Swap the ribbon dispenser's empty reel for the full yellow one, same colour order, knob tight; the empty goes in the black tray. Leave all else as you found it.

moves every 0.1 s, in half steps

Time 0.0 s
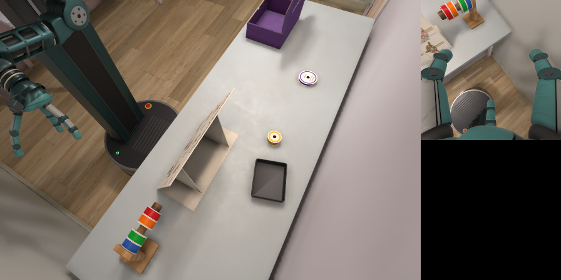C564 R381641324517580442402522502148t500416653i573542653m427542653e388608414

hold
R512492495498500498500t500506500i495497500m505497500
R529480488t500512500i490494500m510494500
R549464479496498494500t500511500i490494500m510494500
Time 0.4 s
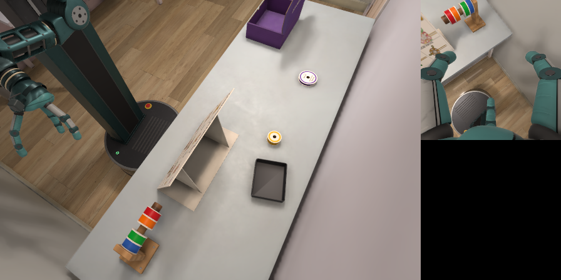C564 R385638322517579441403523502134t500425653i565538653m435538653e388608414

R567452473492498492500t500509500i491495500m509495500
R576444468490498493500t500506500i491495500m509495500
R580442468491498490500t500505500i491495500m509495500
R580442466491498490500t500505500i491495500m509495500
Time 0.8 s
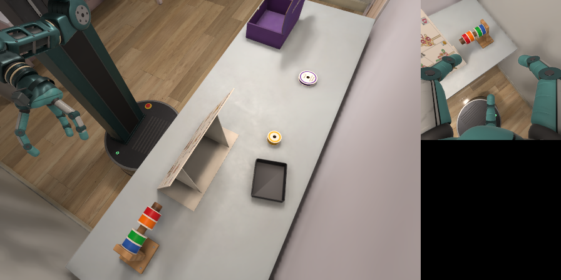C564 R401627315523574437404529499112t500433653i555531653m445531653e389608413

R582442466489498491500t500507500i491495500m509495500
R582440466489498491500t500508500i491495500m509495500
R580442468489498491500t500508500i490494500m510494500
R578442466489498491500t500508500i490494500m510494500
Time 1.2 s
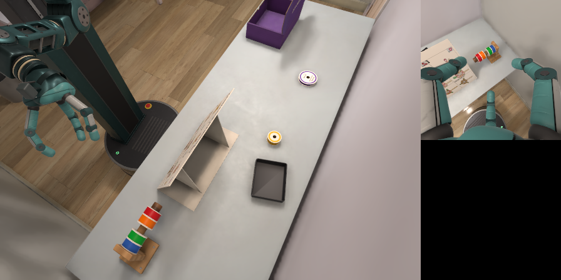C564 R419614308528568432406534496089t500442653i544525653m456525653e391607408

R576444468491498490500t500508500i490494500m510494500
R565452473492498492500t500508500i490494500m510494500
R549466479494498494500t500509500i489494500m511494500
R527480489496498496500t500512500i489494500m511494500
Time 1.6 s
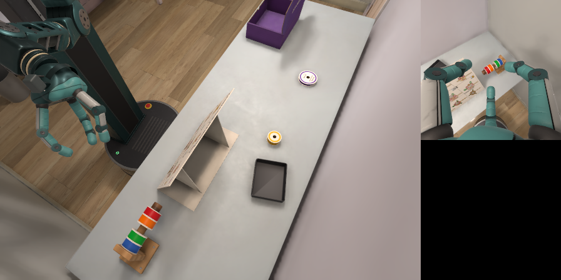C564 R431605302532563429408539493063t500453653i531518653m469518653e393606401

R512490495t500512500i495497500m505497500
Rt500513499i496497499m504497499
Rt500503499i497498499m503498499
Rt500509497i485491495m515491495
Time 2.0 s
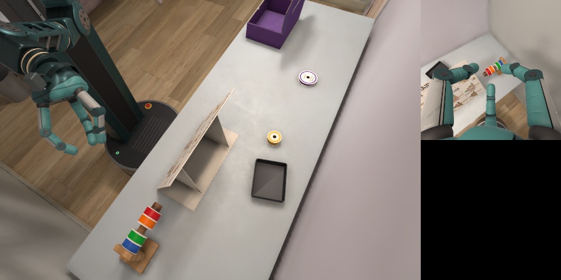C564 R432604302532562429408539492047t500465652i526515652m474515652e394606400

Rt500503500i499499500m501499500
Rt500503501
Rt500502501 B502500503
B512500514
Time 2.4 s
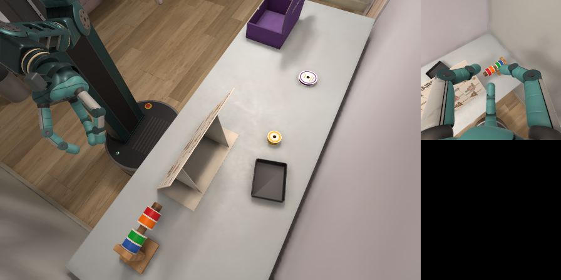C564 R433604302533562429408539492041t500470652i524514652m476514652e394606400

B526501532
R508502500 B540502550
R518506497 B548503561
B552503563
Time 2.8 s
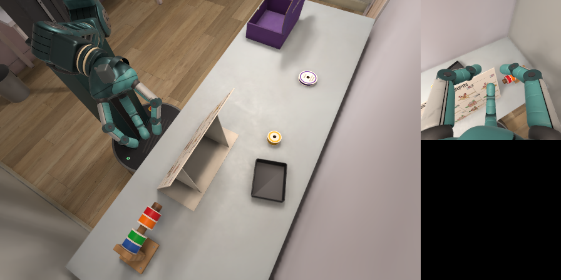C564 R468605306543562435411539478041t500471652i525514652m475514652e411606398

R508502502 B549503560
B541502549
B528501535
R486494503 B513500515
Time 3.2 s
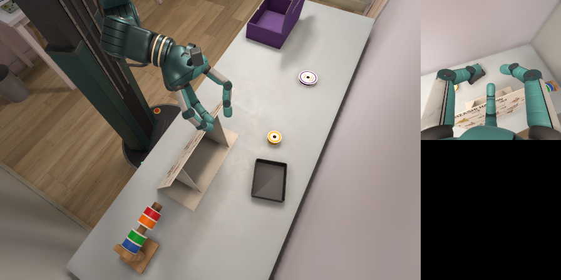C564 R498605314550563440414538467041t500471652i525514652m475514652e432606398

R486496499
hold
hold
hold
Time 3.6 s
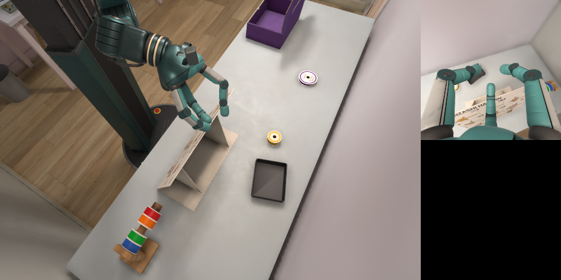C564 R496604314551562441414539467041t500471652i525514652m475514652e433606398

hold
hold
hold
hold
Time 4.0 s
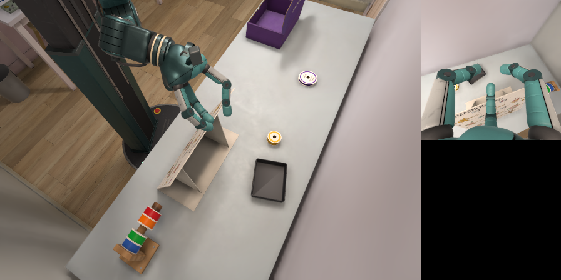C564 R497605315551562441414539467041t500471652i525514652m475514652e433606398

R494498500507498512500t500497500i503502500m497502500
R494500502511496523500t500493500i507504500m493504500
R496506500516496531500
R496516496518496533500
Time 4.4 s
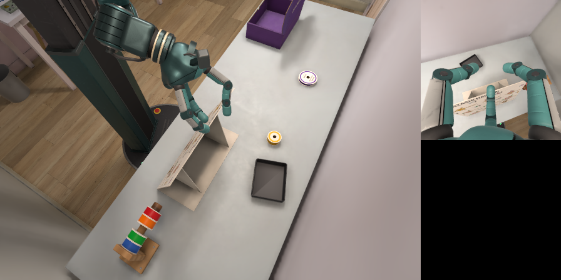C564 R496606315541575448409527467054t500465652i531518652m469518652e436604392

R496522492518494535500
R493526490518494535500
R493530488518494535500
R495532488518496535500
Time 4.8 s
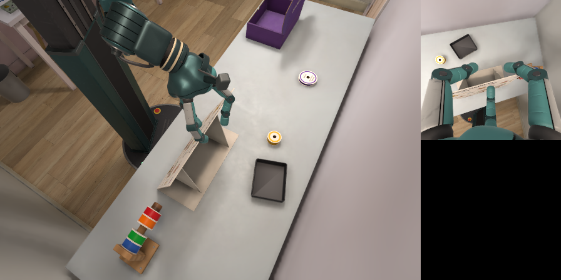C564 R494612313522589460406507466056t500464652i532518652m468518652e442599382

R499534488516496535500
R499534488516494535500
R497532488518494535500
R495530488518494533500
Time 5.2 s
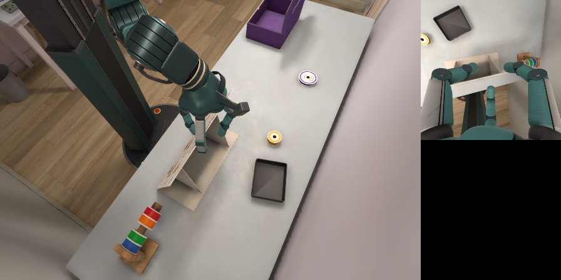C564 R493619311499596472408488462056t500464652i532518652m468518652e449592374

R494530492516494533500
R492528494516494533500
R490524497516494533500
R488522497518494535500
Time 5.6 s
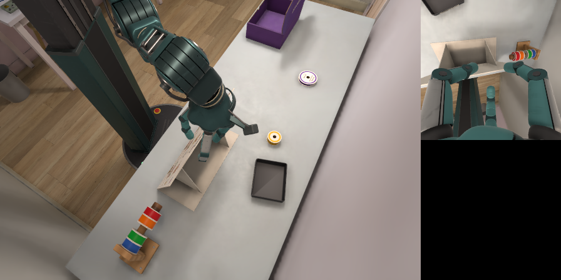C564 R490625310476596483415471455056t500464652i532518652m468518652e456585367

R488522499518494535500
R488520501516494533500
R490516501514494529500
R492512500511494523500
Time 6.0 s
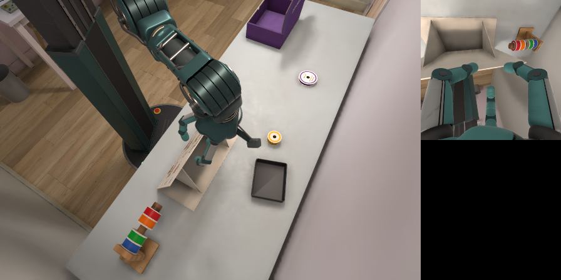C564 R487629310455589492426458448056t500464652i532518652m468518652e463575361

R494506500509496514500
hold
R500500500
hold
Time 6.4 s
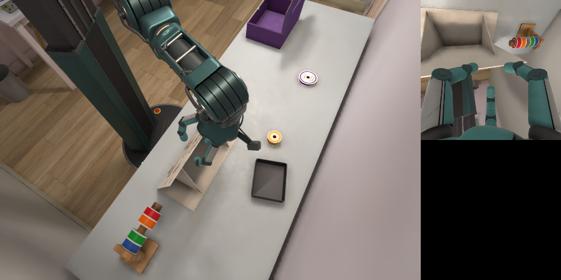C564 R487630310451587494428457446056t500464652i532518652m468518652e465570359

R500502502
R494516504
R490530507
R486538507
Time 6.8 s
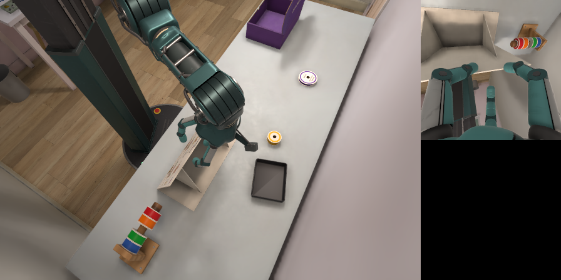C564 R485634311452587494428457446056t500464652i532518652m468518652e464572360

R486536507
R484536509
R486532507
R492520504
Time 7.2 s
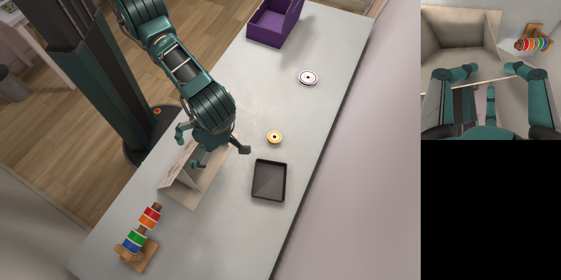C564 R482641313452587494428457446056t500464652i532518652m468518652e462576361

R498508502
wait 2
Rt500502500i498499500m502499500
Rt500504500i496498500m504498500
hold
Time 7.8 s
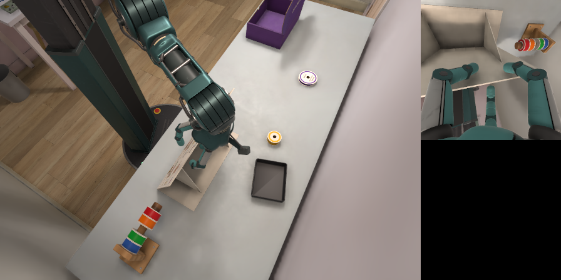C564 R482641313452587494428457446054t500465652i531518652m469518652e462576362

Rt500504500i496498500m504498500
Rt500504500i496498500m504498500
Rt500504500i496498500m504498500
Rt500504500i496498500m504498500
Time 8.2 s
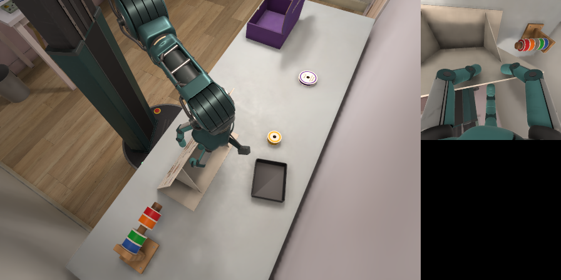C564 R482641313452587494428457446042t500471652i526515652m474515652e462576362

Rt500504500i496498500m504498500
Rt500504500i496498500m504498500
Rt500504500i496498500m504498500
Rt500504500i496498500m504498500
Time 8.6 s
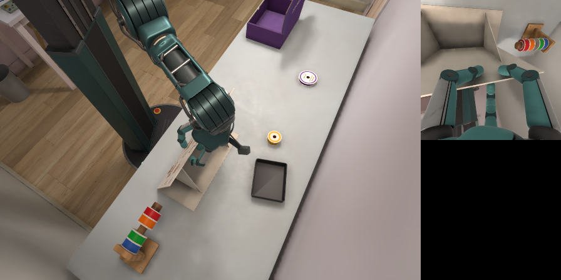C564 R482641313452587494428457446032t500476652i521512652m479512652e462576362

Rt500504500i496498500m504498500
Rt500504500i496498500m504498500
Rt500504500i496498500m504498500
Rt500504500i496498500m504498500
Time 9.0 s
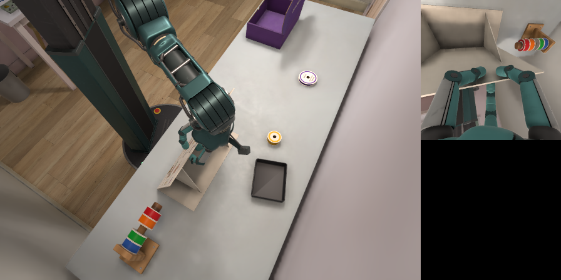C564 R482641313452587494428457446022t500481652i517510652m483510652e462576362

Rt500504500i496498500m504498500
Rt500504500i496498500m504498500
Rt500504500i496497500m504498500
Rt500504500i495497500m504498500
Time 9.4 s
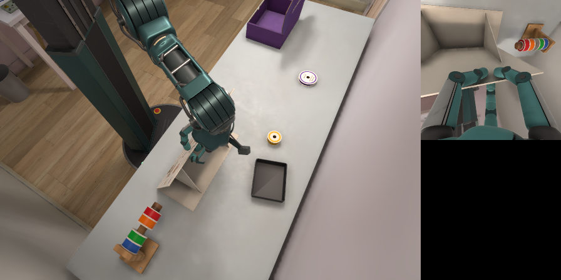C564 R482641313452587494428457446013t500485652i513507653m487507652e462576362

Rt500504500i495497500m504497500
Rt500505500i495497500m504497500
Rt500505500i497498500m505497500
Rt500505500i500500499m500500499
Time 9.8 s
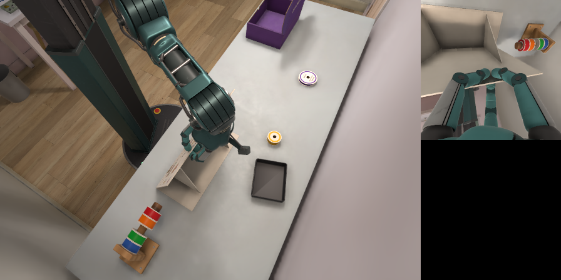C564 R482641313452587494428457446005t500489653i509505654m490506654e462576362

Rt500506500i500500499
Rt500506497i492495496m509495496
Rt500512492i482490490m519489489
R502498502i483490490m520489489
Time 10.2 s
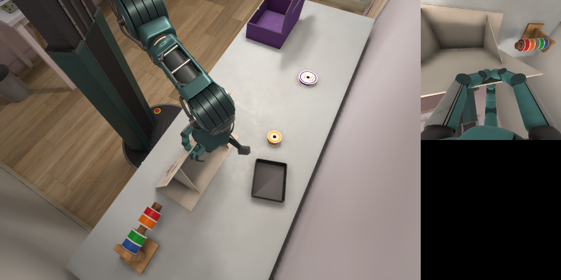C564 R482641313452587494428457446001t500492653i506504652m491505653e462576362

R509492516t500513492i482490488m520488487
R518484531t500514492i481489487m522488486
R522488547t500514491i481489486m522487485
R527494555t500514491
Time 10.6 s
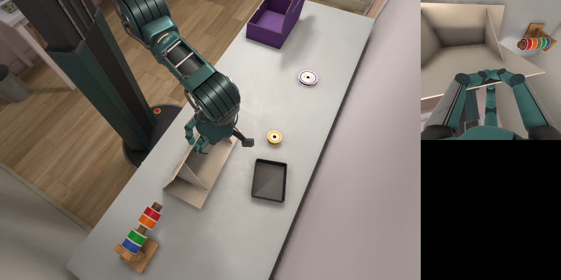C564 R486639318452588494428457446000t500493652i506503652m491505653e463580366

R527498559t500515491i479488485m524486483
R529498555t500517489i477487482m526485480
R527500555t500519488i475486480m528484478
R529500555
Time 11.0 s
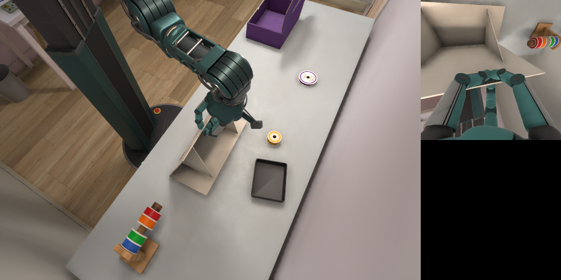C564 R491639330452587494428457446000t500493651i505503652m491505653e464586374

R527500557
R529498555
R529498555
R529498555
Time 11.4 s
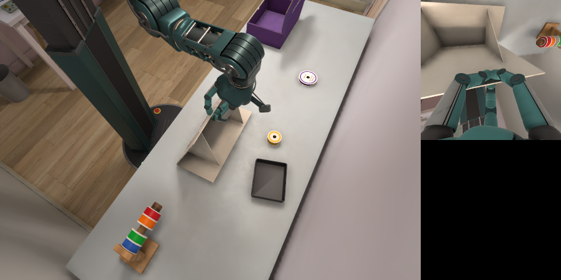C564 R498639341452587494428457446000t500493651i505503652m491505653e465589380

R527500555
R527500555500500500500
R527500555
R529500557
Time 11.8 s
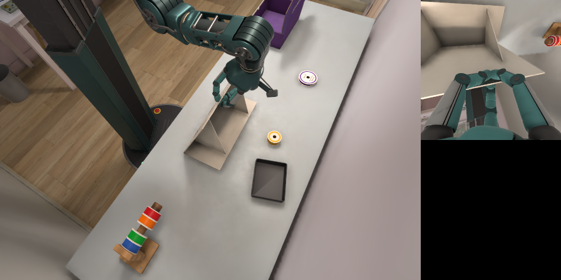C564 R503639351452587494428456446000t500494651i505503652m491505653e467591387

R529498555
R529498555
R527498555
R527500555
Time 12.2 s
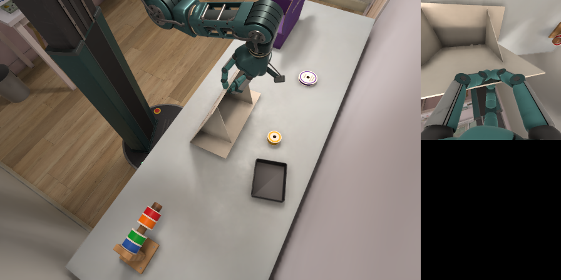C564 R510639364452587494428456446000t500494651i505503652m491505653e469592392

R527500555
R529500555
R529498555
R529498555
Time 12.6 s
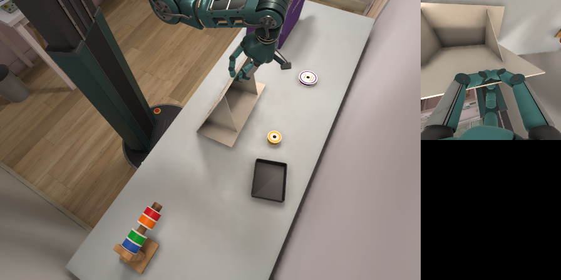C564 R515639376451587494428456446000t500494651i505503652m491505653e472592397

R527498555
R527500555
R529500557
R529498555
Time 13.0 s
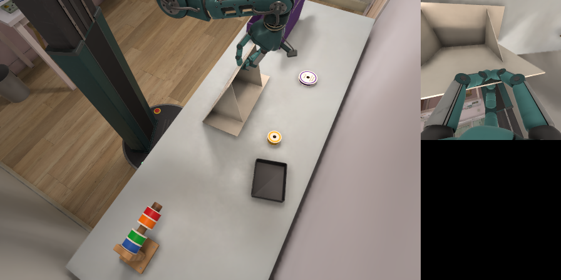C564 R521639388451587494428456446000t500494651i505503652m491505653e475591402

R529498555
R527498555
R527500555
R527500555
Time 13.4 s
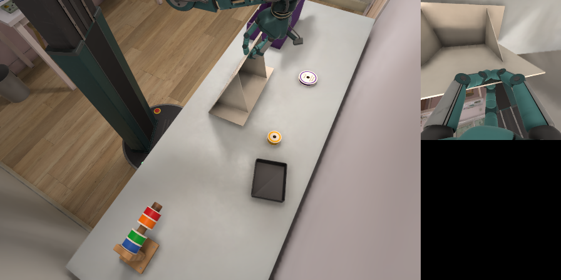C564 R527639399451587494428456446000t500494651i505503652m491505653e479589407

R529498555
R529498551
R531506524
R534512498
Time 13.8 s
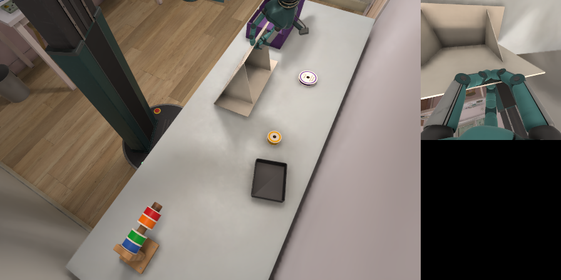C564 R534640408451587494428456446000t500494651i506503652m491505653e484586411

R521510489
R508502494
hold
hold
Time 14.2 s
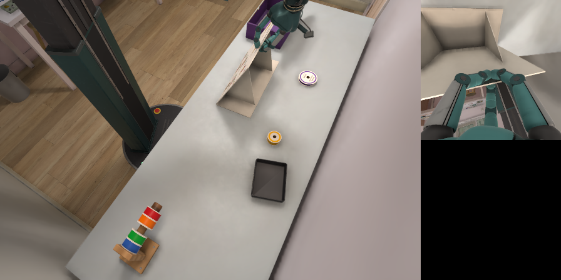C564 R537641407451587494428456446000t500494651i506503652m491505653e486583410

R498500500t500514491i481489486m522487485
Rt500505497i493496496m508495496
Rt500499500i501500500m499500500
Rt500499500
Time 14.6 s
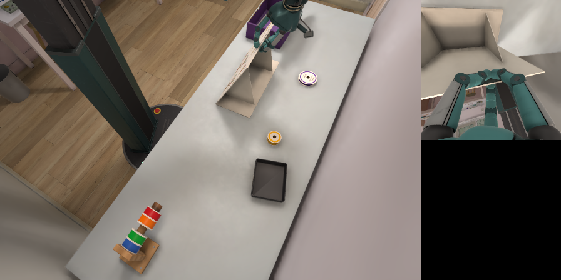C564 R536641407452587494428457446001t500492652i506504652m490506654e486583410

Rt500498500i501501500m499501500
Rt500498499i502501499m499501499
Rt500495500i506503500m496502499
Rt500488501i512507500m491505499
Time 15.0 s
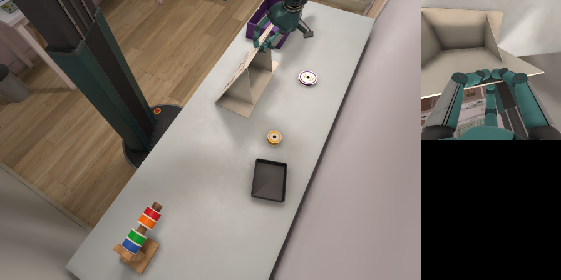C564 R536641407452587494428457446007t500489651i509505652m488507653e486583410

Rt500484501i517510500m488507499
Rt500484500i515509500m487507499
Rt500489500m491505500
hold
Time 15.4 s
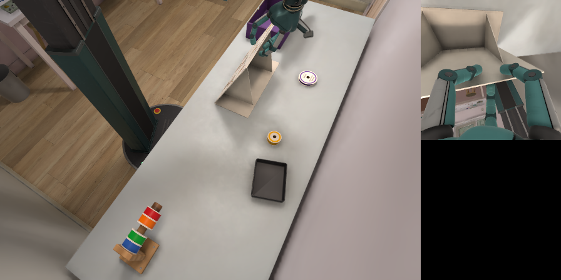C564 R536641407452587494428457446042t500471652i526515652m475515652e486583410

hold
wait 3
R502500500
hold
hold
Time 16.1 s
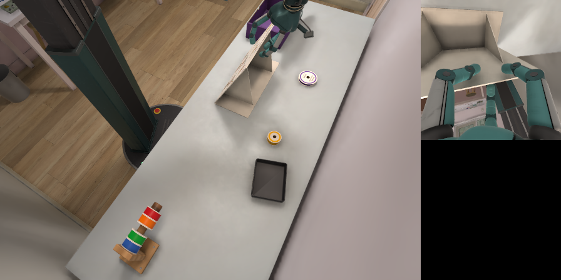C564 R537641407452587494428456446046t500469652i527516652m473516652e486583410

R500498500
hold
hold
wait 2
R500496500
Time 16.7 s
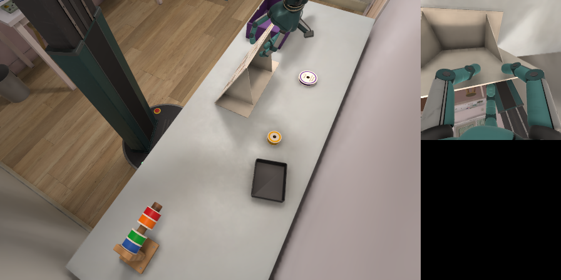C564 R537641407452587494428457446046t500469652i527516652m473516652e486583410

R506484498
R512472493
R516464491
R516464491
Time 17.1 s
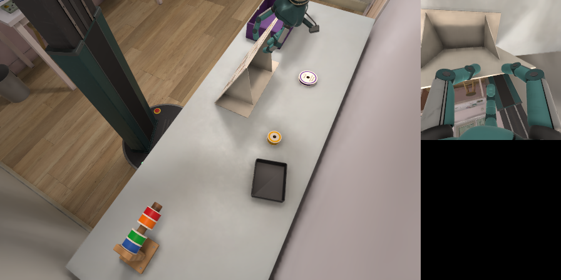C564 R539635405452587494428457446046t500469652i527516652m473516652e488581409

R514466491
R512468493
R508480496
hold
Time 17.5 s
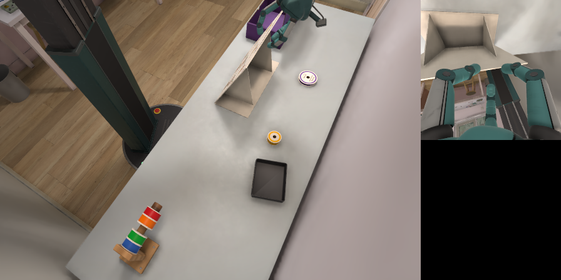C564 R541630404452587494428457446046t500469652i527516652m473516652e491577408

R500500500
hold
R498500500498500500500
R496494496488502497500
R491490488476506495500
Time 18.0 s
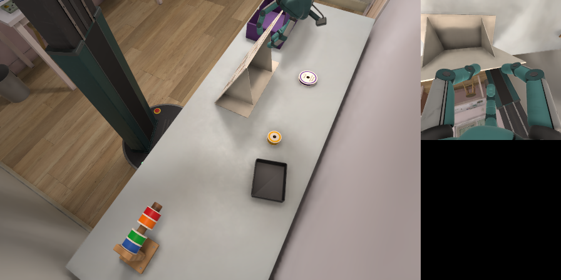C564 R541629404452587491427455448046t500469652i527516652m473516652e490578409

R479486473468508494500
R466482460466508494500
R455480446466508492500
R447478435466508492500
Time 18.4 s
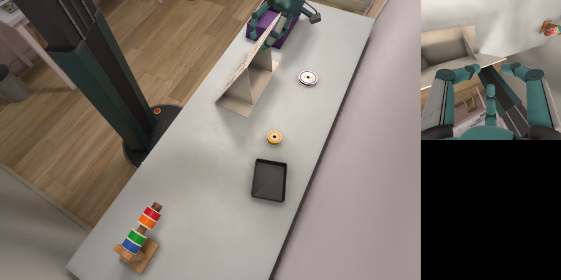C564 R533625394457585471421449466046t500469652i527516652m473516652e483586412

R440478425464508494500
R438478421464508494500
R436480421464508494500
R436480419464508494500
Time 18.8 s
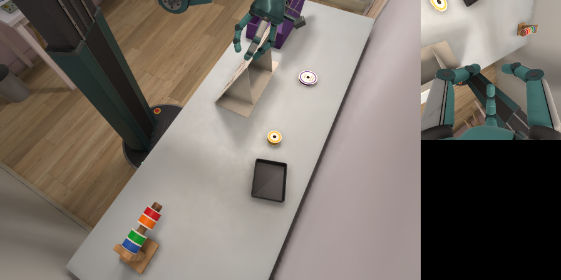C564 R520620377459578453417447485046t500469652i527516652m473516652e472595411

R434480417464508494500
R434480417464508494500
R434480417464508494500
R436480417464508494500
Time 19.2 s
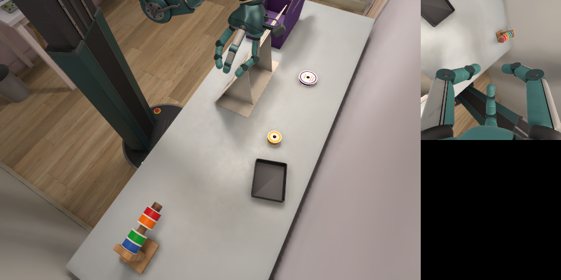C564 R506616359459566437414450503046t500469652i527516652m473516652e460601410

R436482417464508494500
R436482419464508494500
R436482419466508494500
R436482417466508494500
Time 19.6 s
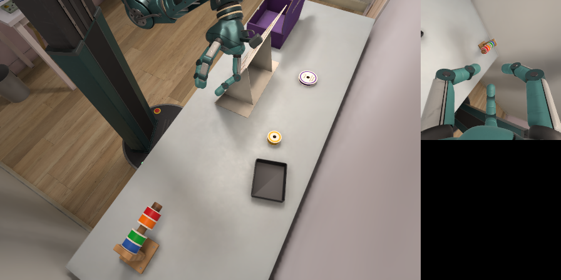C564 R492611341458550425412457521046t500469652i527516652m473516652e448605410

R436482417466508494500
R436484417466508494500
R436484415466506494500
R438486415466506494500
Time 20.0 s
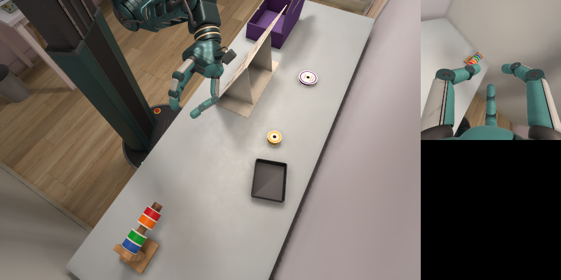C564 R480608325455535418412466534046t500469652i527516652m473516652e438607411

R438486415466506494500
R440490415468506494500
R442492415470506492500
R446496417470506492500
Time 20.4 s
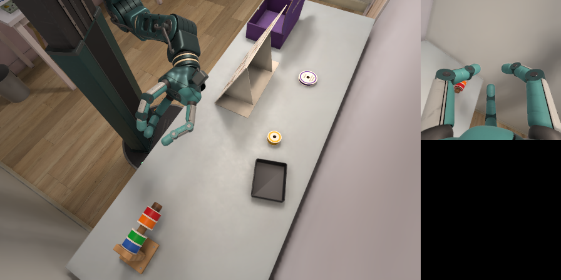C564 R465604305452515414413482546046t500469652i527516652m473516652e434608410

R458498432476506495500
R471500451482504497500
R487500473
hold
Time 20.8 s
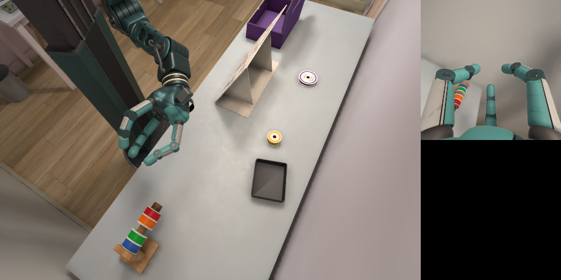C564 R459604296450506414414489550046t500469652i527516652m473516652e434607407

hold
hold
R500504502
R500510500e500508500
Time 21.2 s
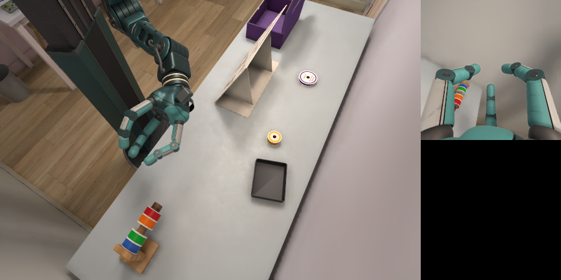C564 R459604296450507414414489549046t500469652i527516652m473516652e434607407

R502516500e500518500
R502524500e500526500
R500532500e500534500
R500540500e500540500
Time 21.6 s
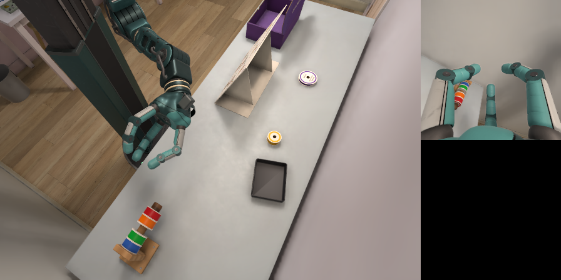C564 R459610296450507414414489549046t500469652i527516652m473516652e434612407

R500548500e498544502
R500554500e498544502
R500554500e498544502
R500546500e500544500
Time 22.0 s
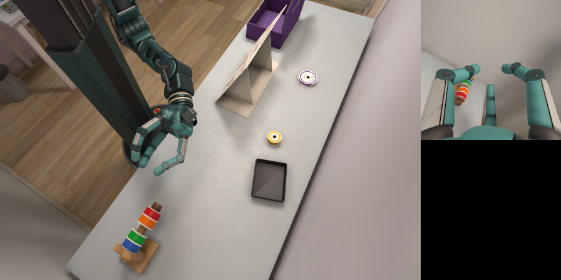C564 R459621296450507414414489549046t500469652i527516652m473516652e434622407

R500540500e500544500
R500540500e500544500
R500542500e500544500
R500544500e500544500
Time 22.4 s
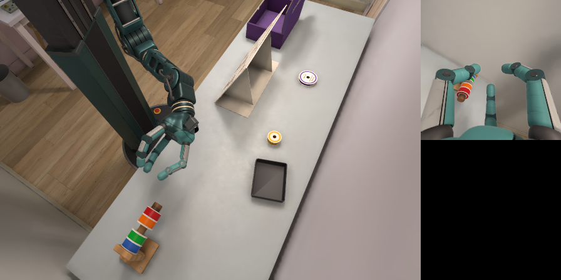C564 R459629296450506414414489549046t500469652i527516652m473516652e434631407

R500542500e500544500
R500544500e500544500
R500546500e500544502
R500544500e500544500
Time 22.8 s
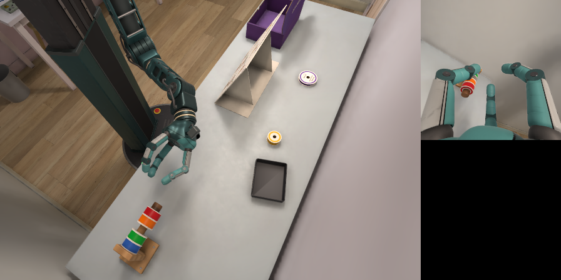C564 R459639296450507414414489549046t500469652i527516652m473516652e434640407

R500544500e500544502
R500542500e500544500
R500544500e500544500
R500544500e500544502
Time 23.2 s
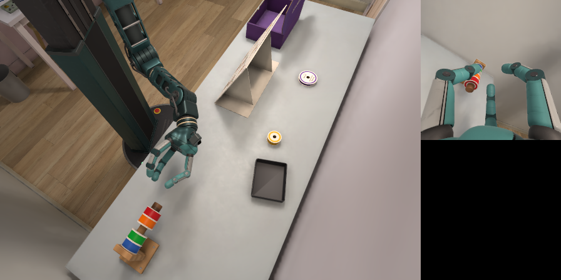C564 R459649296450507414414489549046t500469652i527516652m473516652e434650407

R500542500e500544500
R500542500e500544500
R500544500e500544502
R500544500e500544502
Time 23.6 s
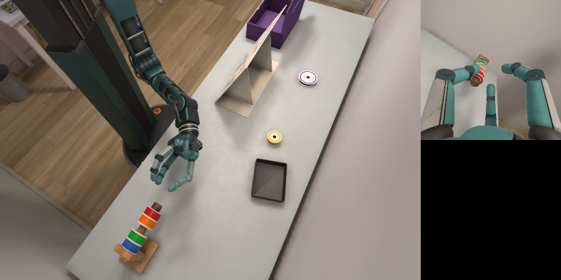C564 R459658296450506414414489549046t500469652i527516652m473516652e434659407

R500544500e500544502
R500544502e500544502
R500544502e500544502
R500542500e500544500
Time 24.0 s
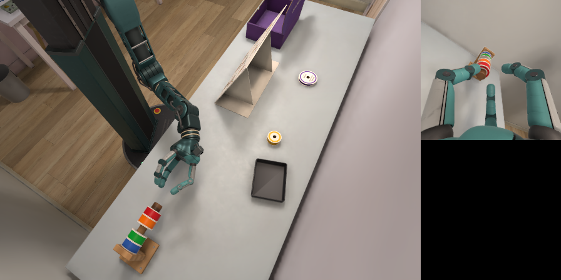C564 R459668296450507414414489549046t500469652i527516652m473516652e434668407

R500542500e500544500
R500538500e500544500
R500534500e500544500
R500524500e500536500
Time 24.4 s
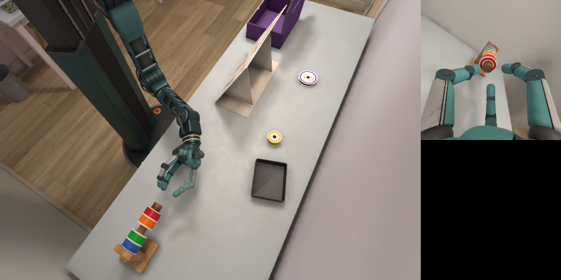C564 R459675296450507414414489549046t500469652i527516652m473516652e434678407

R500514500e500520500
R500508500
hold
R500502500
hold
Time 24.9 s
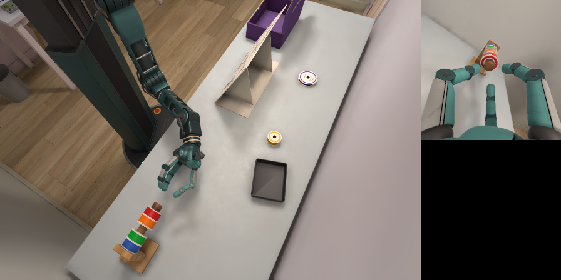C564 R459676296450507414414489549046t500469652i527516652m473516652e434680407

hold
R489506483494500494500t500503500i497498501m503498500
R478512463487500489500t500505499i494497499m506496498
R472514453483500485500t500502500i499500500m502499500
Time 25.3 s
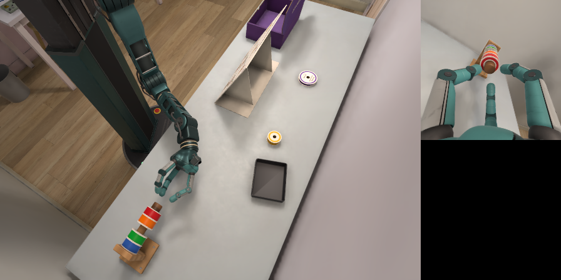C564 R456678291450504414414496550039t500472652i524514652m477514652e434680406

R474514453483500485500t500503499i497498499m503498499
R478510461489500487500t500509497i489494496m510494496
R484504471493500488500t500502500i498499500m502499500
R491500484t500497501i503501501m497502501
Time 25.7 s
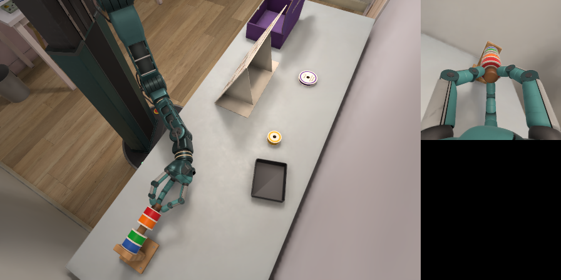C564 R452679284450502414414507550026t500478650i518511650m482510650e435679401

Ri506504503m493504503
Rt500497501
R500500500m498501501
Rt500502500i497499500m502499500
Rt500505500i495497500m505497500
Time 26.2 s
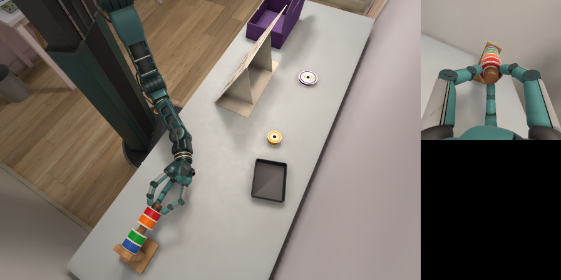C564 R452679283450502413414508550037t500473652i523513653m476514653e435679401

hold
Rt500504500i495497500m505497500
Rt500505500i495497500m505497500
Ri495497500m505497500
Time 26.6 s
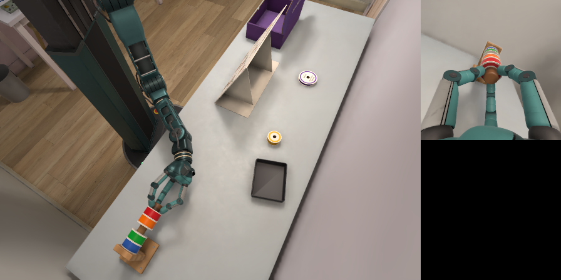C564 R452679283450502413414508550026t500479653i519511654m481511653e435679401

Rt500501500i498499499m502499499
Rt500512494i482490490m517490490
Rt500524486i468482477m530482478
Rt500532479i460477466m538478467
R500500500500500502500t500530481i461478467m537478469
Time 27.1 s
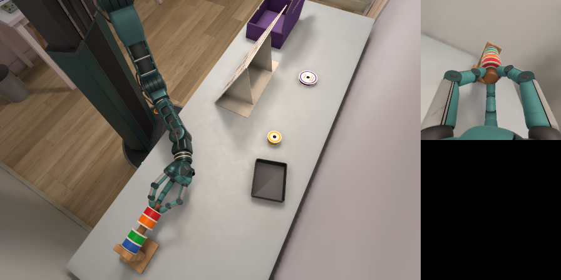C564 R452679283450502413414508550022t500481651i517510652m483510652e435679401

R498500500507500514500
R498500500516500529500
R500500500522500537500
R500500500522500537500
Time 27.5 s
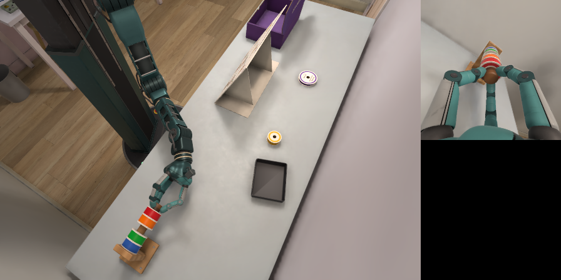C564 R452679283449502414415486550021t500481651i517510652m484509651e435679400

R500500500522498537500
R500500500531498552500
R500500500544498576500i463479469
R500500500553498589500
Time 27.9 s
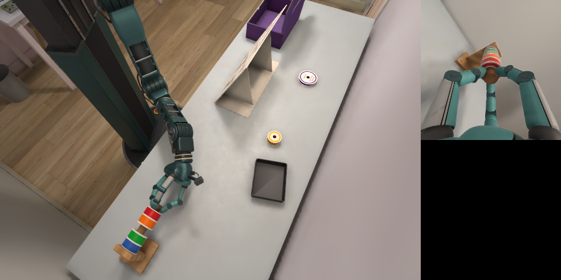C564 R452679283449501414431439539021t500481651i516509651m484509651e437678398

R500500500555498595500
R500500500555498595500
R500500500557498597500
R500500500557498595500
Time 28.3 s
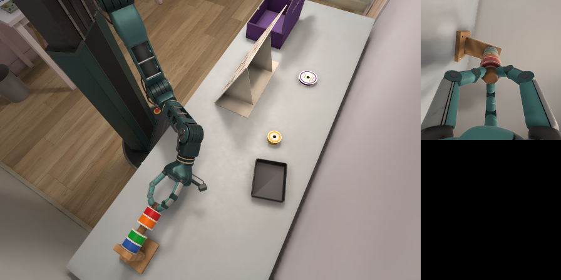C564 R452679283450501413490401505021t500481651i516509652m484509651e443674390

R500500500557500595500
R500500500557500595500
R500500500557500597500
R500500500557498597500
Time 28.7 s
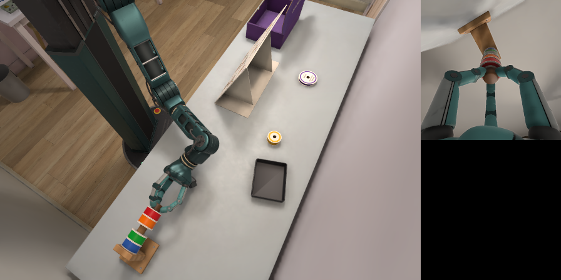C564 R452679283450501413556424467021t500481651i516509652m484509651e451669382

R500500500555498595500
R500500500555500595500
R500500500555500593500
R500500500555500593500
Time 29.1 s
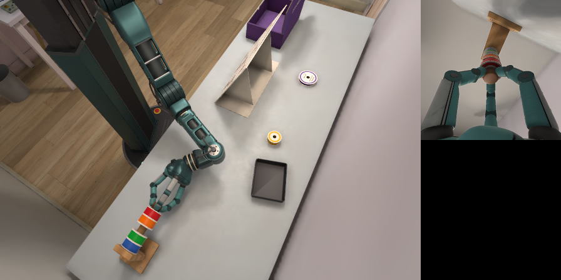C564 R452679283450502413586494450021t500481651i516509652m484509651e457664377

R500500500555498595500
R500500500542500572500
R500500500520500535500
hold
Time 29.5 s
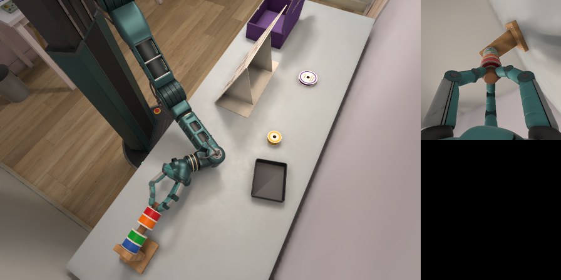C564 R452679283450501413579541455021t500481651i516509652m484509651e458662375

hold
Rt500522488i472484481m528484481
R500500500500502498500t500507497i491495496m509495496
Rt500499500i500500501m499500500
R500500500498500496500t500499500i501500500
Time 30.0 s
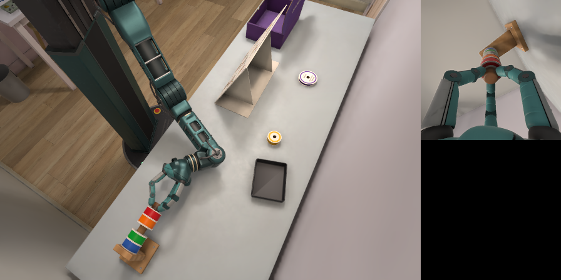C564 R452679284450502414579540455024t500479652i517510652m482510652e458662375

R500500500493500490500t500499500i501500500m499501500
R500500500489500479500t500498499i501501499m499501499
R500500500473502451500t500495500i505503500m496502500
R500500500456502424500t500494500i506503499m495503500
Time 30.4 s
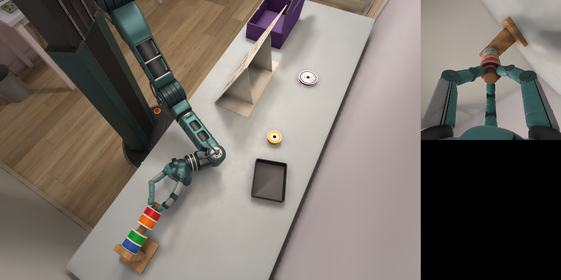C564 R452680283450502413585520451030t500476651i520511652m480512652e458662375

R500498500447502411500t500497501i504502500
R500500500447502407500
R500500500447502405500
R500500500447502407500
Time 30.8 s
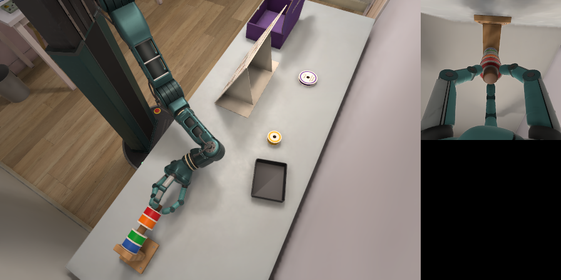C564 R452679283450502414572446457038t500473652i523514652m476514652e455666379

R500500500447502407500
R500500500447500407500
R500500500447500407500t500499500
R498500502447502407500
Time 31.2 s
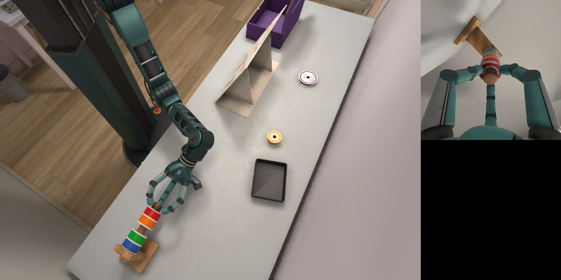C564 R452679283450502413517402488038t500473652i523514652m476514652e448671385

R498500502447502407500
R498500500445502409500
R500500500445502409500
R500500500447500409500
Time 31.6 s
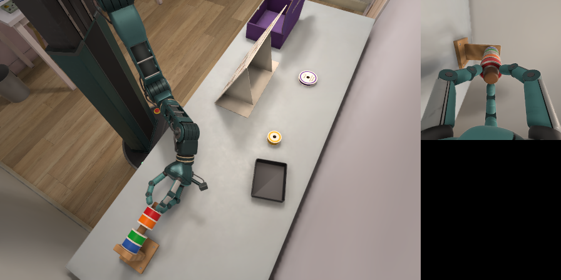C564 R452679283449502414452416527038t500472652i523514652m476514652e440676394

R500500500447500411500
R498500502450500414500
R500502502458500430500
R502502500469500450500
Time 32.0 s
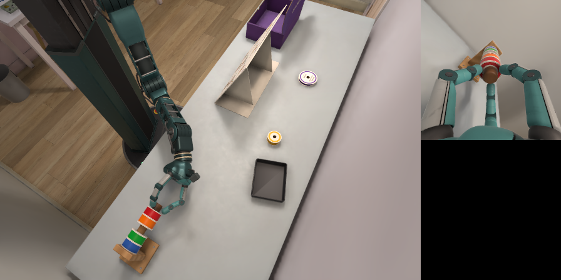C564 R452679284449502414417471548038t500472652i523514652m476514652e436679400

R502500498476500461500
R500500500478500463500
R500500500480500463500
R502502500487500475500
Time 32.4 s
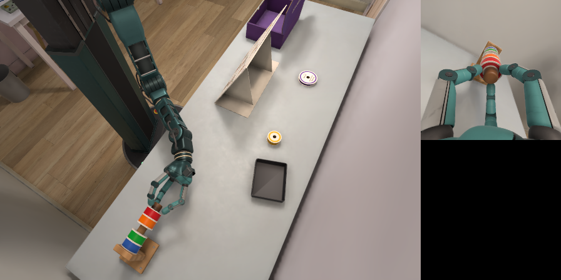C564 R452679284450502414414499550038t500472652i523514652m476514652e435679401

R502500500493500488500
hold
hold
Rt500501500
R500500500500500502500t500505500i496498500m503498500
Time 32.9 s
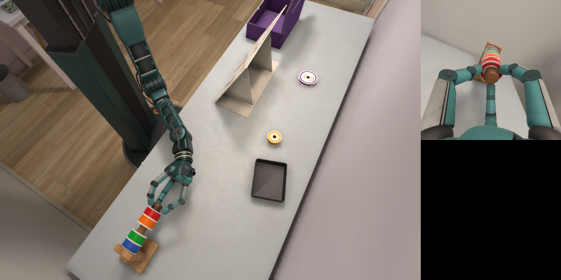C564 R452679283450502414414508550038t500472652i523514652m476514652e435679401

hold
Rt500505500m503498500
Rt500505500i496498500m503498500
R498498500502500504500t500505500i496498500m503498500
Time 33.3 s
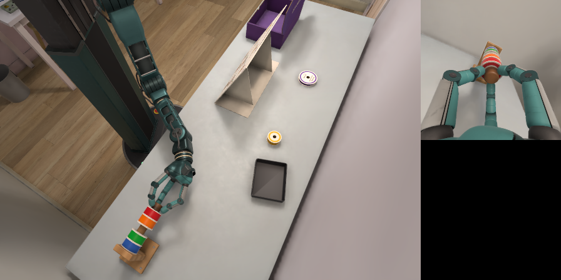C564 R452679283450502414414508550029t500479652i520511652m479512652e435679401

R498498500509500516500t500505500i501500500m503498500
R498500500518500529500t500499500m503498501
R498500500522500537500t500506497i493496497m505497498
R498500500522500537500t500516492i481489490m517490490
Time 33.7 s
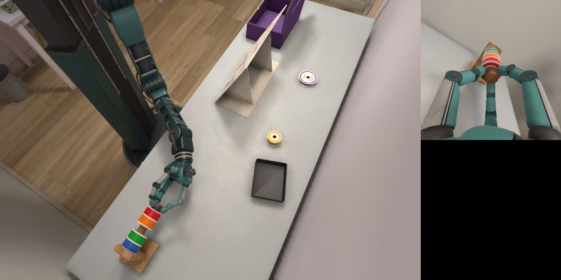C564 R452679284450502414414487550026t500479653i519511652m482511653e435679401

R500500500522500541500t500521490i476486487m521488487
R500500500533498560500t500521489i477487486m521487486
R500500500546498580500t500520490
R500500500555498591500t500521489i476486485m523487485
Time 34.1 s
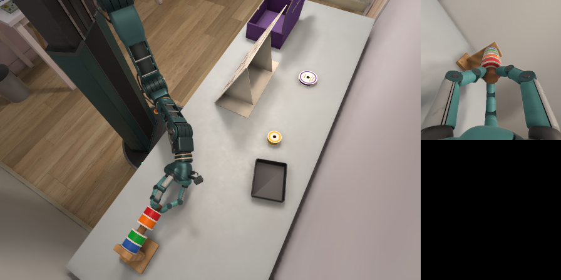C564 R452679283450501414429443541022t500481652i517510651m483510651e437678398

R500500500557498595500t500524487i473484482m525485483
R500500500555498597500t500526485i471483480m527484480
R500500500555500597500i471483480m527483480
R500500500555500597500i471483480m528483480
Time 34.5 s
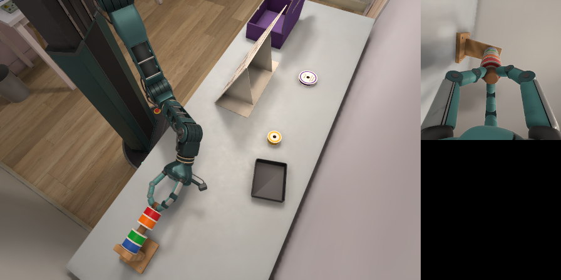C564 R452680283450501413487401506022t500482652i517510651m483510651e444674390

R502500500555500595500t500525486m527483481
R502500500557500595500
R502500500557500597500
R502500500555498597500
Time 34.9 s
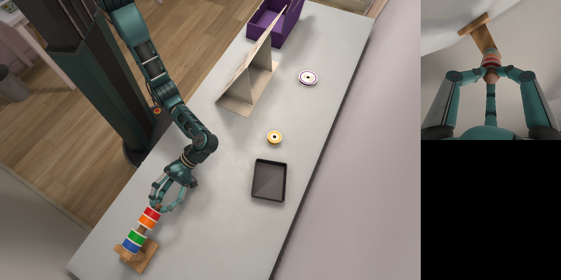C564 R452679284450502414552421468022t500482652i517510651m483510651e452668381

R502500500555498597500
R502500500555498597500
R502500500555498597500
R502502500555498597500i472482480m527483481
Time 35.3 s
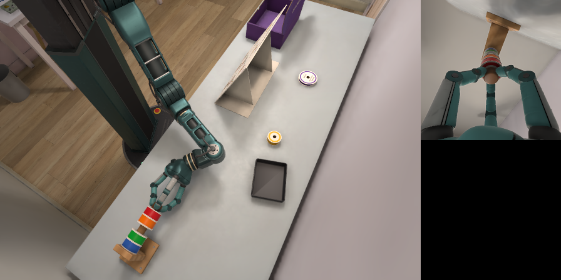C564 R452679284450502414586489450022t500482652i517510651m483510651e457663376

R502502500553498593500i472482480m527483481
R502502500535498560500i472482480m527483481
R502502500515498525500i472482480m527483481
Ri472482480m527483481
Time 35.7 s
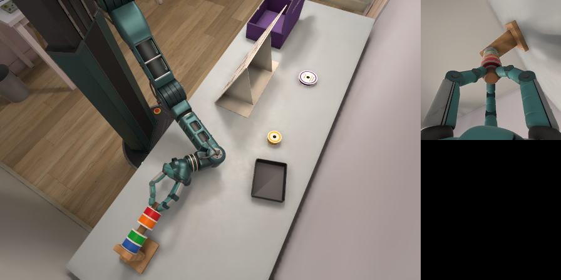C564 R452679284450502414579540454022t500482652i517510651m483510651e458662375

Ri472482480m527483481
Rt500521489i477485485m522485485
Rt500508497i490494496m509494496
R502502500500500498500t500499500i501500500m500500501
Rt500499500m499500500
R500502500498500498500t500499499i501501499m499501499
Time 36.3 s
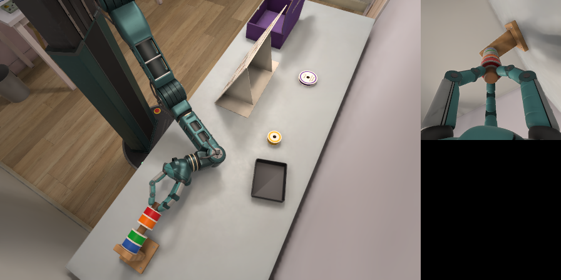C564 R452679284450502414580540454026t500479653i519511652m482511652e458662375

R500502500496500492500t500499499i501501499m498501499
R500502500489500483500t500495500i504502500m496502500
R500500500474500453500t500494500m495503500
R500498500456500424500i503502501m497502501
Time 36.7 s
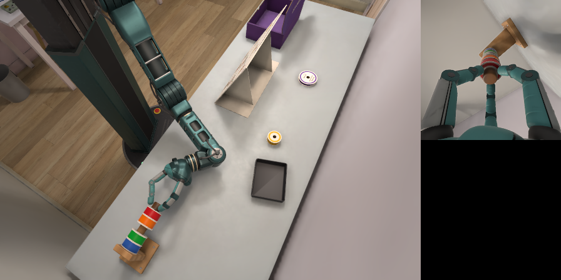C564 R452680284450502414585522451034t500474652i521512652m478513652e458662375

R500498500449502408500t500499500
R500500500447502407500
R500498500447502407500
R500500500447502407500
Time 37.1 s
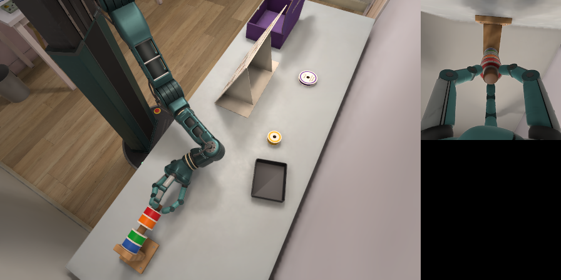C564 R452680284450502413573447457037t500473652i523513652m476514653e455666379

R500500500447502407500
R500500500447502407500
R500500500447500407500
R500500500447500407500
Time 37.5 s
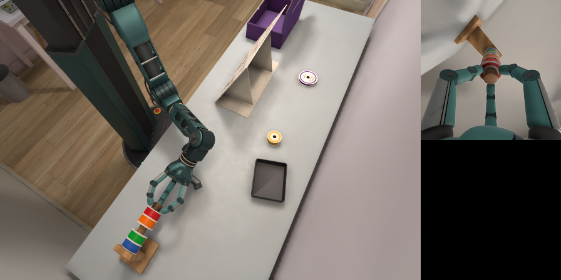C564 R452680284450502414519403487037t500473652i523513652m476514653e448671385

R500500500445502407500
R498498500445502407500
R498500502447500409500
R500500502447500409500
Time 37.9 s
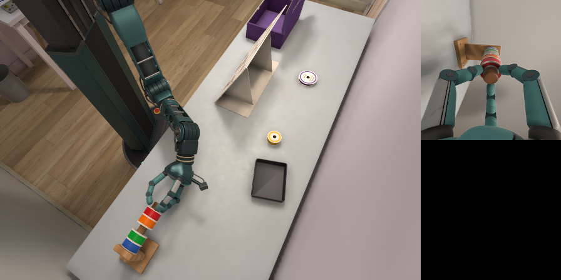C564 R452679284449502414460411522037t500473652i523513652m476514653e440676394

R500500500447502411500
R500500500449502412500
R500502500458500430500
R502500500469498450500
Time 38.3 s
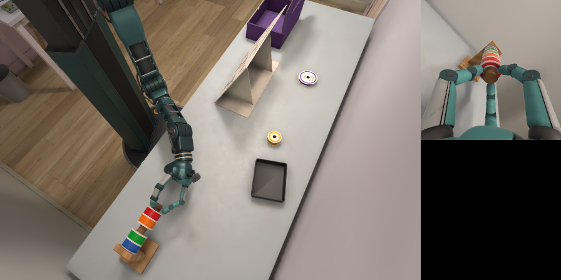C564 R452679284449502414418470548037t500473652i523513652m476514653e436679400

R502500500476500461500
R500500500478500463500
R500502500478500463500
R500502500485500473500
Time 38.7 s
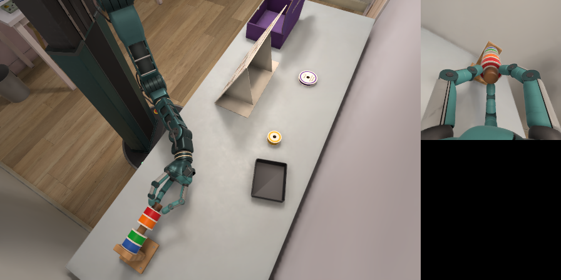C564 R452679284450502414414502550037t500473652i523513652m476514653e435679401

R502500500493500486500
R500498500498500496500
hold
hold
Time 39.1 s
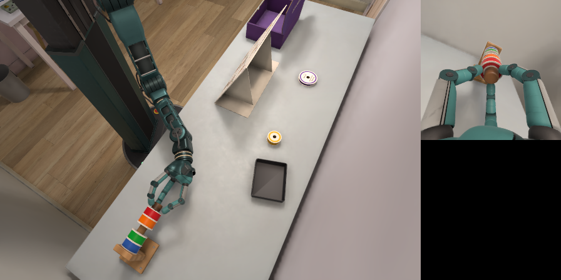C564 R452679284450502413414508550037t500473652i523513652m476514653e435679401

Rm501500500
Rt500505500i496498500m505497500
hold
Rt500505500i496498500m505497500
R500500500500500502500t500505500i496498500m505497500
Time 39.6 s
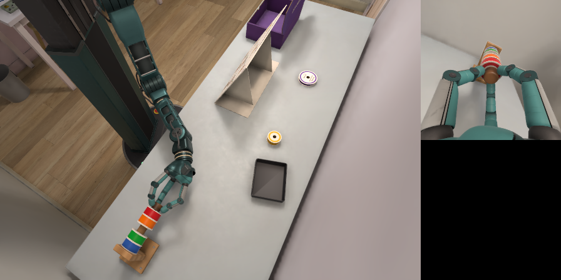C564 R452679284450502413414508550028t500478652i519511652m481511653e435679401

Rt500505500i496498500m505497500
R500500500502500504500t500501499i499499499m502499499
R498498500511500515500t500510495i487493493m514492492
R498498500518500529500t500519490i476486485m525486484
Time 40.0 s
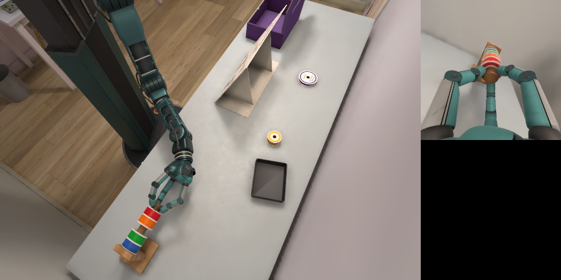C564 R452679284450502414414502550024t500480652i518510652m482510653e435679401

R500498500520500537500t500525486i470483479m531482478
R500498500520500539500
R500498502524500541500
R500498502535498558500
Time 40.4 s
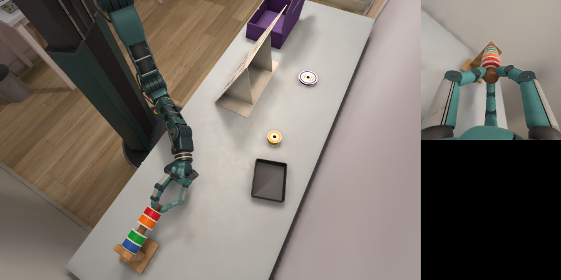C564 R452679284449502414417471548022t500481652i517510652m484509652e436679400

R500498500546498580500
R500498502553498591500
R502498500555498595500
R502500500555498597500
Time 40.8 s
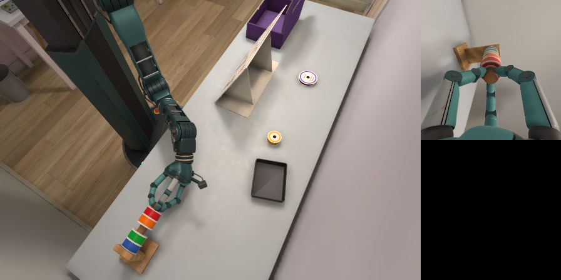C564 R452679284450502414454415526022t500481652i517510651m483510652e440676394

R502500502555498597500
R502500500557498597500
R502500500557500597500
R502500500555500597500
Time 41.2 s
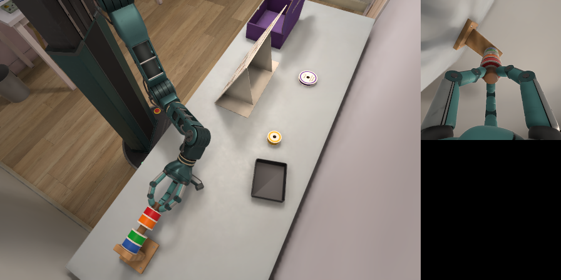C564 R452679284450501413521403486022t500481652i517510652m484510652e448671385

R502500500555498597500
R502500502557498595500
R502500504557500597500
R504502504555498597500
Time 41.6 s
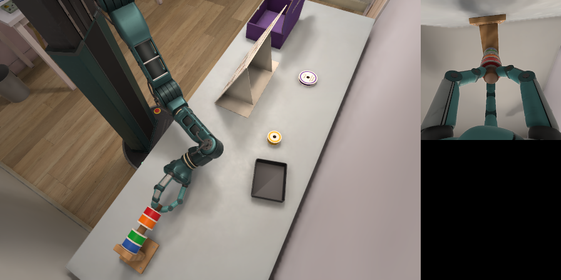C564 R452679284450502414575451455022t500481652i517510652m484509652e455666379

R504502506555498597500
R504502508555498597500
R506502508553498595500
R506502508535498564500
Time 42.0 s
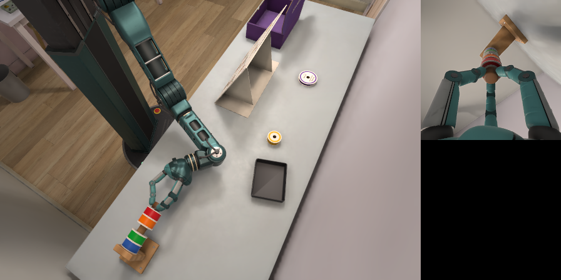C564 R452679284450502414583528452022t500481652i517510652m484510652e458662375

hold
R504502508504500506500
hold
hold
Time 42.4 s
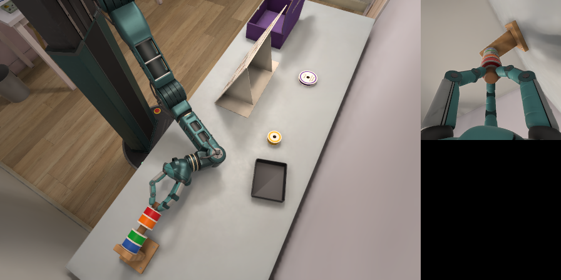C564 R452679284449502414579540454022t500481652i517510652m484510652e458662375

R502502506t500519490i476486485m525486484
R502502504498498498500t500508497i490494495m510494495
R502502502t500499500i501500500m499500500
R500502500t500499500
R500502500496500492500t500499500i501501500m499501500
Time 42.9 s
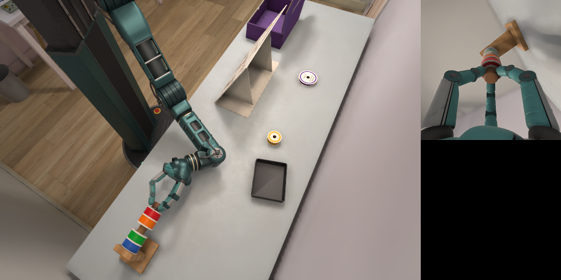C564 R452679284450502414580539454026t500479652i519511652m482511653e458662375

R500502500489500479500t500498499i501501499m499501499
R502500498471500451500t500496500i504502500m496502500
R500500498456500424500t500495500m495503500
R500498500447502409500m496502500
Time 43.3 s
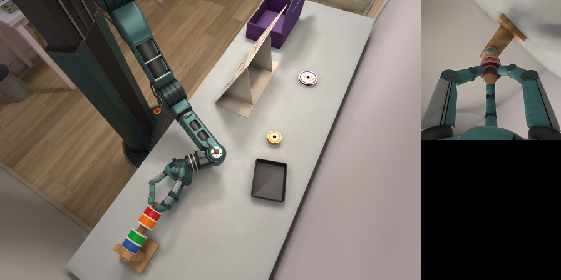C564 R452680284450501413587502450033t500475652i521512652m478513652e458663376

R498500500447502407500i502501500
R500500500447502407500
R500500500447502407500
R500498500447500407500
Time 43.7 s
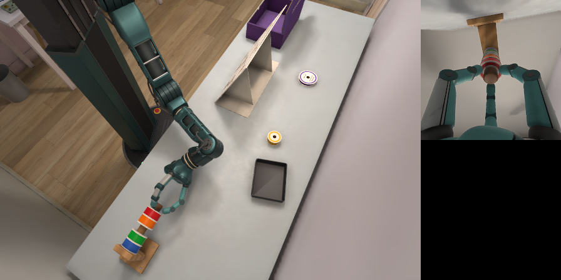C564 R452679284450501414567438460037t500473652i523513652m476514652e453667380

R500500500447500407500m501500500
R500500502447502407500
R500500500447502407500
R500500500447500407500
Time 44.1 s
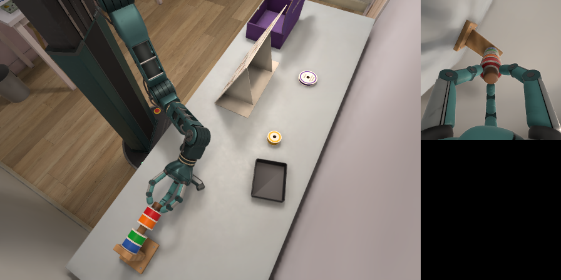C564 R452679284449502414500400498037t500473652i523513652m477513652e446673387

R500500500445500407500
R498500502445502407500
R498500502447502409500
R500500500449500412500
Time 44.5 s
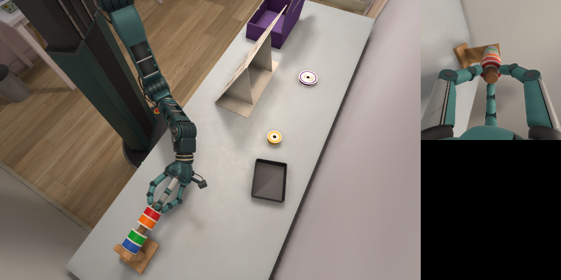C564 R452679284449502414439429535037t500473652i523513652m477513652e438677396

R500500500450500416500
R500500500458500430500
R502500500469500450500
R502500500476500461500
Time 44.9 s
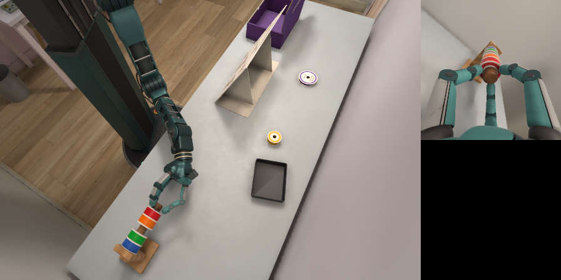C564 R452679284449502414415480549037t500473652i523513652m477513652e435679400

R500500500478500463500
R500502500480500463500
R502502500487500475500
R502500500493500488500
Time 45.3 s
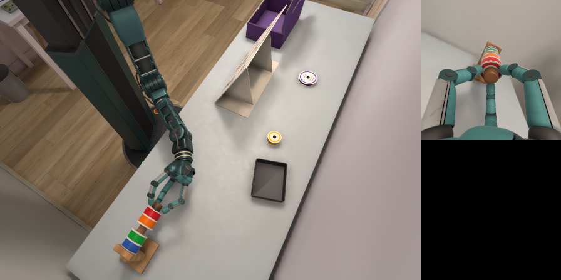C564 R452679284450502413414507550037t500473652i523513652m477513652e435679401

hold
hold
hold
Rt500504500i497498500m504498500
R500500500500500502500
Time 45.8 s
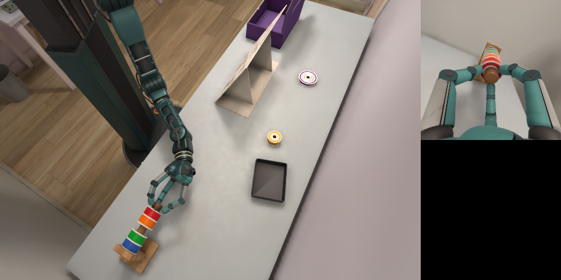C564 R452679284450502414414508550036t500474652i523513652m477513652e435679401

Rt500504500i497498500m504498500
Rt500504500i497498500m504498500
R500500500502500504500t500504500i497498500m504498500
R498500500509500516500t500504500i497498500m500500501
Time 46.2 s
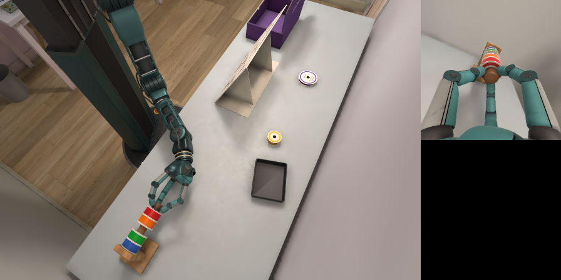C564 R452679284450501414414507550027t500479652i519511652m481511653e435679401

R498498500518500529500t500501500i499500500m502499499
R498500500522500537500t500509496i488493494m514492493
R500500500522500539500t500518490i479488487m524486485
R500500500524498543500
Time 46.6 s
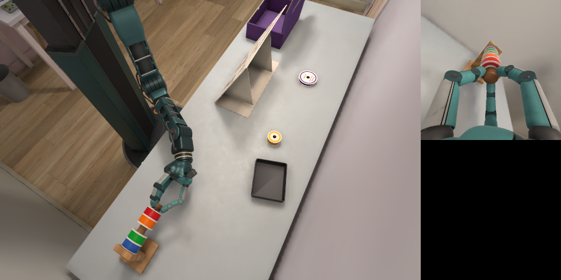C564 R452679284449501414415479549023t500480652i517510651m483510652e435679400

R500500500535498562500t500519490i479488487m523487485
R500500502548498582500t500517491i480488488m522487486
R500500502555498591500t500518491
R500500500555498595500t500520489i477486485m525485483
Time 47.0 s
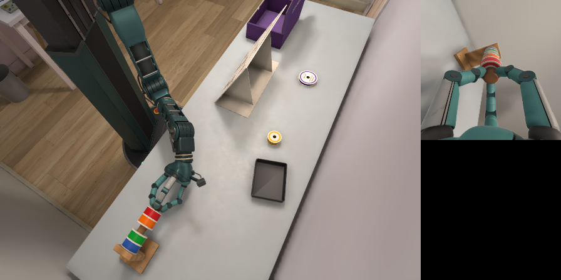C564 R452679284450502413441426533022t500481652i517510651m483510652e439677396

R500500500555498597500t500523488i474485483m528483481
R500500502555500597500t500524487i473484481m529483479
R500500500557500597500m529483479
R500500500557500597500m529483479
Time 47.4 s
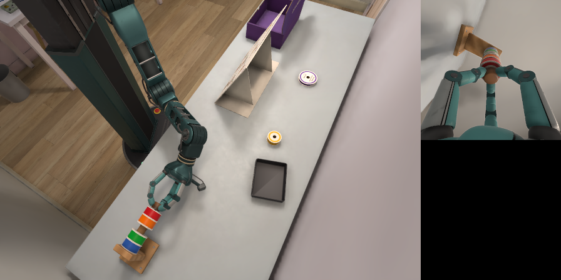C564 R452679284450501413506400495022t500481651i517510651m483510652e446673387

R500500502555500595500
R500500502555500595500
R502500502555500595500
R502500504555498595500
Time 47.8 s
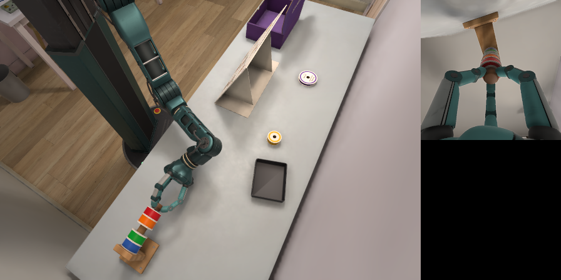C564 R452679284450501414567437461022t500481652i517510651m483510652e454667380

R502500504555498595500
R504502506555498595500
R504502508555500595500
R504500506553498589500
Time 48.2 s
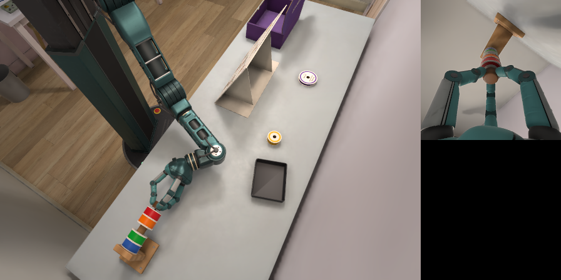C564 R453680285450501414586512450022t500481651i516510651m483510652e458663376

R502500502533498556500
R500502500511500521500
Rt500521488i476486484m526484482
R500500500500500500500t500516492i482489490m521487488
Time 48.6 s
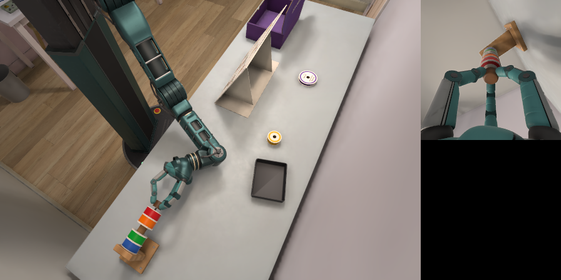C564 R453680285450501414579540454022t500481651i517510651m483510652e459662376

Rm520487488
Ri481489489m521486487
R500500500498500498500m521486487
R502500504493500490500m521486487
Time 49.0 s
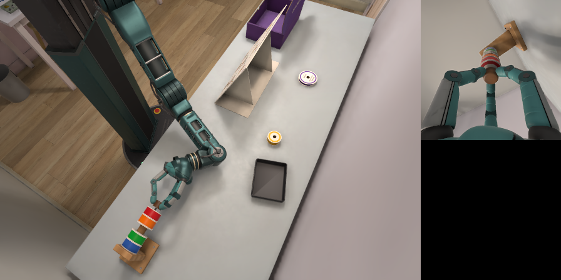C564 R453680285450501414580539454022t500481652i517510651m483510652e459662376

R505500510487500477500m521486487
R505500510471500447500m521486487
R502500506456502422500m521486487
R502498504449502410500t500518491i480488488m522485486
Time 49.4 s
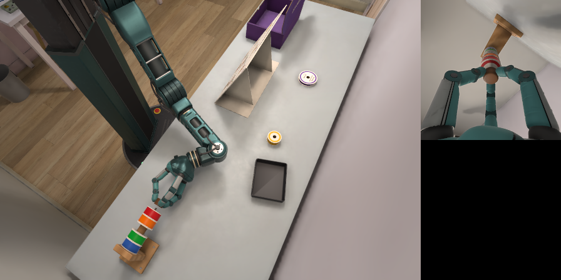C564 R454680287450501414586491450022t500481652i517510651m483510652e458664378

R502498502447502407500t500520489i477486485m525484483
R502500504447502407500t500523488i474485483m527482481
R500498504447502409500t500524486i473484481m529481479
R500500504447502409500m529481479
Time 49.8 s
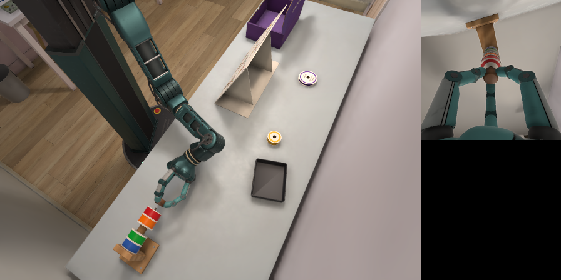C564 R454679287450501414562431463022t500481651i517510651m483510652e454668383

R502500504447500407500m529481479
R502500504447500407500t500523487m529481479
R500500504451502412500m529481479
R502500506477508437500m529481479
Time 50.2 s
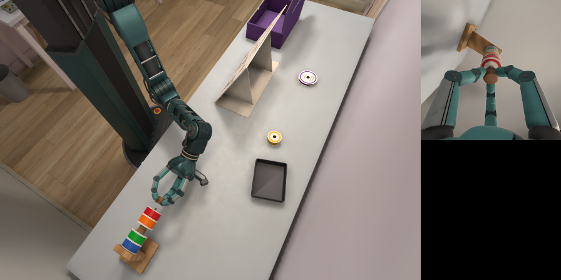C564 R455680288449503414496400499022t500481651i516510651m483510652e446674390

R508500508502510462500m529481479
R512502505517510473500t500521489i476486485m526482482
R514506505523512473500t500516492i482489489m520486487
R514508505525514471500m520485487
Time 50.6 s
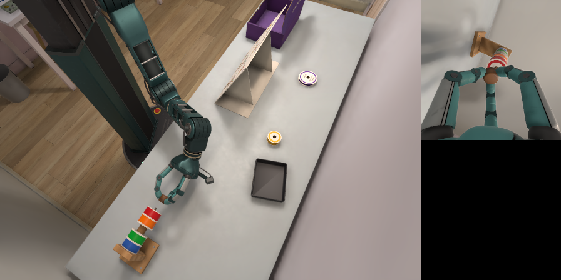C564 R457681290445525420474404489022t500481651i517510651m483510652e448672386

R512510503523514471500m520485487
R512514503523514473500m520485487
R514514503523512473500m520485487
R514514501523512471500m520485487
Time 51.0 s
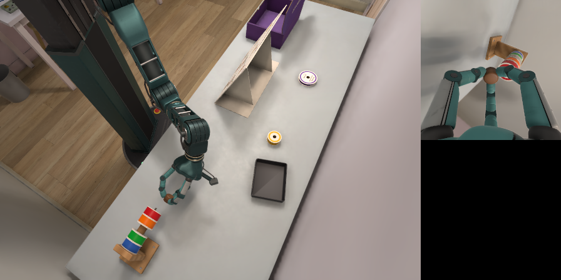C564 R460685291445548431453415477022t500481651i517510651m483510652e451667379

R514514501523514471500m520485487
R514514501523514471500m520485487
R514516501525514471500m520485487
R512516501523512471500m520485487
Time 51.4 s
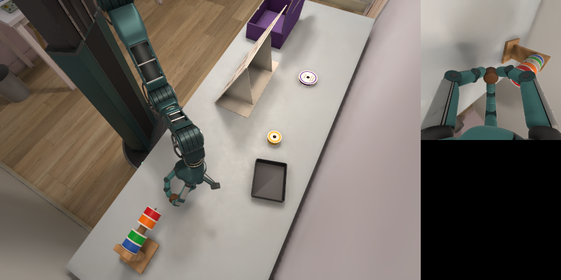C564 R463688291452570447434431470022t500481651i517510651m483510652e451663371

R512514501523512471500m520485487
R512516501523514471500m520485487
R514516501523514471500m520485487
R512516501523512471500m520485487
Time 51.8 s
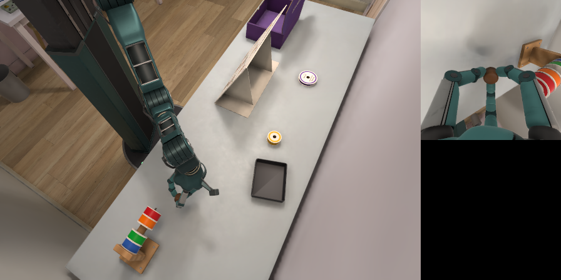C564 R467692292464586464418452468022t500481651i517510651m483510652e449658365

R512516501523512471500m520485487
R512518501523514471500m520485487
R512518499523514471500m520485487
R508518500523512471500m520484487
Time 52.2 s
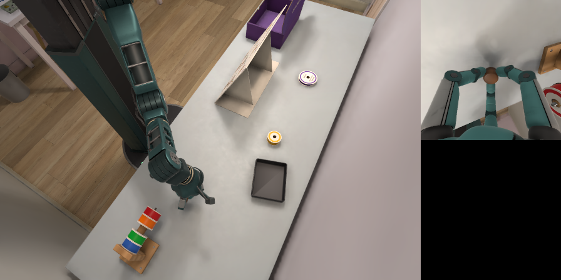C564 R470696293481596482407476471022t500481651i517510651m483510652e445655359

R508518500521512471500m520484487
R506518500521512473500m520484487
R502518498519512475500m520484487
R500520498513508483500m520484487
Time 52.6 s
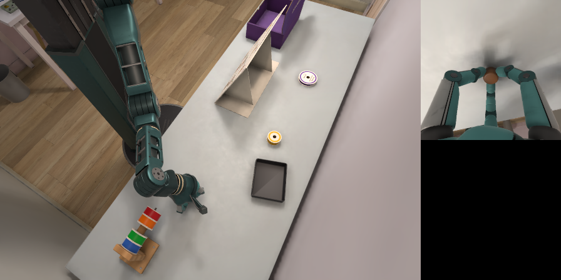C564 R471701293498600497403498477022t500481651i517510651m483510652e441651355

R500524500506504492500m520484487
Rm520484487
R500506502m520484487
R500506502500500500500t499519490i479487487m523483484
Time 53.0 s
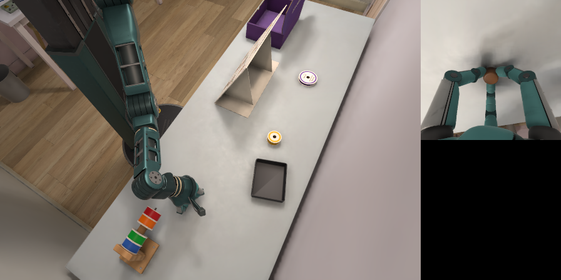C564 R471702293501600498402500478022t500481651i517510651m483510652e440651354

Rt499522488i476485484m525481481
Rt500517491i480488488m521485486
R500504500500498500500t500506498i493496497m507494497
Rt500499500i501500500m500500501
Rt500499500i501501500m499501500
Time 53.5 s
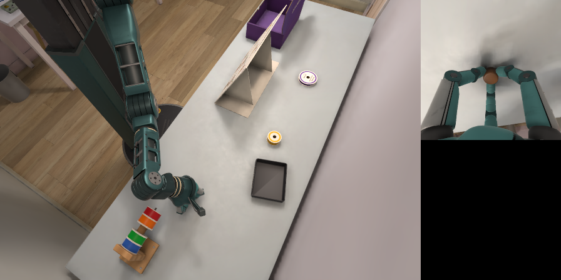C564 R471702293501600498403501478024t500480652i518510651m482510652e439651354

R500504500500498502500t500498500i501501500m499501500
Rt500498500i502501500m498501500
R500498500t500494500i505503500m495503500
R500478502498498500500t500488500i512507500m488507500
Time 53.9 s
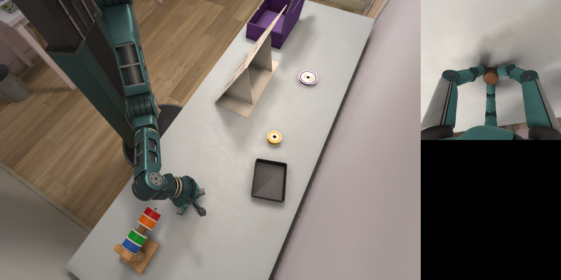C564 R471703293501600499403500477029t500477652i520511652m481511652e440651354

R500460502494500502500t500484500i515508501m484509500
R498462502484502507500t500487500m488507500
R496474502473502513500
R494480502465504518500m498501500
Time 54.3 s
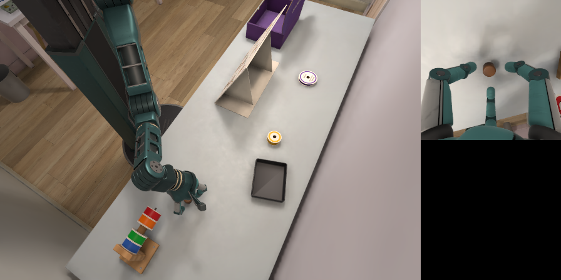C564 R470696293496599487403493478063t500460652i534520652m465520652e441655358

R490480503465504518500
R488482501465504516500
R486484499465504516500
R486484499465504518500
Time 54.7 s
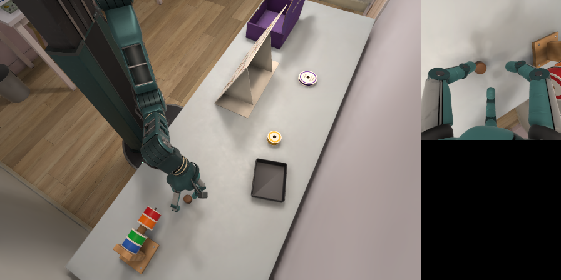C564 R468692292483591463404476485064t500459652i535520652m465520652e442663368

R486484497465502518500
R486484497465504518500
R484484497465504518500
R484486497465504518500
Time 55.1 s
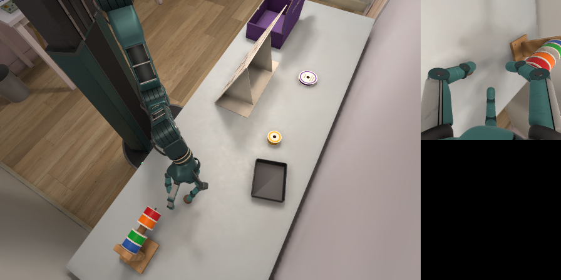C564 R464688291471576442408461495064t500459652i535520652m465520652e443669377

R484486497465504518500
R486486497463502518500
R484488497463502516500
R484488495465504516500
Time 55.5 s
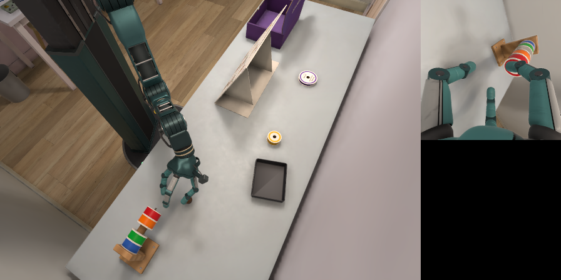C564 R460684290461554425413451509064t500459652i535520652m465520652e441674387

R482488495465504518500
R484488493465504518500
R482490491465504518500
R481492489465504516500
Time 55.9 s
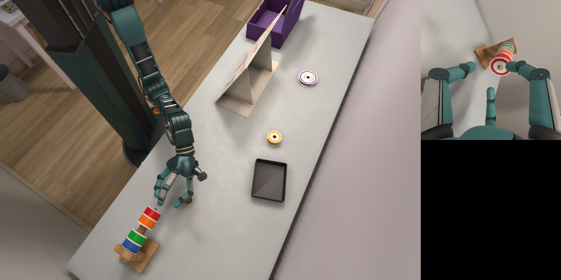C564 R456681288453528416421444525064t500459652i535520653m465520652e439677395

R481496487465504516500
R481498479467502516500
R481500473471502514500
R478500465482500509500
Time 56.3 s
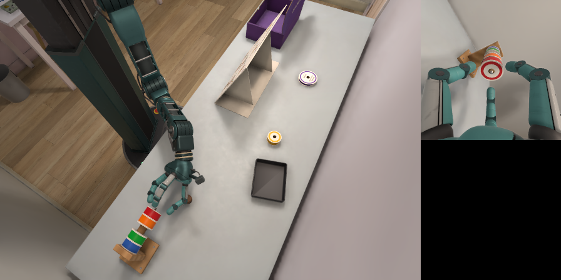C564 R452679284450503414428444540064t500459652i535520653m465520652e437678398

R478500461494500502500
R485498473
R493500490
hold
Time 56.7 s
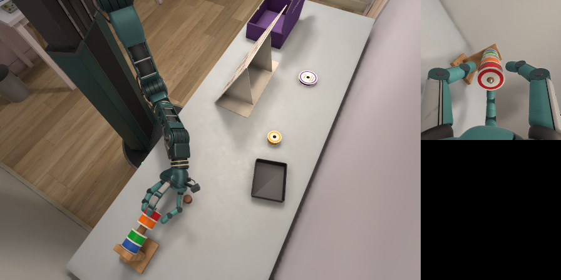C564 R449679278450500414428444542064t500459652i535520653m465520652e437677395

hold
Rt500502500i498499500m502499500
Rt500504500i496497500m504498500
hold
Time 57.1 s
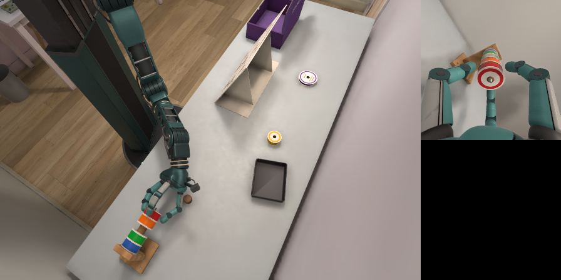C564 R449679278450500414428444542061t500461652i533519652m466520652e437677395

Rt500504500i496497500m504498500
Rt500504500i496497500m504498500
Rt500504500i496498500m504498500
Rt500504500i496498500m504498500
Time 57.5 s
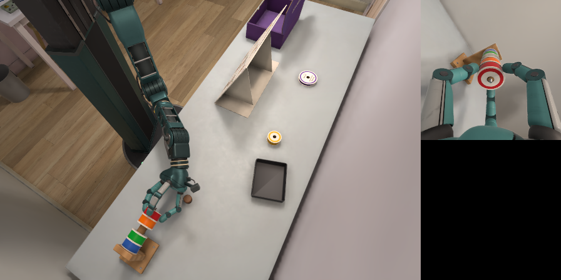C564 R449679278450500414428444542050t500466652i529516653m471517652e437677395

Rt500499500i500500499m504498500
Rt500502500i496497499m503498499
Rt500508498i489494496m509495497
Rt500513496i483490494m515491494
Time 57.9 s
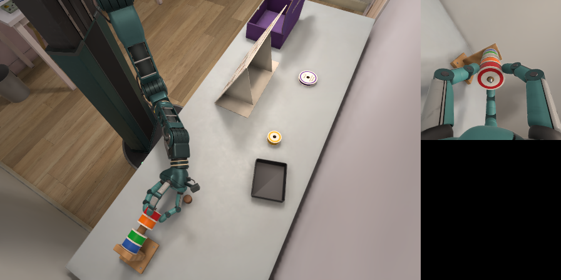C564 R449679278450500414428444542048t500467652i527516652m472516652e437677395

Rt500513495i483490493m516491493
R502500504
R513500521t500512496m515491494
R524500541
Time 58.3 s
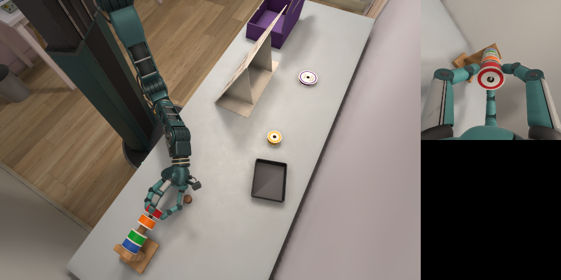C564 R450679280450500414428444542047t500468652i527516652m473516652e437677396

R524500543510502493500
R520500537519504485500
R513502527525506479500
R509506524529506476500
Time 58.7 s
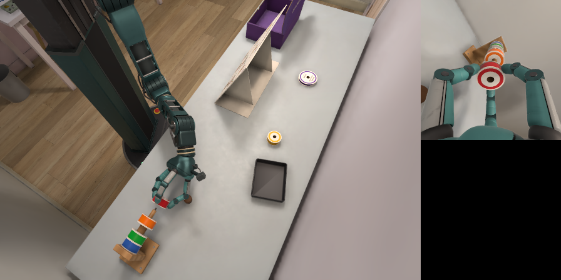C564 R454680289448518416423447536047t500468652i527516652m473516652e438678398

R505508522529506474500
R505510522529508474500
R503514522531508474500
R503514522531506474500
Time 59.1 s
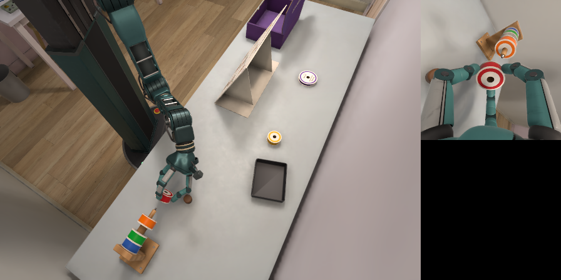C564 R456684294450545426416455529047t500468652i527516652m473516652e439677395

R501516522531506474500
R501514520531508474500
R501514520531508474500
R501516520531508476500
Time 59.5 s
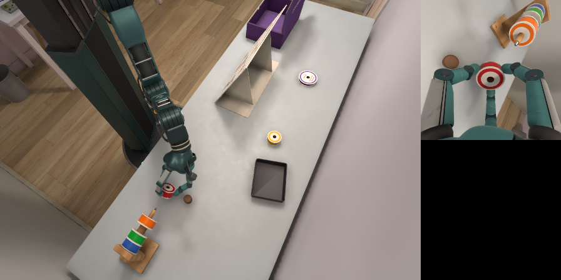C564 R456688299458568440409466525047t500468652i527516652m473516652e440675390

R501516520531506476500
R501516520531506474500
R501516520531506474500
R501518520531508474500
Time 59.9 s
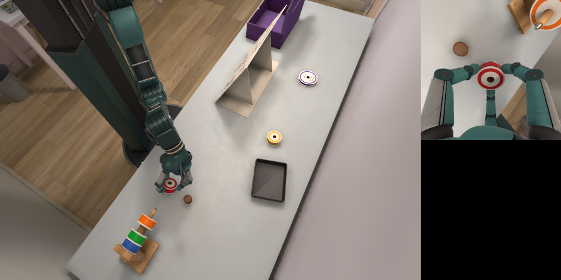C564 R457691303468584457406476523047t500468652i527516652m473516652e439673384

R501518518531508474500
R501520518531506474500
R499518516531506474500
R499520514531508474500
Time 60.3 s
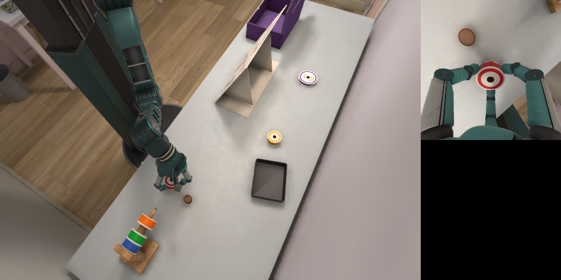C564 R457696308486597481403490524047t500468652i527516652m473516652e436671379

R499520512529508474500
R498522508527506477500i484490493
R498524504519504483500i484489493
R498524500512502491500i484489493
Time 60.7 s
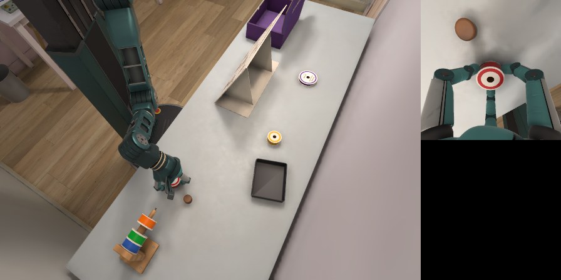C564 R457701310500600498404500527046t500468652i527516652m473516652e432670376

R500516500i485489493
Ri485489493
Ri485489494
R500502500500500500500i485489494
Ri485489494
R500504500i485489494
R500506500i485489494
Ri485489494
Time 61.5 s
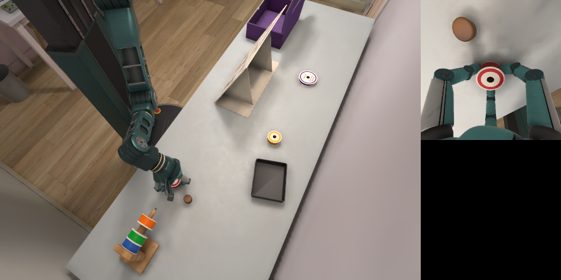C564 R457702310500600499404501527046t500468652i527516652m473516652e432669375

Ri485489494
Ri485489494
Ri485489494
Rt500509497i489492496m511493496
Rt500503499i496497499m504498499
Rt500499500i501500500m499500500
R500506500500498500500t500499500
Rt500498500i501501500m499501500
R500502500t500498500i502501500m498501500
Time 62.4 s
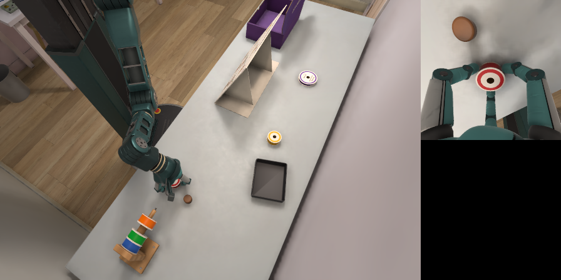C564 R457703310501600499404501526051t500465652i529517652m471517652e432670375

R500500500500498500500t500494500i506504500m494503500
Ri508504500m493504500
R500496500
R500478500498500502500
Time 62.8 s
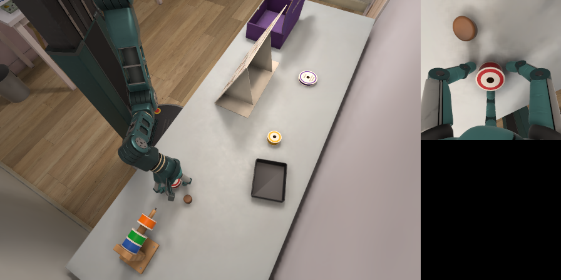C564 R457703310501600500403501525064t500460652i535520652m465520652e432669375

R500460500494498504500i501500500m500500501
R502456498487496513500i499500500
R502464498477496519500
R502470494471494524500t500500501
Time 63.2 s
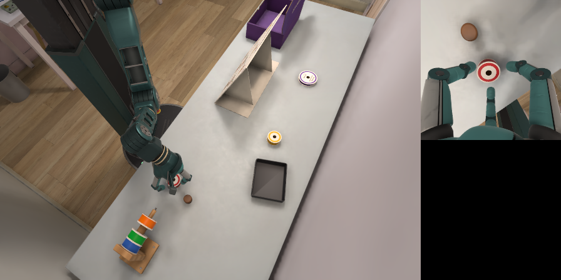C564 R457694309490599487403494523065t500460652i536521652m465520653e434669375

R499474490471494526500
R499476486471494526500
R499480484469494524500
R499484482469494524500
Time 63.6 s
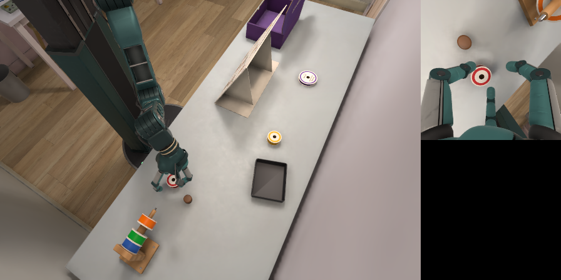C564 R457689306476592468404482522064t500460653i535520652m465520653e438671380

R499484482469494526500
R499486480471494526500
R499488480471494524500
R499490478471494524500
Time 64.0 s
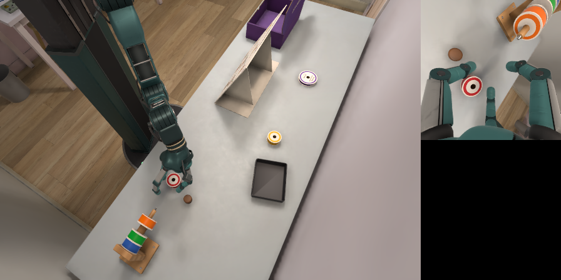C564 R456686300461575446408469523064t500460653i535520652m465520653e440673385

R497490478469492526500
R499490478469492526500
R499492478469494524500
R499492478469494524500
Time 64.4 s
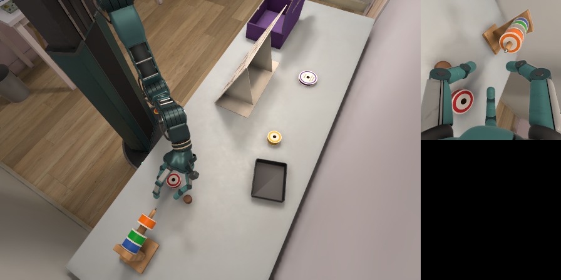C564 R455683295452553430413458527064t500460653i535520652m465520653e440675391

R497494478471494524500
R497492476471494524500
R497492476469494524500
R495494476469492526500
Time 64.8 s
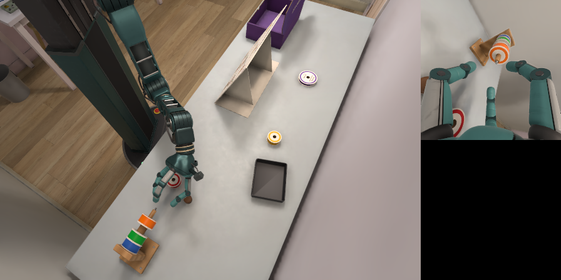C564 R454681289448528419420450534064t500460653i535520652m465520653e439677395

R495496478471492526500
R493498476471494524500
R489500475471494522500
R478500459481496515500
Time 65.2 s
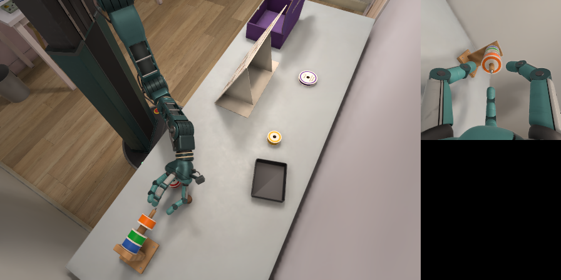C564 R452680284450502414428444541064t500460653i535520652m465520653e437678398

R469500446490498507500
R467498444
R472500453
R485500473
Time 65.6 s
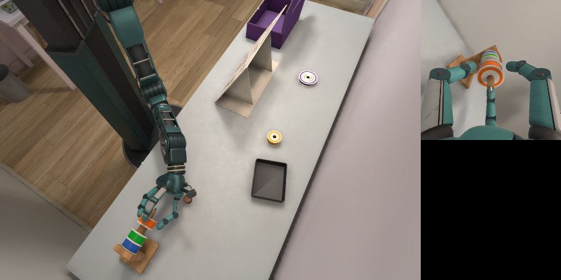C564 R446679274450499414429444542064t500460653i535520652m465520653e437676392

hold
hold
hold
Rt500503500i498499501m503498500
Rt500506500i496498501m505497500
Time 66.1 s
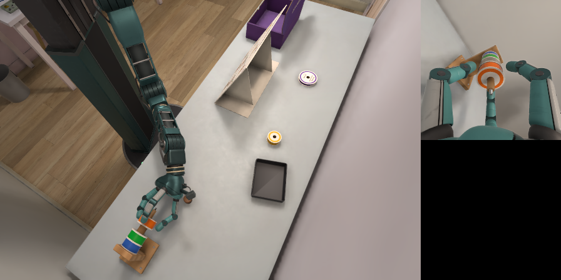C564 R446679273450499414428444542064t500460653i535520652m465520653e437676391

Ri496498500
Rt500506500i495497500m505497500
Rt500506500i495497500m505497500
Rt500506500i495497500m505497500
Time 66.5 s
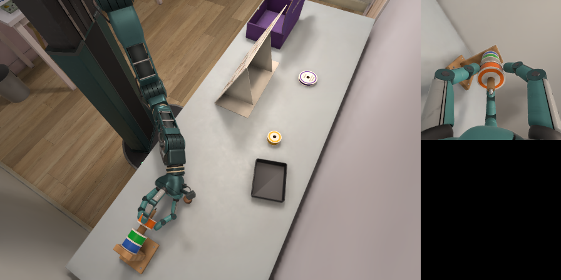C564 R446679273450500414428444542051t500467653i530517653m471517653e437676391

Rt500500499i495497500m501500500
Rt500504498i496498498m505497498
Rt500510496i490494496m512493495
Rt500515496i485491494m518490493
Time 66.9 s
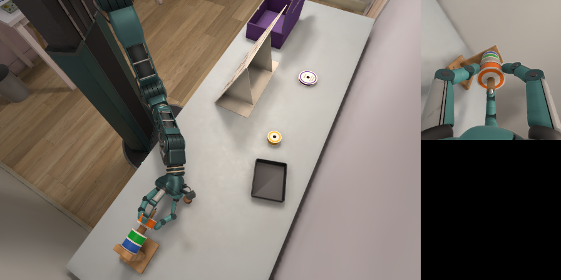C564 R446679273450500414428444542048t500468652i528516652m472516653e437676391

R502500504t500516495i483490493m519489492
R511500521t500515495
R524500541
R533500558
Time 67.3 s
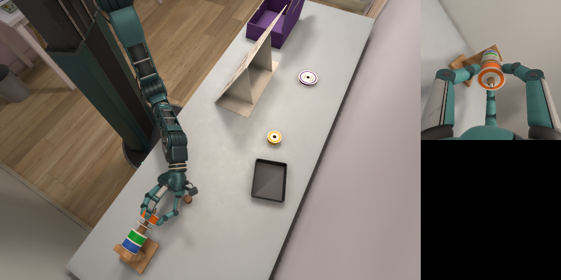C564 R448679277450500413428444542046t500469652i527516652m472516652e437677394

R535498562502500500500
R531498552512502491500
R524500537523504483500
R524506531529504478500
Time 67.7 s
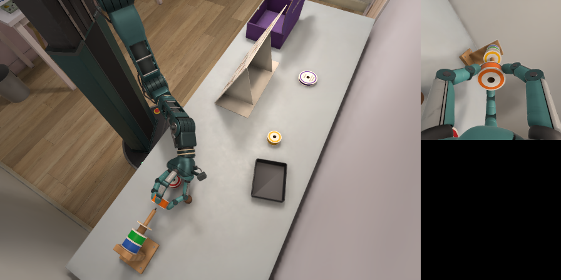C564 R455680288449510414425445538046t500469652i527516652m472516652e437678399

R526508529531504476500
R525510527531506476500
R525510527531506476500
R525514525531506478500
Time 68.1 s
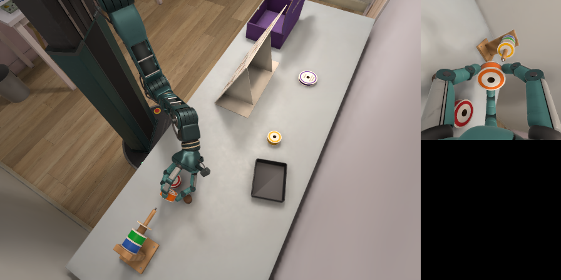C564 R460683294450537421418451529046t500469652i527516652m472516652e440677396

R525514525531504476500
R525516525531504476500
R523514523531504476500
R523514523533506476500
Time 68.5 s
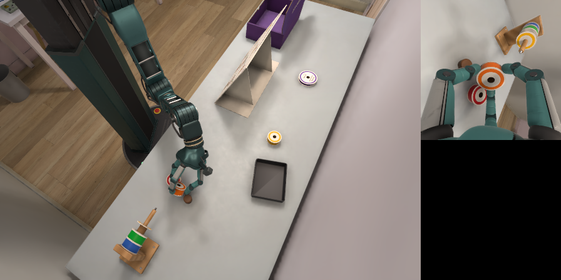C564 R466687300457561434411460522046t500469652i527516652m472516652e443675391

R523516523533506476500
R523516523531504476500
R523516523531504478500
R523516523531504478500
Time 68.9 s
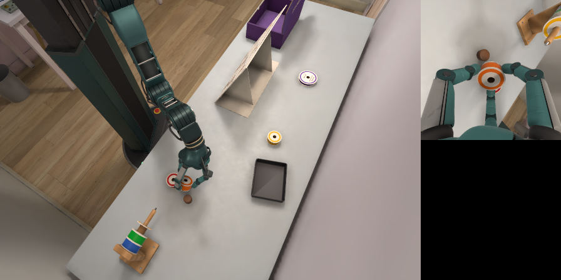C564 R471691305467581452406471517046t500469652i527516652m472516652e445672385

R523518523531506476500
R521518521531506476500m517489493
R521518519531504476500m517489493
R521518517531504476500m517488492
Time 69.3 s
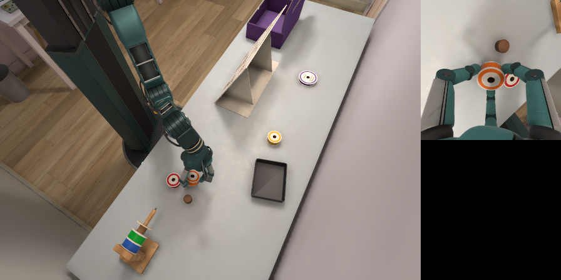C564 R476694310478593470403482516046t500469652i527516652m472516652e445670380

R517520517531504476500m517488492
R513520511531504476500m517488493
R508522508529504478500m517488493
R504524504519504485500m517488493
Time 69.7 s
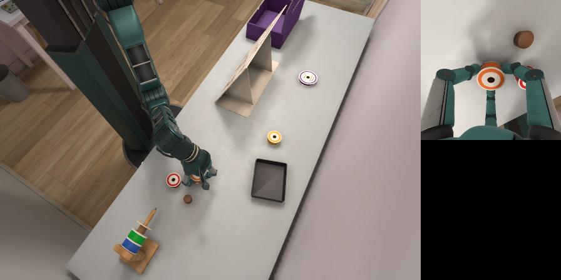C564 R480699314496600495401497516046t500469652i527516652m472516652e443668376

R502524500510502491500m517488493
R500516500504500496500m517488493
Rm517488493
Rm517488493
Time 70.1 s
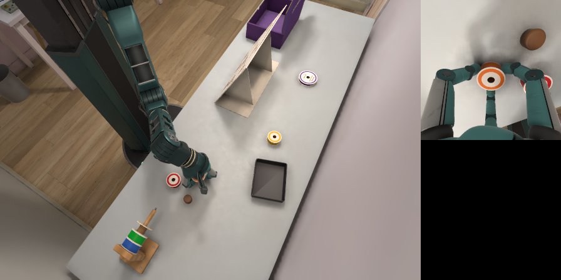C564 R480702314501600499401501517046t500469652i527516652m473516652e441668375

Rm517488493
Rt500511496i488493495m513491495
Rt500504499i496497499m505497499
Rt500499500i501500500m499500500
Rt500499500
R500502500500498502500t500498500i501501500m499501500
Rt500498500i502501500m498501500
R500500500500498500500t500494500i505503500m495503500
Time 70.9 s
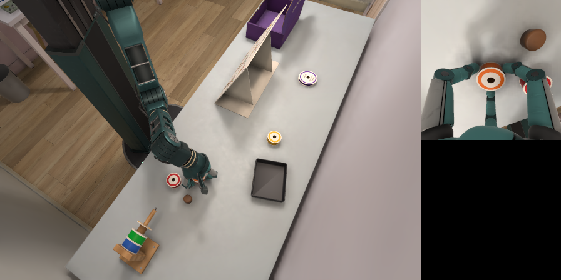C564 R480702314500600500401500516053t500466653i530517652m470517653e442668375

Rt500493500i506503500m494503500
R500496502500498500500
R500478502496498502500
R500460500492498504500
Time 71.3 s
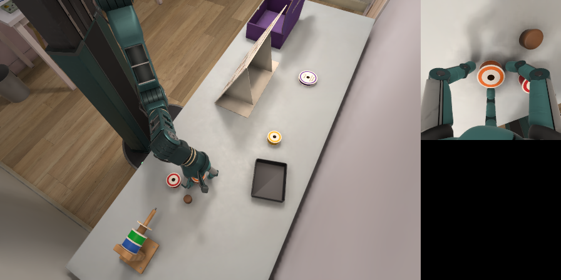C564 R480700314499600498401500515065t500459653i535520653m465520653e442668375

R498456496483498513500
R494464492473498519500
R489470491469496524500
R485474485467496524500
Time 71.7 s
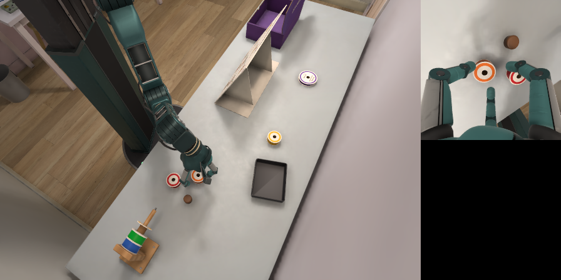C564 R478693312488598482401490514065t500459653i535520653m465520653e444668377

R481476479467496524500
R479480477467496524500
R477484477469496526500
R475486477467496526500
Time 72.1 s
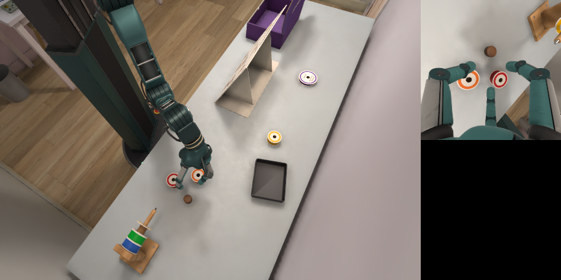C564 R473688307472587460404476515065t500459653i535520653m465520653e446670381

R475486475467494524500
R475488475467494524500
R475488475467496524500
R475490475467496524500
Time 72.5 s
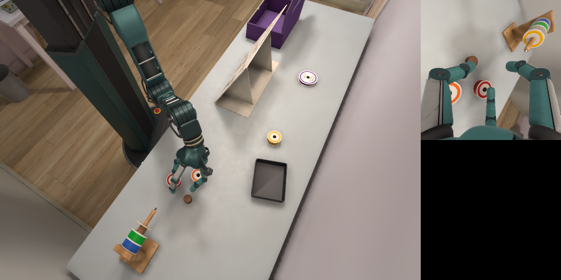C564 R467684300459566437409462520065t500459653i535520653m465520653e445673387

R473490475467496524500
R473492475467496524500
R473492473467496524500
R473492473467496526500
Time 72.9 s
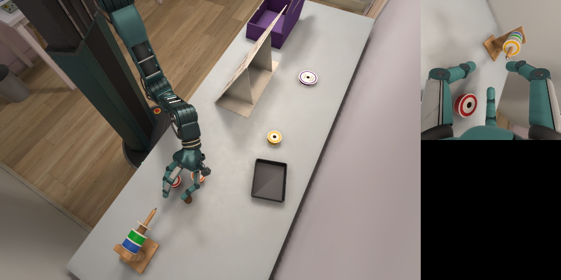C564 R461682294451542423416453527065t500459653i535520653m465520653e442676393

R472492471467494524500
R472494471467494524500
R472496469467496524500
R474496467469496524500
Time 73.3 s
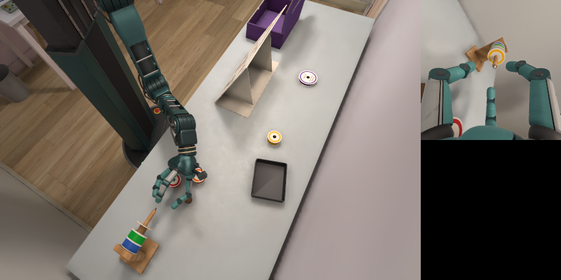C564 R456680288449517416423446535065t500459653i535520653m465520653e438678398

R472498459475496519500
R469500450481496513500
R465500438490498507500
R460500430
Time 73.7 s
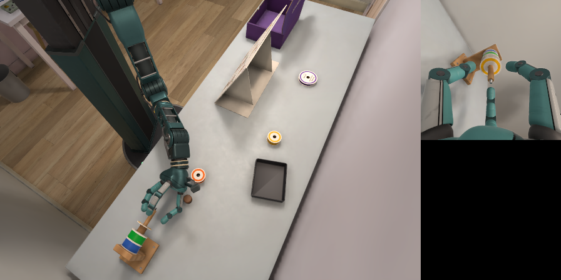C564 R448679276450499413429444542065t500459653i535520653m465520653e437677395

R463500436500500500500
R469500450
R485500473
hold
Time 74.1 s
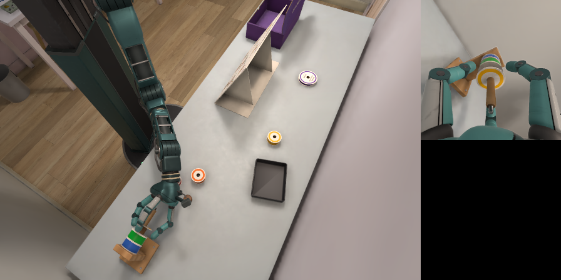C564 R443679267450499413429444542065t500459653i535520653m465520653e437674387

R500498500
hold
R500500500t500503500i498499500m503498500
Rt500509500i493496500m508496500
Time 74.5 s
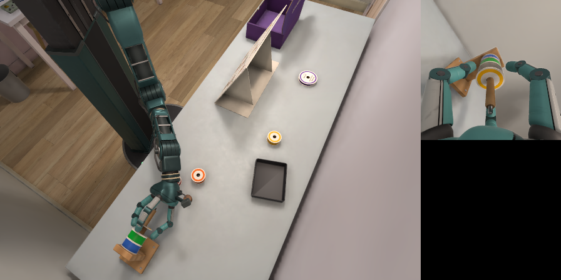C564 R443679267450500413429444542062t500461653i534520653m466520653e437674387

Rt500512500i490494500m511494500
Rt500512500i489494500m511494500
Rt500502499i497499499m503498499
Rt500506498i493496497m507496497
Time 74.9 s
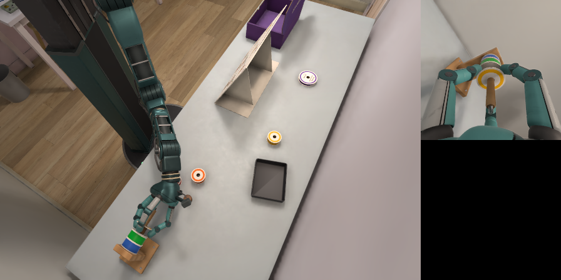C564 R443679267450500413428444541040t500472653i525514652m476514653e437674387

Rt500508497i491495496m510494496
Rt500510497i489494496m511494496
Ri493496498
Rt500507498
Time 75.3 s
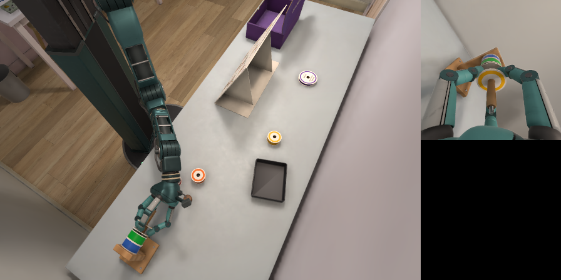C564 R443679267450500413428444541026t500476651i517510649m482510650e437674387

Rt500506499i498498500m505497499
hold
hold
hold
R500498500498500498500
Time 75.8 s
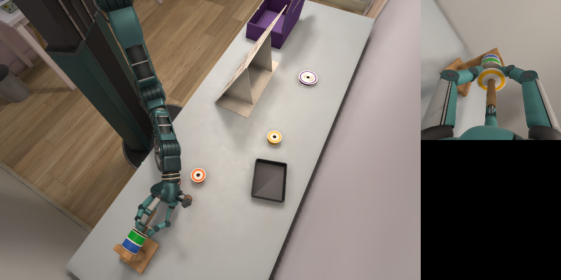C564 R443679267450500413428444541026t500477651i518510650m482510650e437674387

hold
R500498504t500506498i497497499m504496499
R511498521i497497499m503496499
R522498541i497497499m503496499
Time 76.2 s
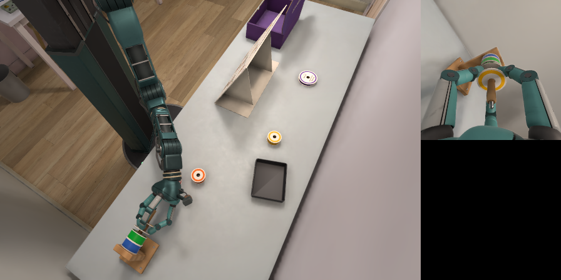C564 R444679268450500413428445542027t500477651i518510650m482510650e437675388

R529498555t500505498i498498499m503496499
R533498560i498498499m502497499
R533498560i499498499m502497499
R535498560502502498500i499498499m502496499
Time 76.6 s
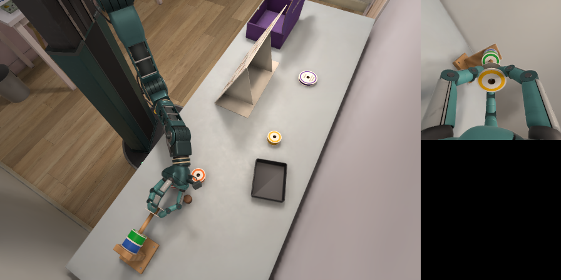C564 R451679282450500413428445542027t500477651i518510650m482510650e437678396

R539498554509504489500i499498499m501497500
R545500548517506479500t500504498i500498500m500497500
R556502539523508473500i500498500m500497500
R568504533525508473500i500498500m501497500
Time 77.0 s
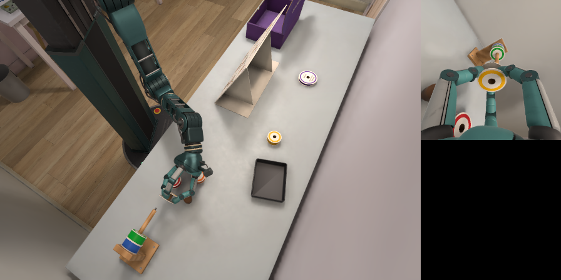C564 R462680291448518417422451538028t500477651i518511650m481511650e440678399

R578504528525508471500i499498500m501497500
R581504524525510471500i499498500m501496500
R583504522527510471500i499498500m501496500
R583506520527508471500i500498500m501496500
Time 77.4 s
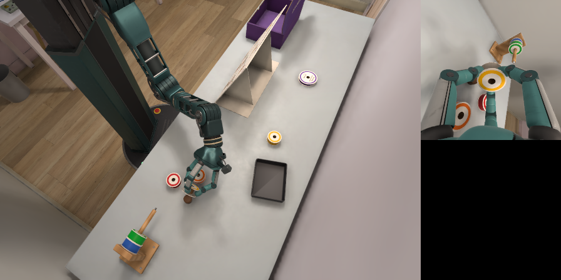C564 R477681296449541424416460536028t500476651i518511650m481511651e450673392

R583506518525508471500i500498499m501496499
R583506518525508471500i500498499m501496499
R581506518525508471500i500498499m501496499
R581506516525508471500i499498500m501496500
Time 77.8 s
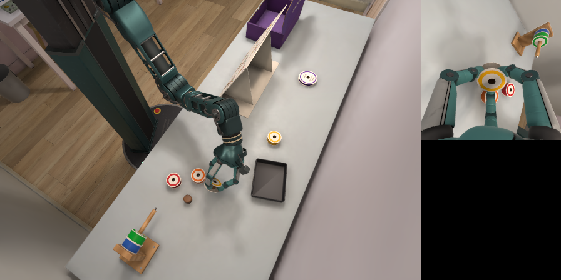C564 R497684301457566439410474536028t500477651i519511650m481511650e460667385

R581506516525508471500i500498500m501496500
R581506516524508469500t500505499i499497500m501496500
R581508516524508469500t500505498i499497499m501496499
R581508516525508471500t500506498i498497499m502495499
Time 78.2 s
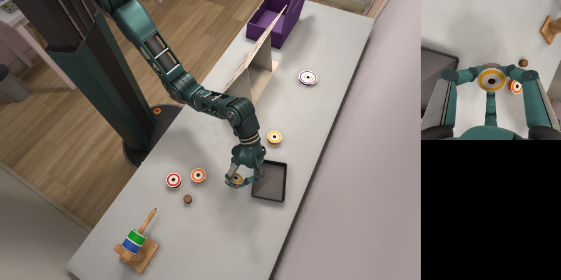C564 R514686305470584454408487538028t500477651i519511650m481511650e469659380

R581508516525508471500i497496499m503495499
R581508516524508469500t500507497i497496498m503494498
R577510514524506469500i497496498m503494498
R571510510525506471500i497496498m503494498
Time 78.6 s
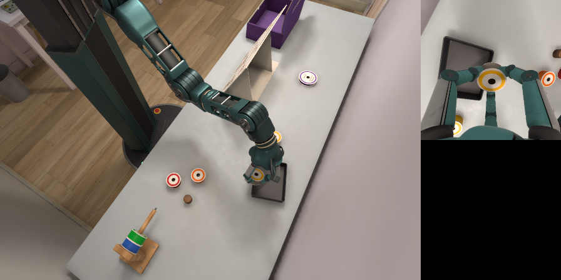C564 R532688308487595472409500542027t500477651i518510649m482511650e475651375

R560510507525508471500i498496499m503494498
R552510505525508471500i498496500m503494499
R534512504521508473500i498496499m502494499
R518510501517506477500t500506498i500497500m501496500
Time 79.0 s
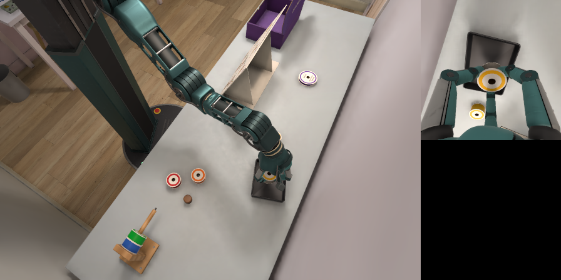C564 R542691310505599488413510548027t500477651i518510650m482511650e477645370

R506506500509504486500t500504498i501498500m499497500
Ri501498500m500497500
Ri501498500m500496500
Ri501498500m500496500
R500502500i500498500m500496500
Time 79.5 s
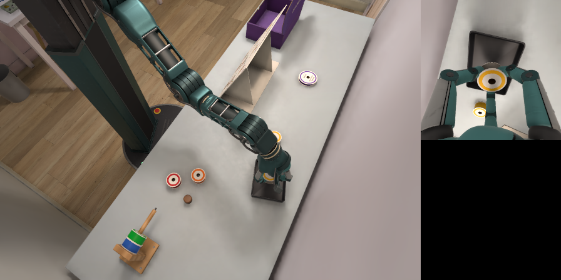C564 R543691310509599491414512550028t500477651i519511650m481511650e475646370

R502514500502498500500i500497500m500497500
R506528498i500497500m500497500
R506536498502500500500i500497500m500497500
R504538500i500497500m500497500
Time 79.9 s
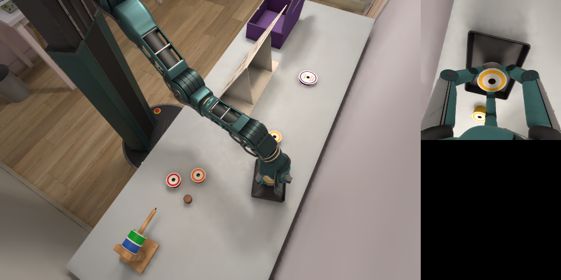C564 R543696310509599492414512549028t500477651i519511650m481511650e476645369

R500532500i500497500m500497500
R500522500i500497500m500497500
R500512500i500497500m500496500
R500504500i500497500m500496500
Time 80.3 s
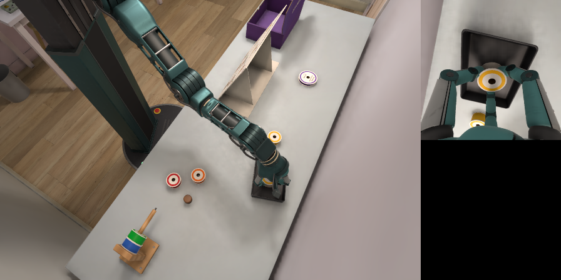C564 R544701310509599492414512549028t500477651i519511650m481511650e476645369

Ri500497500m500496500
Ri500497500m500496500
Rt500503499i500498500m500497500
Rt500501500i500499500m500499500
Rt500499500i501500500
R500500500500502500500t500499500i501501500m499501500
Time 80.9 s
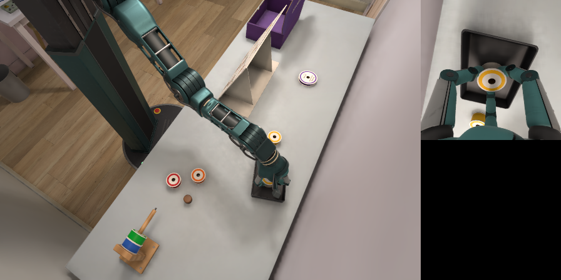C564 R543701309509599492414512549029t500476651i519511650m481511651e476645369

Rt500498499i502501500m498501500
Ri503502500m497502500
R500498500t500494500i508504501m492504501
R500496500t500487501i515509502m485509502
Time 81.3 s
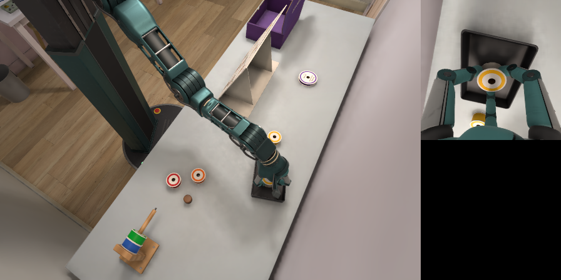C564 R544701309509599492414512550036t500473651i522513650m478513650e476645369

R500494500500502500500t500488502i514508502m483510502
R500494500i508505501m490506501
R500494502m497502501
R500494502m501499500
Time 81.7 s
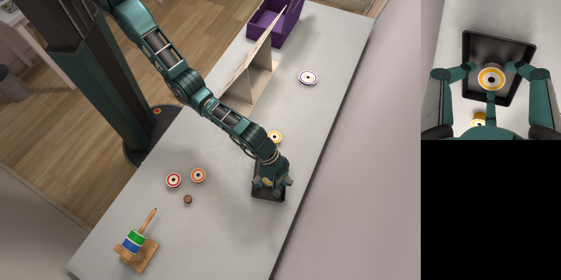C564 R544700310509599492415512551064t500461652i534520652m464521652e476645369

R500494500
R500496500500502500500
hold
Rt500499500
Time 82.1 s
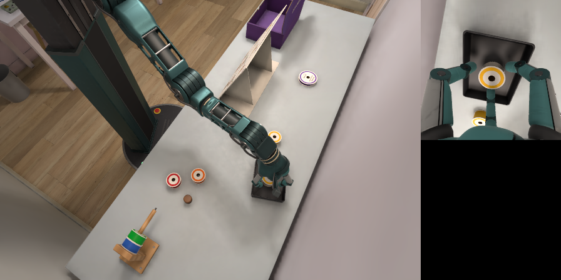C564 R544699310509599492415512552063t500460652i534520652m465520652e476645369

hold
R500498500t500499500i501501500
R500480500500498500500t500499500
R502462506500494502500
R506460530502482504500
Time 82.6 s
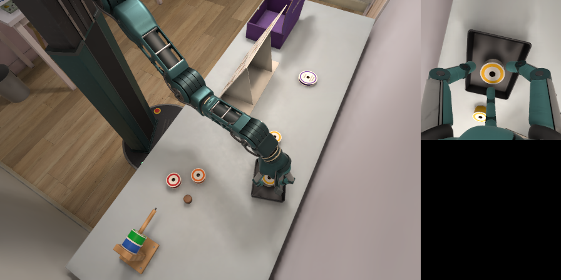C564 R544695310509599492414511550064t500459652i535520652m465520652e476645369

R513470559504470506500
R518484583502466506500
R521494595502464506500
R521502599502464506500
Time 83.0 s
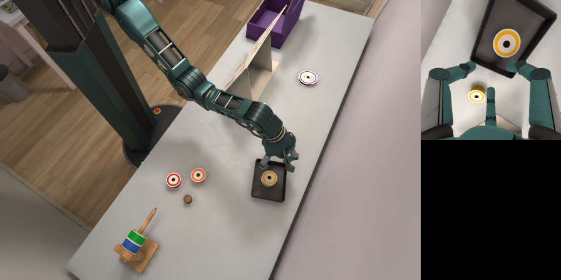C564 R548691328506600496404507526065t500459652i535520652m465520652e477649375

R521506597504464508500
R521510597504466508500
R521510589502466506500
R513514567502470506500
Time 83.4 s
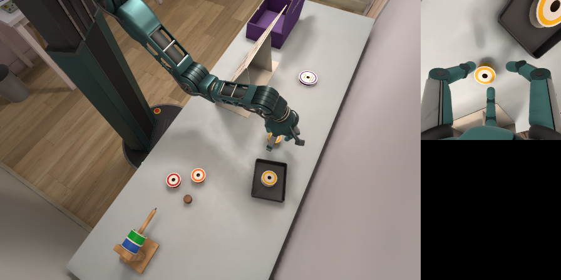C564 R552693348502600498400502501065t500459652i535520652m465520652e479652383

R508514544502476504500
R505508520502486502500
hold
hold
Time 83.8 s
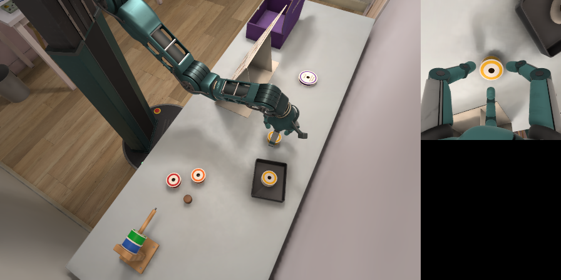C564 R553695352500600499400500492065t500459652i535520652m465520652e480652385

hold
hold
hold
R500516498
R500532496
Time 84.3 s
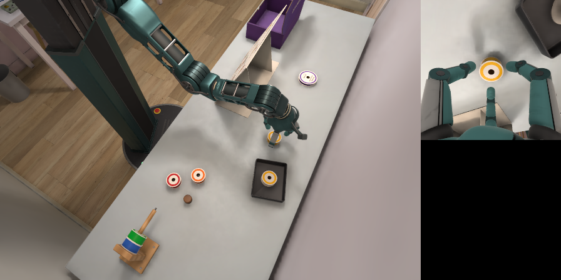C564 R553696351500600499400500492065t500459652i535520652m465520652e480652384

R498538498
R500532498
R500520500
hold
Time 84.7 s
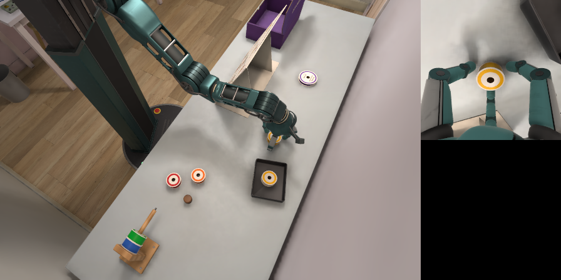C564 R553702351500600499400500492065t500459652i535520652m465520652e479653385

hold
hold
Rt500505500i496498500m504498500
hold
Rt500505500m504498500
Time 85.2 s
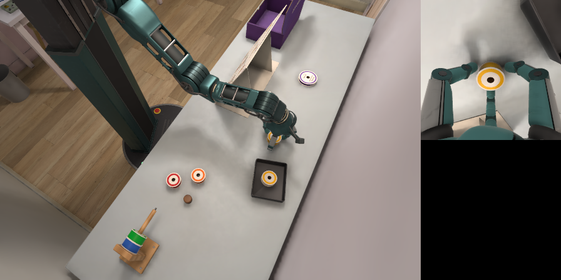C564 R553702351500600499400500492057t500464652i532519652m468518652e479653385

Rt500505500i496498500m504498500
Rt500505500i496498500m504498500
Rt500505500m504498500
Rt500505500i496498500m504498500
Rt500503499m503498499
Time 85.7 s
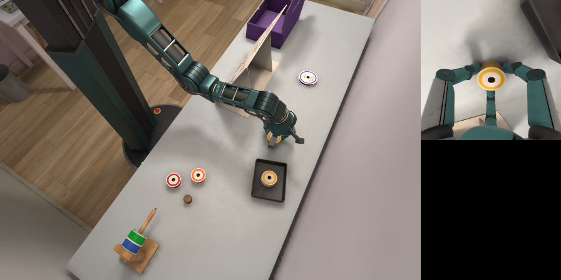C564 R553702351500600499400500492049t500468653i529517652m471517653e479653385

Rt500508497i490494497m511494496
Rt500514494i483490493m518490492
R498494500496500502500t500516494i481489492m520489492
R492480498488500507500
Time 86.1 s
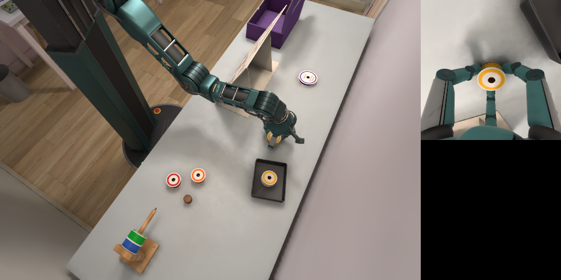C564 R552702351500600498400500492046t500470652i528516652m472516652e479654385

R478472491479500513500t500514495
R457474478471500516500
R436478467467500518500
R422478458465500520500
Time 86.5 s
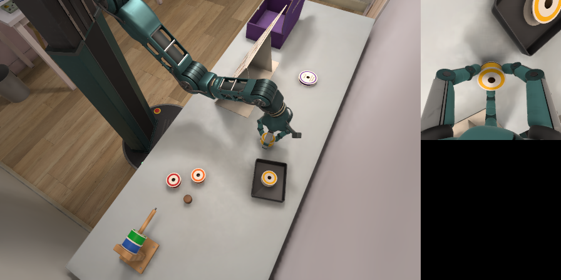C564 R544697346490597479401488493046t500470652i528516652m472516652e477657389

R411478451465500522500
R405480447465500522500
R403482445465500522500
R405482445465500522500
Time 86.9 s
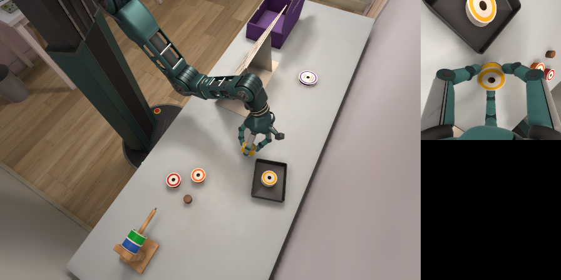C564 R524692335476587456404473498046t500470652i528516652m472516652e469664392

R405482445465500520500
R407484447465500520500
R407484449465502522500
R407484447465502522500
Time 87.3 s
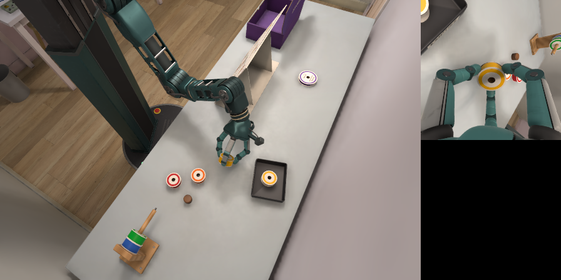C564 R503688323465569436409460507046t500470652i528516652m472516652e459671395

R409484447465500520500
R405484447463500520500
R405484445463500520500
R407486443465500520500
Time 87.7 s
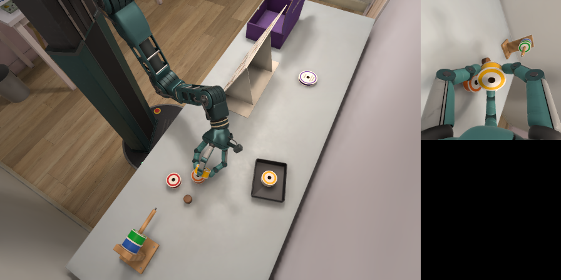C564 R483684311456544422415450519046t500470652i528516652m472516652e448676399

R407488441465500520500
R407488437465500522500
R413490434465502520500
R422494430465502520500
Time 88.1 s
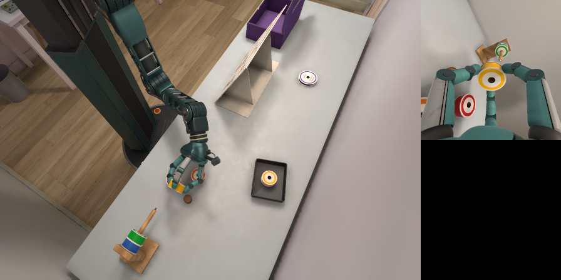C564 R464680298451517414423445533046t500470652i528516652m472516652e438679402

R439498435471500516500
R457500446483498511500
R478500465490498505500
R491500484496500502500
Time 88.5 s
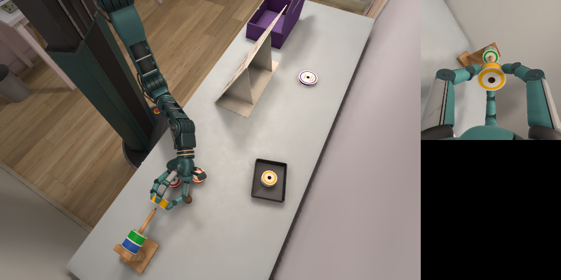C564 R454679286451499413428444541046t500470652i528516652m472516652e436679400

hold
hold
hold
R500502496
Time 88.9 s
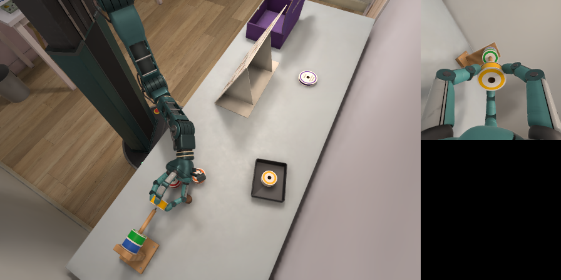C564 R453679286451499413428444541046t500470652i528516652m472516652e436679400

R497502490
R493500484
R489500479
R480500467
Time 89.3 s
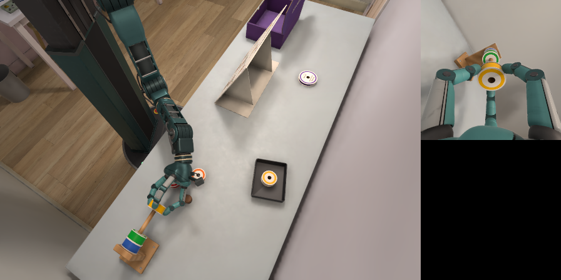C564 R452680282451499413429444541046t500470652i528516652m472516652e437678398

R474500453
R467500442
R465500438
R469498448
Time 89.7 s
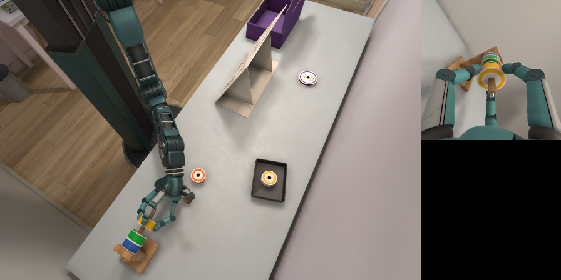C564 R445680270450499413429444542046t500470652i528516652m472516652e437676390

R478498463
R489500483
hold
R500500500
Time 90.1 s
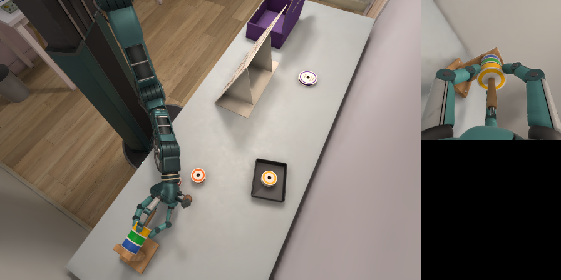C564 R443680267451499413428444541046t500470652i528516652m472516652e437674386

hold
Rt500511496i485492494m514492495
Rt500504499i495497499m505497499
Rt500499500i501500500m499500500
Rt500499500i501501500
R500500498502500502500t500498500i501501500m499501500
Rt500498500i502501500m498501500
R500500500t500494500i505503500m495503500
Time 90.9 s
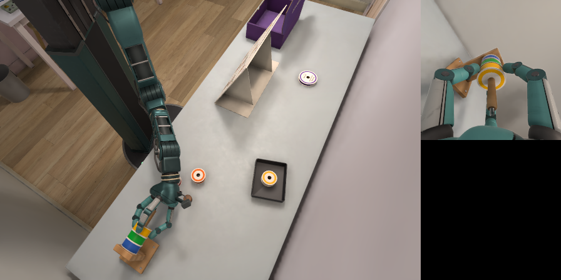C564 R443679266451499413429443541051t500467652i530517652m470517652e437674386

Rt500492500i506503500m493504500
R502500504500500502500m496503500
R513500521
R524500545
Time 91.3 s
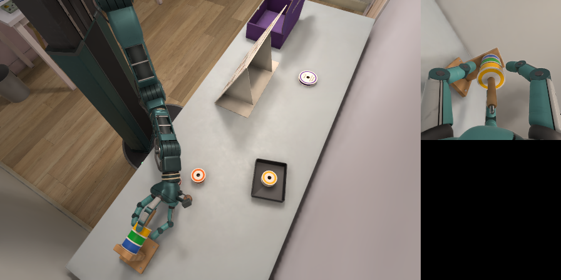C564 R443679267451499413429442541065t500459652i535520652m465520652e437675387

R537500566
R542500576502500498500
R537500566508502494500
R529498549517504487500
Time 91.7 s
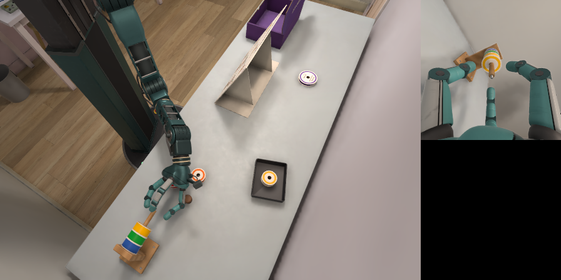C564 R452680282451502413428443539065t500459652i535520652m465520652e437678397

R526502537525504481500
R526504531529506478500
R526504529529506478500
R528506529529506478500
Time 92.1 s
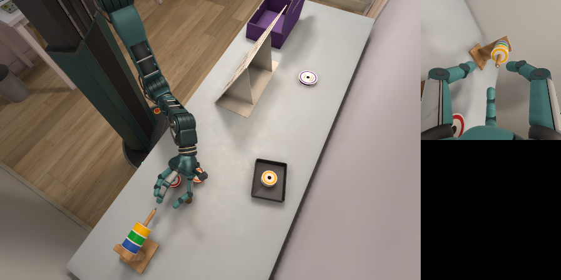C564 R457681290450526418421447531065t500459652i535520652m465520652e439677396

R526508529531506476500
R525508527531506476500
R525508525529504476500
R525510525531504476500
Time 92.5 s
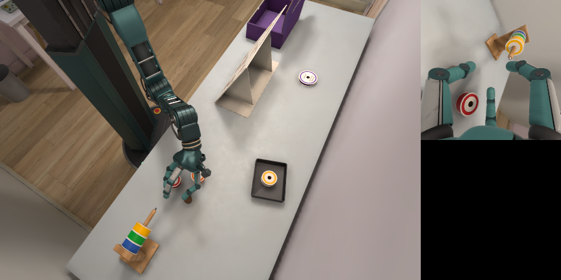C564 R463684296453551428414455524065t500459652i535520652m465520652e443675392

R525510525531506476500
R525510525531506478500
R523510525531506478500
R523510525529504476500
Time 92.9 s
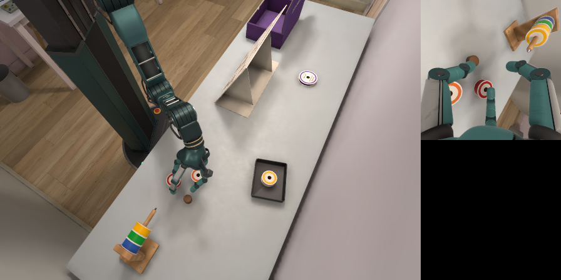C564 R468686302461573443408465518065t500459652i535520652m465520652e445672386

R523510525529504476500
R523510525531506476500
R523512523531506476500
R523512521531504478500
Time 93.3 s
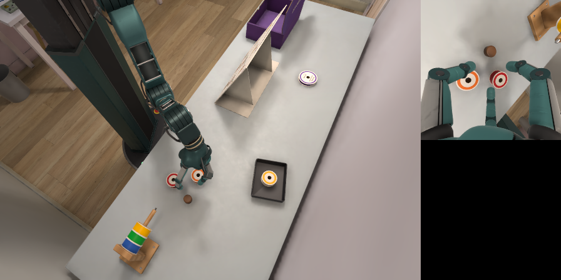C564 R473689307472587460404476516065t500459652i535520652m465520652e446670381

R521514523531504478500
R519512521531506476500
R517514517531506476500
R515512511529506476500
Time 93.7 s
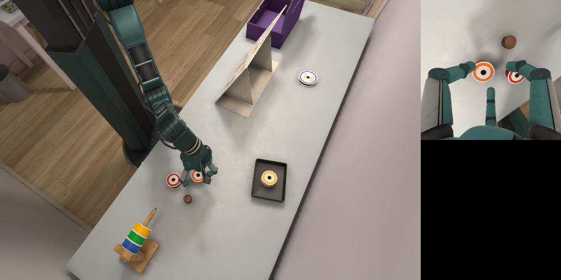C564 R478692312486597481402489515065t500459652i535520652m465520652e445668376

R508512508527504479500
R504510504521504483500
R500506502512502491500
R500502500504500496500
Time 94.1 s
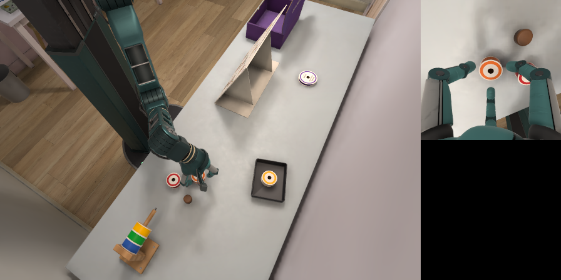C564 R480694314500600499402500517065t500459652i536520652m465520652e442666373

R500500500
R500500500500500500500
R500502500
R500516500
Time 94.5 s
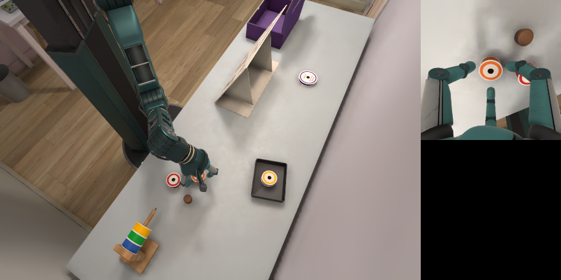C564 R480695314500600499401500517065t500459652i536520652m465520652e442666373

R500530500
R500538502
R500532500
R500520500
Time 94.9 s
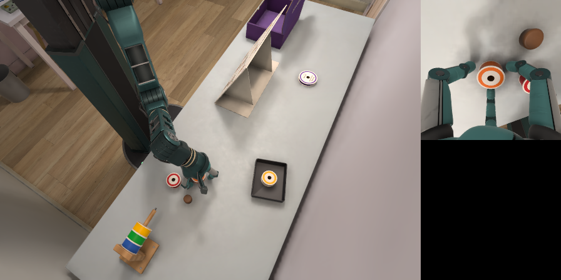C564 R480702314500600500401500517065t500459652i536520652m465520652e442668375

hold
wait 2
Rt500505500i496498500m504498500
hold
Rt500505500i496498500m504498500
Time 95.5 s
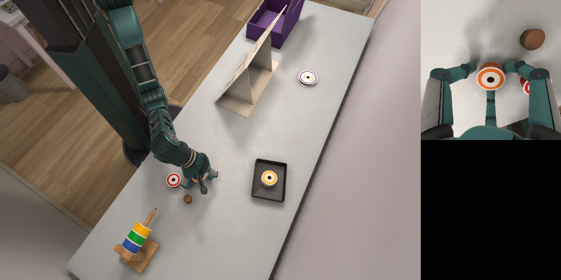C564 R480702314500600499401500517059t500463652i533519652m467519652e441668375

Rt500505500i496498500m504498500
Rt500505500i496498500m504498500
Rt500505500i496498500m504498500
Rt500505500i496498500m504498500
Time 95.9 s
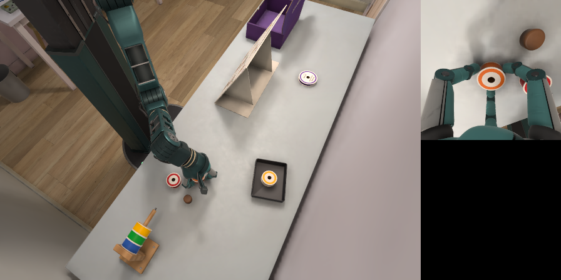C564 R480702314500600499401500517050t500468653i529517652m471517653e441668375

Rt500501500i499500500m501500500
Rt500506498i492496497m508495497
Rt500512496i485491494m515491494
Rt500516494i480489492m520488492
Rm519489492
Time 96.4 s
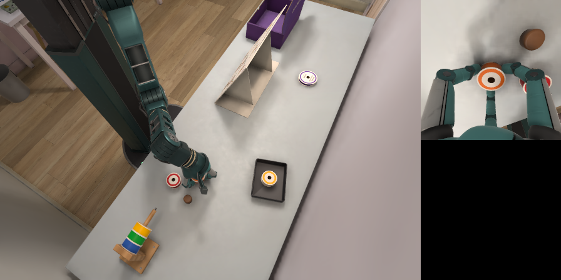C564 R480702314500600499401500517046t500470652i527516652m472516652e441668375

R500494500496500502500
R500480500488498509500
R496474498481496515500
R494474496475496519500
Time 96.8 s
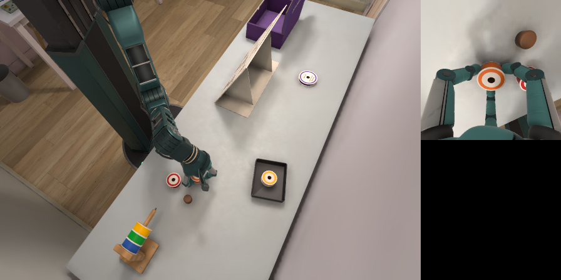C564 R479699313495600492401496516046t500470652i527516652m472516652e443668376

R488478491471496522500
R483478487469496524500
R481480485467496524500
R481480483467494524500
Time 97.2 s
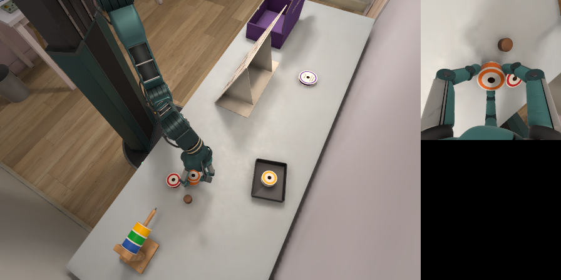C564 R476695311481594473402485515046t500470652i527516652m472516652e445670381

R479482481467494526500
R479482479469496526500
R479484479469496524500
R477484479469496524500
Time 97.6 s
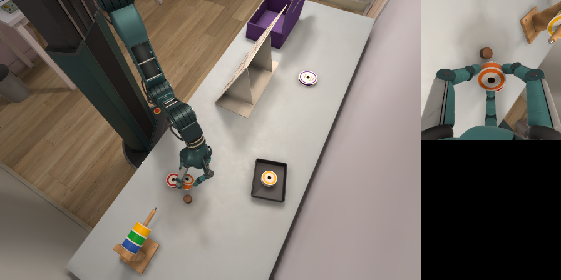C564 R471690305465579449406470517046t500470652i527516652m472516652e445673386

R477484479467494524500
R477482479467494524500
R477484479467496524500
R477484479469496524500
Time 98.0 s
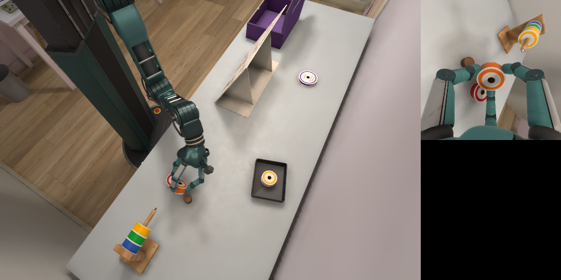C564 R466686300455557431412458523046t500470652i527516652m472516652e443675392

R477486479469494524500
R477486477467494524500
R475488477467496524500
R475488477469496524500
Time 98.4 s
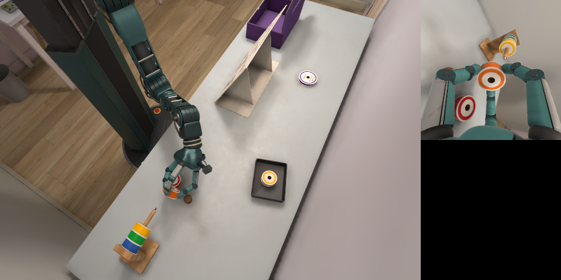C564 R460682295450532419419450530046t500470652i527516652m472516652e440678398

R477490475469494524500
R477492473467494524500
R478496471473496519500
R480500471481498515500
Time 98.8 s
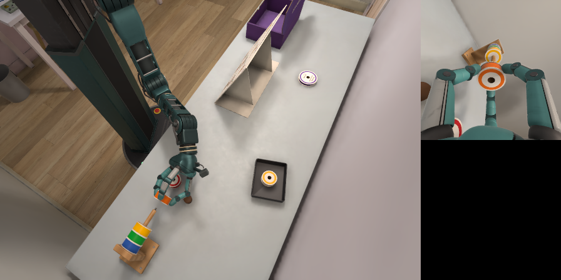C564 R455680289450505414427444539046t500470652i527516652m472516652e437679401

R487500477488498509500
R493500488
hold
hold
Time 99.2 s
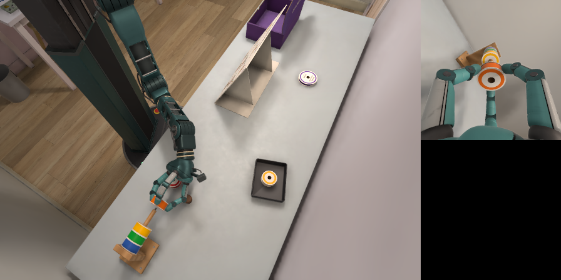C564 R454679286450499413429444541046t500470652i527516652m472516652e436679400

R498498496502498498500
R495498490
R493498486
R491500484
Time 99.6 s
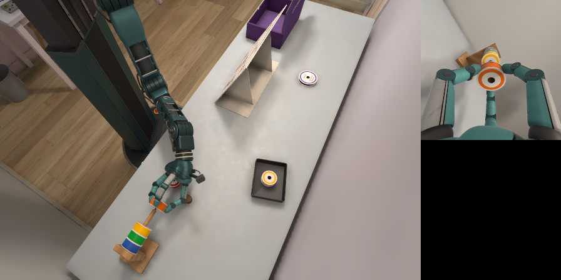C564 R453679284451500413428444540046t500470652i527516652m472516652e436678399

R487500479
R484500471
R478500461
R474500455
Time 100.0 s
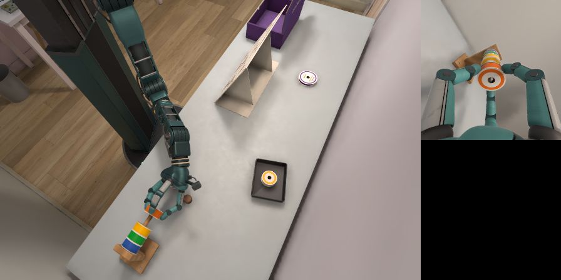C564 R449679278451500413428444540046t500470652i527516652m472516652e437677395

R476498461
R485498473
R493498486
hold
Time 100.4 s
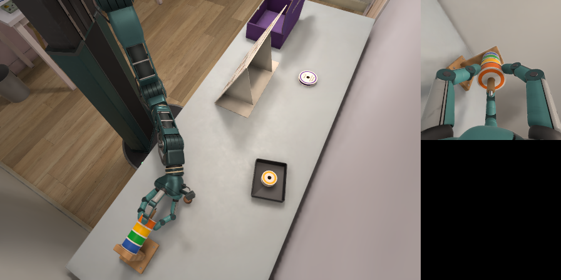C564 R446679272451500413428444540046t500470652i527516652m472516652e437676391

hold
Rt500511496i486493495m514492495
R500500500502500502500t500504499i495497499m505497499
Rt500499500i501500500m499500500
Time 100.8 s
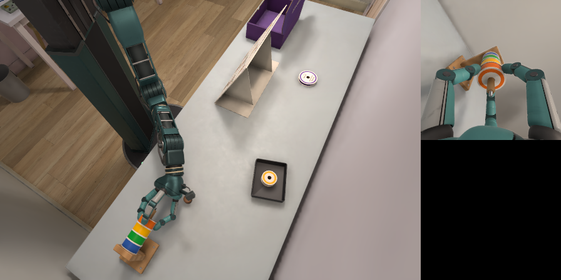C564 R446679272451501413428443540047t500469652i528516652m472516652e437676391

Rt500499500
Rt500498500i501501500m499501500
R500500500t500498500i502501500m498501500
R500500500500500502500t500494500i505503500m495503500
R502500504t500492500i507504500m494504500
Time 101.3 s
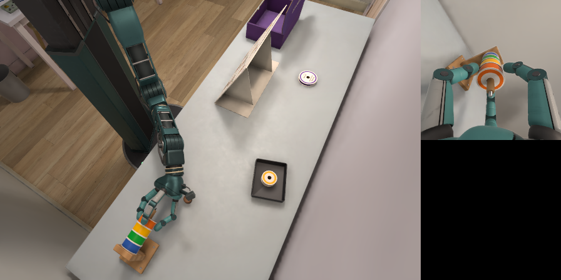C564 R446679272451500413429443540054t500465653i531518652m469518652e437676390

R513500523t500494500i505503500
R524500545502500500500m498501500
R531500556506502496500
R529500555510502491500
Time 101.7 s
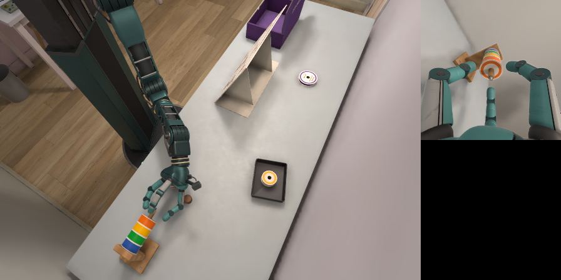C564 R451679281451504413428443539065t500459653i535520652m464521652e437677395

R522500543517504485500
R514504529525506479500
R509504524529508476500
R507506524531508476500
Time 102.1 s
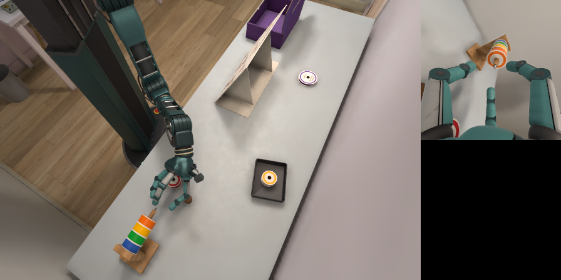C564 R454681287449523417422447533065t500459653i535520652m464521652e438677396

R505506524531508474500
R503506524529508474500
R503510524529508474500
R505510524531508474500
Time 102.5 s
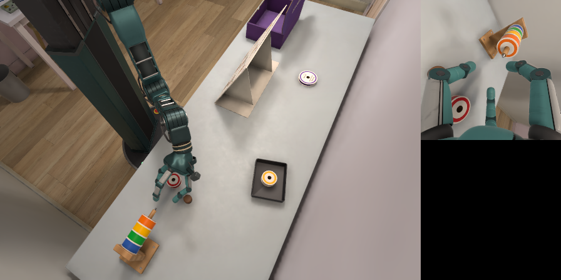C564 R455683294453552429414457526065t500459653i535520652m464521652e440676392

R503510522531508476500
R503510522529508476500
R503512522529508474500
R501510522531508474500
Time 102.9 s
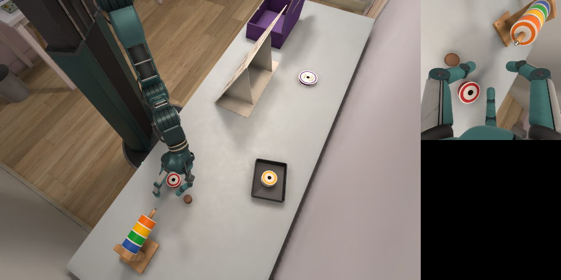C564 R456686299461574445408468523065t500459653i535520652m464521652e440674386

R501510522531508476500
R503512522531508476500
R503514522529508474500
R501512520529506474500
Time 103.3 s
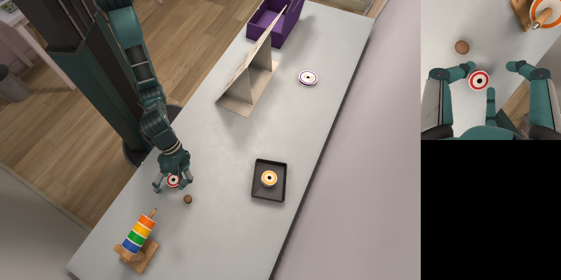C564 R457689304473590465405480522065t500459653i535520652m464521652e439671381

R501512520531506474500
R501514518531508474500
R501514516529508476500
R499514512529508476500
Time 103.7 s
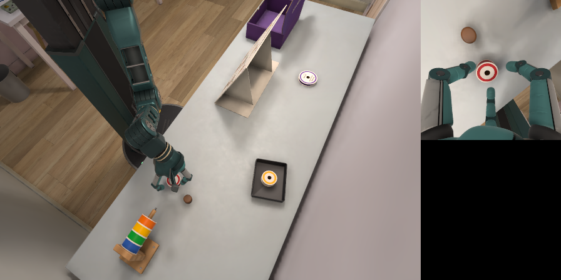C564 R458693309489598486403493524065t500459653i535520652m464521652e435670376

R498512508527506479500
R498512504521506481500
R500506502511502489500
R500502500
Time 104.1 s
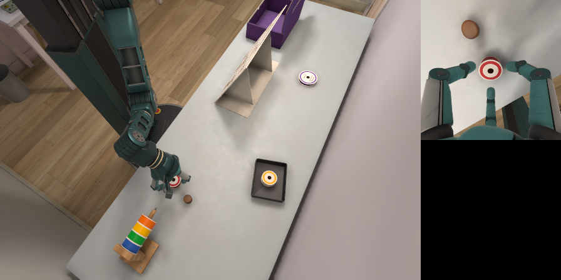C564 R458694310500600499404500527065t500459653i535520652m464521652e432668373

R500500500500500500500
hold
R500502500
R500516500
R502532500
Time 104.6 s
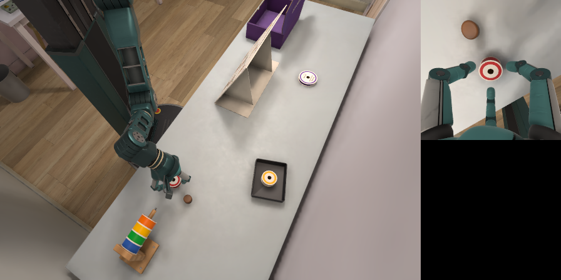C564 R458695310500600499404500527065t500459653i535520652m464521652e432668373

R502536500
R500532500
R500520500
hold
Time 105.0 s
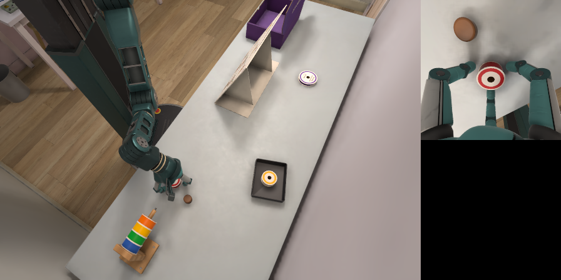C564 R458702310500600499404500527065t500459653i535520652m464521652e432669375

R500500500
hold
Rt500503500i498499500m502499500
Rt500505500i496498500m504498500
Rt500505500m504498500
Rt500505500i496498500m504498500
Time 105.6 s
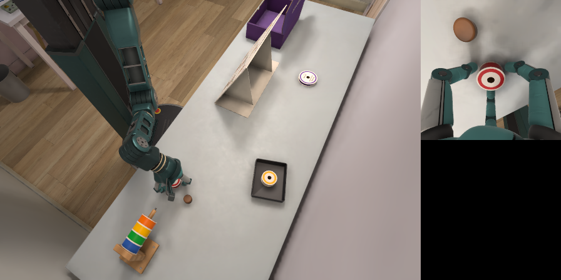C564 R458702310500600499404500527058t500464653i533519652m467519652e432669375

Rt500505500i496498500m504498500
Rt500505500i496498500m504498500
Rt500505500i496498500m504498500
Rt500501500i496498500m500500501
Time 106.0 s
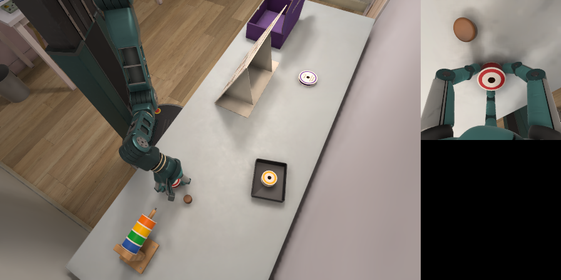C564 R458702310500600499404500527049t500469653i529517652m471517653e432669375

Rt500504499i496498499m505497499
Rt500510496i489493496m513493495
Rt500516494i482490492m520489491
Ri481489492m520489491
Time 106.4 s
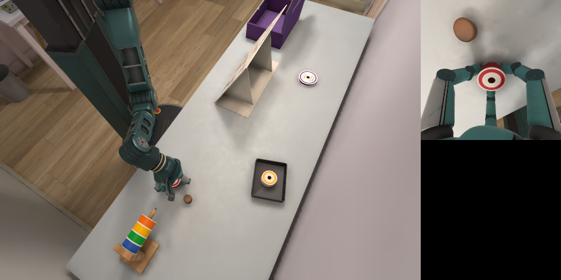C564 R458702310500600499404500527046t500470652i528516652m472516652e432669375

R500498500m519489492
R500486500494498504500
R502474500487496513500
R504472498477496519500
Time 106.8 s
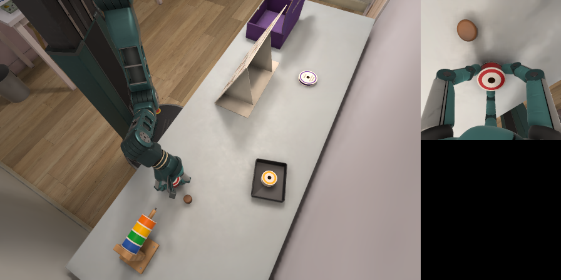C564 R458699309494600493403496525046t500470652i527516652m472516652e433670376

R502476494471494524500
R501480490469494526500
R501480486469494526500
R501480484469492526500
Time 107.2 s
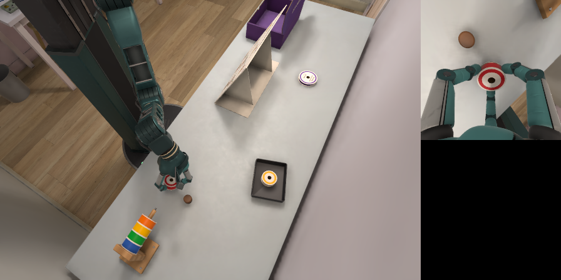C564 R458694306477593470404484523046t500470652i527516652m472516652e437672381

R501482484469492526500
R501482484469494526500
R501482484469494526500
R499482482469492526500
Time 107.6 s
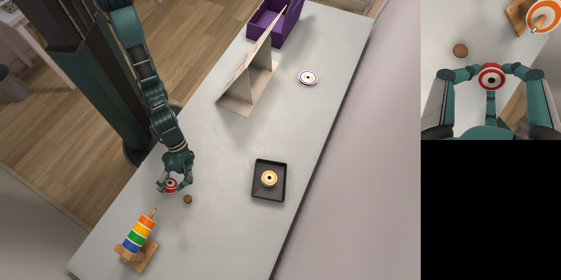C564 R457690302463578450407471523046t500470652i527516652m472516652e439674386

R499484482469492526500
R499484484469494524500
R499484484469494524500
R499484482469492526500
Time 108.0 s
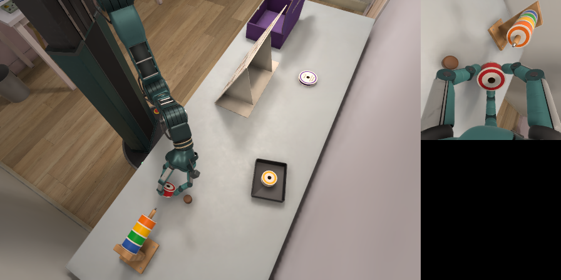C564 R457686298454557432412460527046t500470652i527516652m472516652e440676392

R499486482469492526500
R499486482469494526500
R499486480469494526500
R499488480471492526500
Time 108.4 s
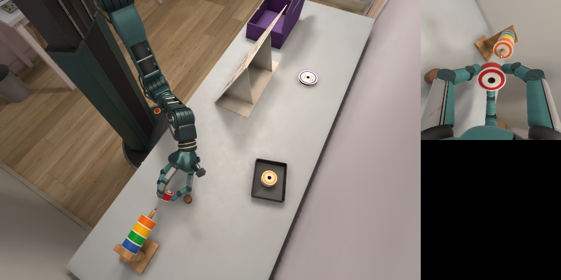C564 R456682294449535421418452532046t500470652i527516652m472516652e439677397

R497490480469492526500
R495492482469492524500
R493494480471494524500
R489498479477496519500
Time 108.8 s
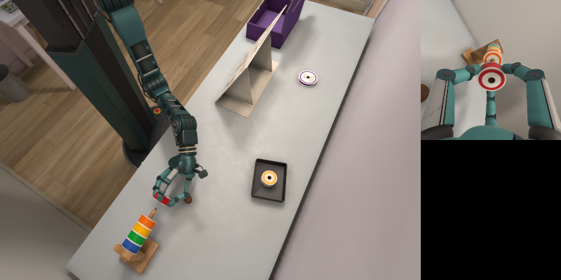C564 R455680289449505414427444540046t500470652i527516652m472516652e437679400

R489500477485496513500
R491500484
hold
hold
hold
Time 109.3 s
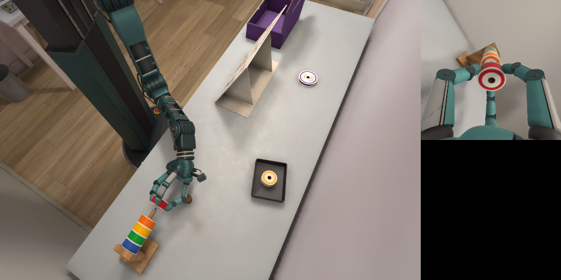C564 R454679286450499413429444541046t500470652i527516652m472516652e436679400

R498500496
R495500488
R493500484
R491500482
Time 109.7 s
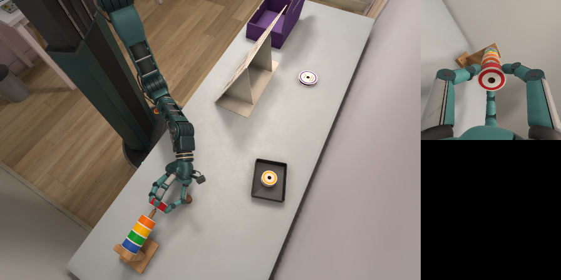C564 R453679284450499413429444541046t500470652i527516652m472516652e437678399

R487500479
R485500475
R485500473
R487500477
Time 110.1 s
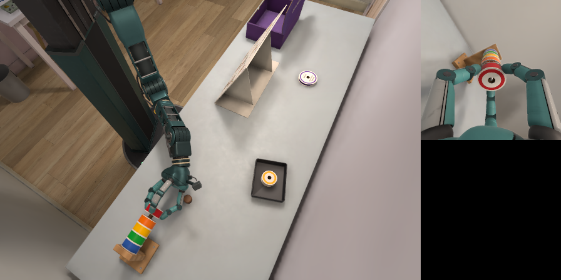C564 R450680279450499413429444541046t500470652i527516652m472516652e437677395

R491500486
hold
hold
Rt500511496i486492495m514491495
Rt500504499i495497499m505497499
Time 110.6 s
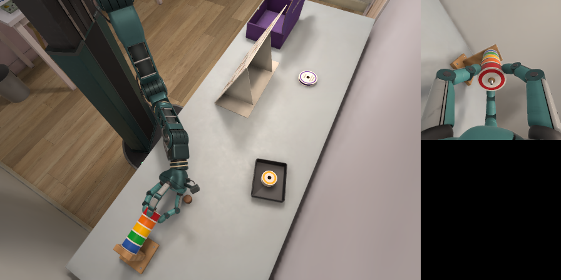C564 R449680277450499413429444541046t500470652i528516652m472516652e437677394

R502500500500500502500t500499500i501500500m499500500
Rt500499500
Rt500498500i501501500m499501500
Rt500498500i502501500m498501500
R500500500502500502500t500493500i505503500m495503500
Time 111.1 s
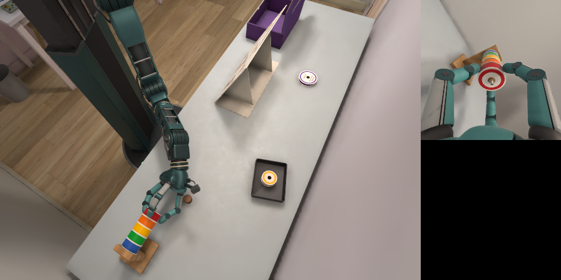C564 R449680277450499413429443541051t500467652i529517652m470517652e437677394

R502500504t500492500i506504500m494504500
R511500521m496502500
R520500539502500498500m498501500
R524498543514500493500
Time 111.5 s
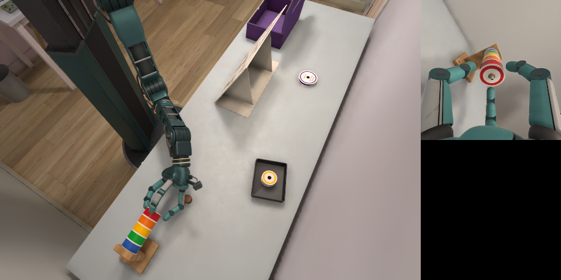C564 R451680281451500413429442540065t500459652i535520652m465520652e437678397

R522498535527498487500
R523500525535498484500
R523504519535498482500
R523506515535498482500
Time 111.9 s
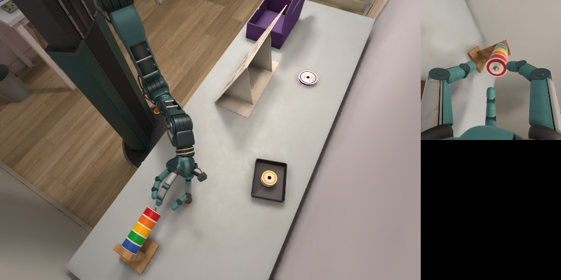C564 R456681288453524415422443526065t500459652i536521652m465520652e439677396

R521508513537496482500
R518508509537498482500
R516510507537498482500
R516510505537498482500
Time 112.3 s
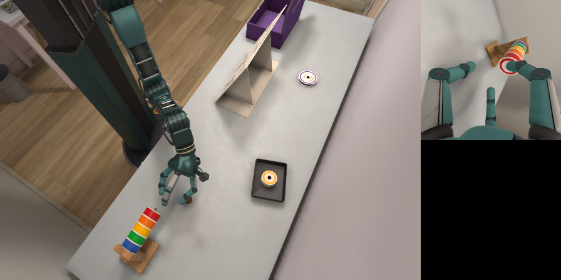C564 R460683290459548423416448512065t500459652i536521652m465520652e442674388

R516512505537498482500
R516512503535498482500
R514514503535498484500
R514514501537498484500
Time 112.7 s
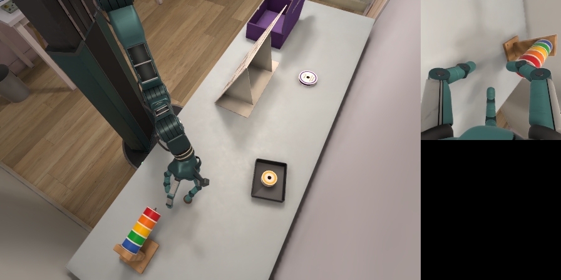C564 R464687292469574440409459496065t500459652i536521652m465520652e443669378

R514514501537498482500
R514514501537498482500
R514514501537498482500
R514514501537498482500
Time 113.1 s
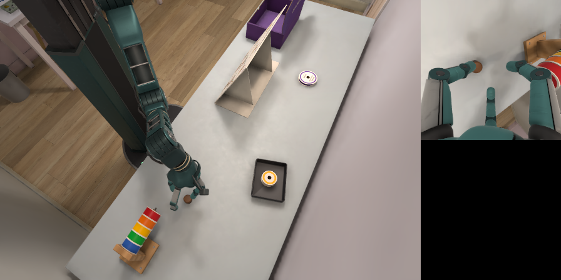C564 R468690292480590462405473486065t500459652i536521652m465520652e443663368

R514516501535496480500
R512516499535496480500
R510516497535498482500
R506514498533498484500
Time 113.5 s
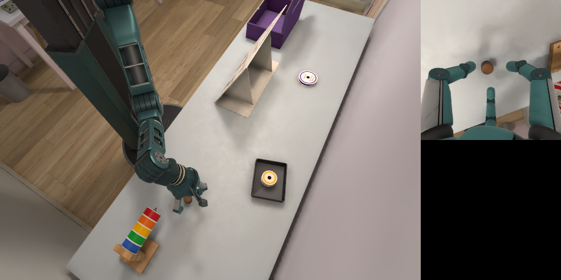C564 R471694293494599487403491479065t500459652i536521652m465520652e441654358

R502512498527498487500
R502508500
R500502500504500498500
hold
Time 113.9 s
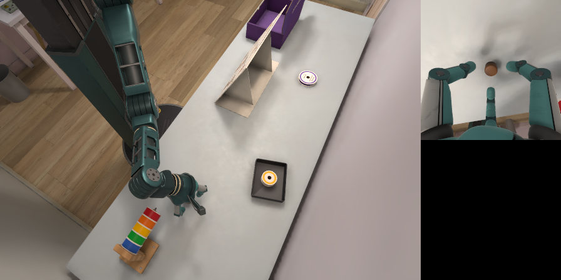C564 R471696293500600499403500477065t500459652i536521652m465520652e440649353

hold
R500512500t500503500i498499500m502499500
R500522500t500508500i493496500m507496500
R500524500t500512500i490494500m510494500
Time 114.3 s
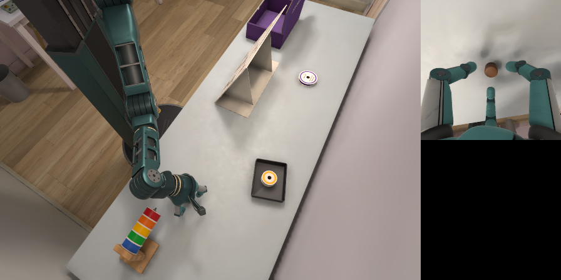C564 R471698293500600500403500477060t500462652i534520652m467519652e440650353

R500520500t500501500i499499500m501499500
R500518500t500505498i493496498m507496498
R500516500t500502500i498499500m502499500
R500510500t500504500i496498500m504498500
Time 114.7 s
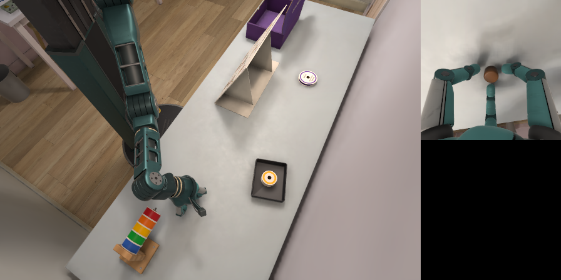C564 R471702293500600499403500478044t500470651i527515651m474515652e440650354

R500504500t500499500i500500501m501500500
Rt500506498i491495497m509495497
Rt500501500i499499500m501500500
Rt500503500i496498499m503498499
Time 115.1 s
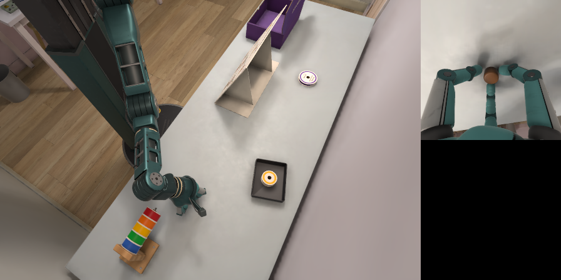C564 R471702293500600499403500477034t500473651i522513651m479512651e440650354

R500500498t500498502i502501502m498501502
Rt500503501i498499501m502499501
R500500498i498499501
Rt500505500i496498500m503498500
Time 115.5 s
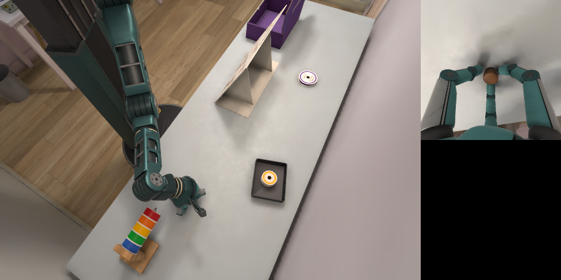C564 R471702293500600499403500477034t500475653i522513652m479512652e440650353

Rt500505500i496498500m504498500
Rt500505500i496498500
Rt500505500i496498500m504498500
Rt500501500i499499500m501499500
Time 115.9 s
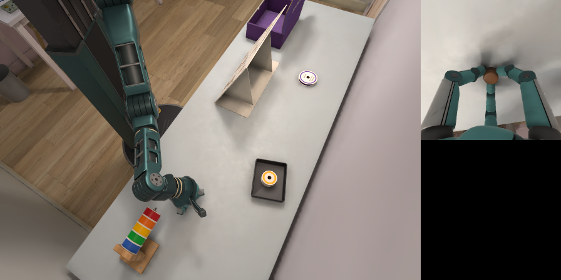C564 R471702293500600499403500477026t500479653i518511653m481511653e440650353

Rt500511495i487492493m513492493
R500498500t500520489i476486484m525486484
R500488500496498504500t500525485i470483478m531482478
R500476502491494511500t500524486i471483479m530483479
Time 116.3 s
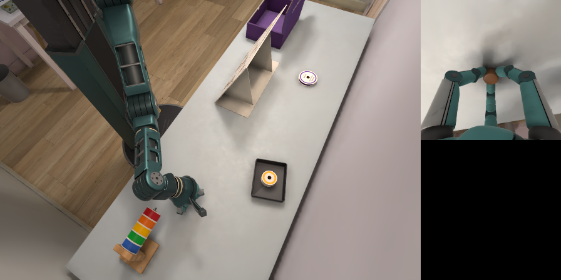C564 R471701293499600498403498477022t500481652i517510651m483510652e440650354

R500474502485490519500i471484480
R496478502481488525500t500523487
R494482500479488529500
R492482500477486529500
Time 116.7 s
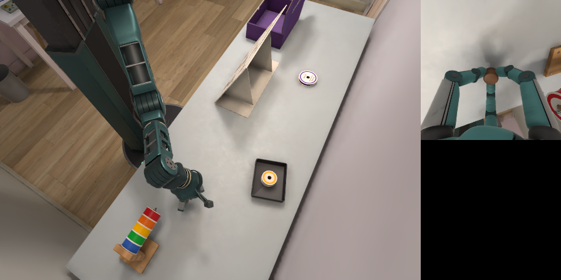C564 R470697293483597485407479471022t500481652i516509651m483510652e444653357

R490482501477486527500
R488484501477486527500
R488484501477488529500
R488484501479488529500
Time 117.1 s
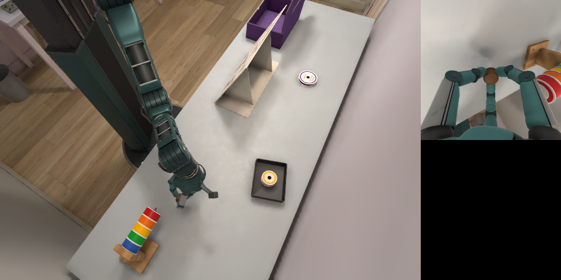C564 R467692292464587465418453467022t500481652i516509651m483510652e448657363

R490484499479488527500
R488484499477486527500
R486484499477486529500
R486486501477488529500
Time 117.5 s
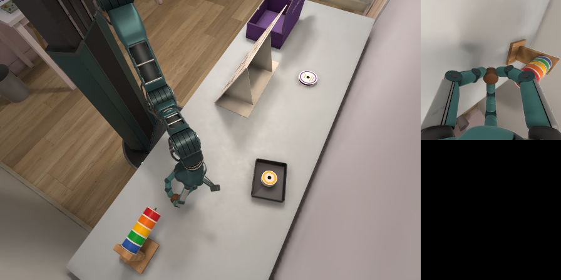C564 R464689291452571448433433469022t500481652i516509651m483510652e451661369

R488486501477488527500
R488486499477486527500
R486486499479486529500
R486486499477488529500
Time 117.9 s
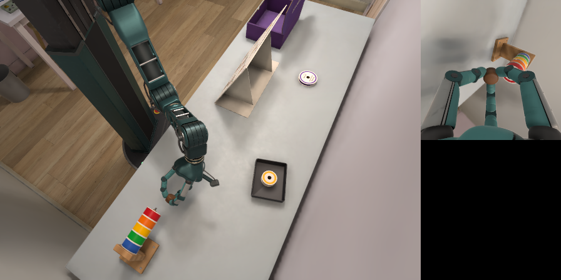C564 R460685290446551433451416475022t500481652i516509651m483510652e451665376

R486486499477488527500
R486486499477486527500
R486486499477486527500
R486488499477488527500i471485481m530483479
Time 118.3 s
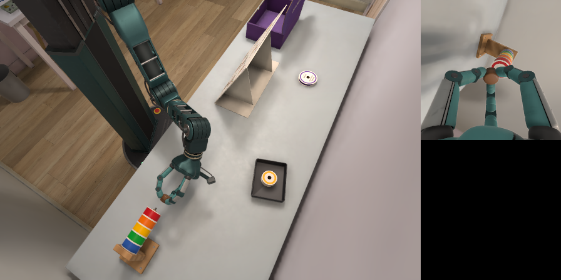C564 R458682290445531423468406485022t500481652i516509651m483510652e449670383

R486490497477488529500
R488494495479486529500
R490498495481488525500i471485481
R492498494487490527500i471485481
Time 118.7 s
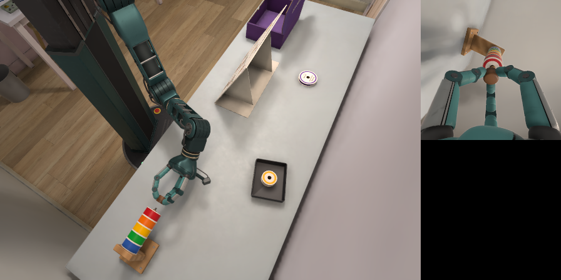C564 R455679288449506414491400499022t500481652i516509651m483510652e446674390

R496500494513492551500i471485481
R498502496540496580500i471485481
R500500496553498593500i471485481
R498500496555500595500i471485481
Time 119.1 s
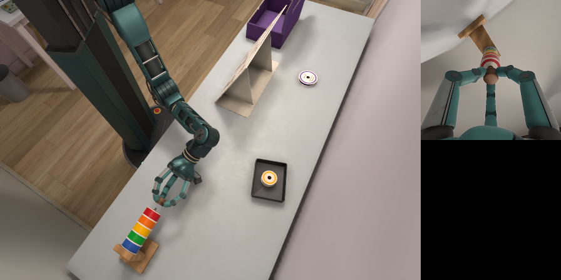C564 R454680287451501413546416473022t500481652i516509651m483510652e450671386

R498500498555500595500i471485481
R498500498555500597500i471485481
R498500498555498597500i471485480
R498500496555498597500i471485480
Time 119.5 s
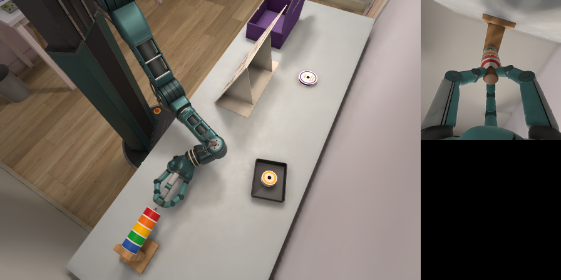C564 R454680287451502413585481451022t500481652i516509651m483510652e456666380

R498500496555500597500i471485480
R498500496551500592500i471485481
R498500498533500558500i471486481
Ri471486481
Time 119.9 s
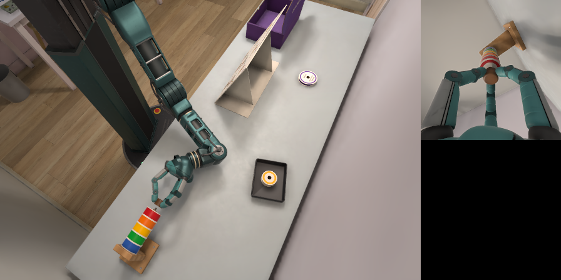C564 R454680286450502413580539455022t500481652i516509651m483510652e458663377

Ri471486481
Ri471486481m530483478
Ri471486481
R498498498500500500500i471486481
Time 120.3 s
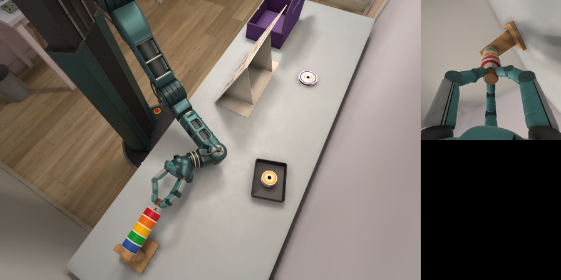C564 R454680286450502413580540455022t500481652i516510651m483510651e458663377

R496498496i471486481
R494498494i471486481
R496498492i471486481
R496498492i471486481
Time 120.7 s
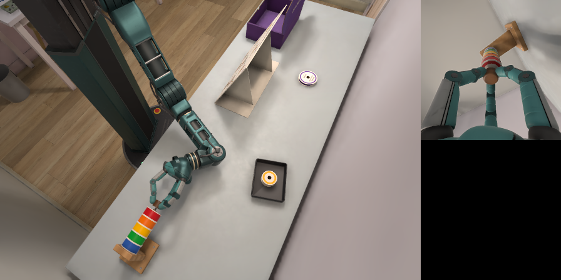C564 R453679285450502413579540455022t500481652i516510651m483510651e458663376

R498500492i471486481
R496500492i471486481
R496500492496500494500i471486481
R498500494478500461500i471486481m530483479
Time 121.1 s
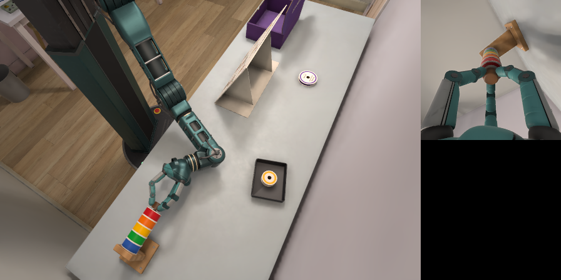C564 R452679284450501413581536454022t500481652i517510651m483510651e458662375

R500500496458500424500i470486480
R500500496447502407500i470486480
R500500496445502403500i470486480
R500500496445502401500i470486480
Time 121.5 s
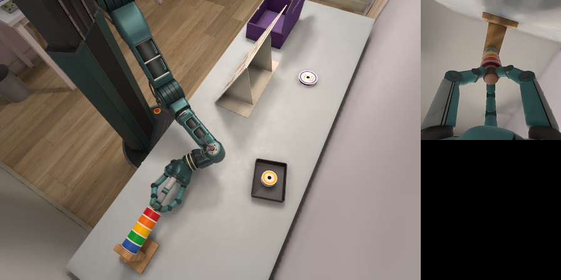C564 R452679284450501413580462453022t500481652i517510651m483510651e456664377

R500500496445500401500i471486480
R500500496445500401500i470486480
R500500496445500403500i470486480
R500500496445502403500i470486480
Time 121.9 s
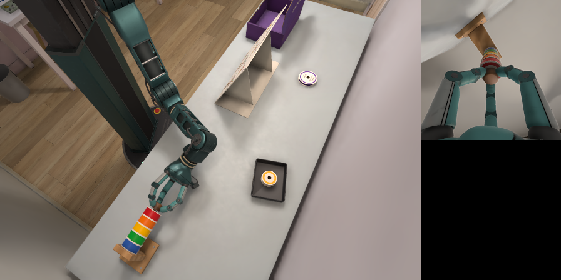C564 R452679283450501413531407481022t500481652i517510651m483510651e450670383

R498498496445502401500i471486480
R500498498445500401500i470486480
R500498500445500403500i470486481
R500498500445500403500i470486481
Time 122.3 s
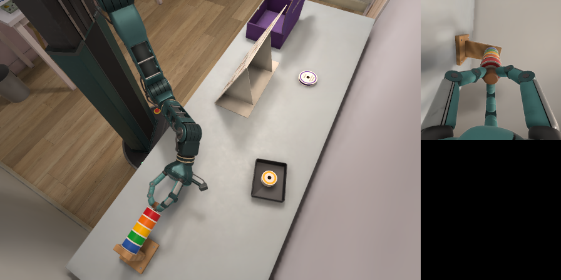C564 R452679283450502414463409520022t500481652i516510651m483510651e442675391

R500500502445500403500i471486481m530483479
R500500504445500407500i470486481m530483479
R500498504447502411500i470486481m530483479
R502500506458500428500i470486481m530483479
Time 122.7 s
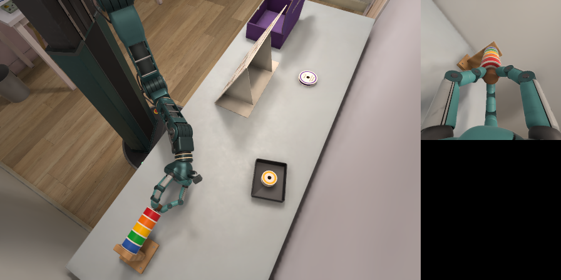C564 R452679283449502414419464547022t500481652i516509651m483510651e436678399

R502500506469500448500i470486481m530483479
R502500506476500459500i470486480m530483479
R502500506478500463500i470487480m530483479
R502500508480500465500i470487480m530483479
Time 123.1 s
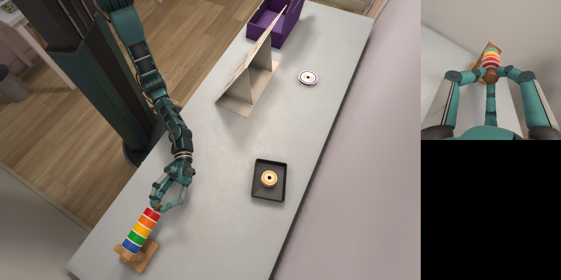C564 R452679284450502413413498550022t500481652i516509651m483510651e435679401

R502500508485500475500i470487481m530483479
Ri470487481m530483479
R504500508498500498500i470487480m530483479
Ri470487480m530483479
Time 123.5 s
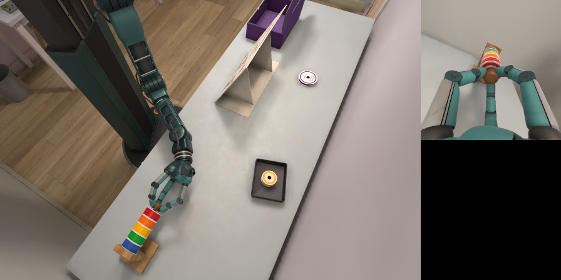C564 R452679284450502413414508550022t500481652i516510651m483510651e435679401

Ri470487480m530483479
Rt500521489i473488483m527485482
R502500506t500510496i487494494m513493494
R502500504t500499500i500500501m500500501
R502500502i501500500m499500500
R500500500502500502500t500499499i501501499m499501499
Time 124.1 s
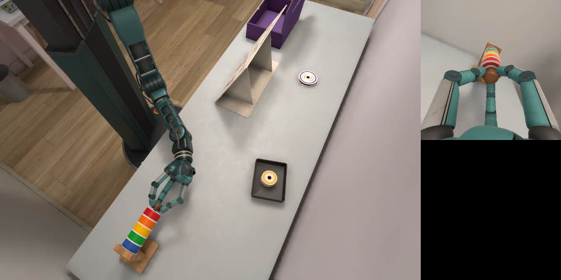C564 R452679284450502413414508550025t500480652i518510653m481511653e435679401

R500500498504500508500t500498500i501501499m499501499
R498500500507500516500t500496500i502501499m498501499
R498500500513500525500t500495500i504503500m496502500
R498500500520500535500t500496500
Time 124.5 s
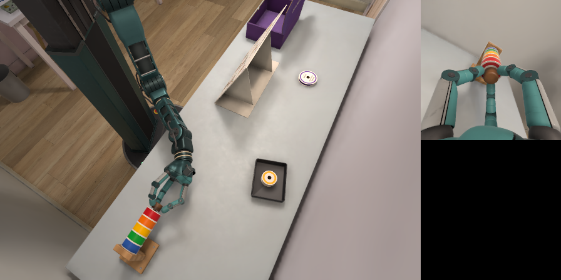C564 R452679284450501413413496550032t500476652i521512652m479512652e435679401

R500500500524500543500i503502501m498501501
R502500500526500545500t500499501
R502500500531498552500
R502498500542498572500t500499500
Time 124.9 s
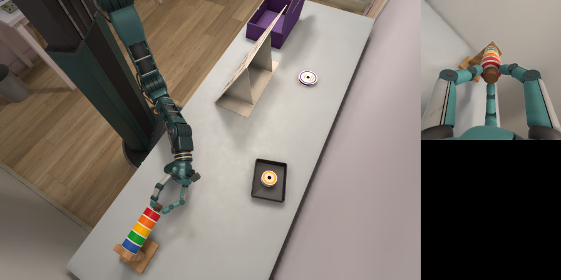C564 R452679284450502414421459545037t500473653i524514652m477513652e436678399

R502500500551498588500
R502500500553498593500
R500500500555498595500
R500500500555498595500
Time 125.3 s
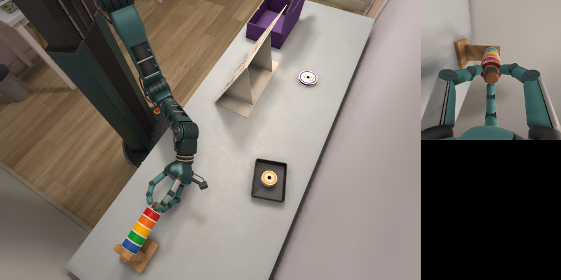C564 R452679284451501413467407518038t500473652i524514653m477513652e441676392

R500500500553500593500
R500500500553500593500
R500500500553500593500
R500500500555500593500
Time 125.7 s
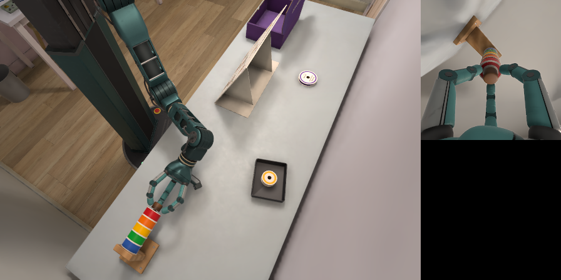C564 R452679284451501413534408480038t500473652i524514653m477513652e449671384

R500500500553500593500
R500500500553500593500
R500500500553500593500
R500500500553500593500
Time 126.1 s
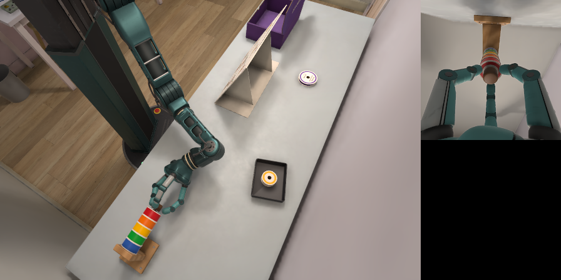C564 R452679284450502413581463453038t500473652i524514653m477513652e456665378

R500500500553498591500
R500500500553498593500
R500500500544498578500
R498502500522500541500
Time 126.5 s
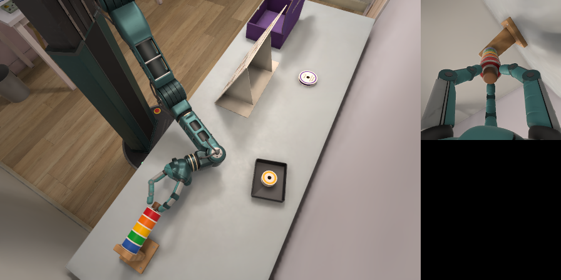C564 R452680284450502413581536454038t500473652i524514653m477513652e458662375

R498500500
hold
hold
Rt500504500i496497500m504497500
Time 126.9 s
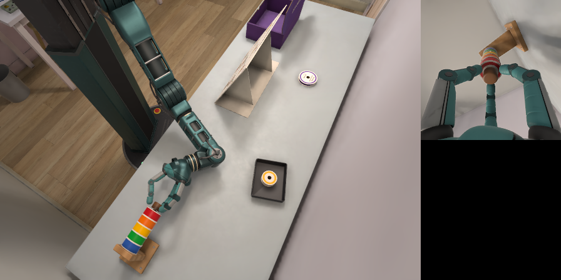C564 R452680284450502413579541455038t500473652i523514653m477513652e458662375

hold
Rt500504500i495497500m504497500
Rt500504500i495497500m505497500
R500500502500500498500t500504500i495497500
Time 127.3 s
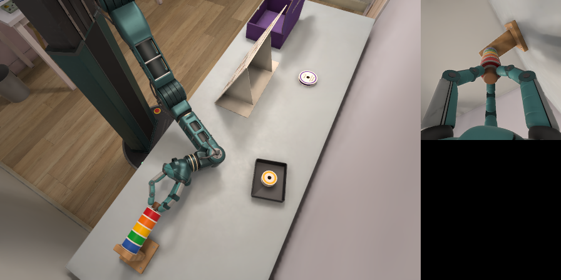C564 R452680284450502413580540455027t500477652i518511653m481511653e458662375

R500500502496500492500t500502501i495497500m500500499
R500500500478500461500t500504498i493496496m508496496
R500500500458502428500t500513493i483490489m519489489
R500500500447502409500t500517492i480488487m523487487
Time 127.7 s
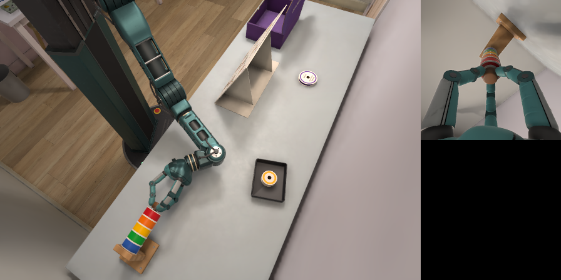C564 R452680284450501413586510451024t500479652i516509652m482510652e458663376

R500500500447502405500t500518491i478487486m524486485
R498500502447502403500t500520490i476486484m526485483
R498500502447502403500t500522488i473485481m529483480
R498500502447502405500m528483481
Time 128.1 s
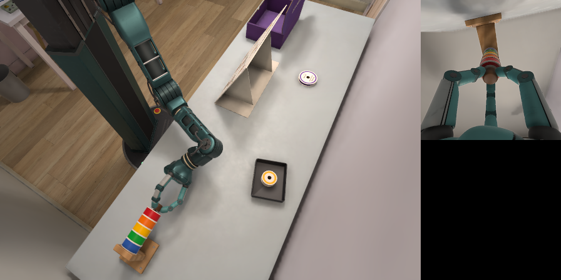C564 R452679283450502413560428464022t500480652i516509652m483510652e454667380

R498500502445502405500
R498502502445502403500
R498502502445500405500
R500502502447500405500
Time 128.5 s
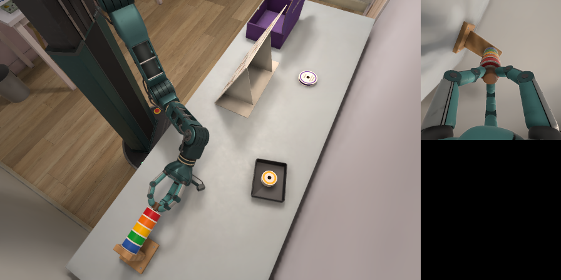C564 R452679283450501413496400501022t500480652i516509652m483510652e446673387

R500502502447500405500
R500502502445502403500
R500502502445502405500
R500502502447500407500
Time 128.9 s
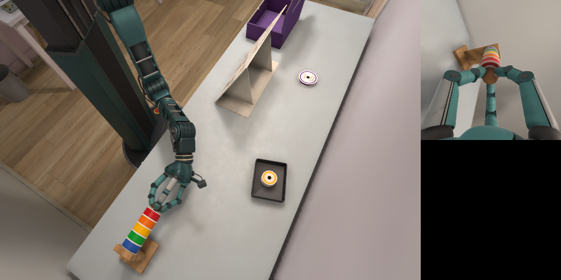C564 R452679283449502414435434537022t500480652i516509652m483510652e439677395

R500502502449500412500
R500502502458500430500
R500502502469500450500
R500502502476500461500
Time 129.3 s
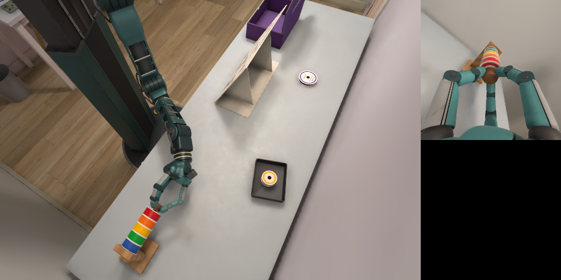C564 R452679284450502413415483549022t500480652i516509652m483510652e435679400

R502502502478500465500
R502502502478500465500
R502502500485500473500
hold
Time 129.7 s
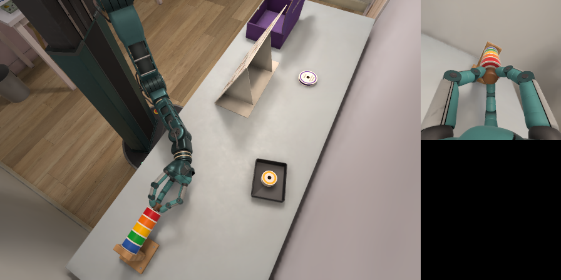C564 R452679284450502413414508550022t500480652i516509652m483510652e435679401

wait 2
Rt500515492i480489488m520488488
Rt500505498i494497497m506496497
R504502502500500502500t500499500i501500500m499500500
R504500500502500504500t500499500
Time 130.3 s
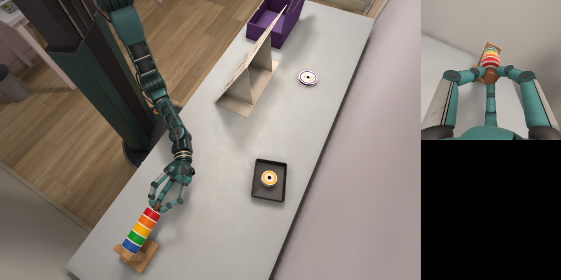C564 R452679284450502413414508550026t500478652i518510652m481511652e435679401

R502500500507500510500t500498500i501501500m499501500
R500500500509500518500t500498500m498501500
R500500500516500529500t500495500i505503499m496502499
R498500500522500539500i506503500m496502500
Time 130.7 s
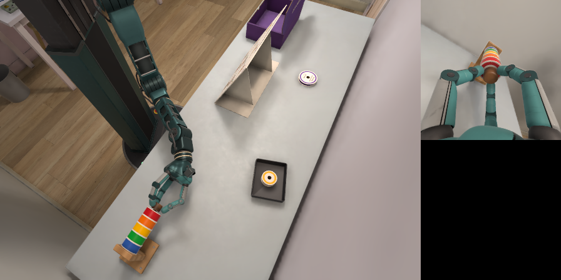C564 R452679284450502414414489550032t500475652i520512652m479512652e435679401

R500500500524498543500
R502500500524498545500t500499501i502501501
R502500500533500558500
R500498500544500578500
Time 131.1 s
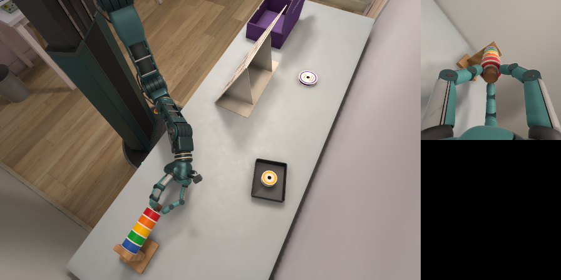C564 R452679284450501414423455544038t500473653i524514653m477513652e436678399

R502498500553498589500
R502500498555498593500
R500502500555498595500
R500500500555498595500
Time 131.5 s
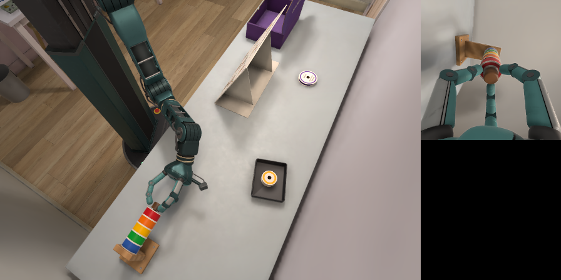C564 R452679284451501413480403510038t500473653i524514653m477513652e442675392

R498500500555500593500
R500500500553500593500
R500500500553500593500
R500500500553500593500
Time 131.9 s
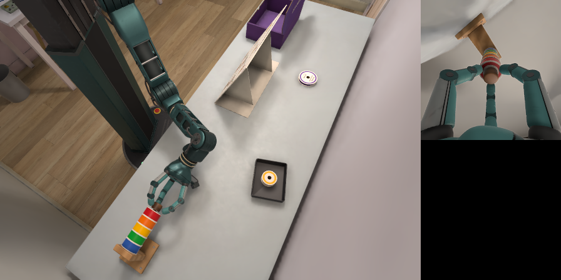C564 R452679284451501413546415473038t500473653i524514653m477514652e450670384

R500500500553500593500
R500500500553500593500
R500500500553500593500
R500500500553500593500
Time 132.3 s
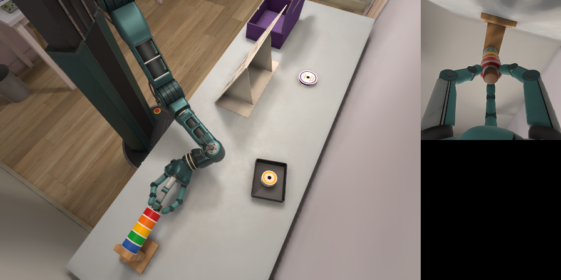C564 R452679284450501413585478451038t500473653i524514653m477514652e456665378

R500500500553498593500
R500502502553498591500
R500502502537500566500
R500500500516500529500
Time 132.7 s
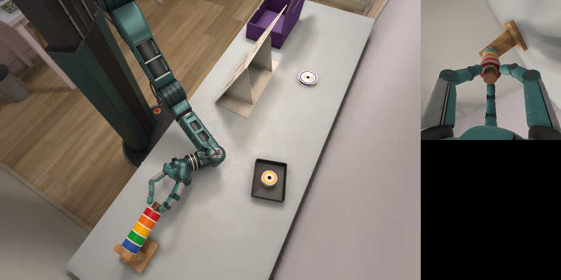C564 R452680284450502413580540455038t500473653i524514653m477514652e458662375

hold
R498500500
hold
Rt500502500i499499500m501500500
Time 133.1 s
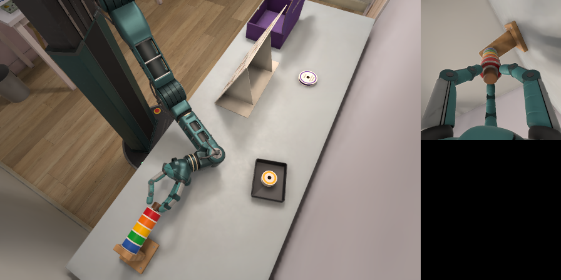C564 R452680284450502413580541455038t500473653i524514653m477513652e458662375

Rt500506500i495497500m504498500
hold
Rt500506500i495497500m504498500
Rt500506500i495497500m504498500
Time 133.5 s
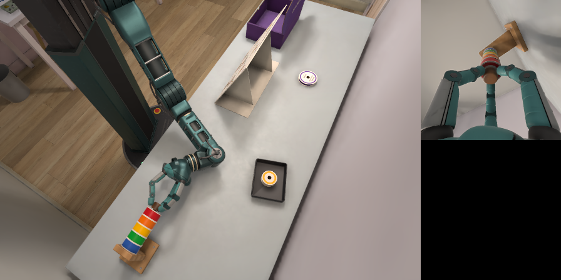C564 R452680284450502413580540455027t500479653i519511653m480512653e458662375

R500500500500500498500t500501500i495497500m504497500
R502500500498500496500t500500499i495497500m500500499
R502500498485500473500t500509496i491495495m509495495
R500500498465500436500t500519491i481489488m519489489
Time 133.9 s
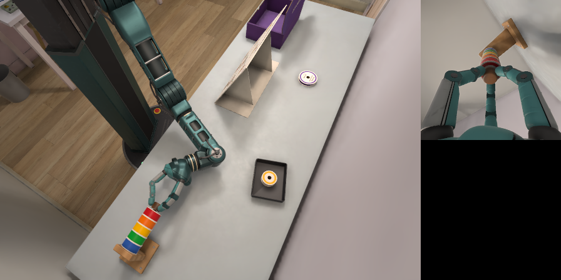C564 R452680284450502413584525452024t500480653i516509653m481511652e458662375

R500498500449502412500t500521490i479488486m522487487
R500498500445502405500t500522489i477486484m524486485
R500498500445502403500t500523488i474485482m527484483
R500498500445502403500t500524487i473484481m528483482
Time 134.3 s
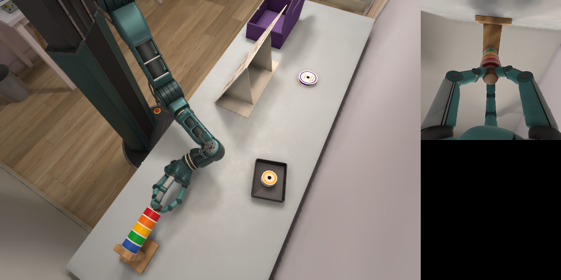C564 R452680284450502413574448457022t500481652i515509652m482510652e455665378

R500498500447502405500i473484480
R498498502447502405500
R498498502445502405500
R498498502445502405500
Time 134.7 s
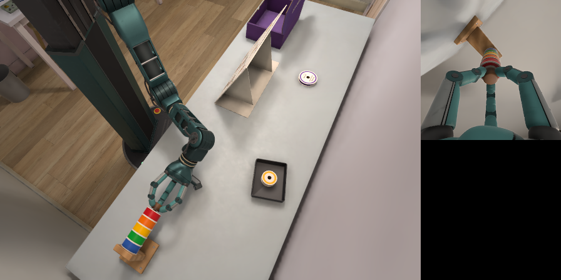C564 R452679283450502413526405483022t500481652i515509652m482510652e449671384

R498500502445500405500
R498500502445500405500
R498500502445502405500
R498500502445502405500
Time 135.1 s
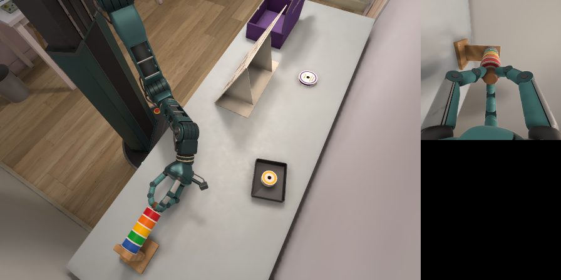C564 R452679283450502414451417527022t500481652i515509652m482510652e441676393

R498502502447502409500
R498502502447502411500
R498502502454502424500
R498502502467500446500
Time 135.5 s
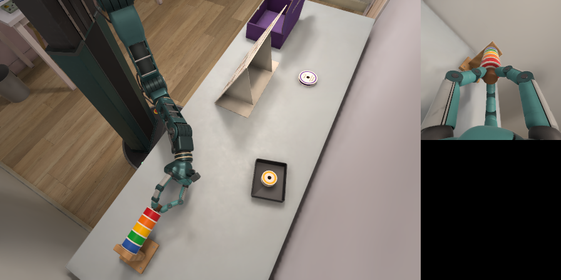C564 R452679283450502414417472548022t500481652i515509652m482511652e436679399

R498502502476500459500
R498502502478500463500
R498502500478502465500m528483481
R500504500482502471500
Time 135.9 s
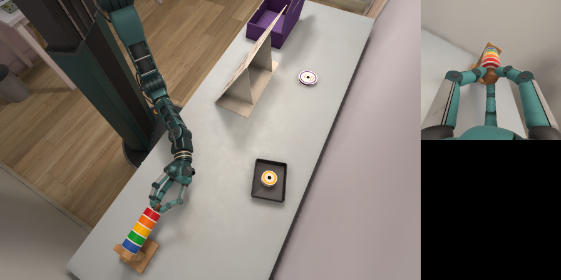C564 R452679284450501413413503550022t500481652i515509652m482510652e435679401

R500502500491500482500m528482481
Rm528482481
Rm528482481
Rt500520490i478487485m523485486
Rt500511495i487492493m513491493
Rt500502499i497499499m503498499
Rt500499500i501500500m499500500
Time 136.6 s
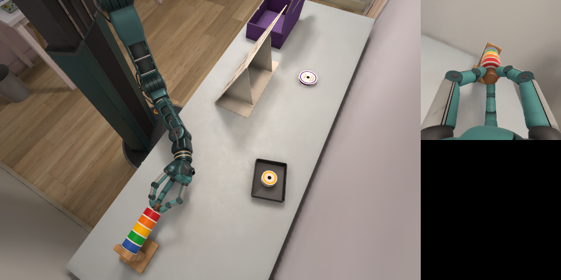C564 R452679284451502413413508549023t500481652i516509652m482511652e435679401

R502502500502500502500t500499500m499501500
R500502500502500506500t500499500i501501500m499501500
R500502500507500512500t500498499i501501499m498501499
R498500500511500519500t500494500i505503499m496502500
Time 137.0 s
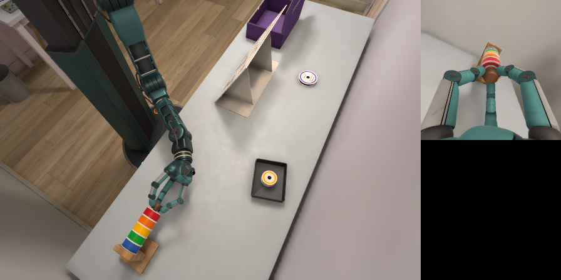C564 R452679284450502413413503550028t500478653i519511653m480512652e435679401

R500498500518500531500t500494500i506503499m497502500
R500500500522500539500t500496500
R502498500524500543500t500499500i502501500
R502500500527498549500
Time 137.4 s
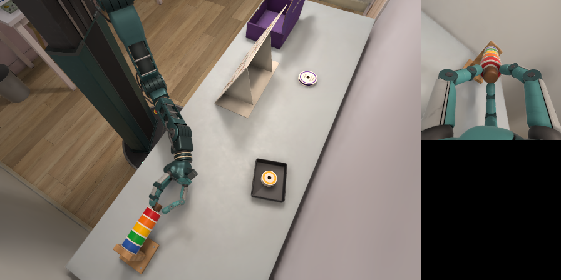C564 R452679284450502414416474548038t500473652i524514652m477513652e435679400

R502498500537498564500
R500500498548498584500
R502498498553498591500
R502500500553498593500
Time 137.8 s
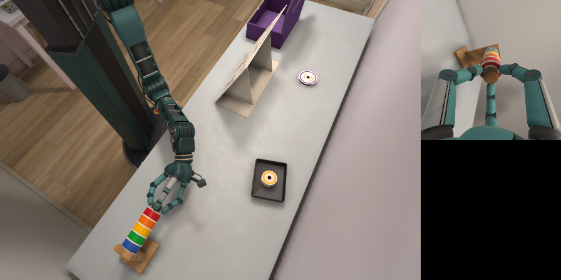C564 R452679284450501413446422530038t500473652i524514652m477513652e439677395

R500500500555498595500
R500500500555500595500
R498500500553500593500
R500500500553500593500
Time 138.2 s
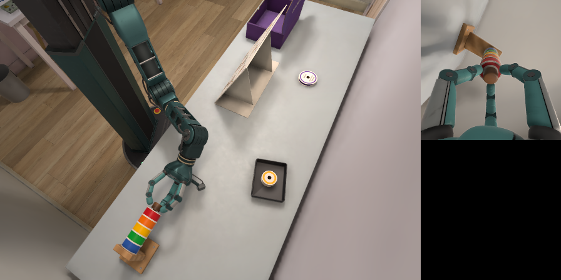C564 R452679284451501413510401493038t500473652i524514652m477513652e447673387

R500500500555500593500
R500500502553500593500
R498502502553500593500
R500502500553500593500
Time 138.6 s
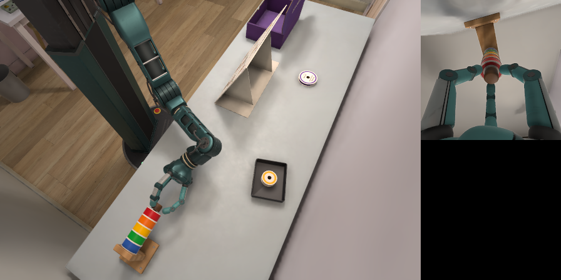C564 R452680284450501413569439460038t500473652i524514652m477513652e454667380

R502500500553500593500
R500500500553498593500
R500500500553498593500
R500500500549498588500
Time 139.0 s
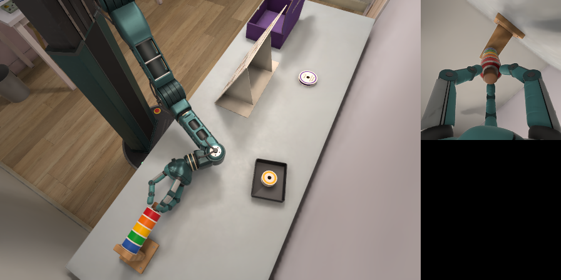C564 R452680284451502413586513451038t500473652i524514652m477513652e458663376

R500500500531500554500
R498500500511500521500
hold
hold
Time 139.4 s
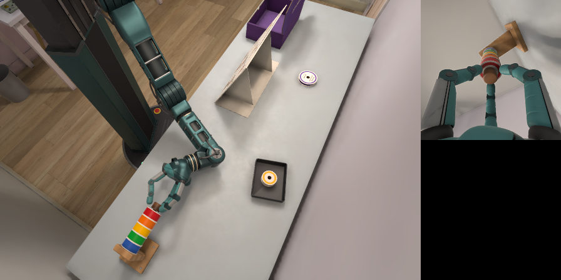C564 R452680284450501413579541455038t500473652i524514652m477513652e458662375

R500500500500500498500t500503500i499499501m502499500
Rt500505500i497498501m504498500
R500500500500500498500t500505500i496498500
Rt500505500i495497500m504498500
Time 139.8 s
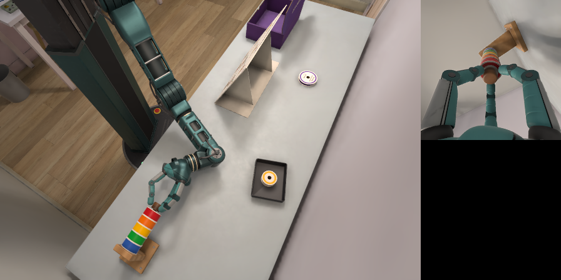C564 R452680284450502413580540455031t500477652i522512653m479512652e458662375

R500498500498500498500t500505500i495497500m504498500
R500500500496500492500t500501500m501499500
R500500500478500461500t500499500i495497500m499500500
R500500500458502428500t500508497i492495496m508495496
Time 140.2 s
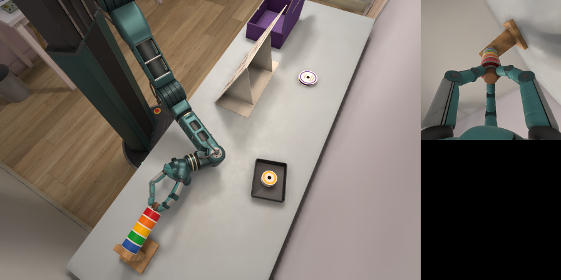C564 R452680284450502413582535454026t500479653i518510653m480511653e458663376

R500500498447502409500t500521490i478487486m524486486
R500498500447502405500t500531481i466480472m536479472
R500498500447502403500t500533478i463479468m538478468
R500498500449502410500t500533479m538478469
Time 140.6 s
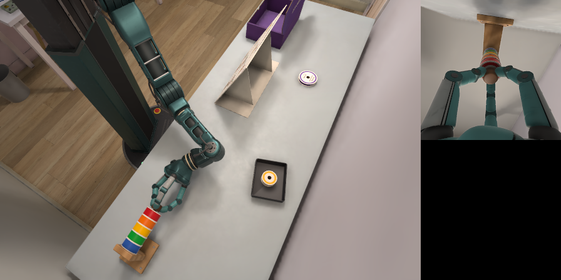C564 R452680283450502413575452456021t500481652i516509652m483510651e455666379

R500498502469502444500t500532480i464479469m537478470
R500498502489500479500
hold
R498500502t500530482i466480472m535479473
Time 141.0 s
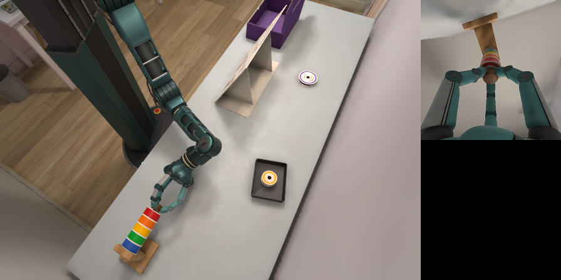C564 R452680283450502413560428464021t500481652i516509652m483510651e453668381

R498500502496500494500t500525487i472484480m529483481
R500500502478502461500t500523487i473484481m527483482
R500500500458502426500t500527485i470482477m531481478
R498500500447502407500t500530482i467481473m534479473
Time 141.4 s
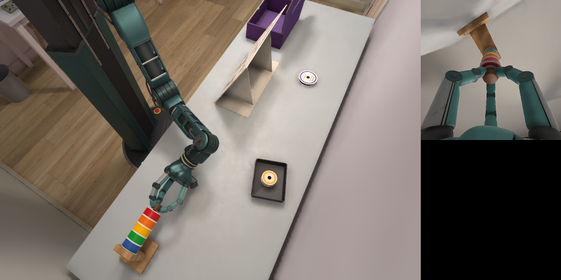C564 R452679283450502413538411476022t500481652i516509652m482510652e450670383

R498500502445500403500t500532479i464479469m537478469
R498500502445502405500m537478469
R498500502449502410500m537478469
R498500502467500442500m537478469
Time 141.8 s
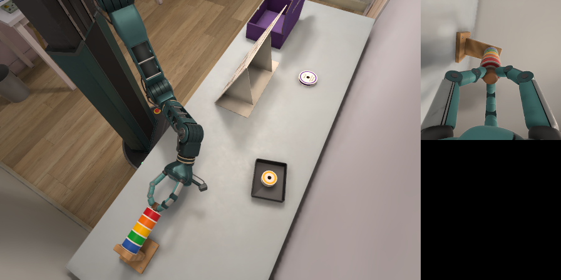C564 R452679283450501414479403511021t500481652i516509652m483510652e442675391

hold
hold
Rm537478469
R500502502498500494500m537477469
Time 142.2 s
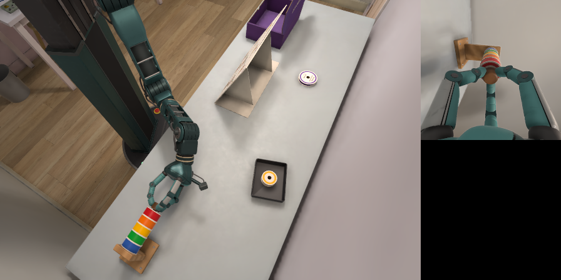C564 R452679283450502413462410520021t500481652i515509652m483510652e441676393

R500502502478502461500m536477469
R500500502458502428500m537477469
R498500502449502412500m536477469
R498500502449502412500m536477469
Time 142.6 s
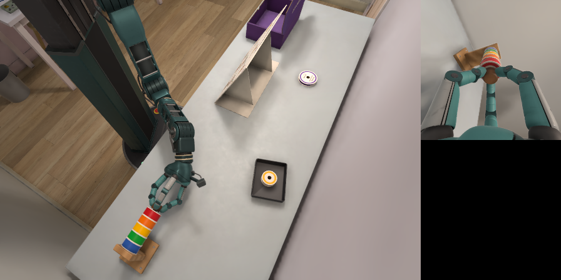C564 R452679283450501414435433537021t500481652i515509652m483510652e437678397

R498500502458500426500t500532480m536477470
R498502500469500446500m537477469
R498500498476500457500m536477469
R498502498478500461500m537477469
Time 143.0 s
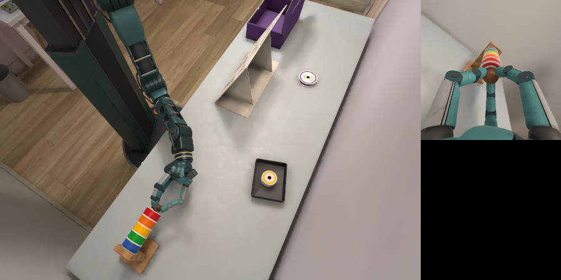C564 R452679284450502414414485549020t500482651i515509651m483510652e435679400

R498502498478500461500m537477470
R498502498482500469500m536477470
Rm536477469
Rm537477469
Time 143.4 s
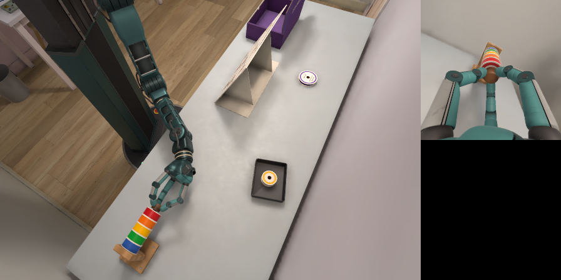C564 R453679284450502413413507550020t500483651i515509651m483510652e435679401

Rm537477469
Rt500528482i465480471m536478471
Rt500514493i481489489m519488489
Rt500499500i499500500m501500500
Ri501500500m499500500
R498502496500500500500t500499500i501500500m499501500
Rt500499500i501500500m499501500
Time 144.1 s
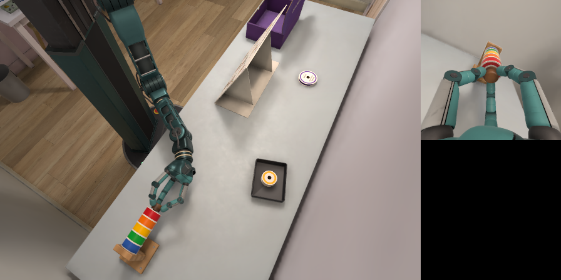C564 R453679284450502413413507550025t500480652i518510652m481511652e435679401

R498500498t500497500i501501500m498501500
R498500498500500502500t500490500i508505500m492505500
R498500500t500483500i515509499m488507500
R505498512504500500500i515508500m489507501
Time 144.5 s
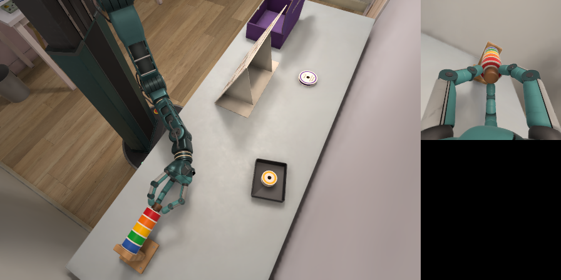C564 R452679284450501413413507550036t500474652i522513652m477514652e435679401

R514494529508500498500i509505500m493504500
R516480541514502491500
R512464547519502487500t500499501m498501500
R510452548527500483500
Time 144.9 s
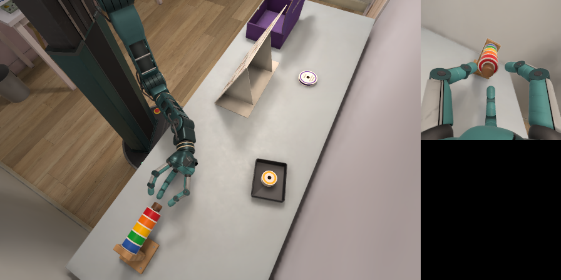C564 R455677290450510414414507551059t500462652i534519652m468519652e434680405

R508448548531500482500
R506444548531500482500
R504444548531500480500
R502452540529500482500
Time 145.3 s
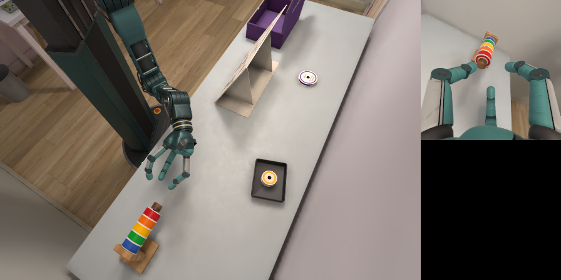C564 R456665302454538419415507552060t500462653i534519652m467519653e436679404

R497468524525502485500
R495484510519502489500
hold
R500498500
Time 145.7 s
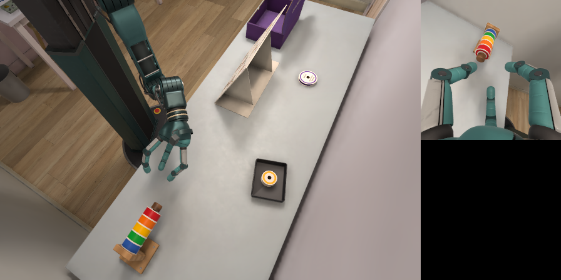C564 R456661305458551425415507553060t500462653i534519652m467519653e439678398

hold
hold
R500498500
R500494500
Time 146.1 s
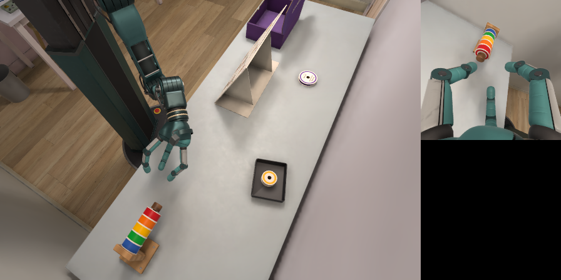C564 R456661305457552426415507553060t500462653i534519652m467519653e439678398

R500484500e500484498
R500474500e500472500
R500466500e498462502
R498462500e498460500
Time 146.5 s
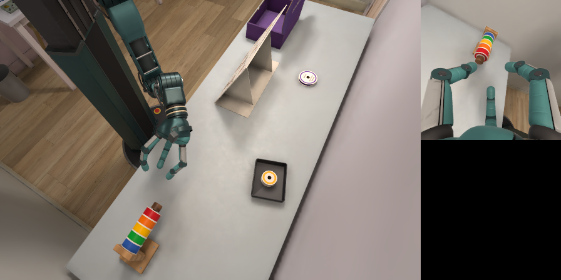C564 R456656305457552426415507553060t500462653i534519652m467519653e440673397

R498454500e502456496
R500448500e504456492
R500450500e504456494
R500456500e502456498
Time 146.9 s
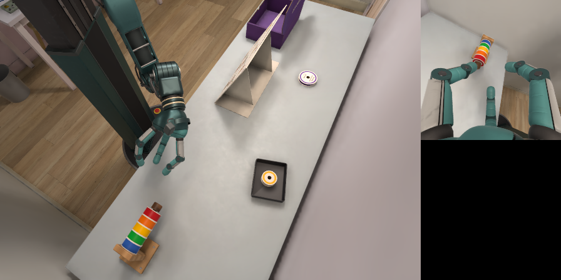C564 R456645305457552426415507553060t500462653i534519652m467519653e440664396

R500458500e500458500
R500458500e500458498
R500460500e500460500
R500462500e498460500
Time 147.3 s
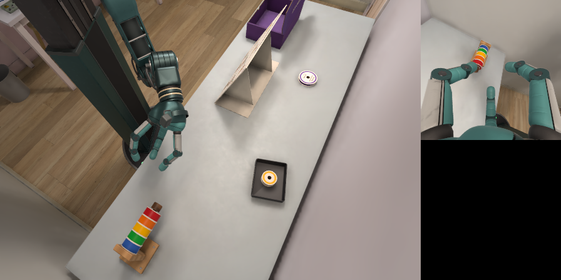C564 R456636305457552426415507553060t500462653i534519652m467519653e440655396

R500460500e500458500
R500460500e500458500
R500460500e500458500
R500462500e500458500
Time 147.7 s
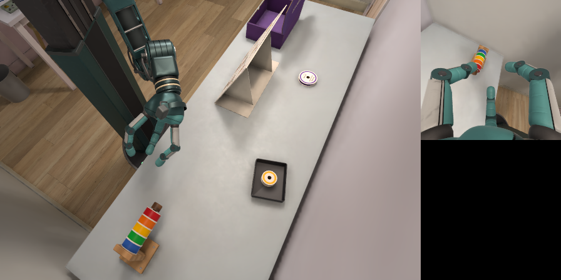C564 R456628305457552426415507553060t500462653i534519652m467519653e440646396

R500458500e500458498
R500458500e500458498
R500458500e500458500
R500458500e500458500
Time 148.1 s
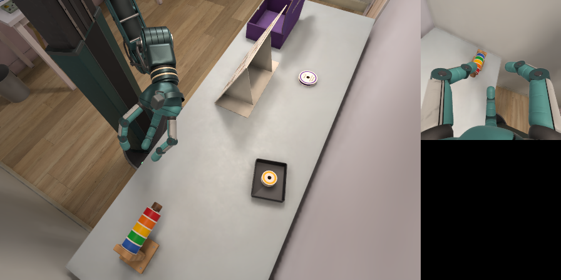C564 R456619305457552426415507553060t500462653i534519652m467519653e440637396

R500460500e500458500
R500460500e500458500
R500460502e500458500
R500458502e500458500
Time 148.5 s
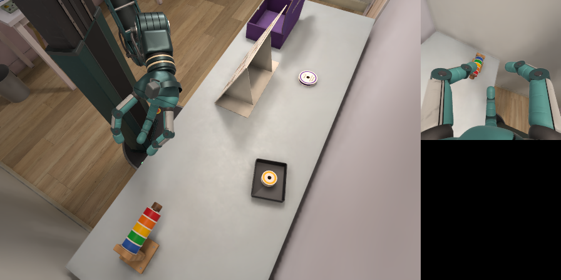C564 R456612305457552426415507553060t500462653i534519652m467519653e440629396

R500458500e500458500
R500458500e500458498
R500460500e500458500
R500458500e500458500
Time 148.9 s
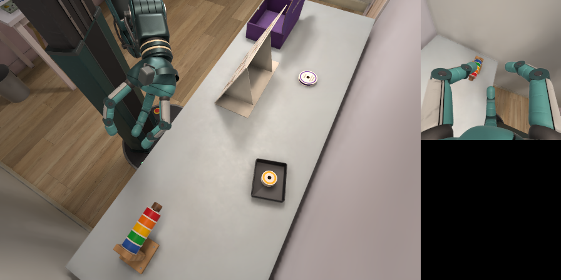C564 R456602305457552426415507553060t500462653i534519652m467519653e440620396

R500458500e500458500
R500458500e500458500
R500462500e498458500
R500466500e496460504
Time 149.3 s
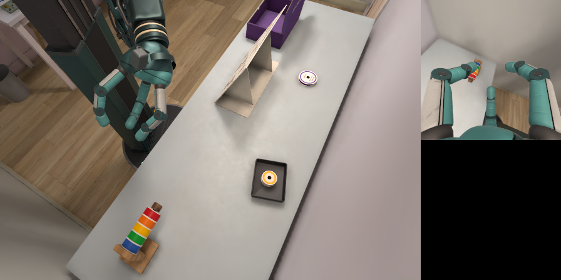C564 R456593305457552426415507553060t500462653i534519652m467519653e440611396

R500474500e494464506
R500482500e496476504
hold
hold
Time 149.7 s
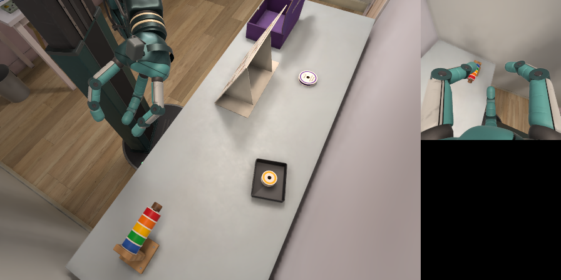C564 R456589305457552426415507553060t500462653i534519652m467519653e439606398

hold
hold
R513492521510494503500t500502500i499500500m502499500
R530490544518488507500t500503499i498499500m503498499
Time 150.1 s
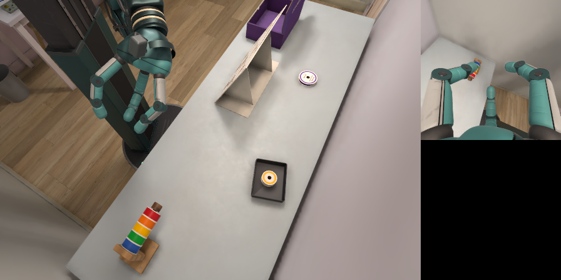C564 R458588308459554427414503551059t500463653i533519652m468519653e440606397

R551498563524484509500t500508498i492495498m509495498
R564514575529484511500t500501500i499500500m501499500
R570524580529484511500t500498501i500500501m498501501
R572534578527484511500
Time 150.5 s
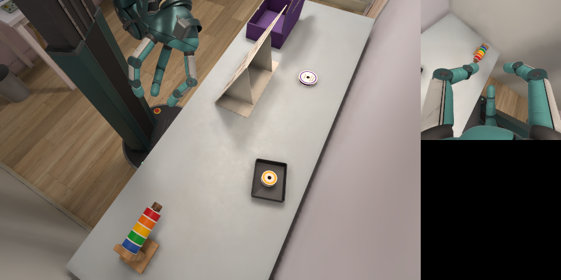C564 R471592324463565433409488539054t500465652i531518652m470517652e447604397

R572540576527484511500
R572542576527484511500
R572542574524484509500
R572544574524484509500
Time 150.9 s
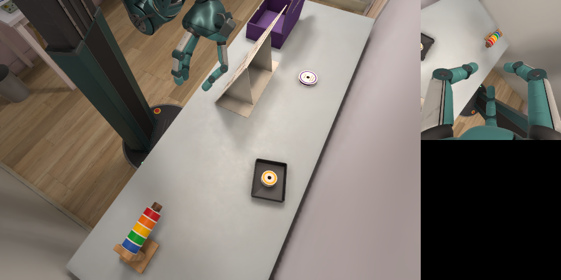C564 R487601340465573441406475525056t500464653i531518653m469518653e452604401

R570546574526484509500
R570544574526484509500
R570542574526484509500
R572540576527484511500
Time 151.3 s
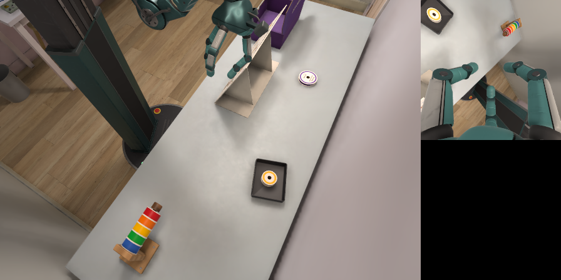C564 R502611356465580452407465508056t500464653i531518653m469518653e458602404

R570540578527484511500
R570538580529484511500
R568536581528484509500
R568532583529484511500
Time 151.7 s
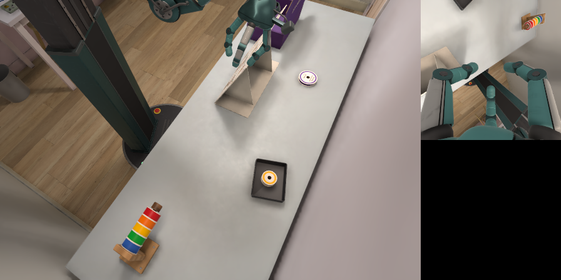C564 R517619374463586464410457489056t500464653i531518653m469518653e467598407

R568532585531482510500
R566530583531482510500
R564530581531482512500
R560528577531482512500
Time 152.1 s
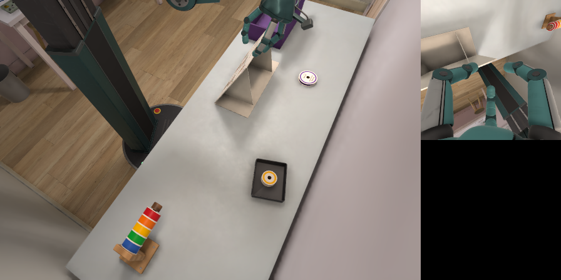C564 R530626391458588478418453468056t500464653i531518653m469518653e478591409

R552526569533482512500
R541524558533482510500
R528518539529484511500
R513512519524488509500
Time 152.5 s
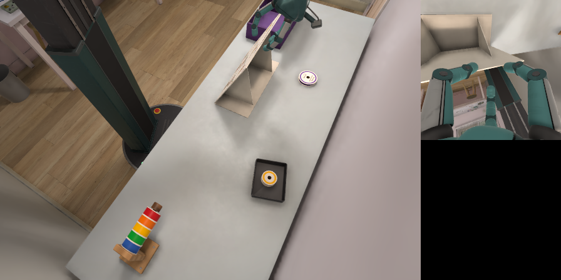C564 R538630403452587491427454449056t500464653i531518653m469518653e488583409

R504506506516492503500
hold
R500500500500500500500
hold
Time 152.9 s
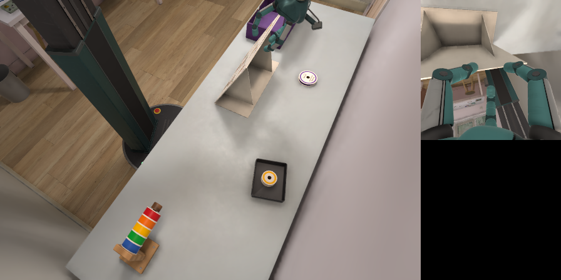C564 R538631403451587494429456445056t500464653i531518653m469518653e489581408

hold
R496514502
R490528505
R486534507
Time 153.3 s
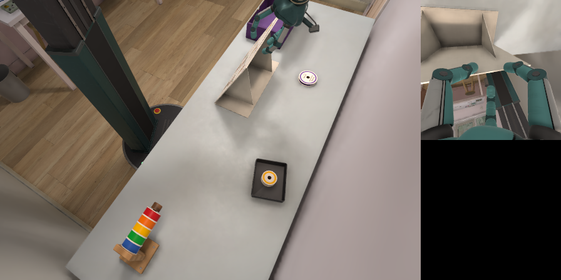C564 R537634404451587494429456445056t500464653i531518653m469518653e488582408

R486532509
R486532509
R488528507
R492518502
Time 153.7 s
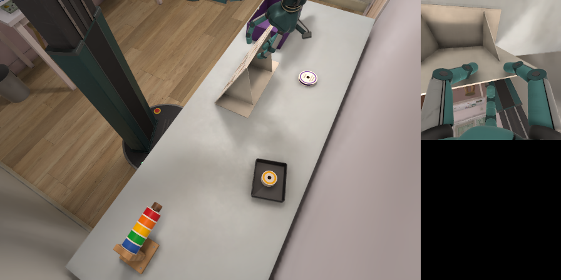C564 R534640405451587494429456445056t500464653i531518653m469518653e485585409

R498506500
hold
hold
Rt500506500i495497500m505497500
hold
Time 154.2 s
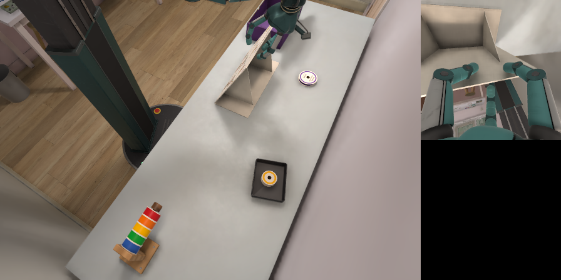C564 R534641405451587494429456445051t500467653i529517653m471517653e485586409

Rt500506500i495497500
Rt500506500i495497500m505497500
Rt500506500i495497500m505497500
Rt500506500i495497500m505497500
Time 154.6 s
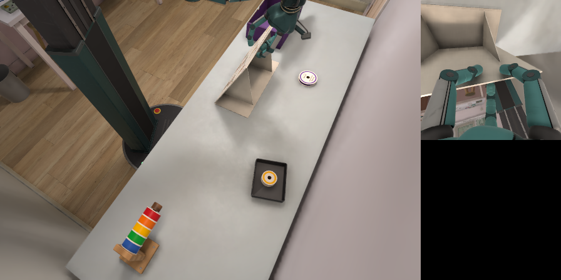C564 R534641405451587494429456445037t500474653i523513653m477514653e485586409

Rt500506500i495497500m505497500
Rt500506500i495497500m505497500
Rt500506500i495497500m505497500
Rt500506500i495497500m505497500
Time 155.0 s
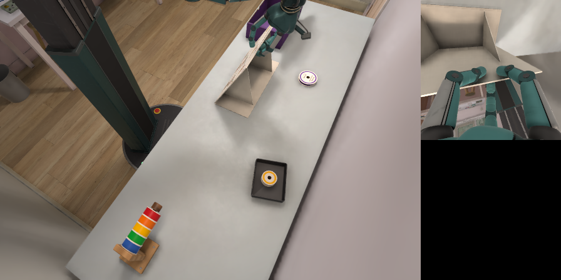C564 R534641405451587494429456445023t500482653i518510653m482510653e485586409

Rt500506500i495497500m505497500
Rt500501500i495497500m505497500
Ri495497500m505497500
Ri495497499m505497499
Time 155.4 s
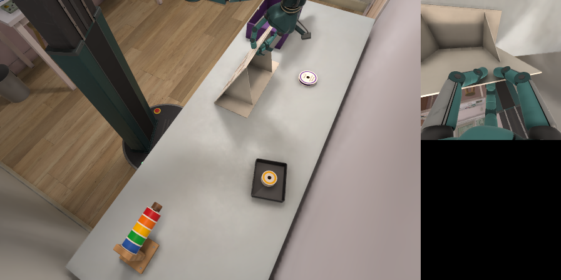C564 R534641405451587494429456445013t500484653i513507653m488507653e485586409

Ri498499499m505497499
Rm505497499
Rm504498500
Rt500505498i494497497m504497497
Rt500513494i484491491m514492491
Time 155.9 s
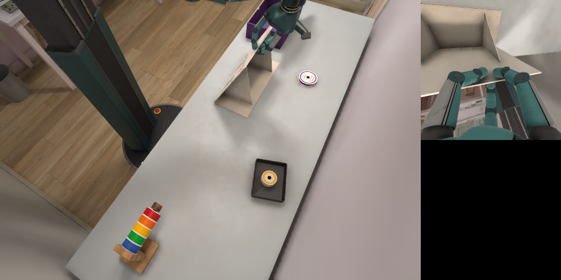C564 R534641405451587494429456445009t500484653i511507653m492505653e485586409

Rt500520489i475486483m522487482
R496496492t500513493i481489487m518490487
R487488479t500509495i484491489m517490488
R478486465
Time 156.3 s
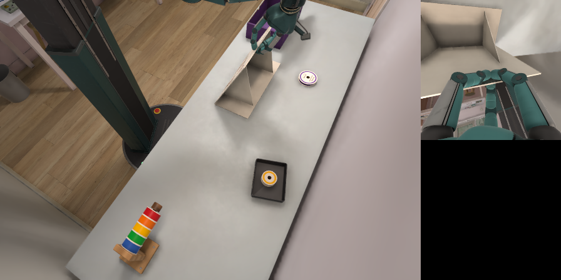C564 R534641404451587494429456445000t500492649i506504650m492505652e484586408

R472490455
R469494450
R469498448t500510495i483490488m520488486
R469500450t500512493i481489485m523487483
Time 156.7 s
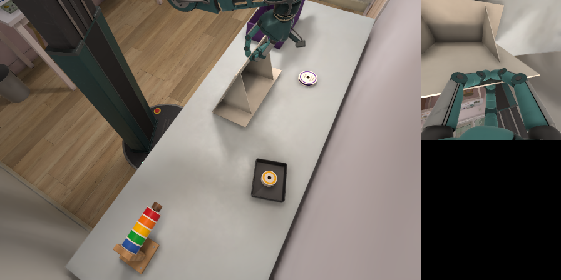C564 R527639393451587494429457445000t500492649i506503650m491505652e479590404

R469500450t500514492i479488484m525486481
R469500452
R469498450i479488484
R467498450
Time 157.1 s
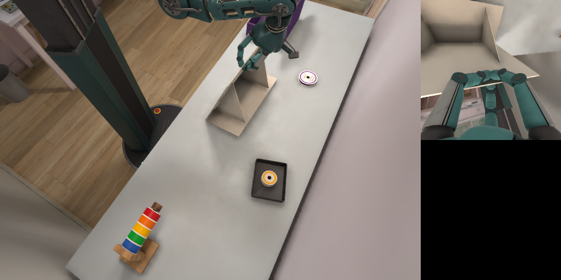C564 R521639383451587494429456445000t500492649i506503650m491505652e475592400

R467498450
R469500450
R469500450
R469500450
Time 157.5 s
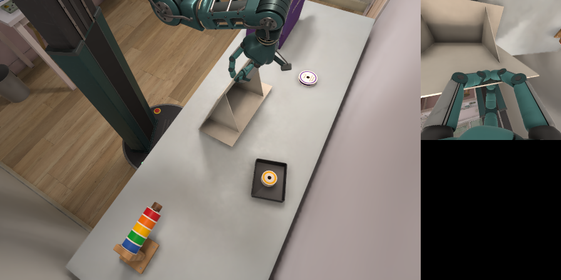C564 R514639372451587494429456445000t500492649i505503650m491505652e471593395

R469500450
R469498452
R467498452
R469500450
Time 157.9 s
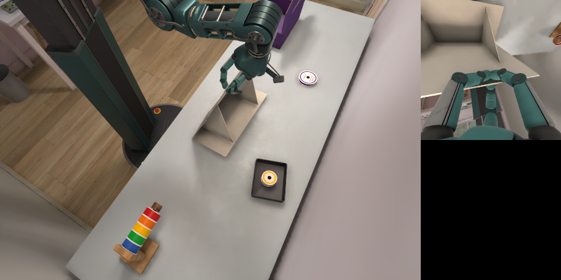C564 R507639362451587494429456445000t500492649i505503650m491505652e468593391

R469500450
R469500450
R469498450
R469498450
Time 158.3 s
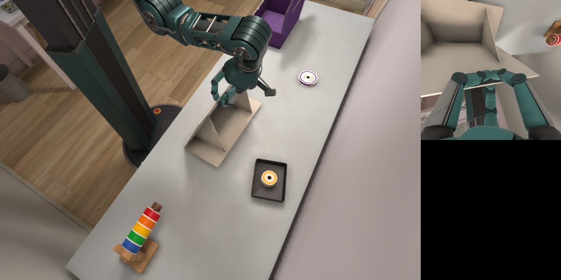C564 R501639351451587494429456445000t500492649i505503650m491505652e466593386

R469498450
R469500450
R469500450
R469500452
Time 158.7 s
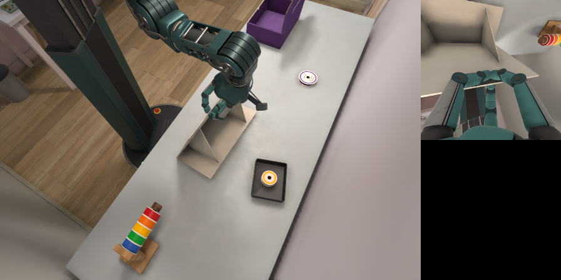C564 R494640340451587494429456445000t500492649i505503650m491505652e464591380

R469498450
R469498450
R469498450
R469500450
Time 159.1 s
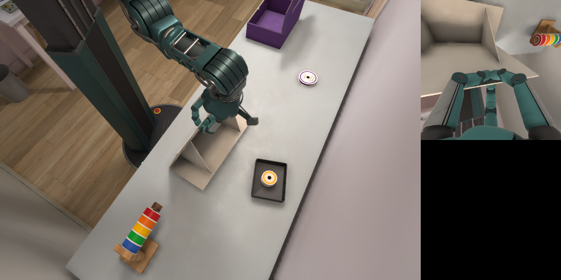C564 R488639330451587494429456445000t500492649i505503650m491505652e462588374

R469500450
R467500452
R469498452
R486502457
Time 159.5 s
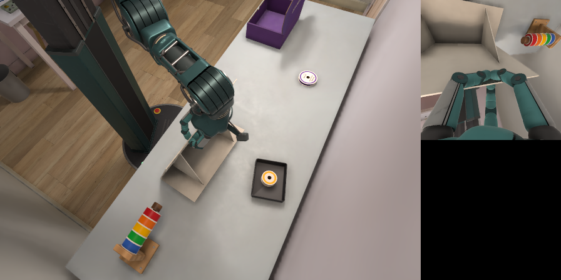C564 R482640321451587494429456445000t500492649i505503650m491505652e460584368

R512510465
R523510481
R516506493
hold
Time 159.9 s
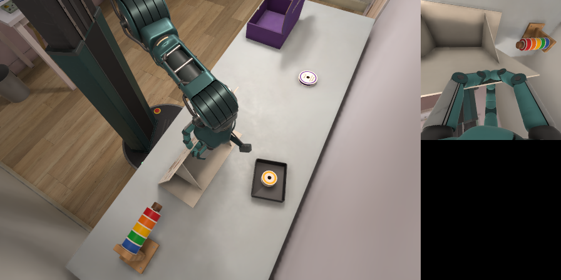C564 R483641314451587494429456445000t500492649i505503650m491505652e463578363

hold
hold
hold
Rt500512492i480489484
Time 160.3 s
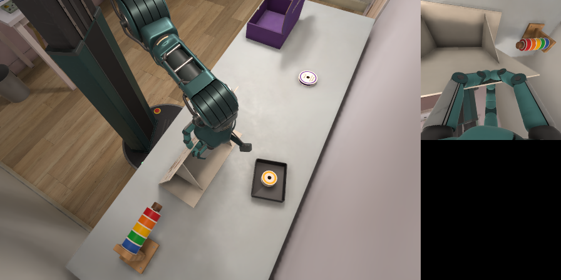C564 R483641314451587494429456445000t500492649i505503650m491505652e463578363

Rt500504496i489494491m515491489
Rt500489501i507504499m496502497
Rt500478503i520512502m483510500
Rt500476504i523513503m481511501
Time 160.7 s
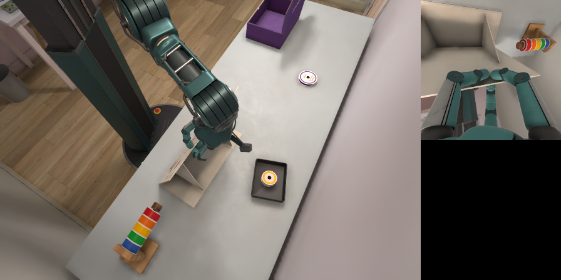C564 R483642314451587494429456445014t500482650i511506649m487507650e463578363

Rt500485502i522513503
Rt500495500i509505501m493504501
Ri501501500
Rt500501500
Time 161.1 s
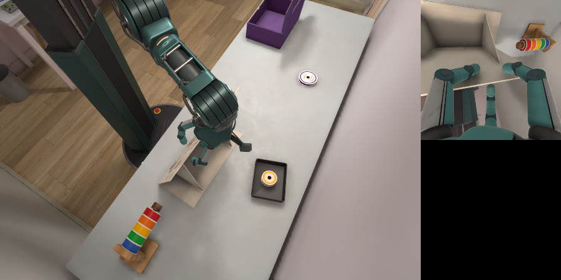C564 R483641314451587494429456445049t500468652i530517652m473516652e463578363

Ri498499500
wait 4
R500498500
hold
hold
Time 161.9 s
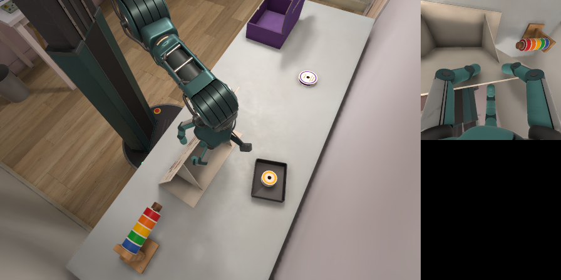C564 R483641314451587494429456445047t500469652i528516652m472516652e463578363

hold
R502496500
R510484501
R518470503
R522458501
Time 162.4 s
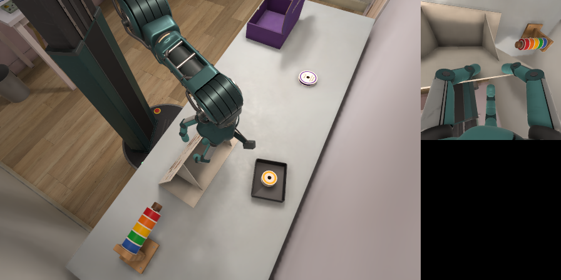C564 R486637315451587494429456445047t500469652i528516652m472516652e464577363

R524450497
R523446487500502500500
R519448477
R503460482
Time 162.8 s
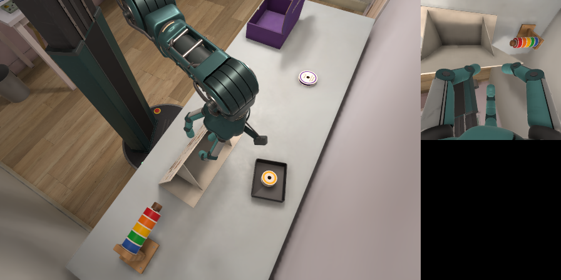C564 R490626311451587494428456446047t500469652i528516652m472516652e467571360

R488474495500498500500
R486488503
hold
hold
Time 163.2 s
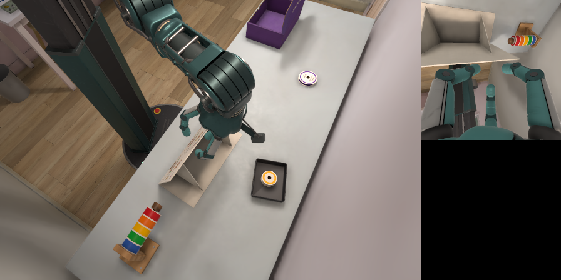C564 R488624312451587494429456445047t500469652i528516652m472516652e466571360

hold
hold
hold
hold
hold
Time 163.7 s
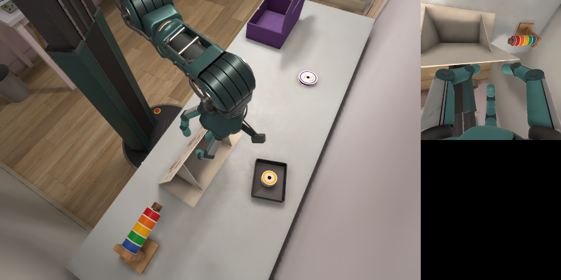C564 R488624311451587494429456445047t500469652i528516652m472516652e466571360

hold
hold
hold
hold
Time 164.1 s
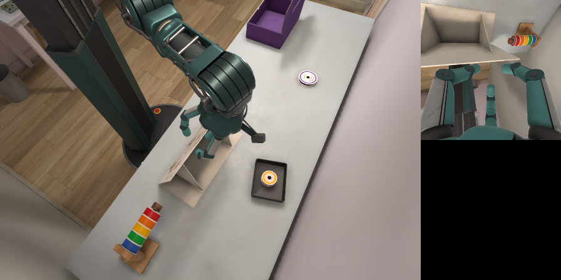C564 R488624312451587494429456445047t500469652i528516652m472516652e466571360

hold
hold
hold
hold
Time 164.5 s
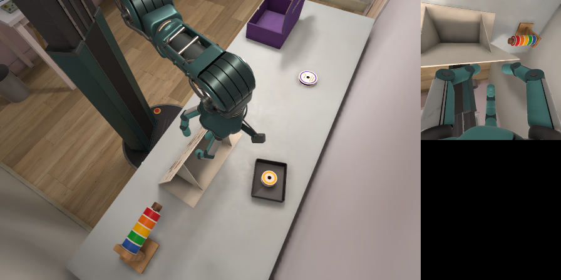C564 R488624311451587494429456445047t500469652i528516652m472516652e466571360

done
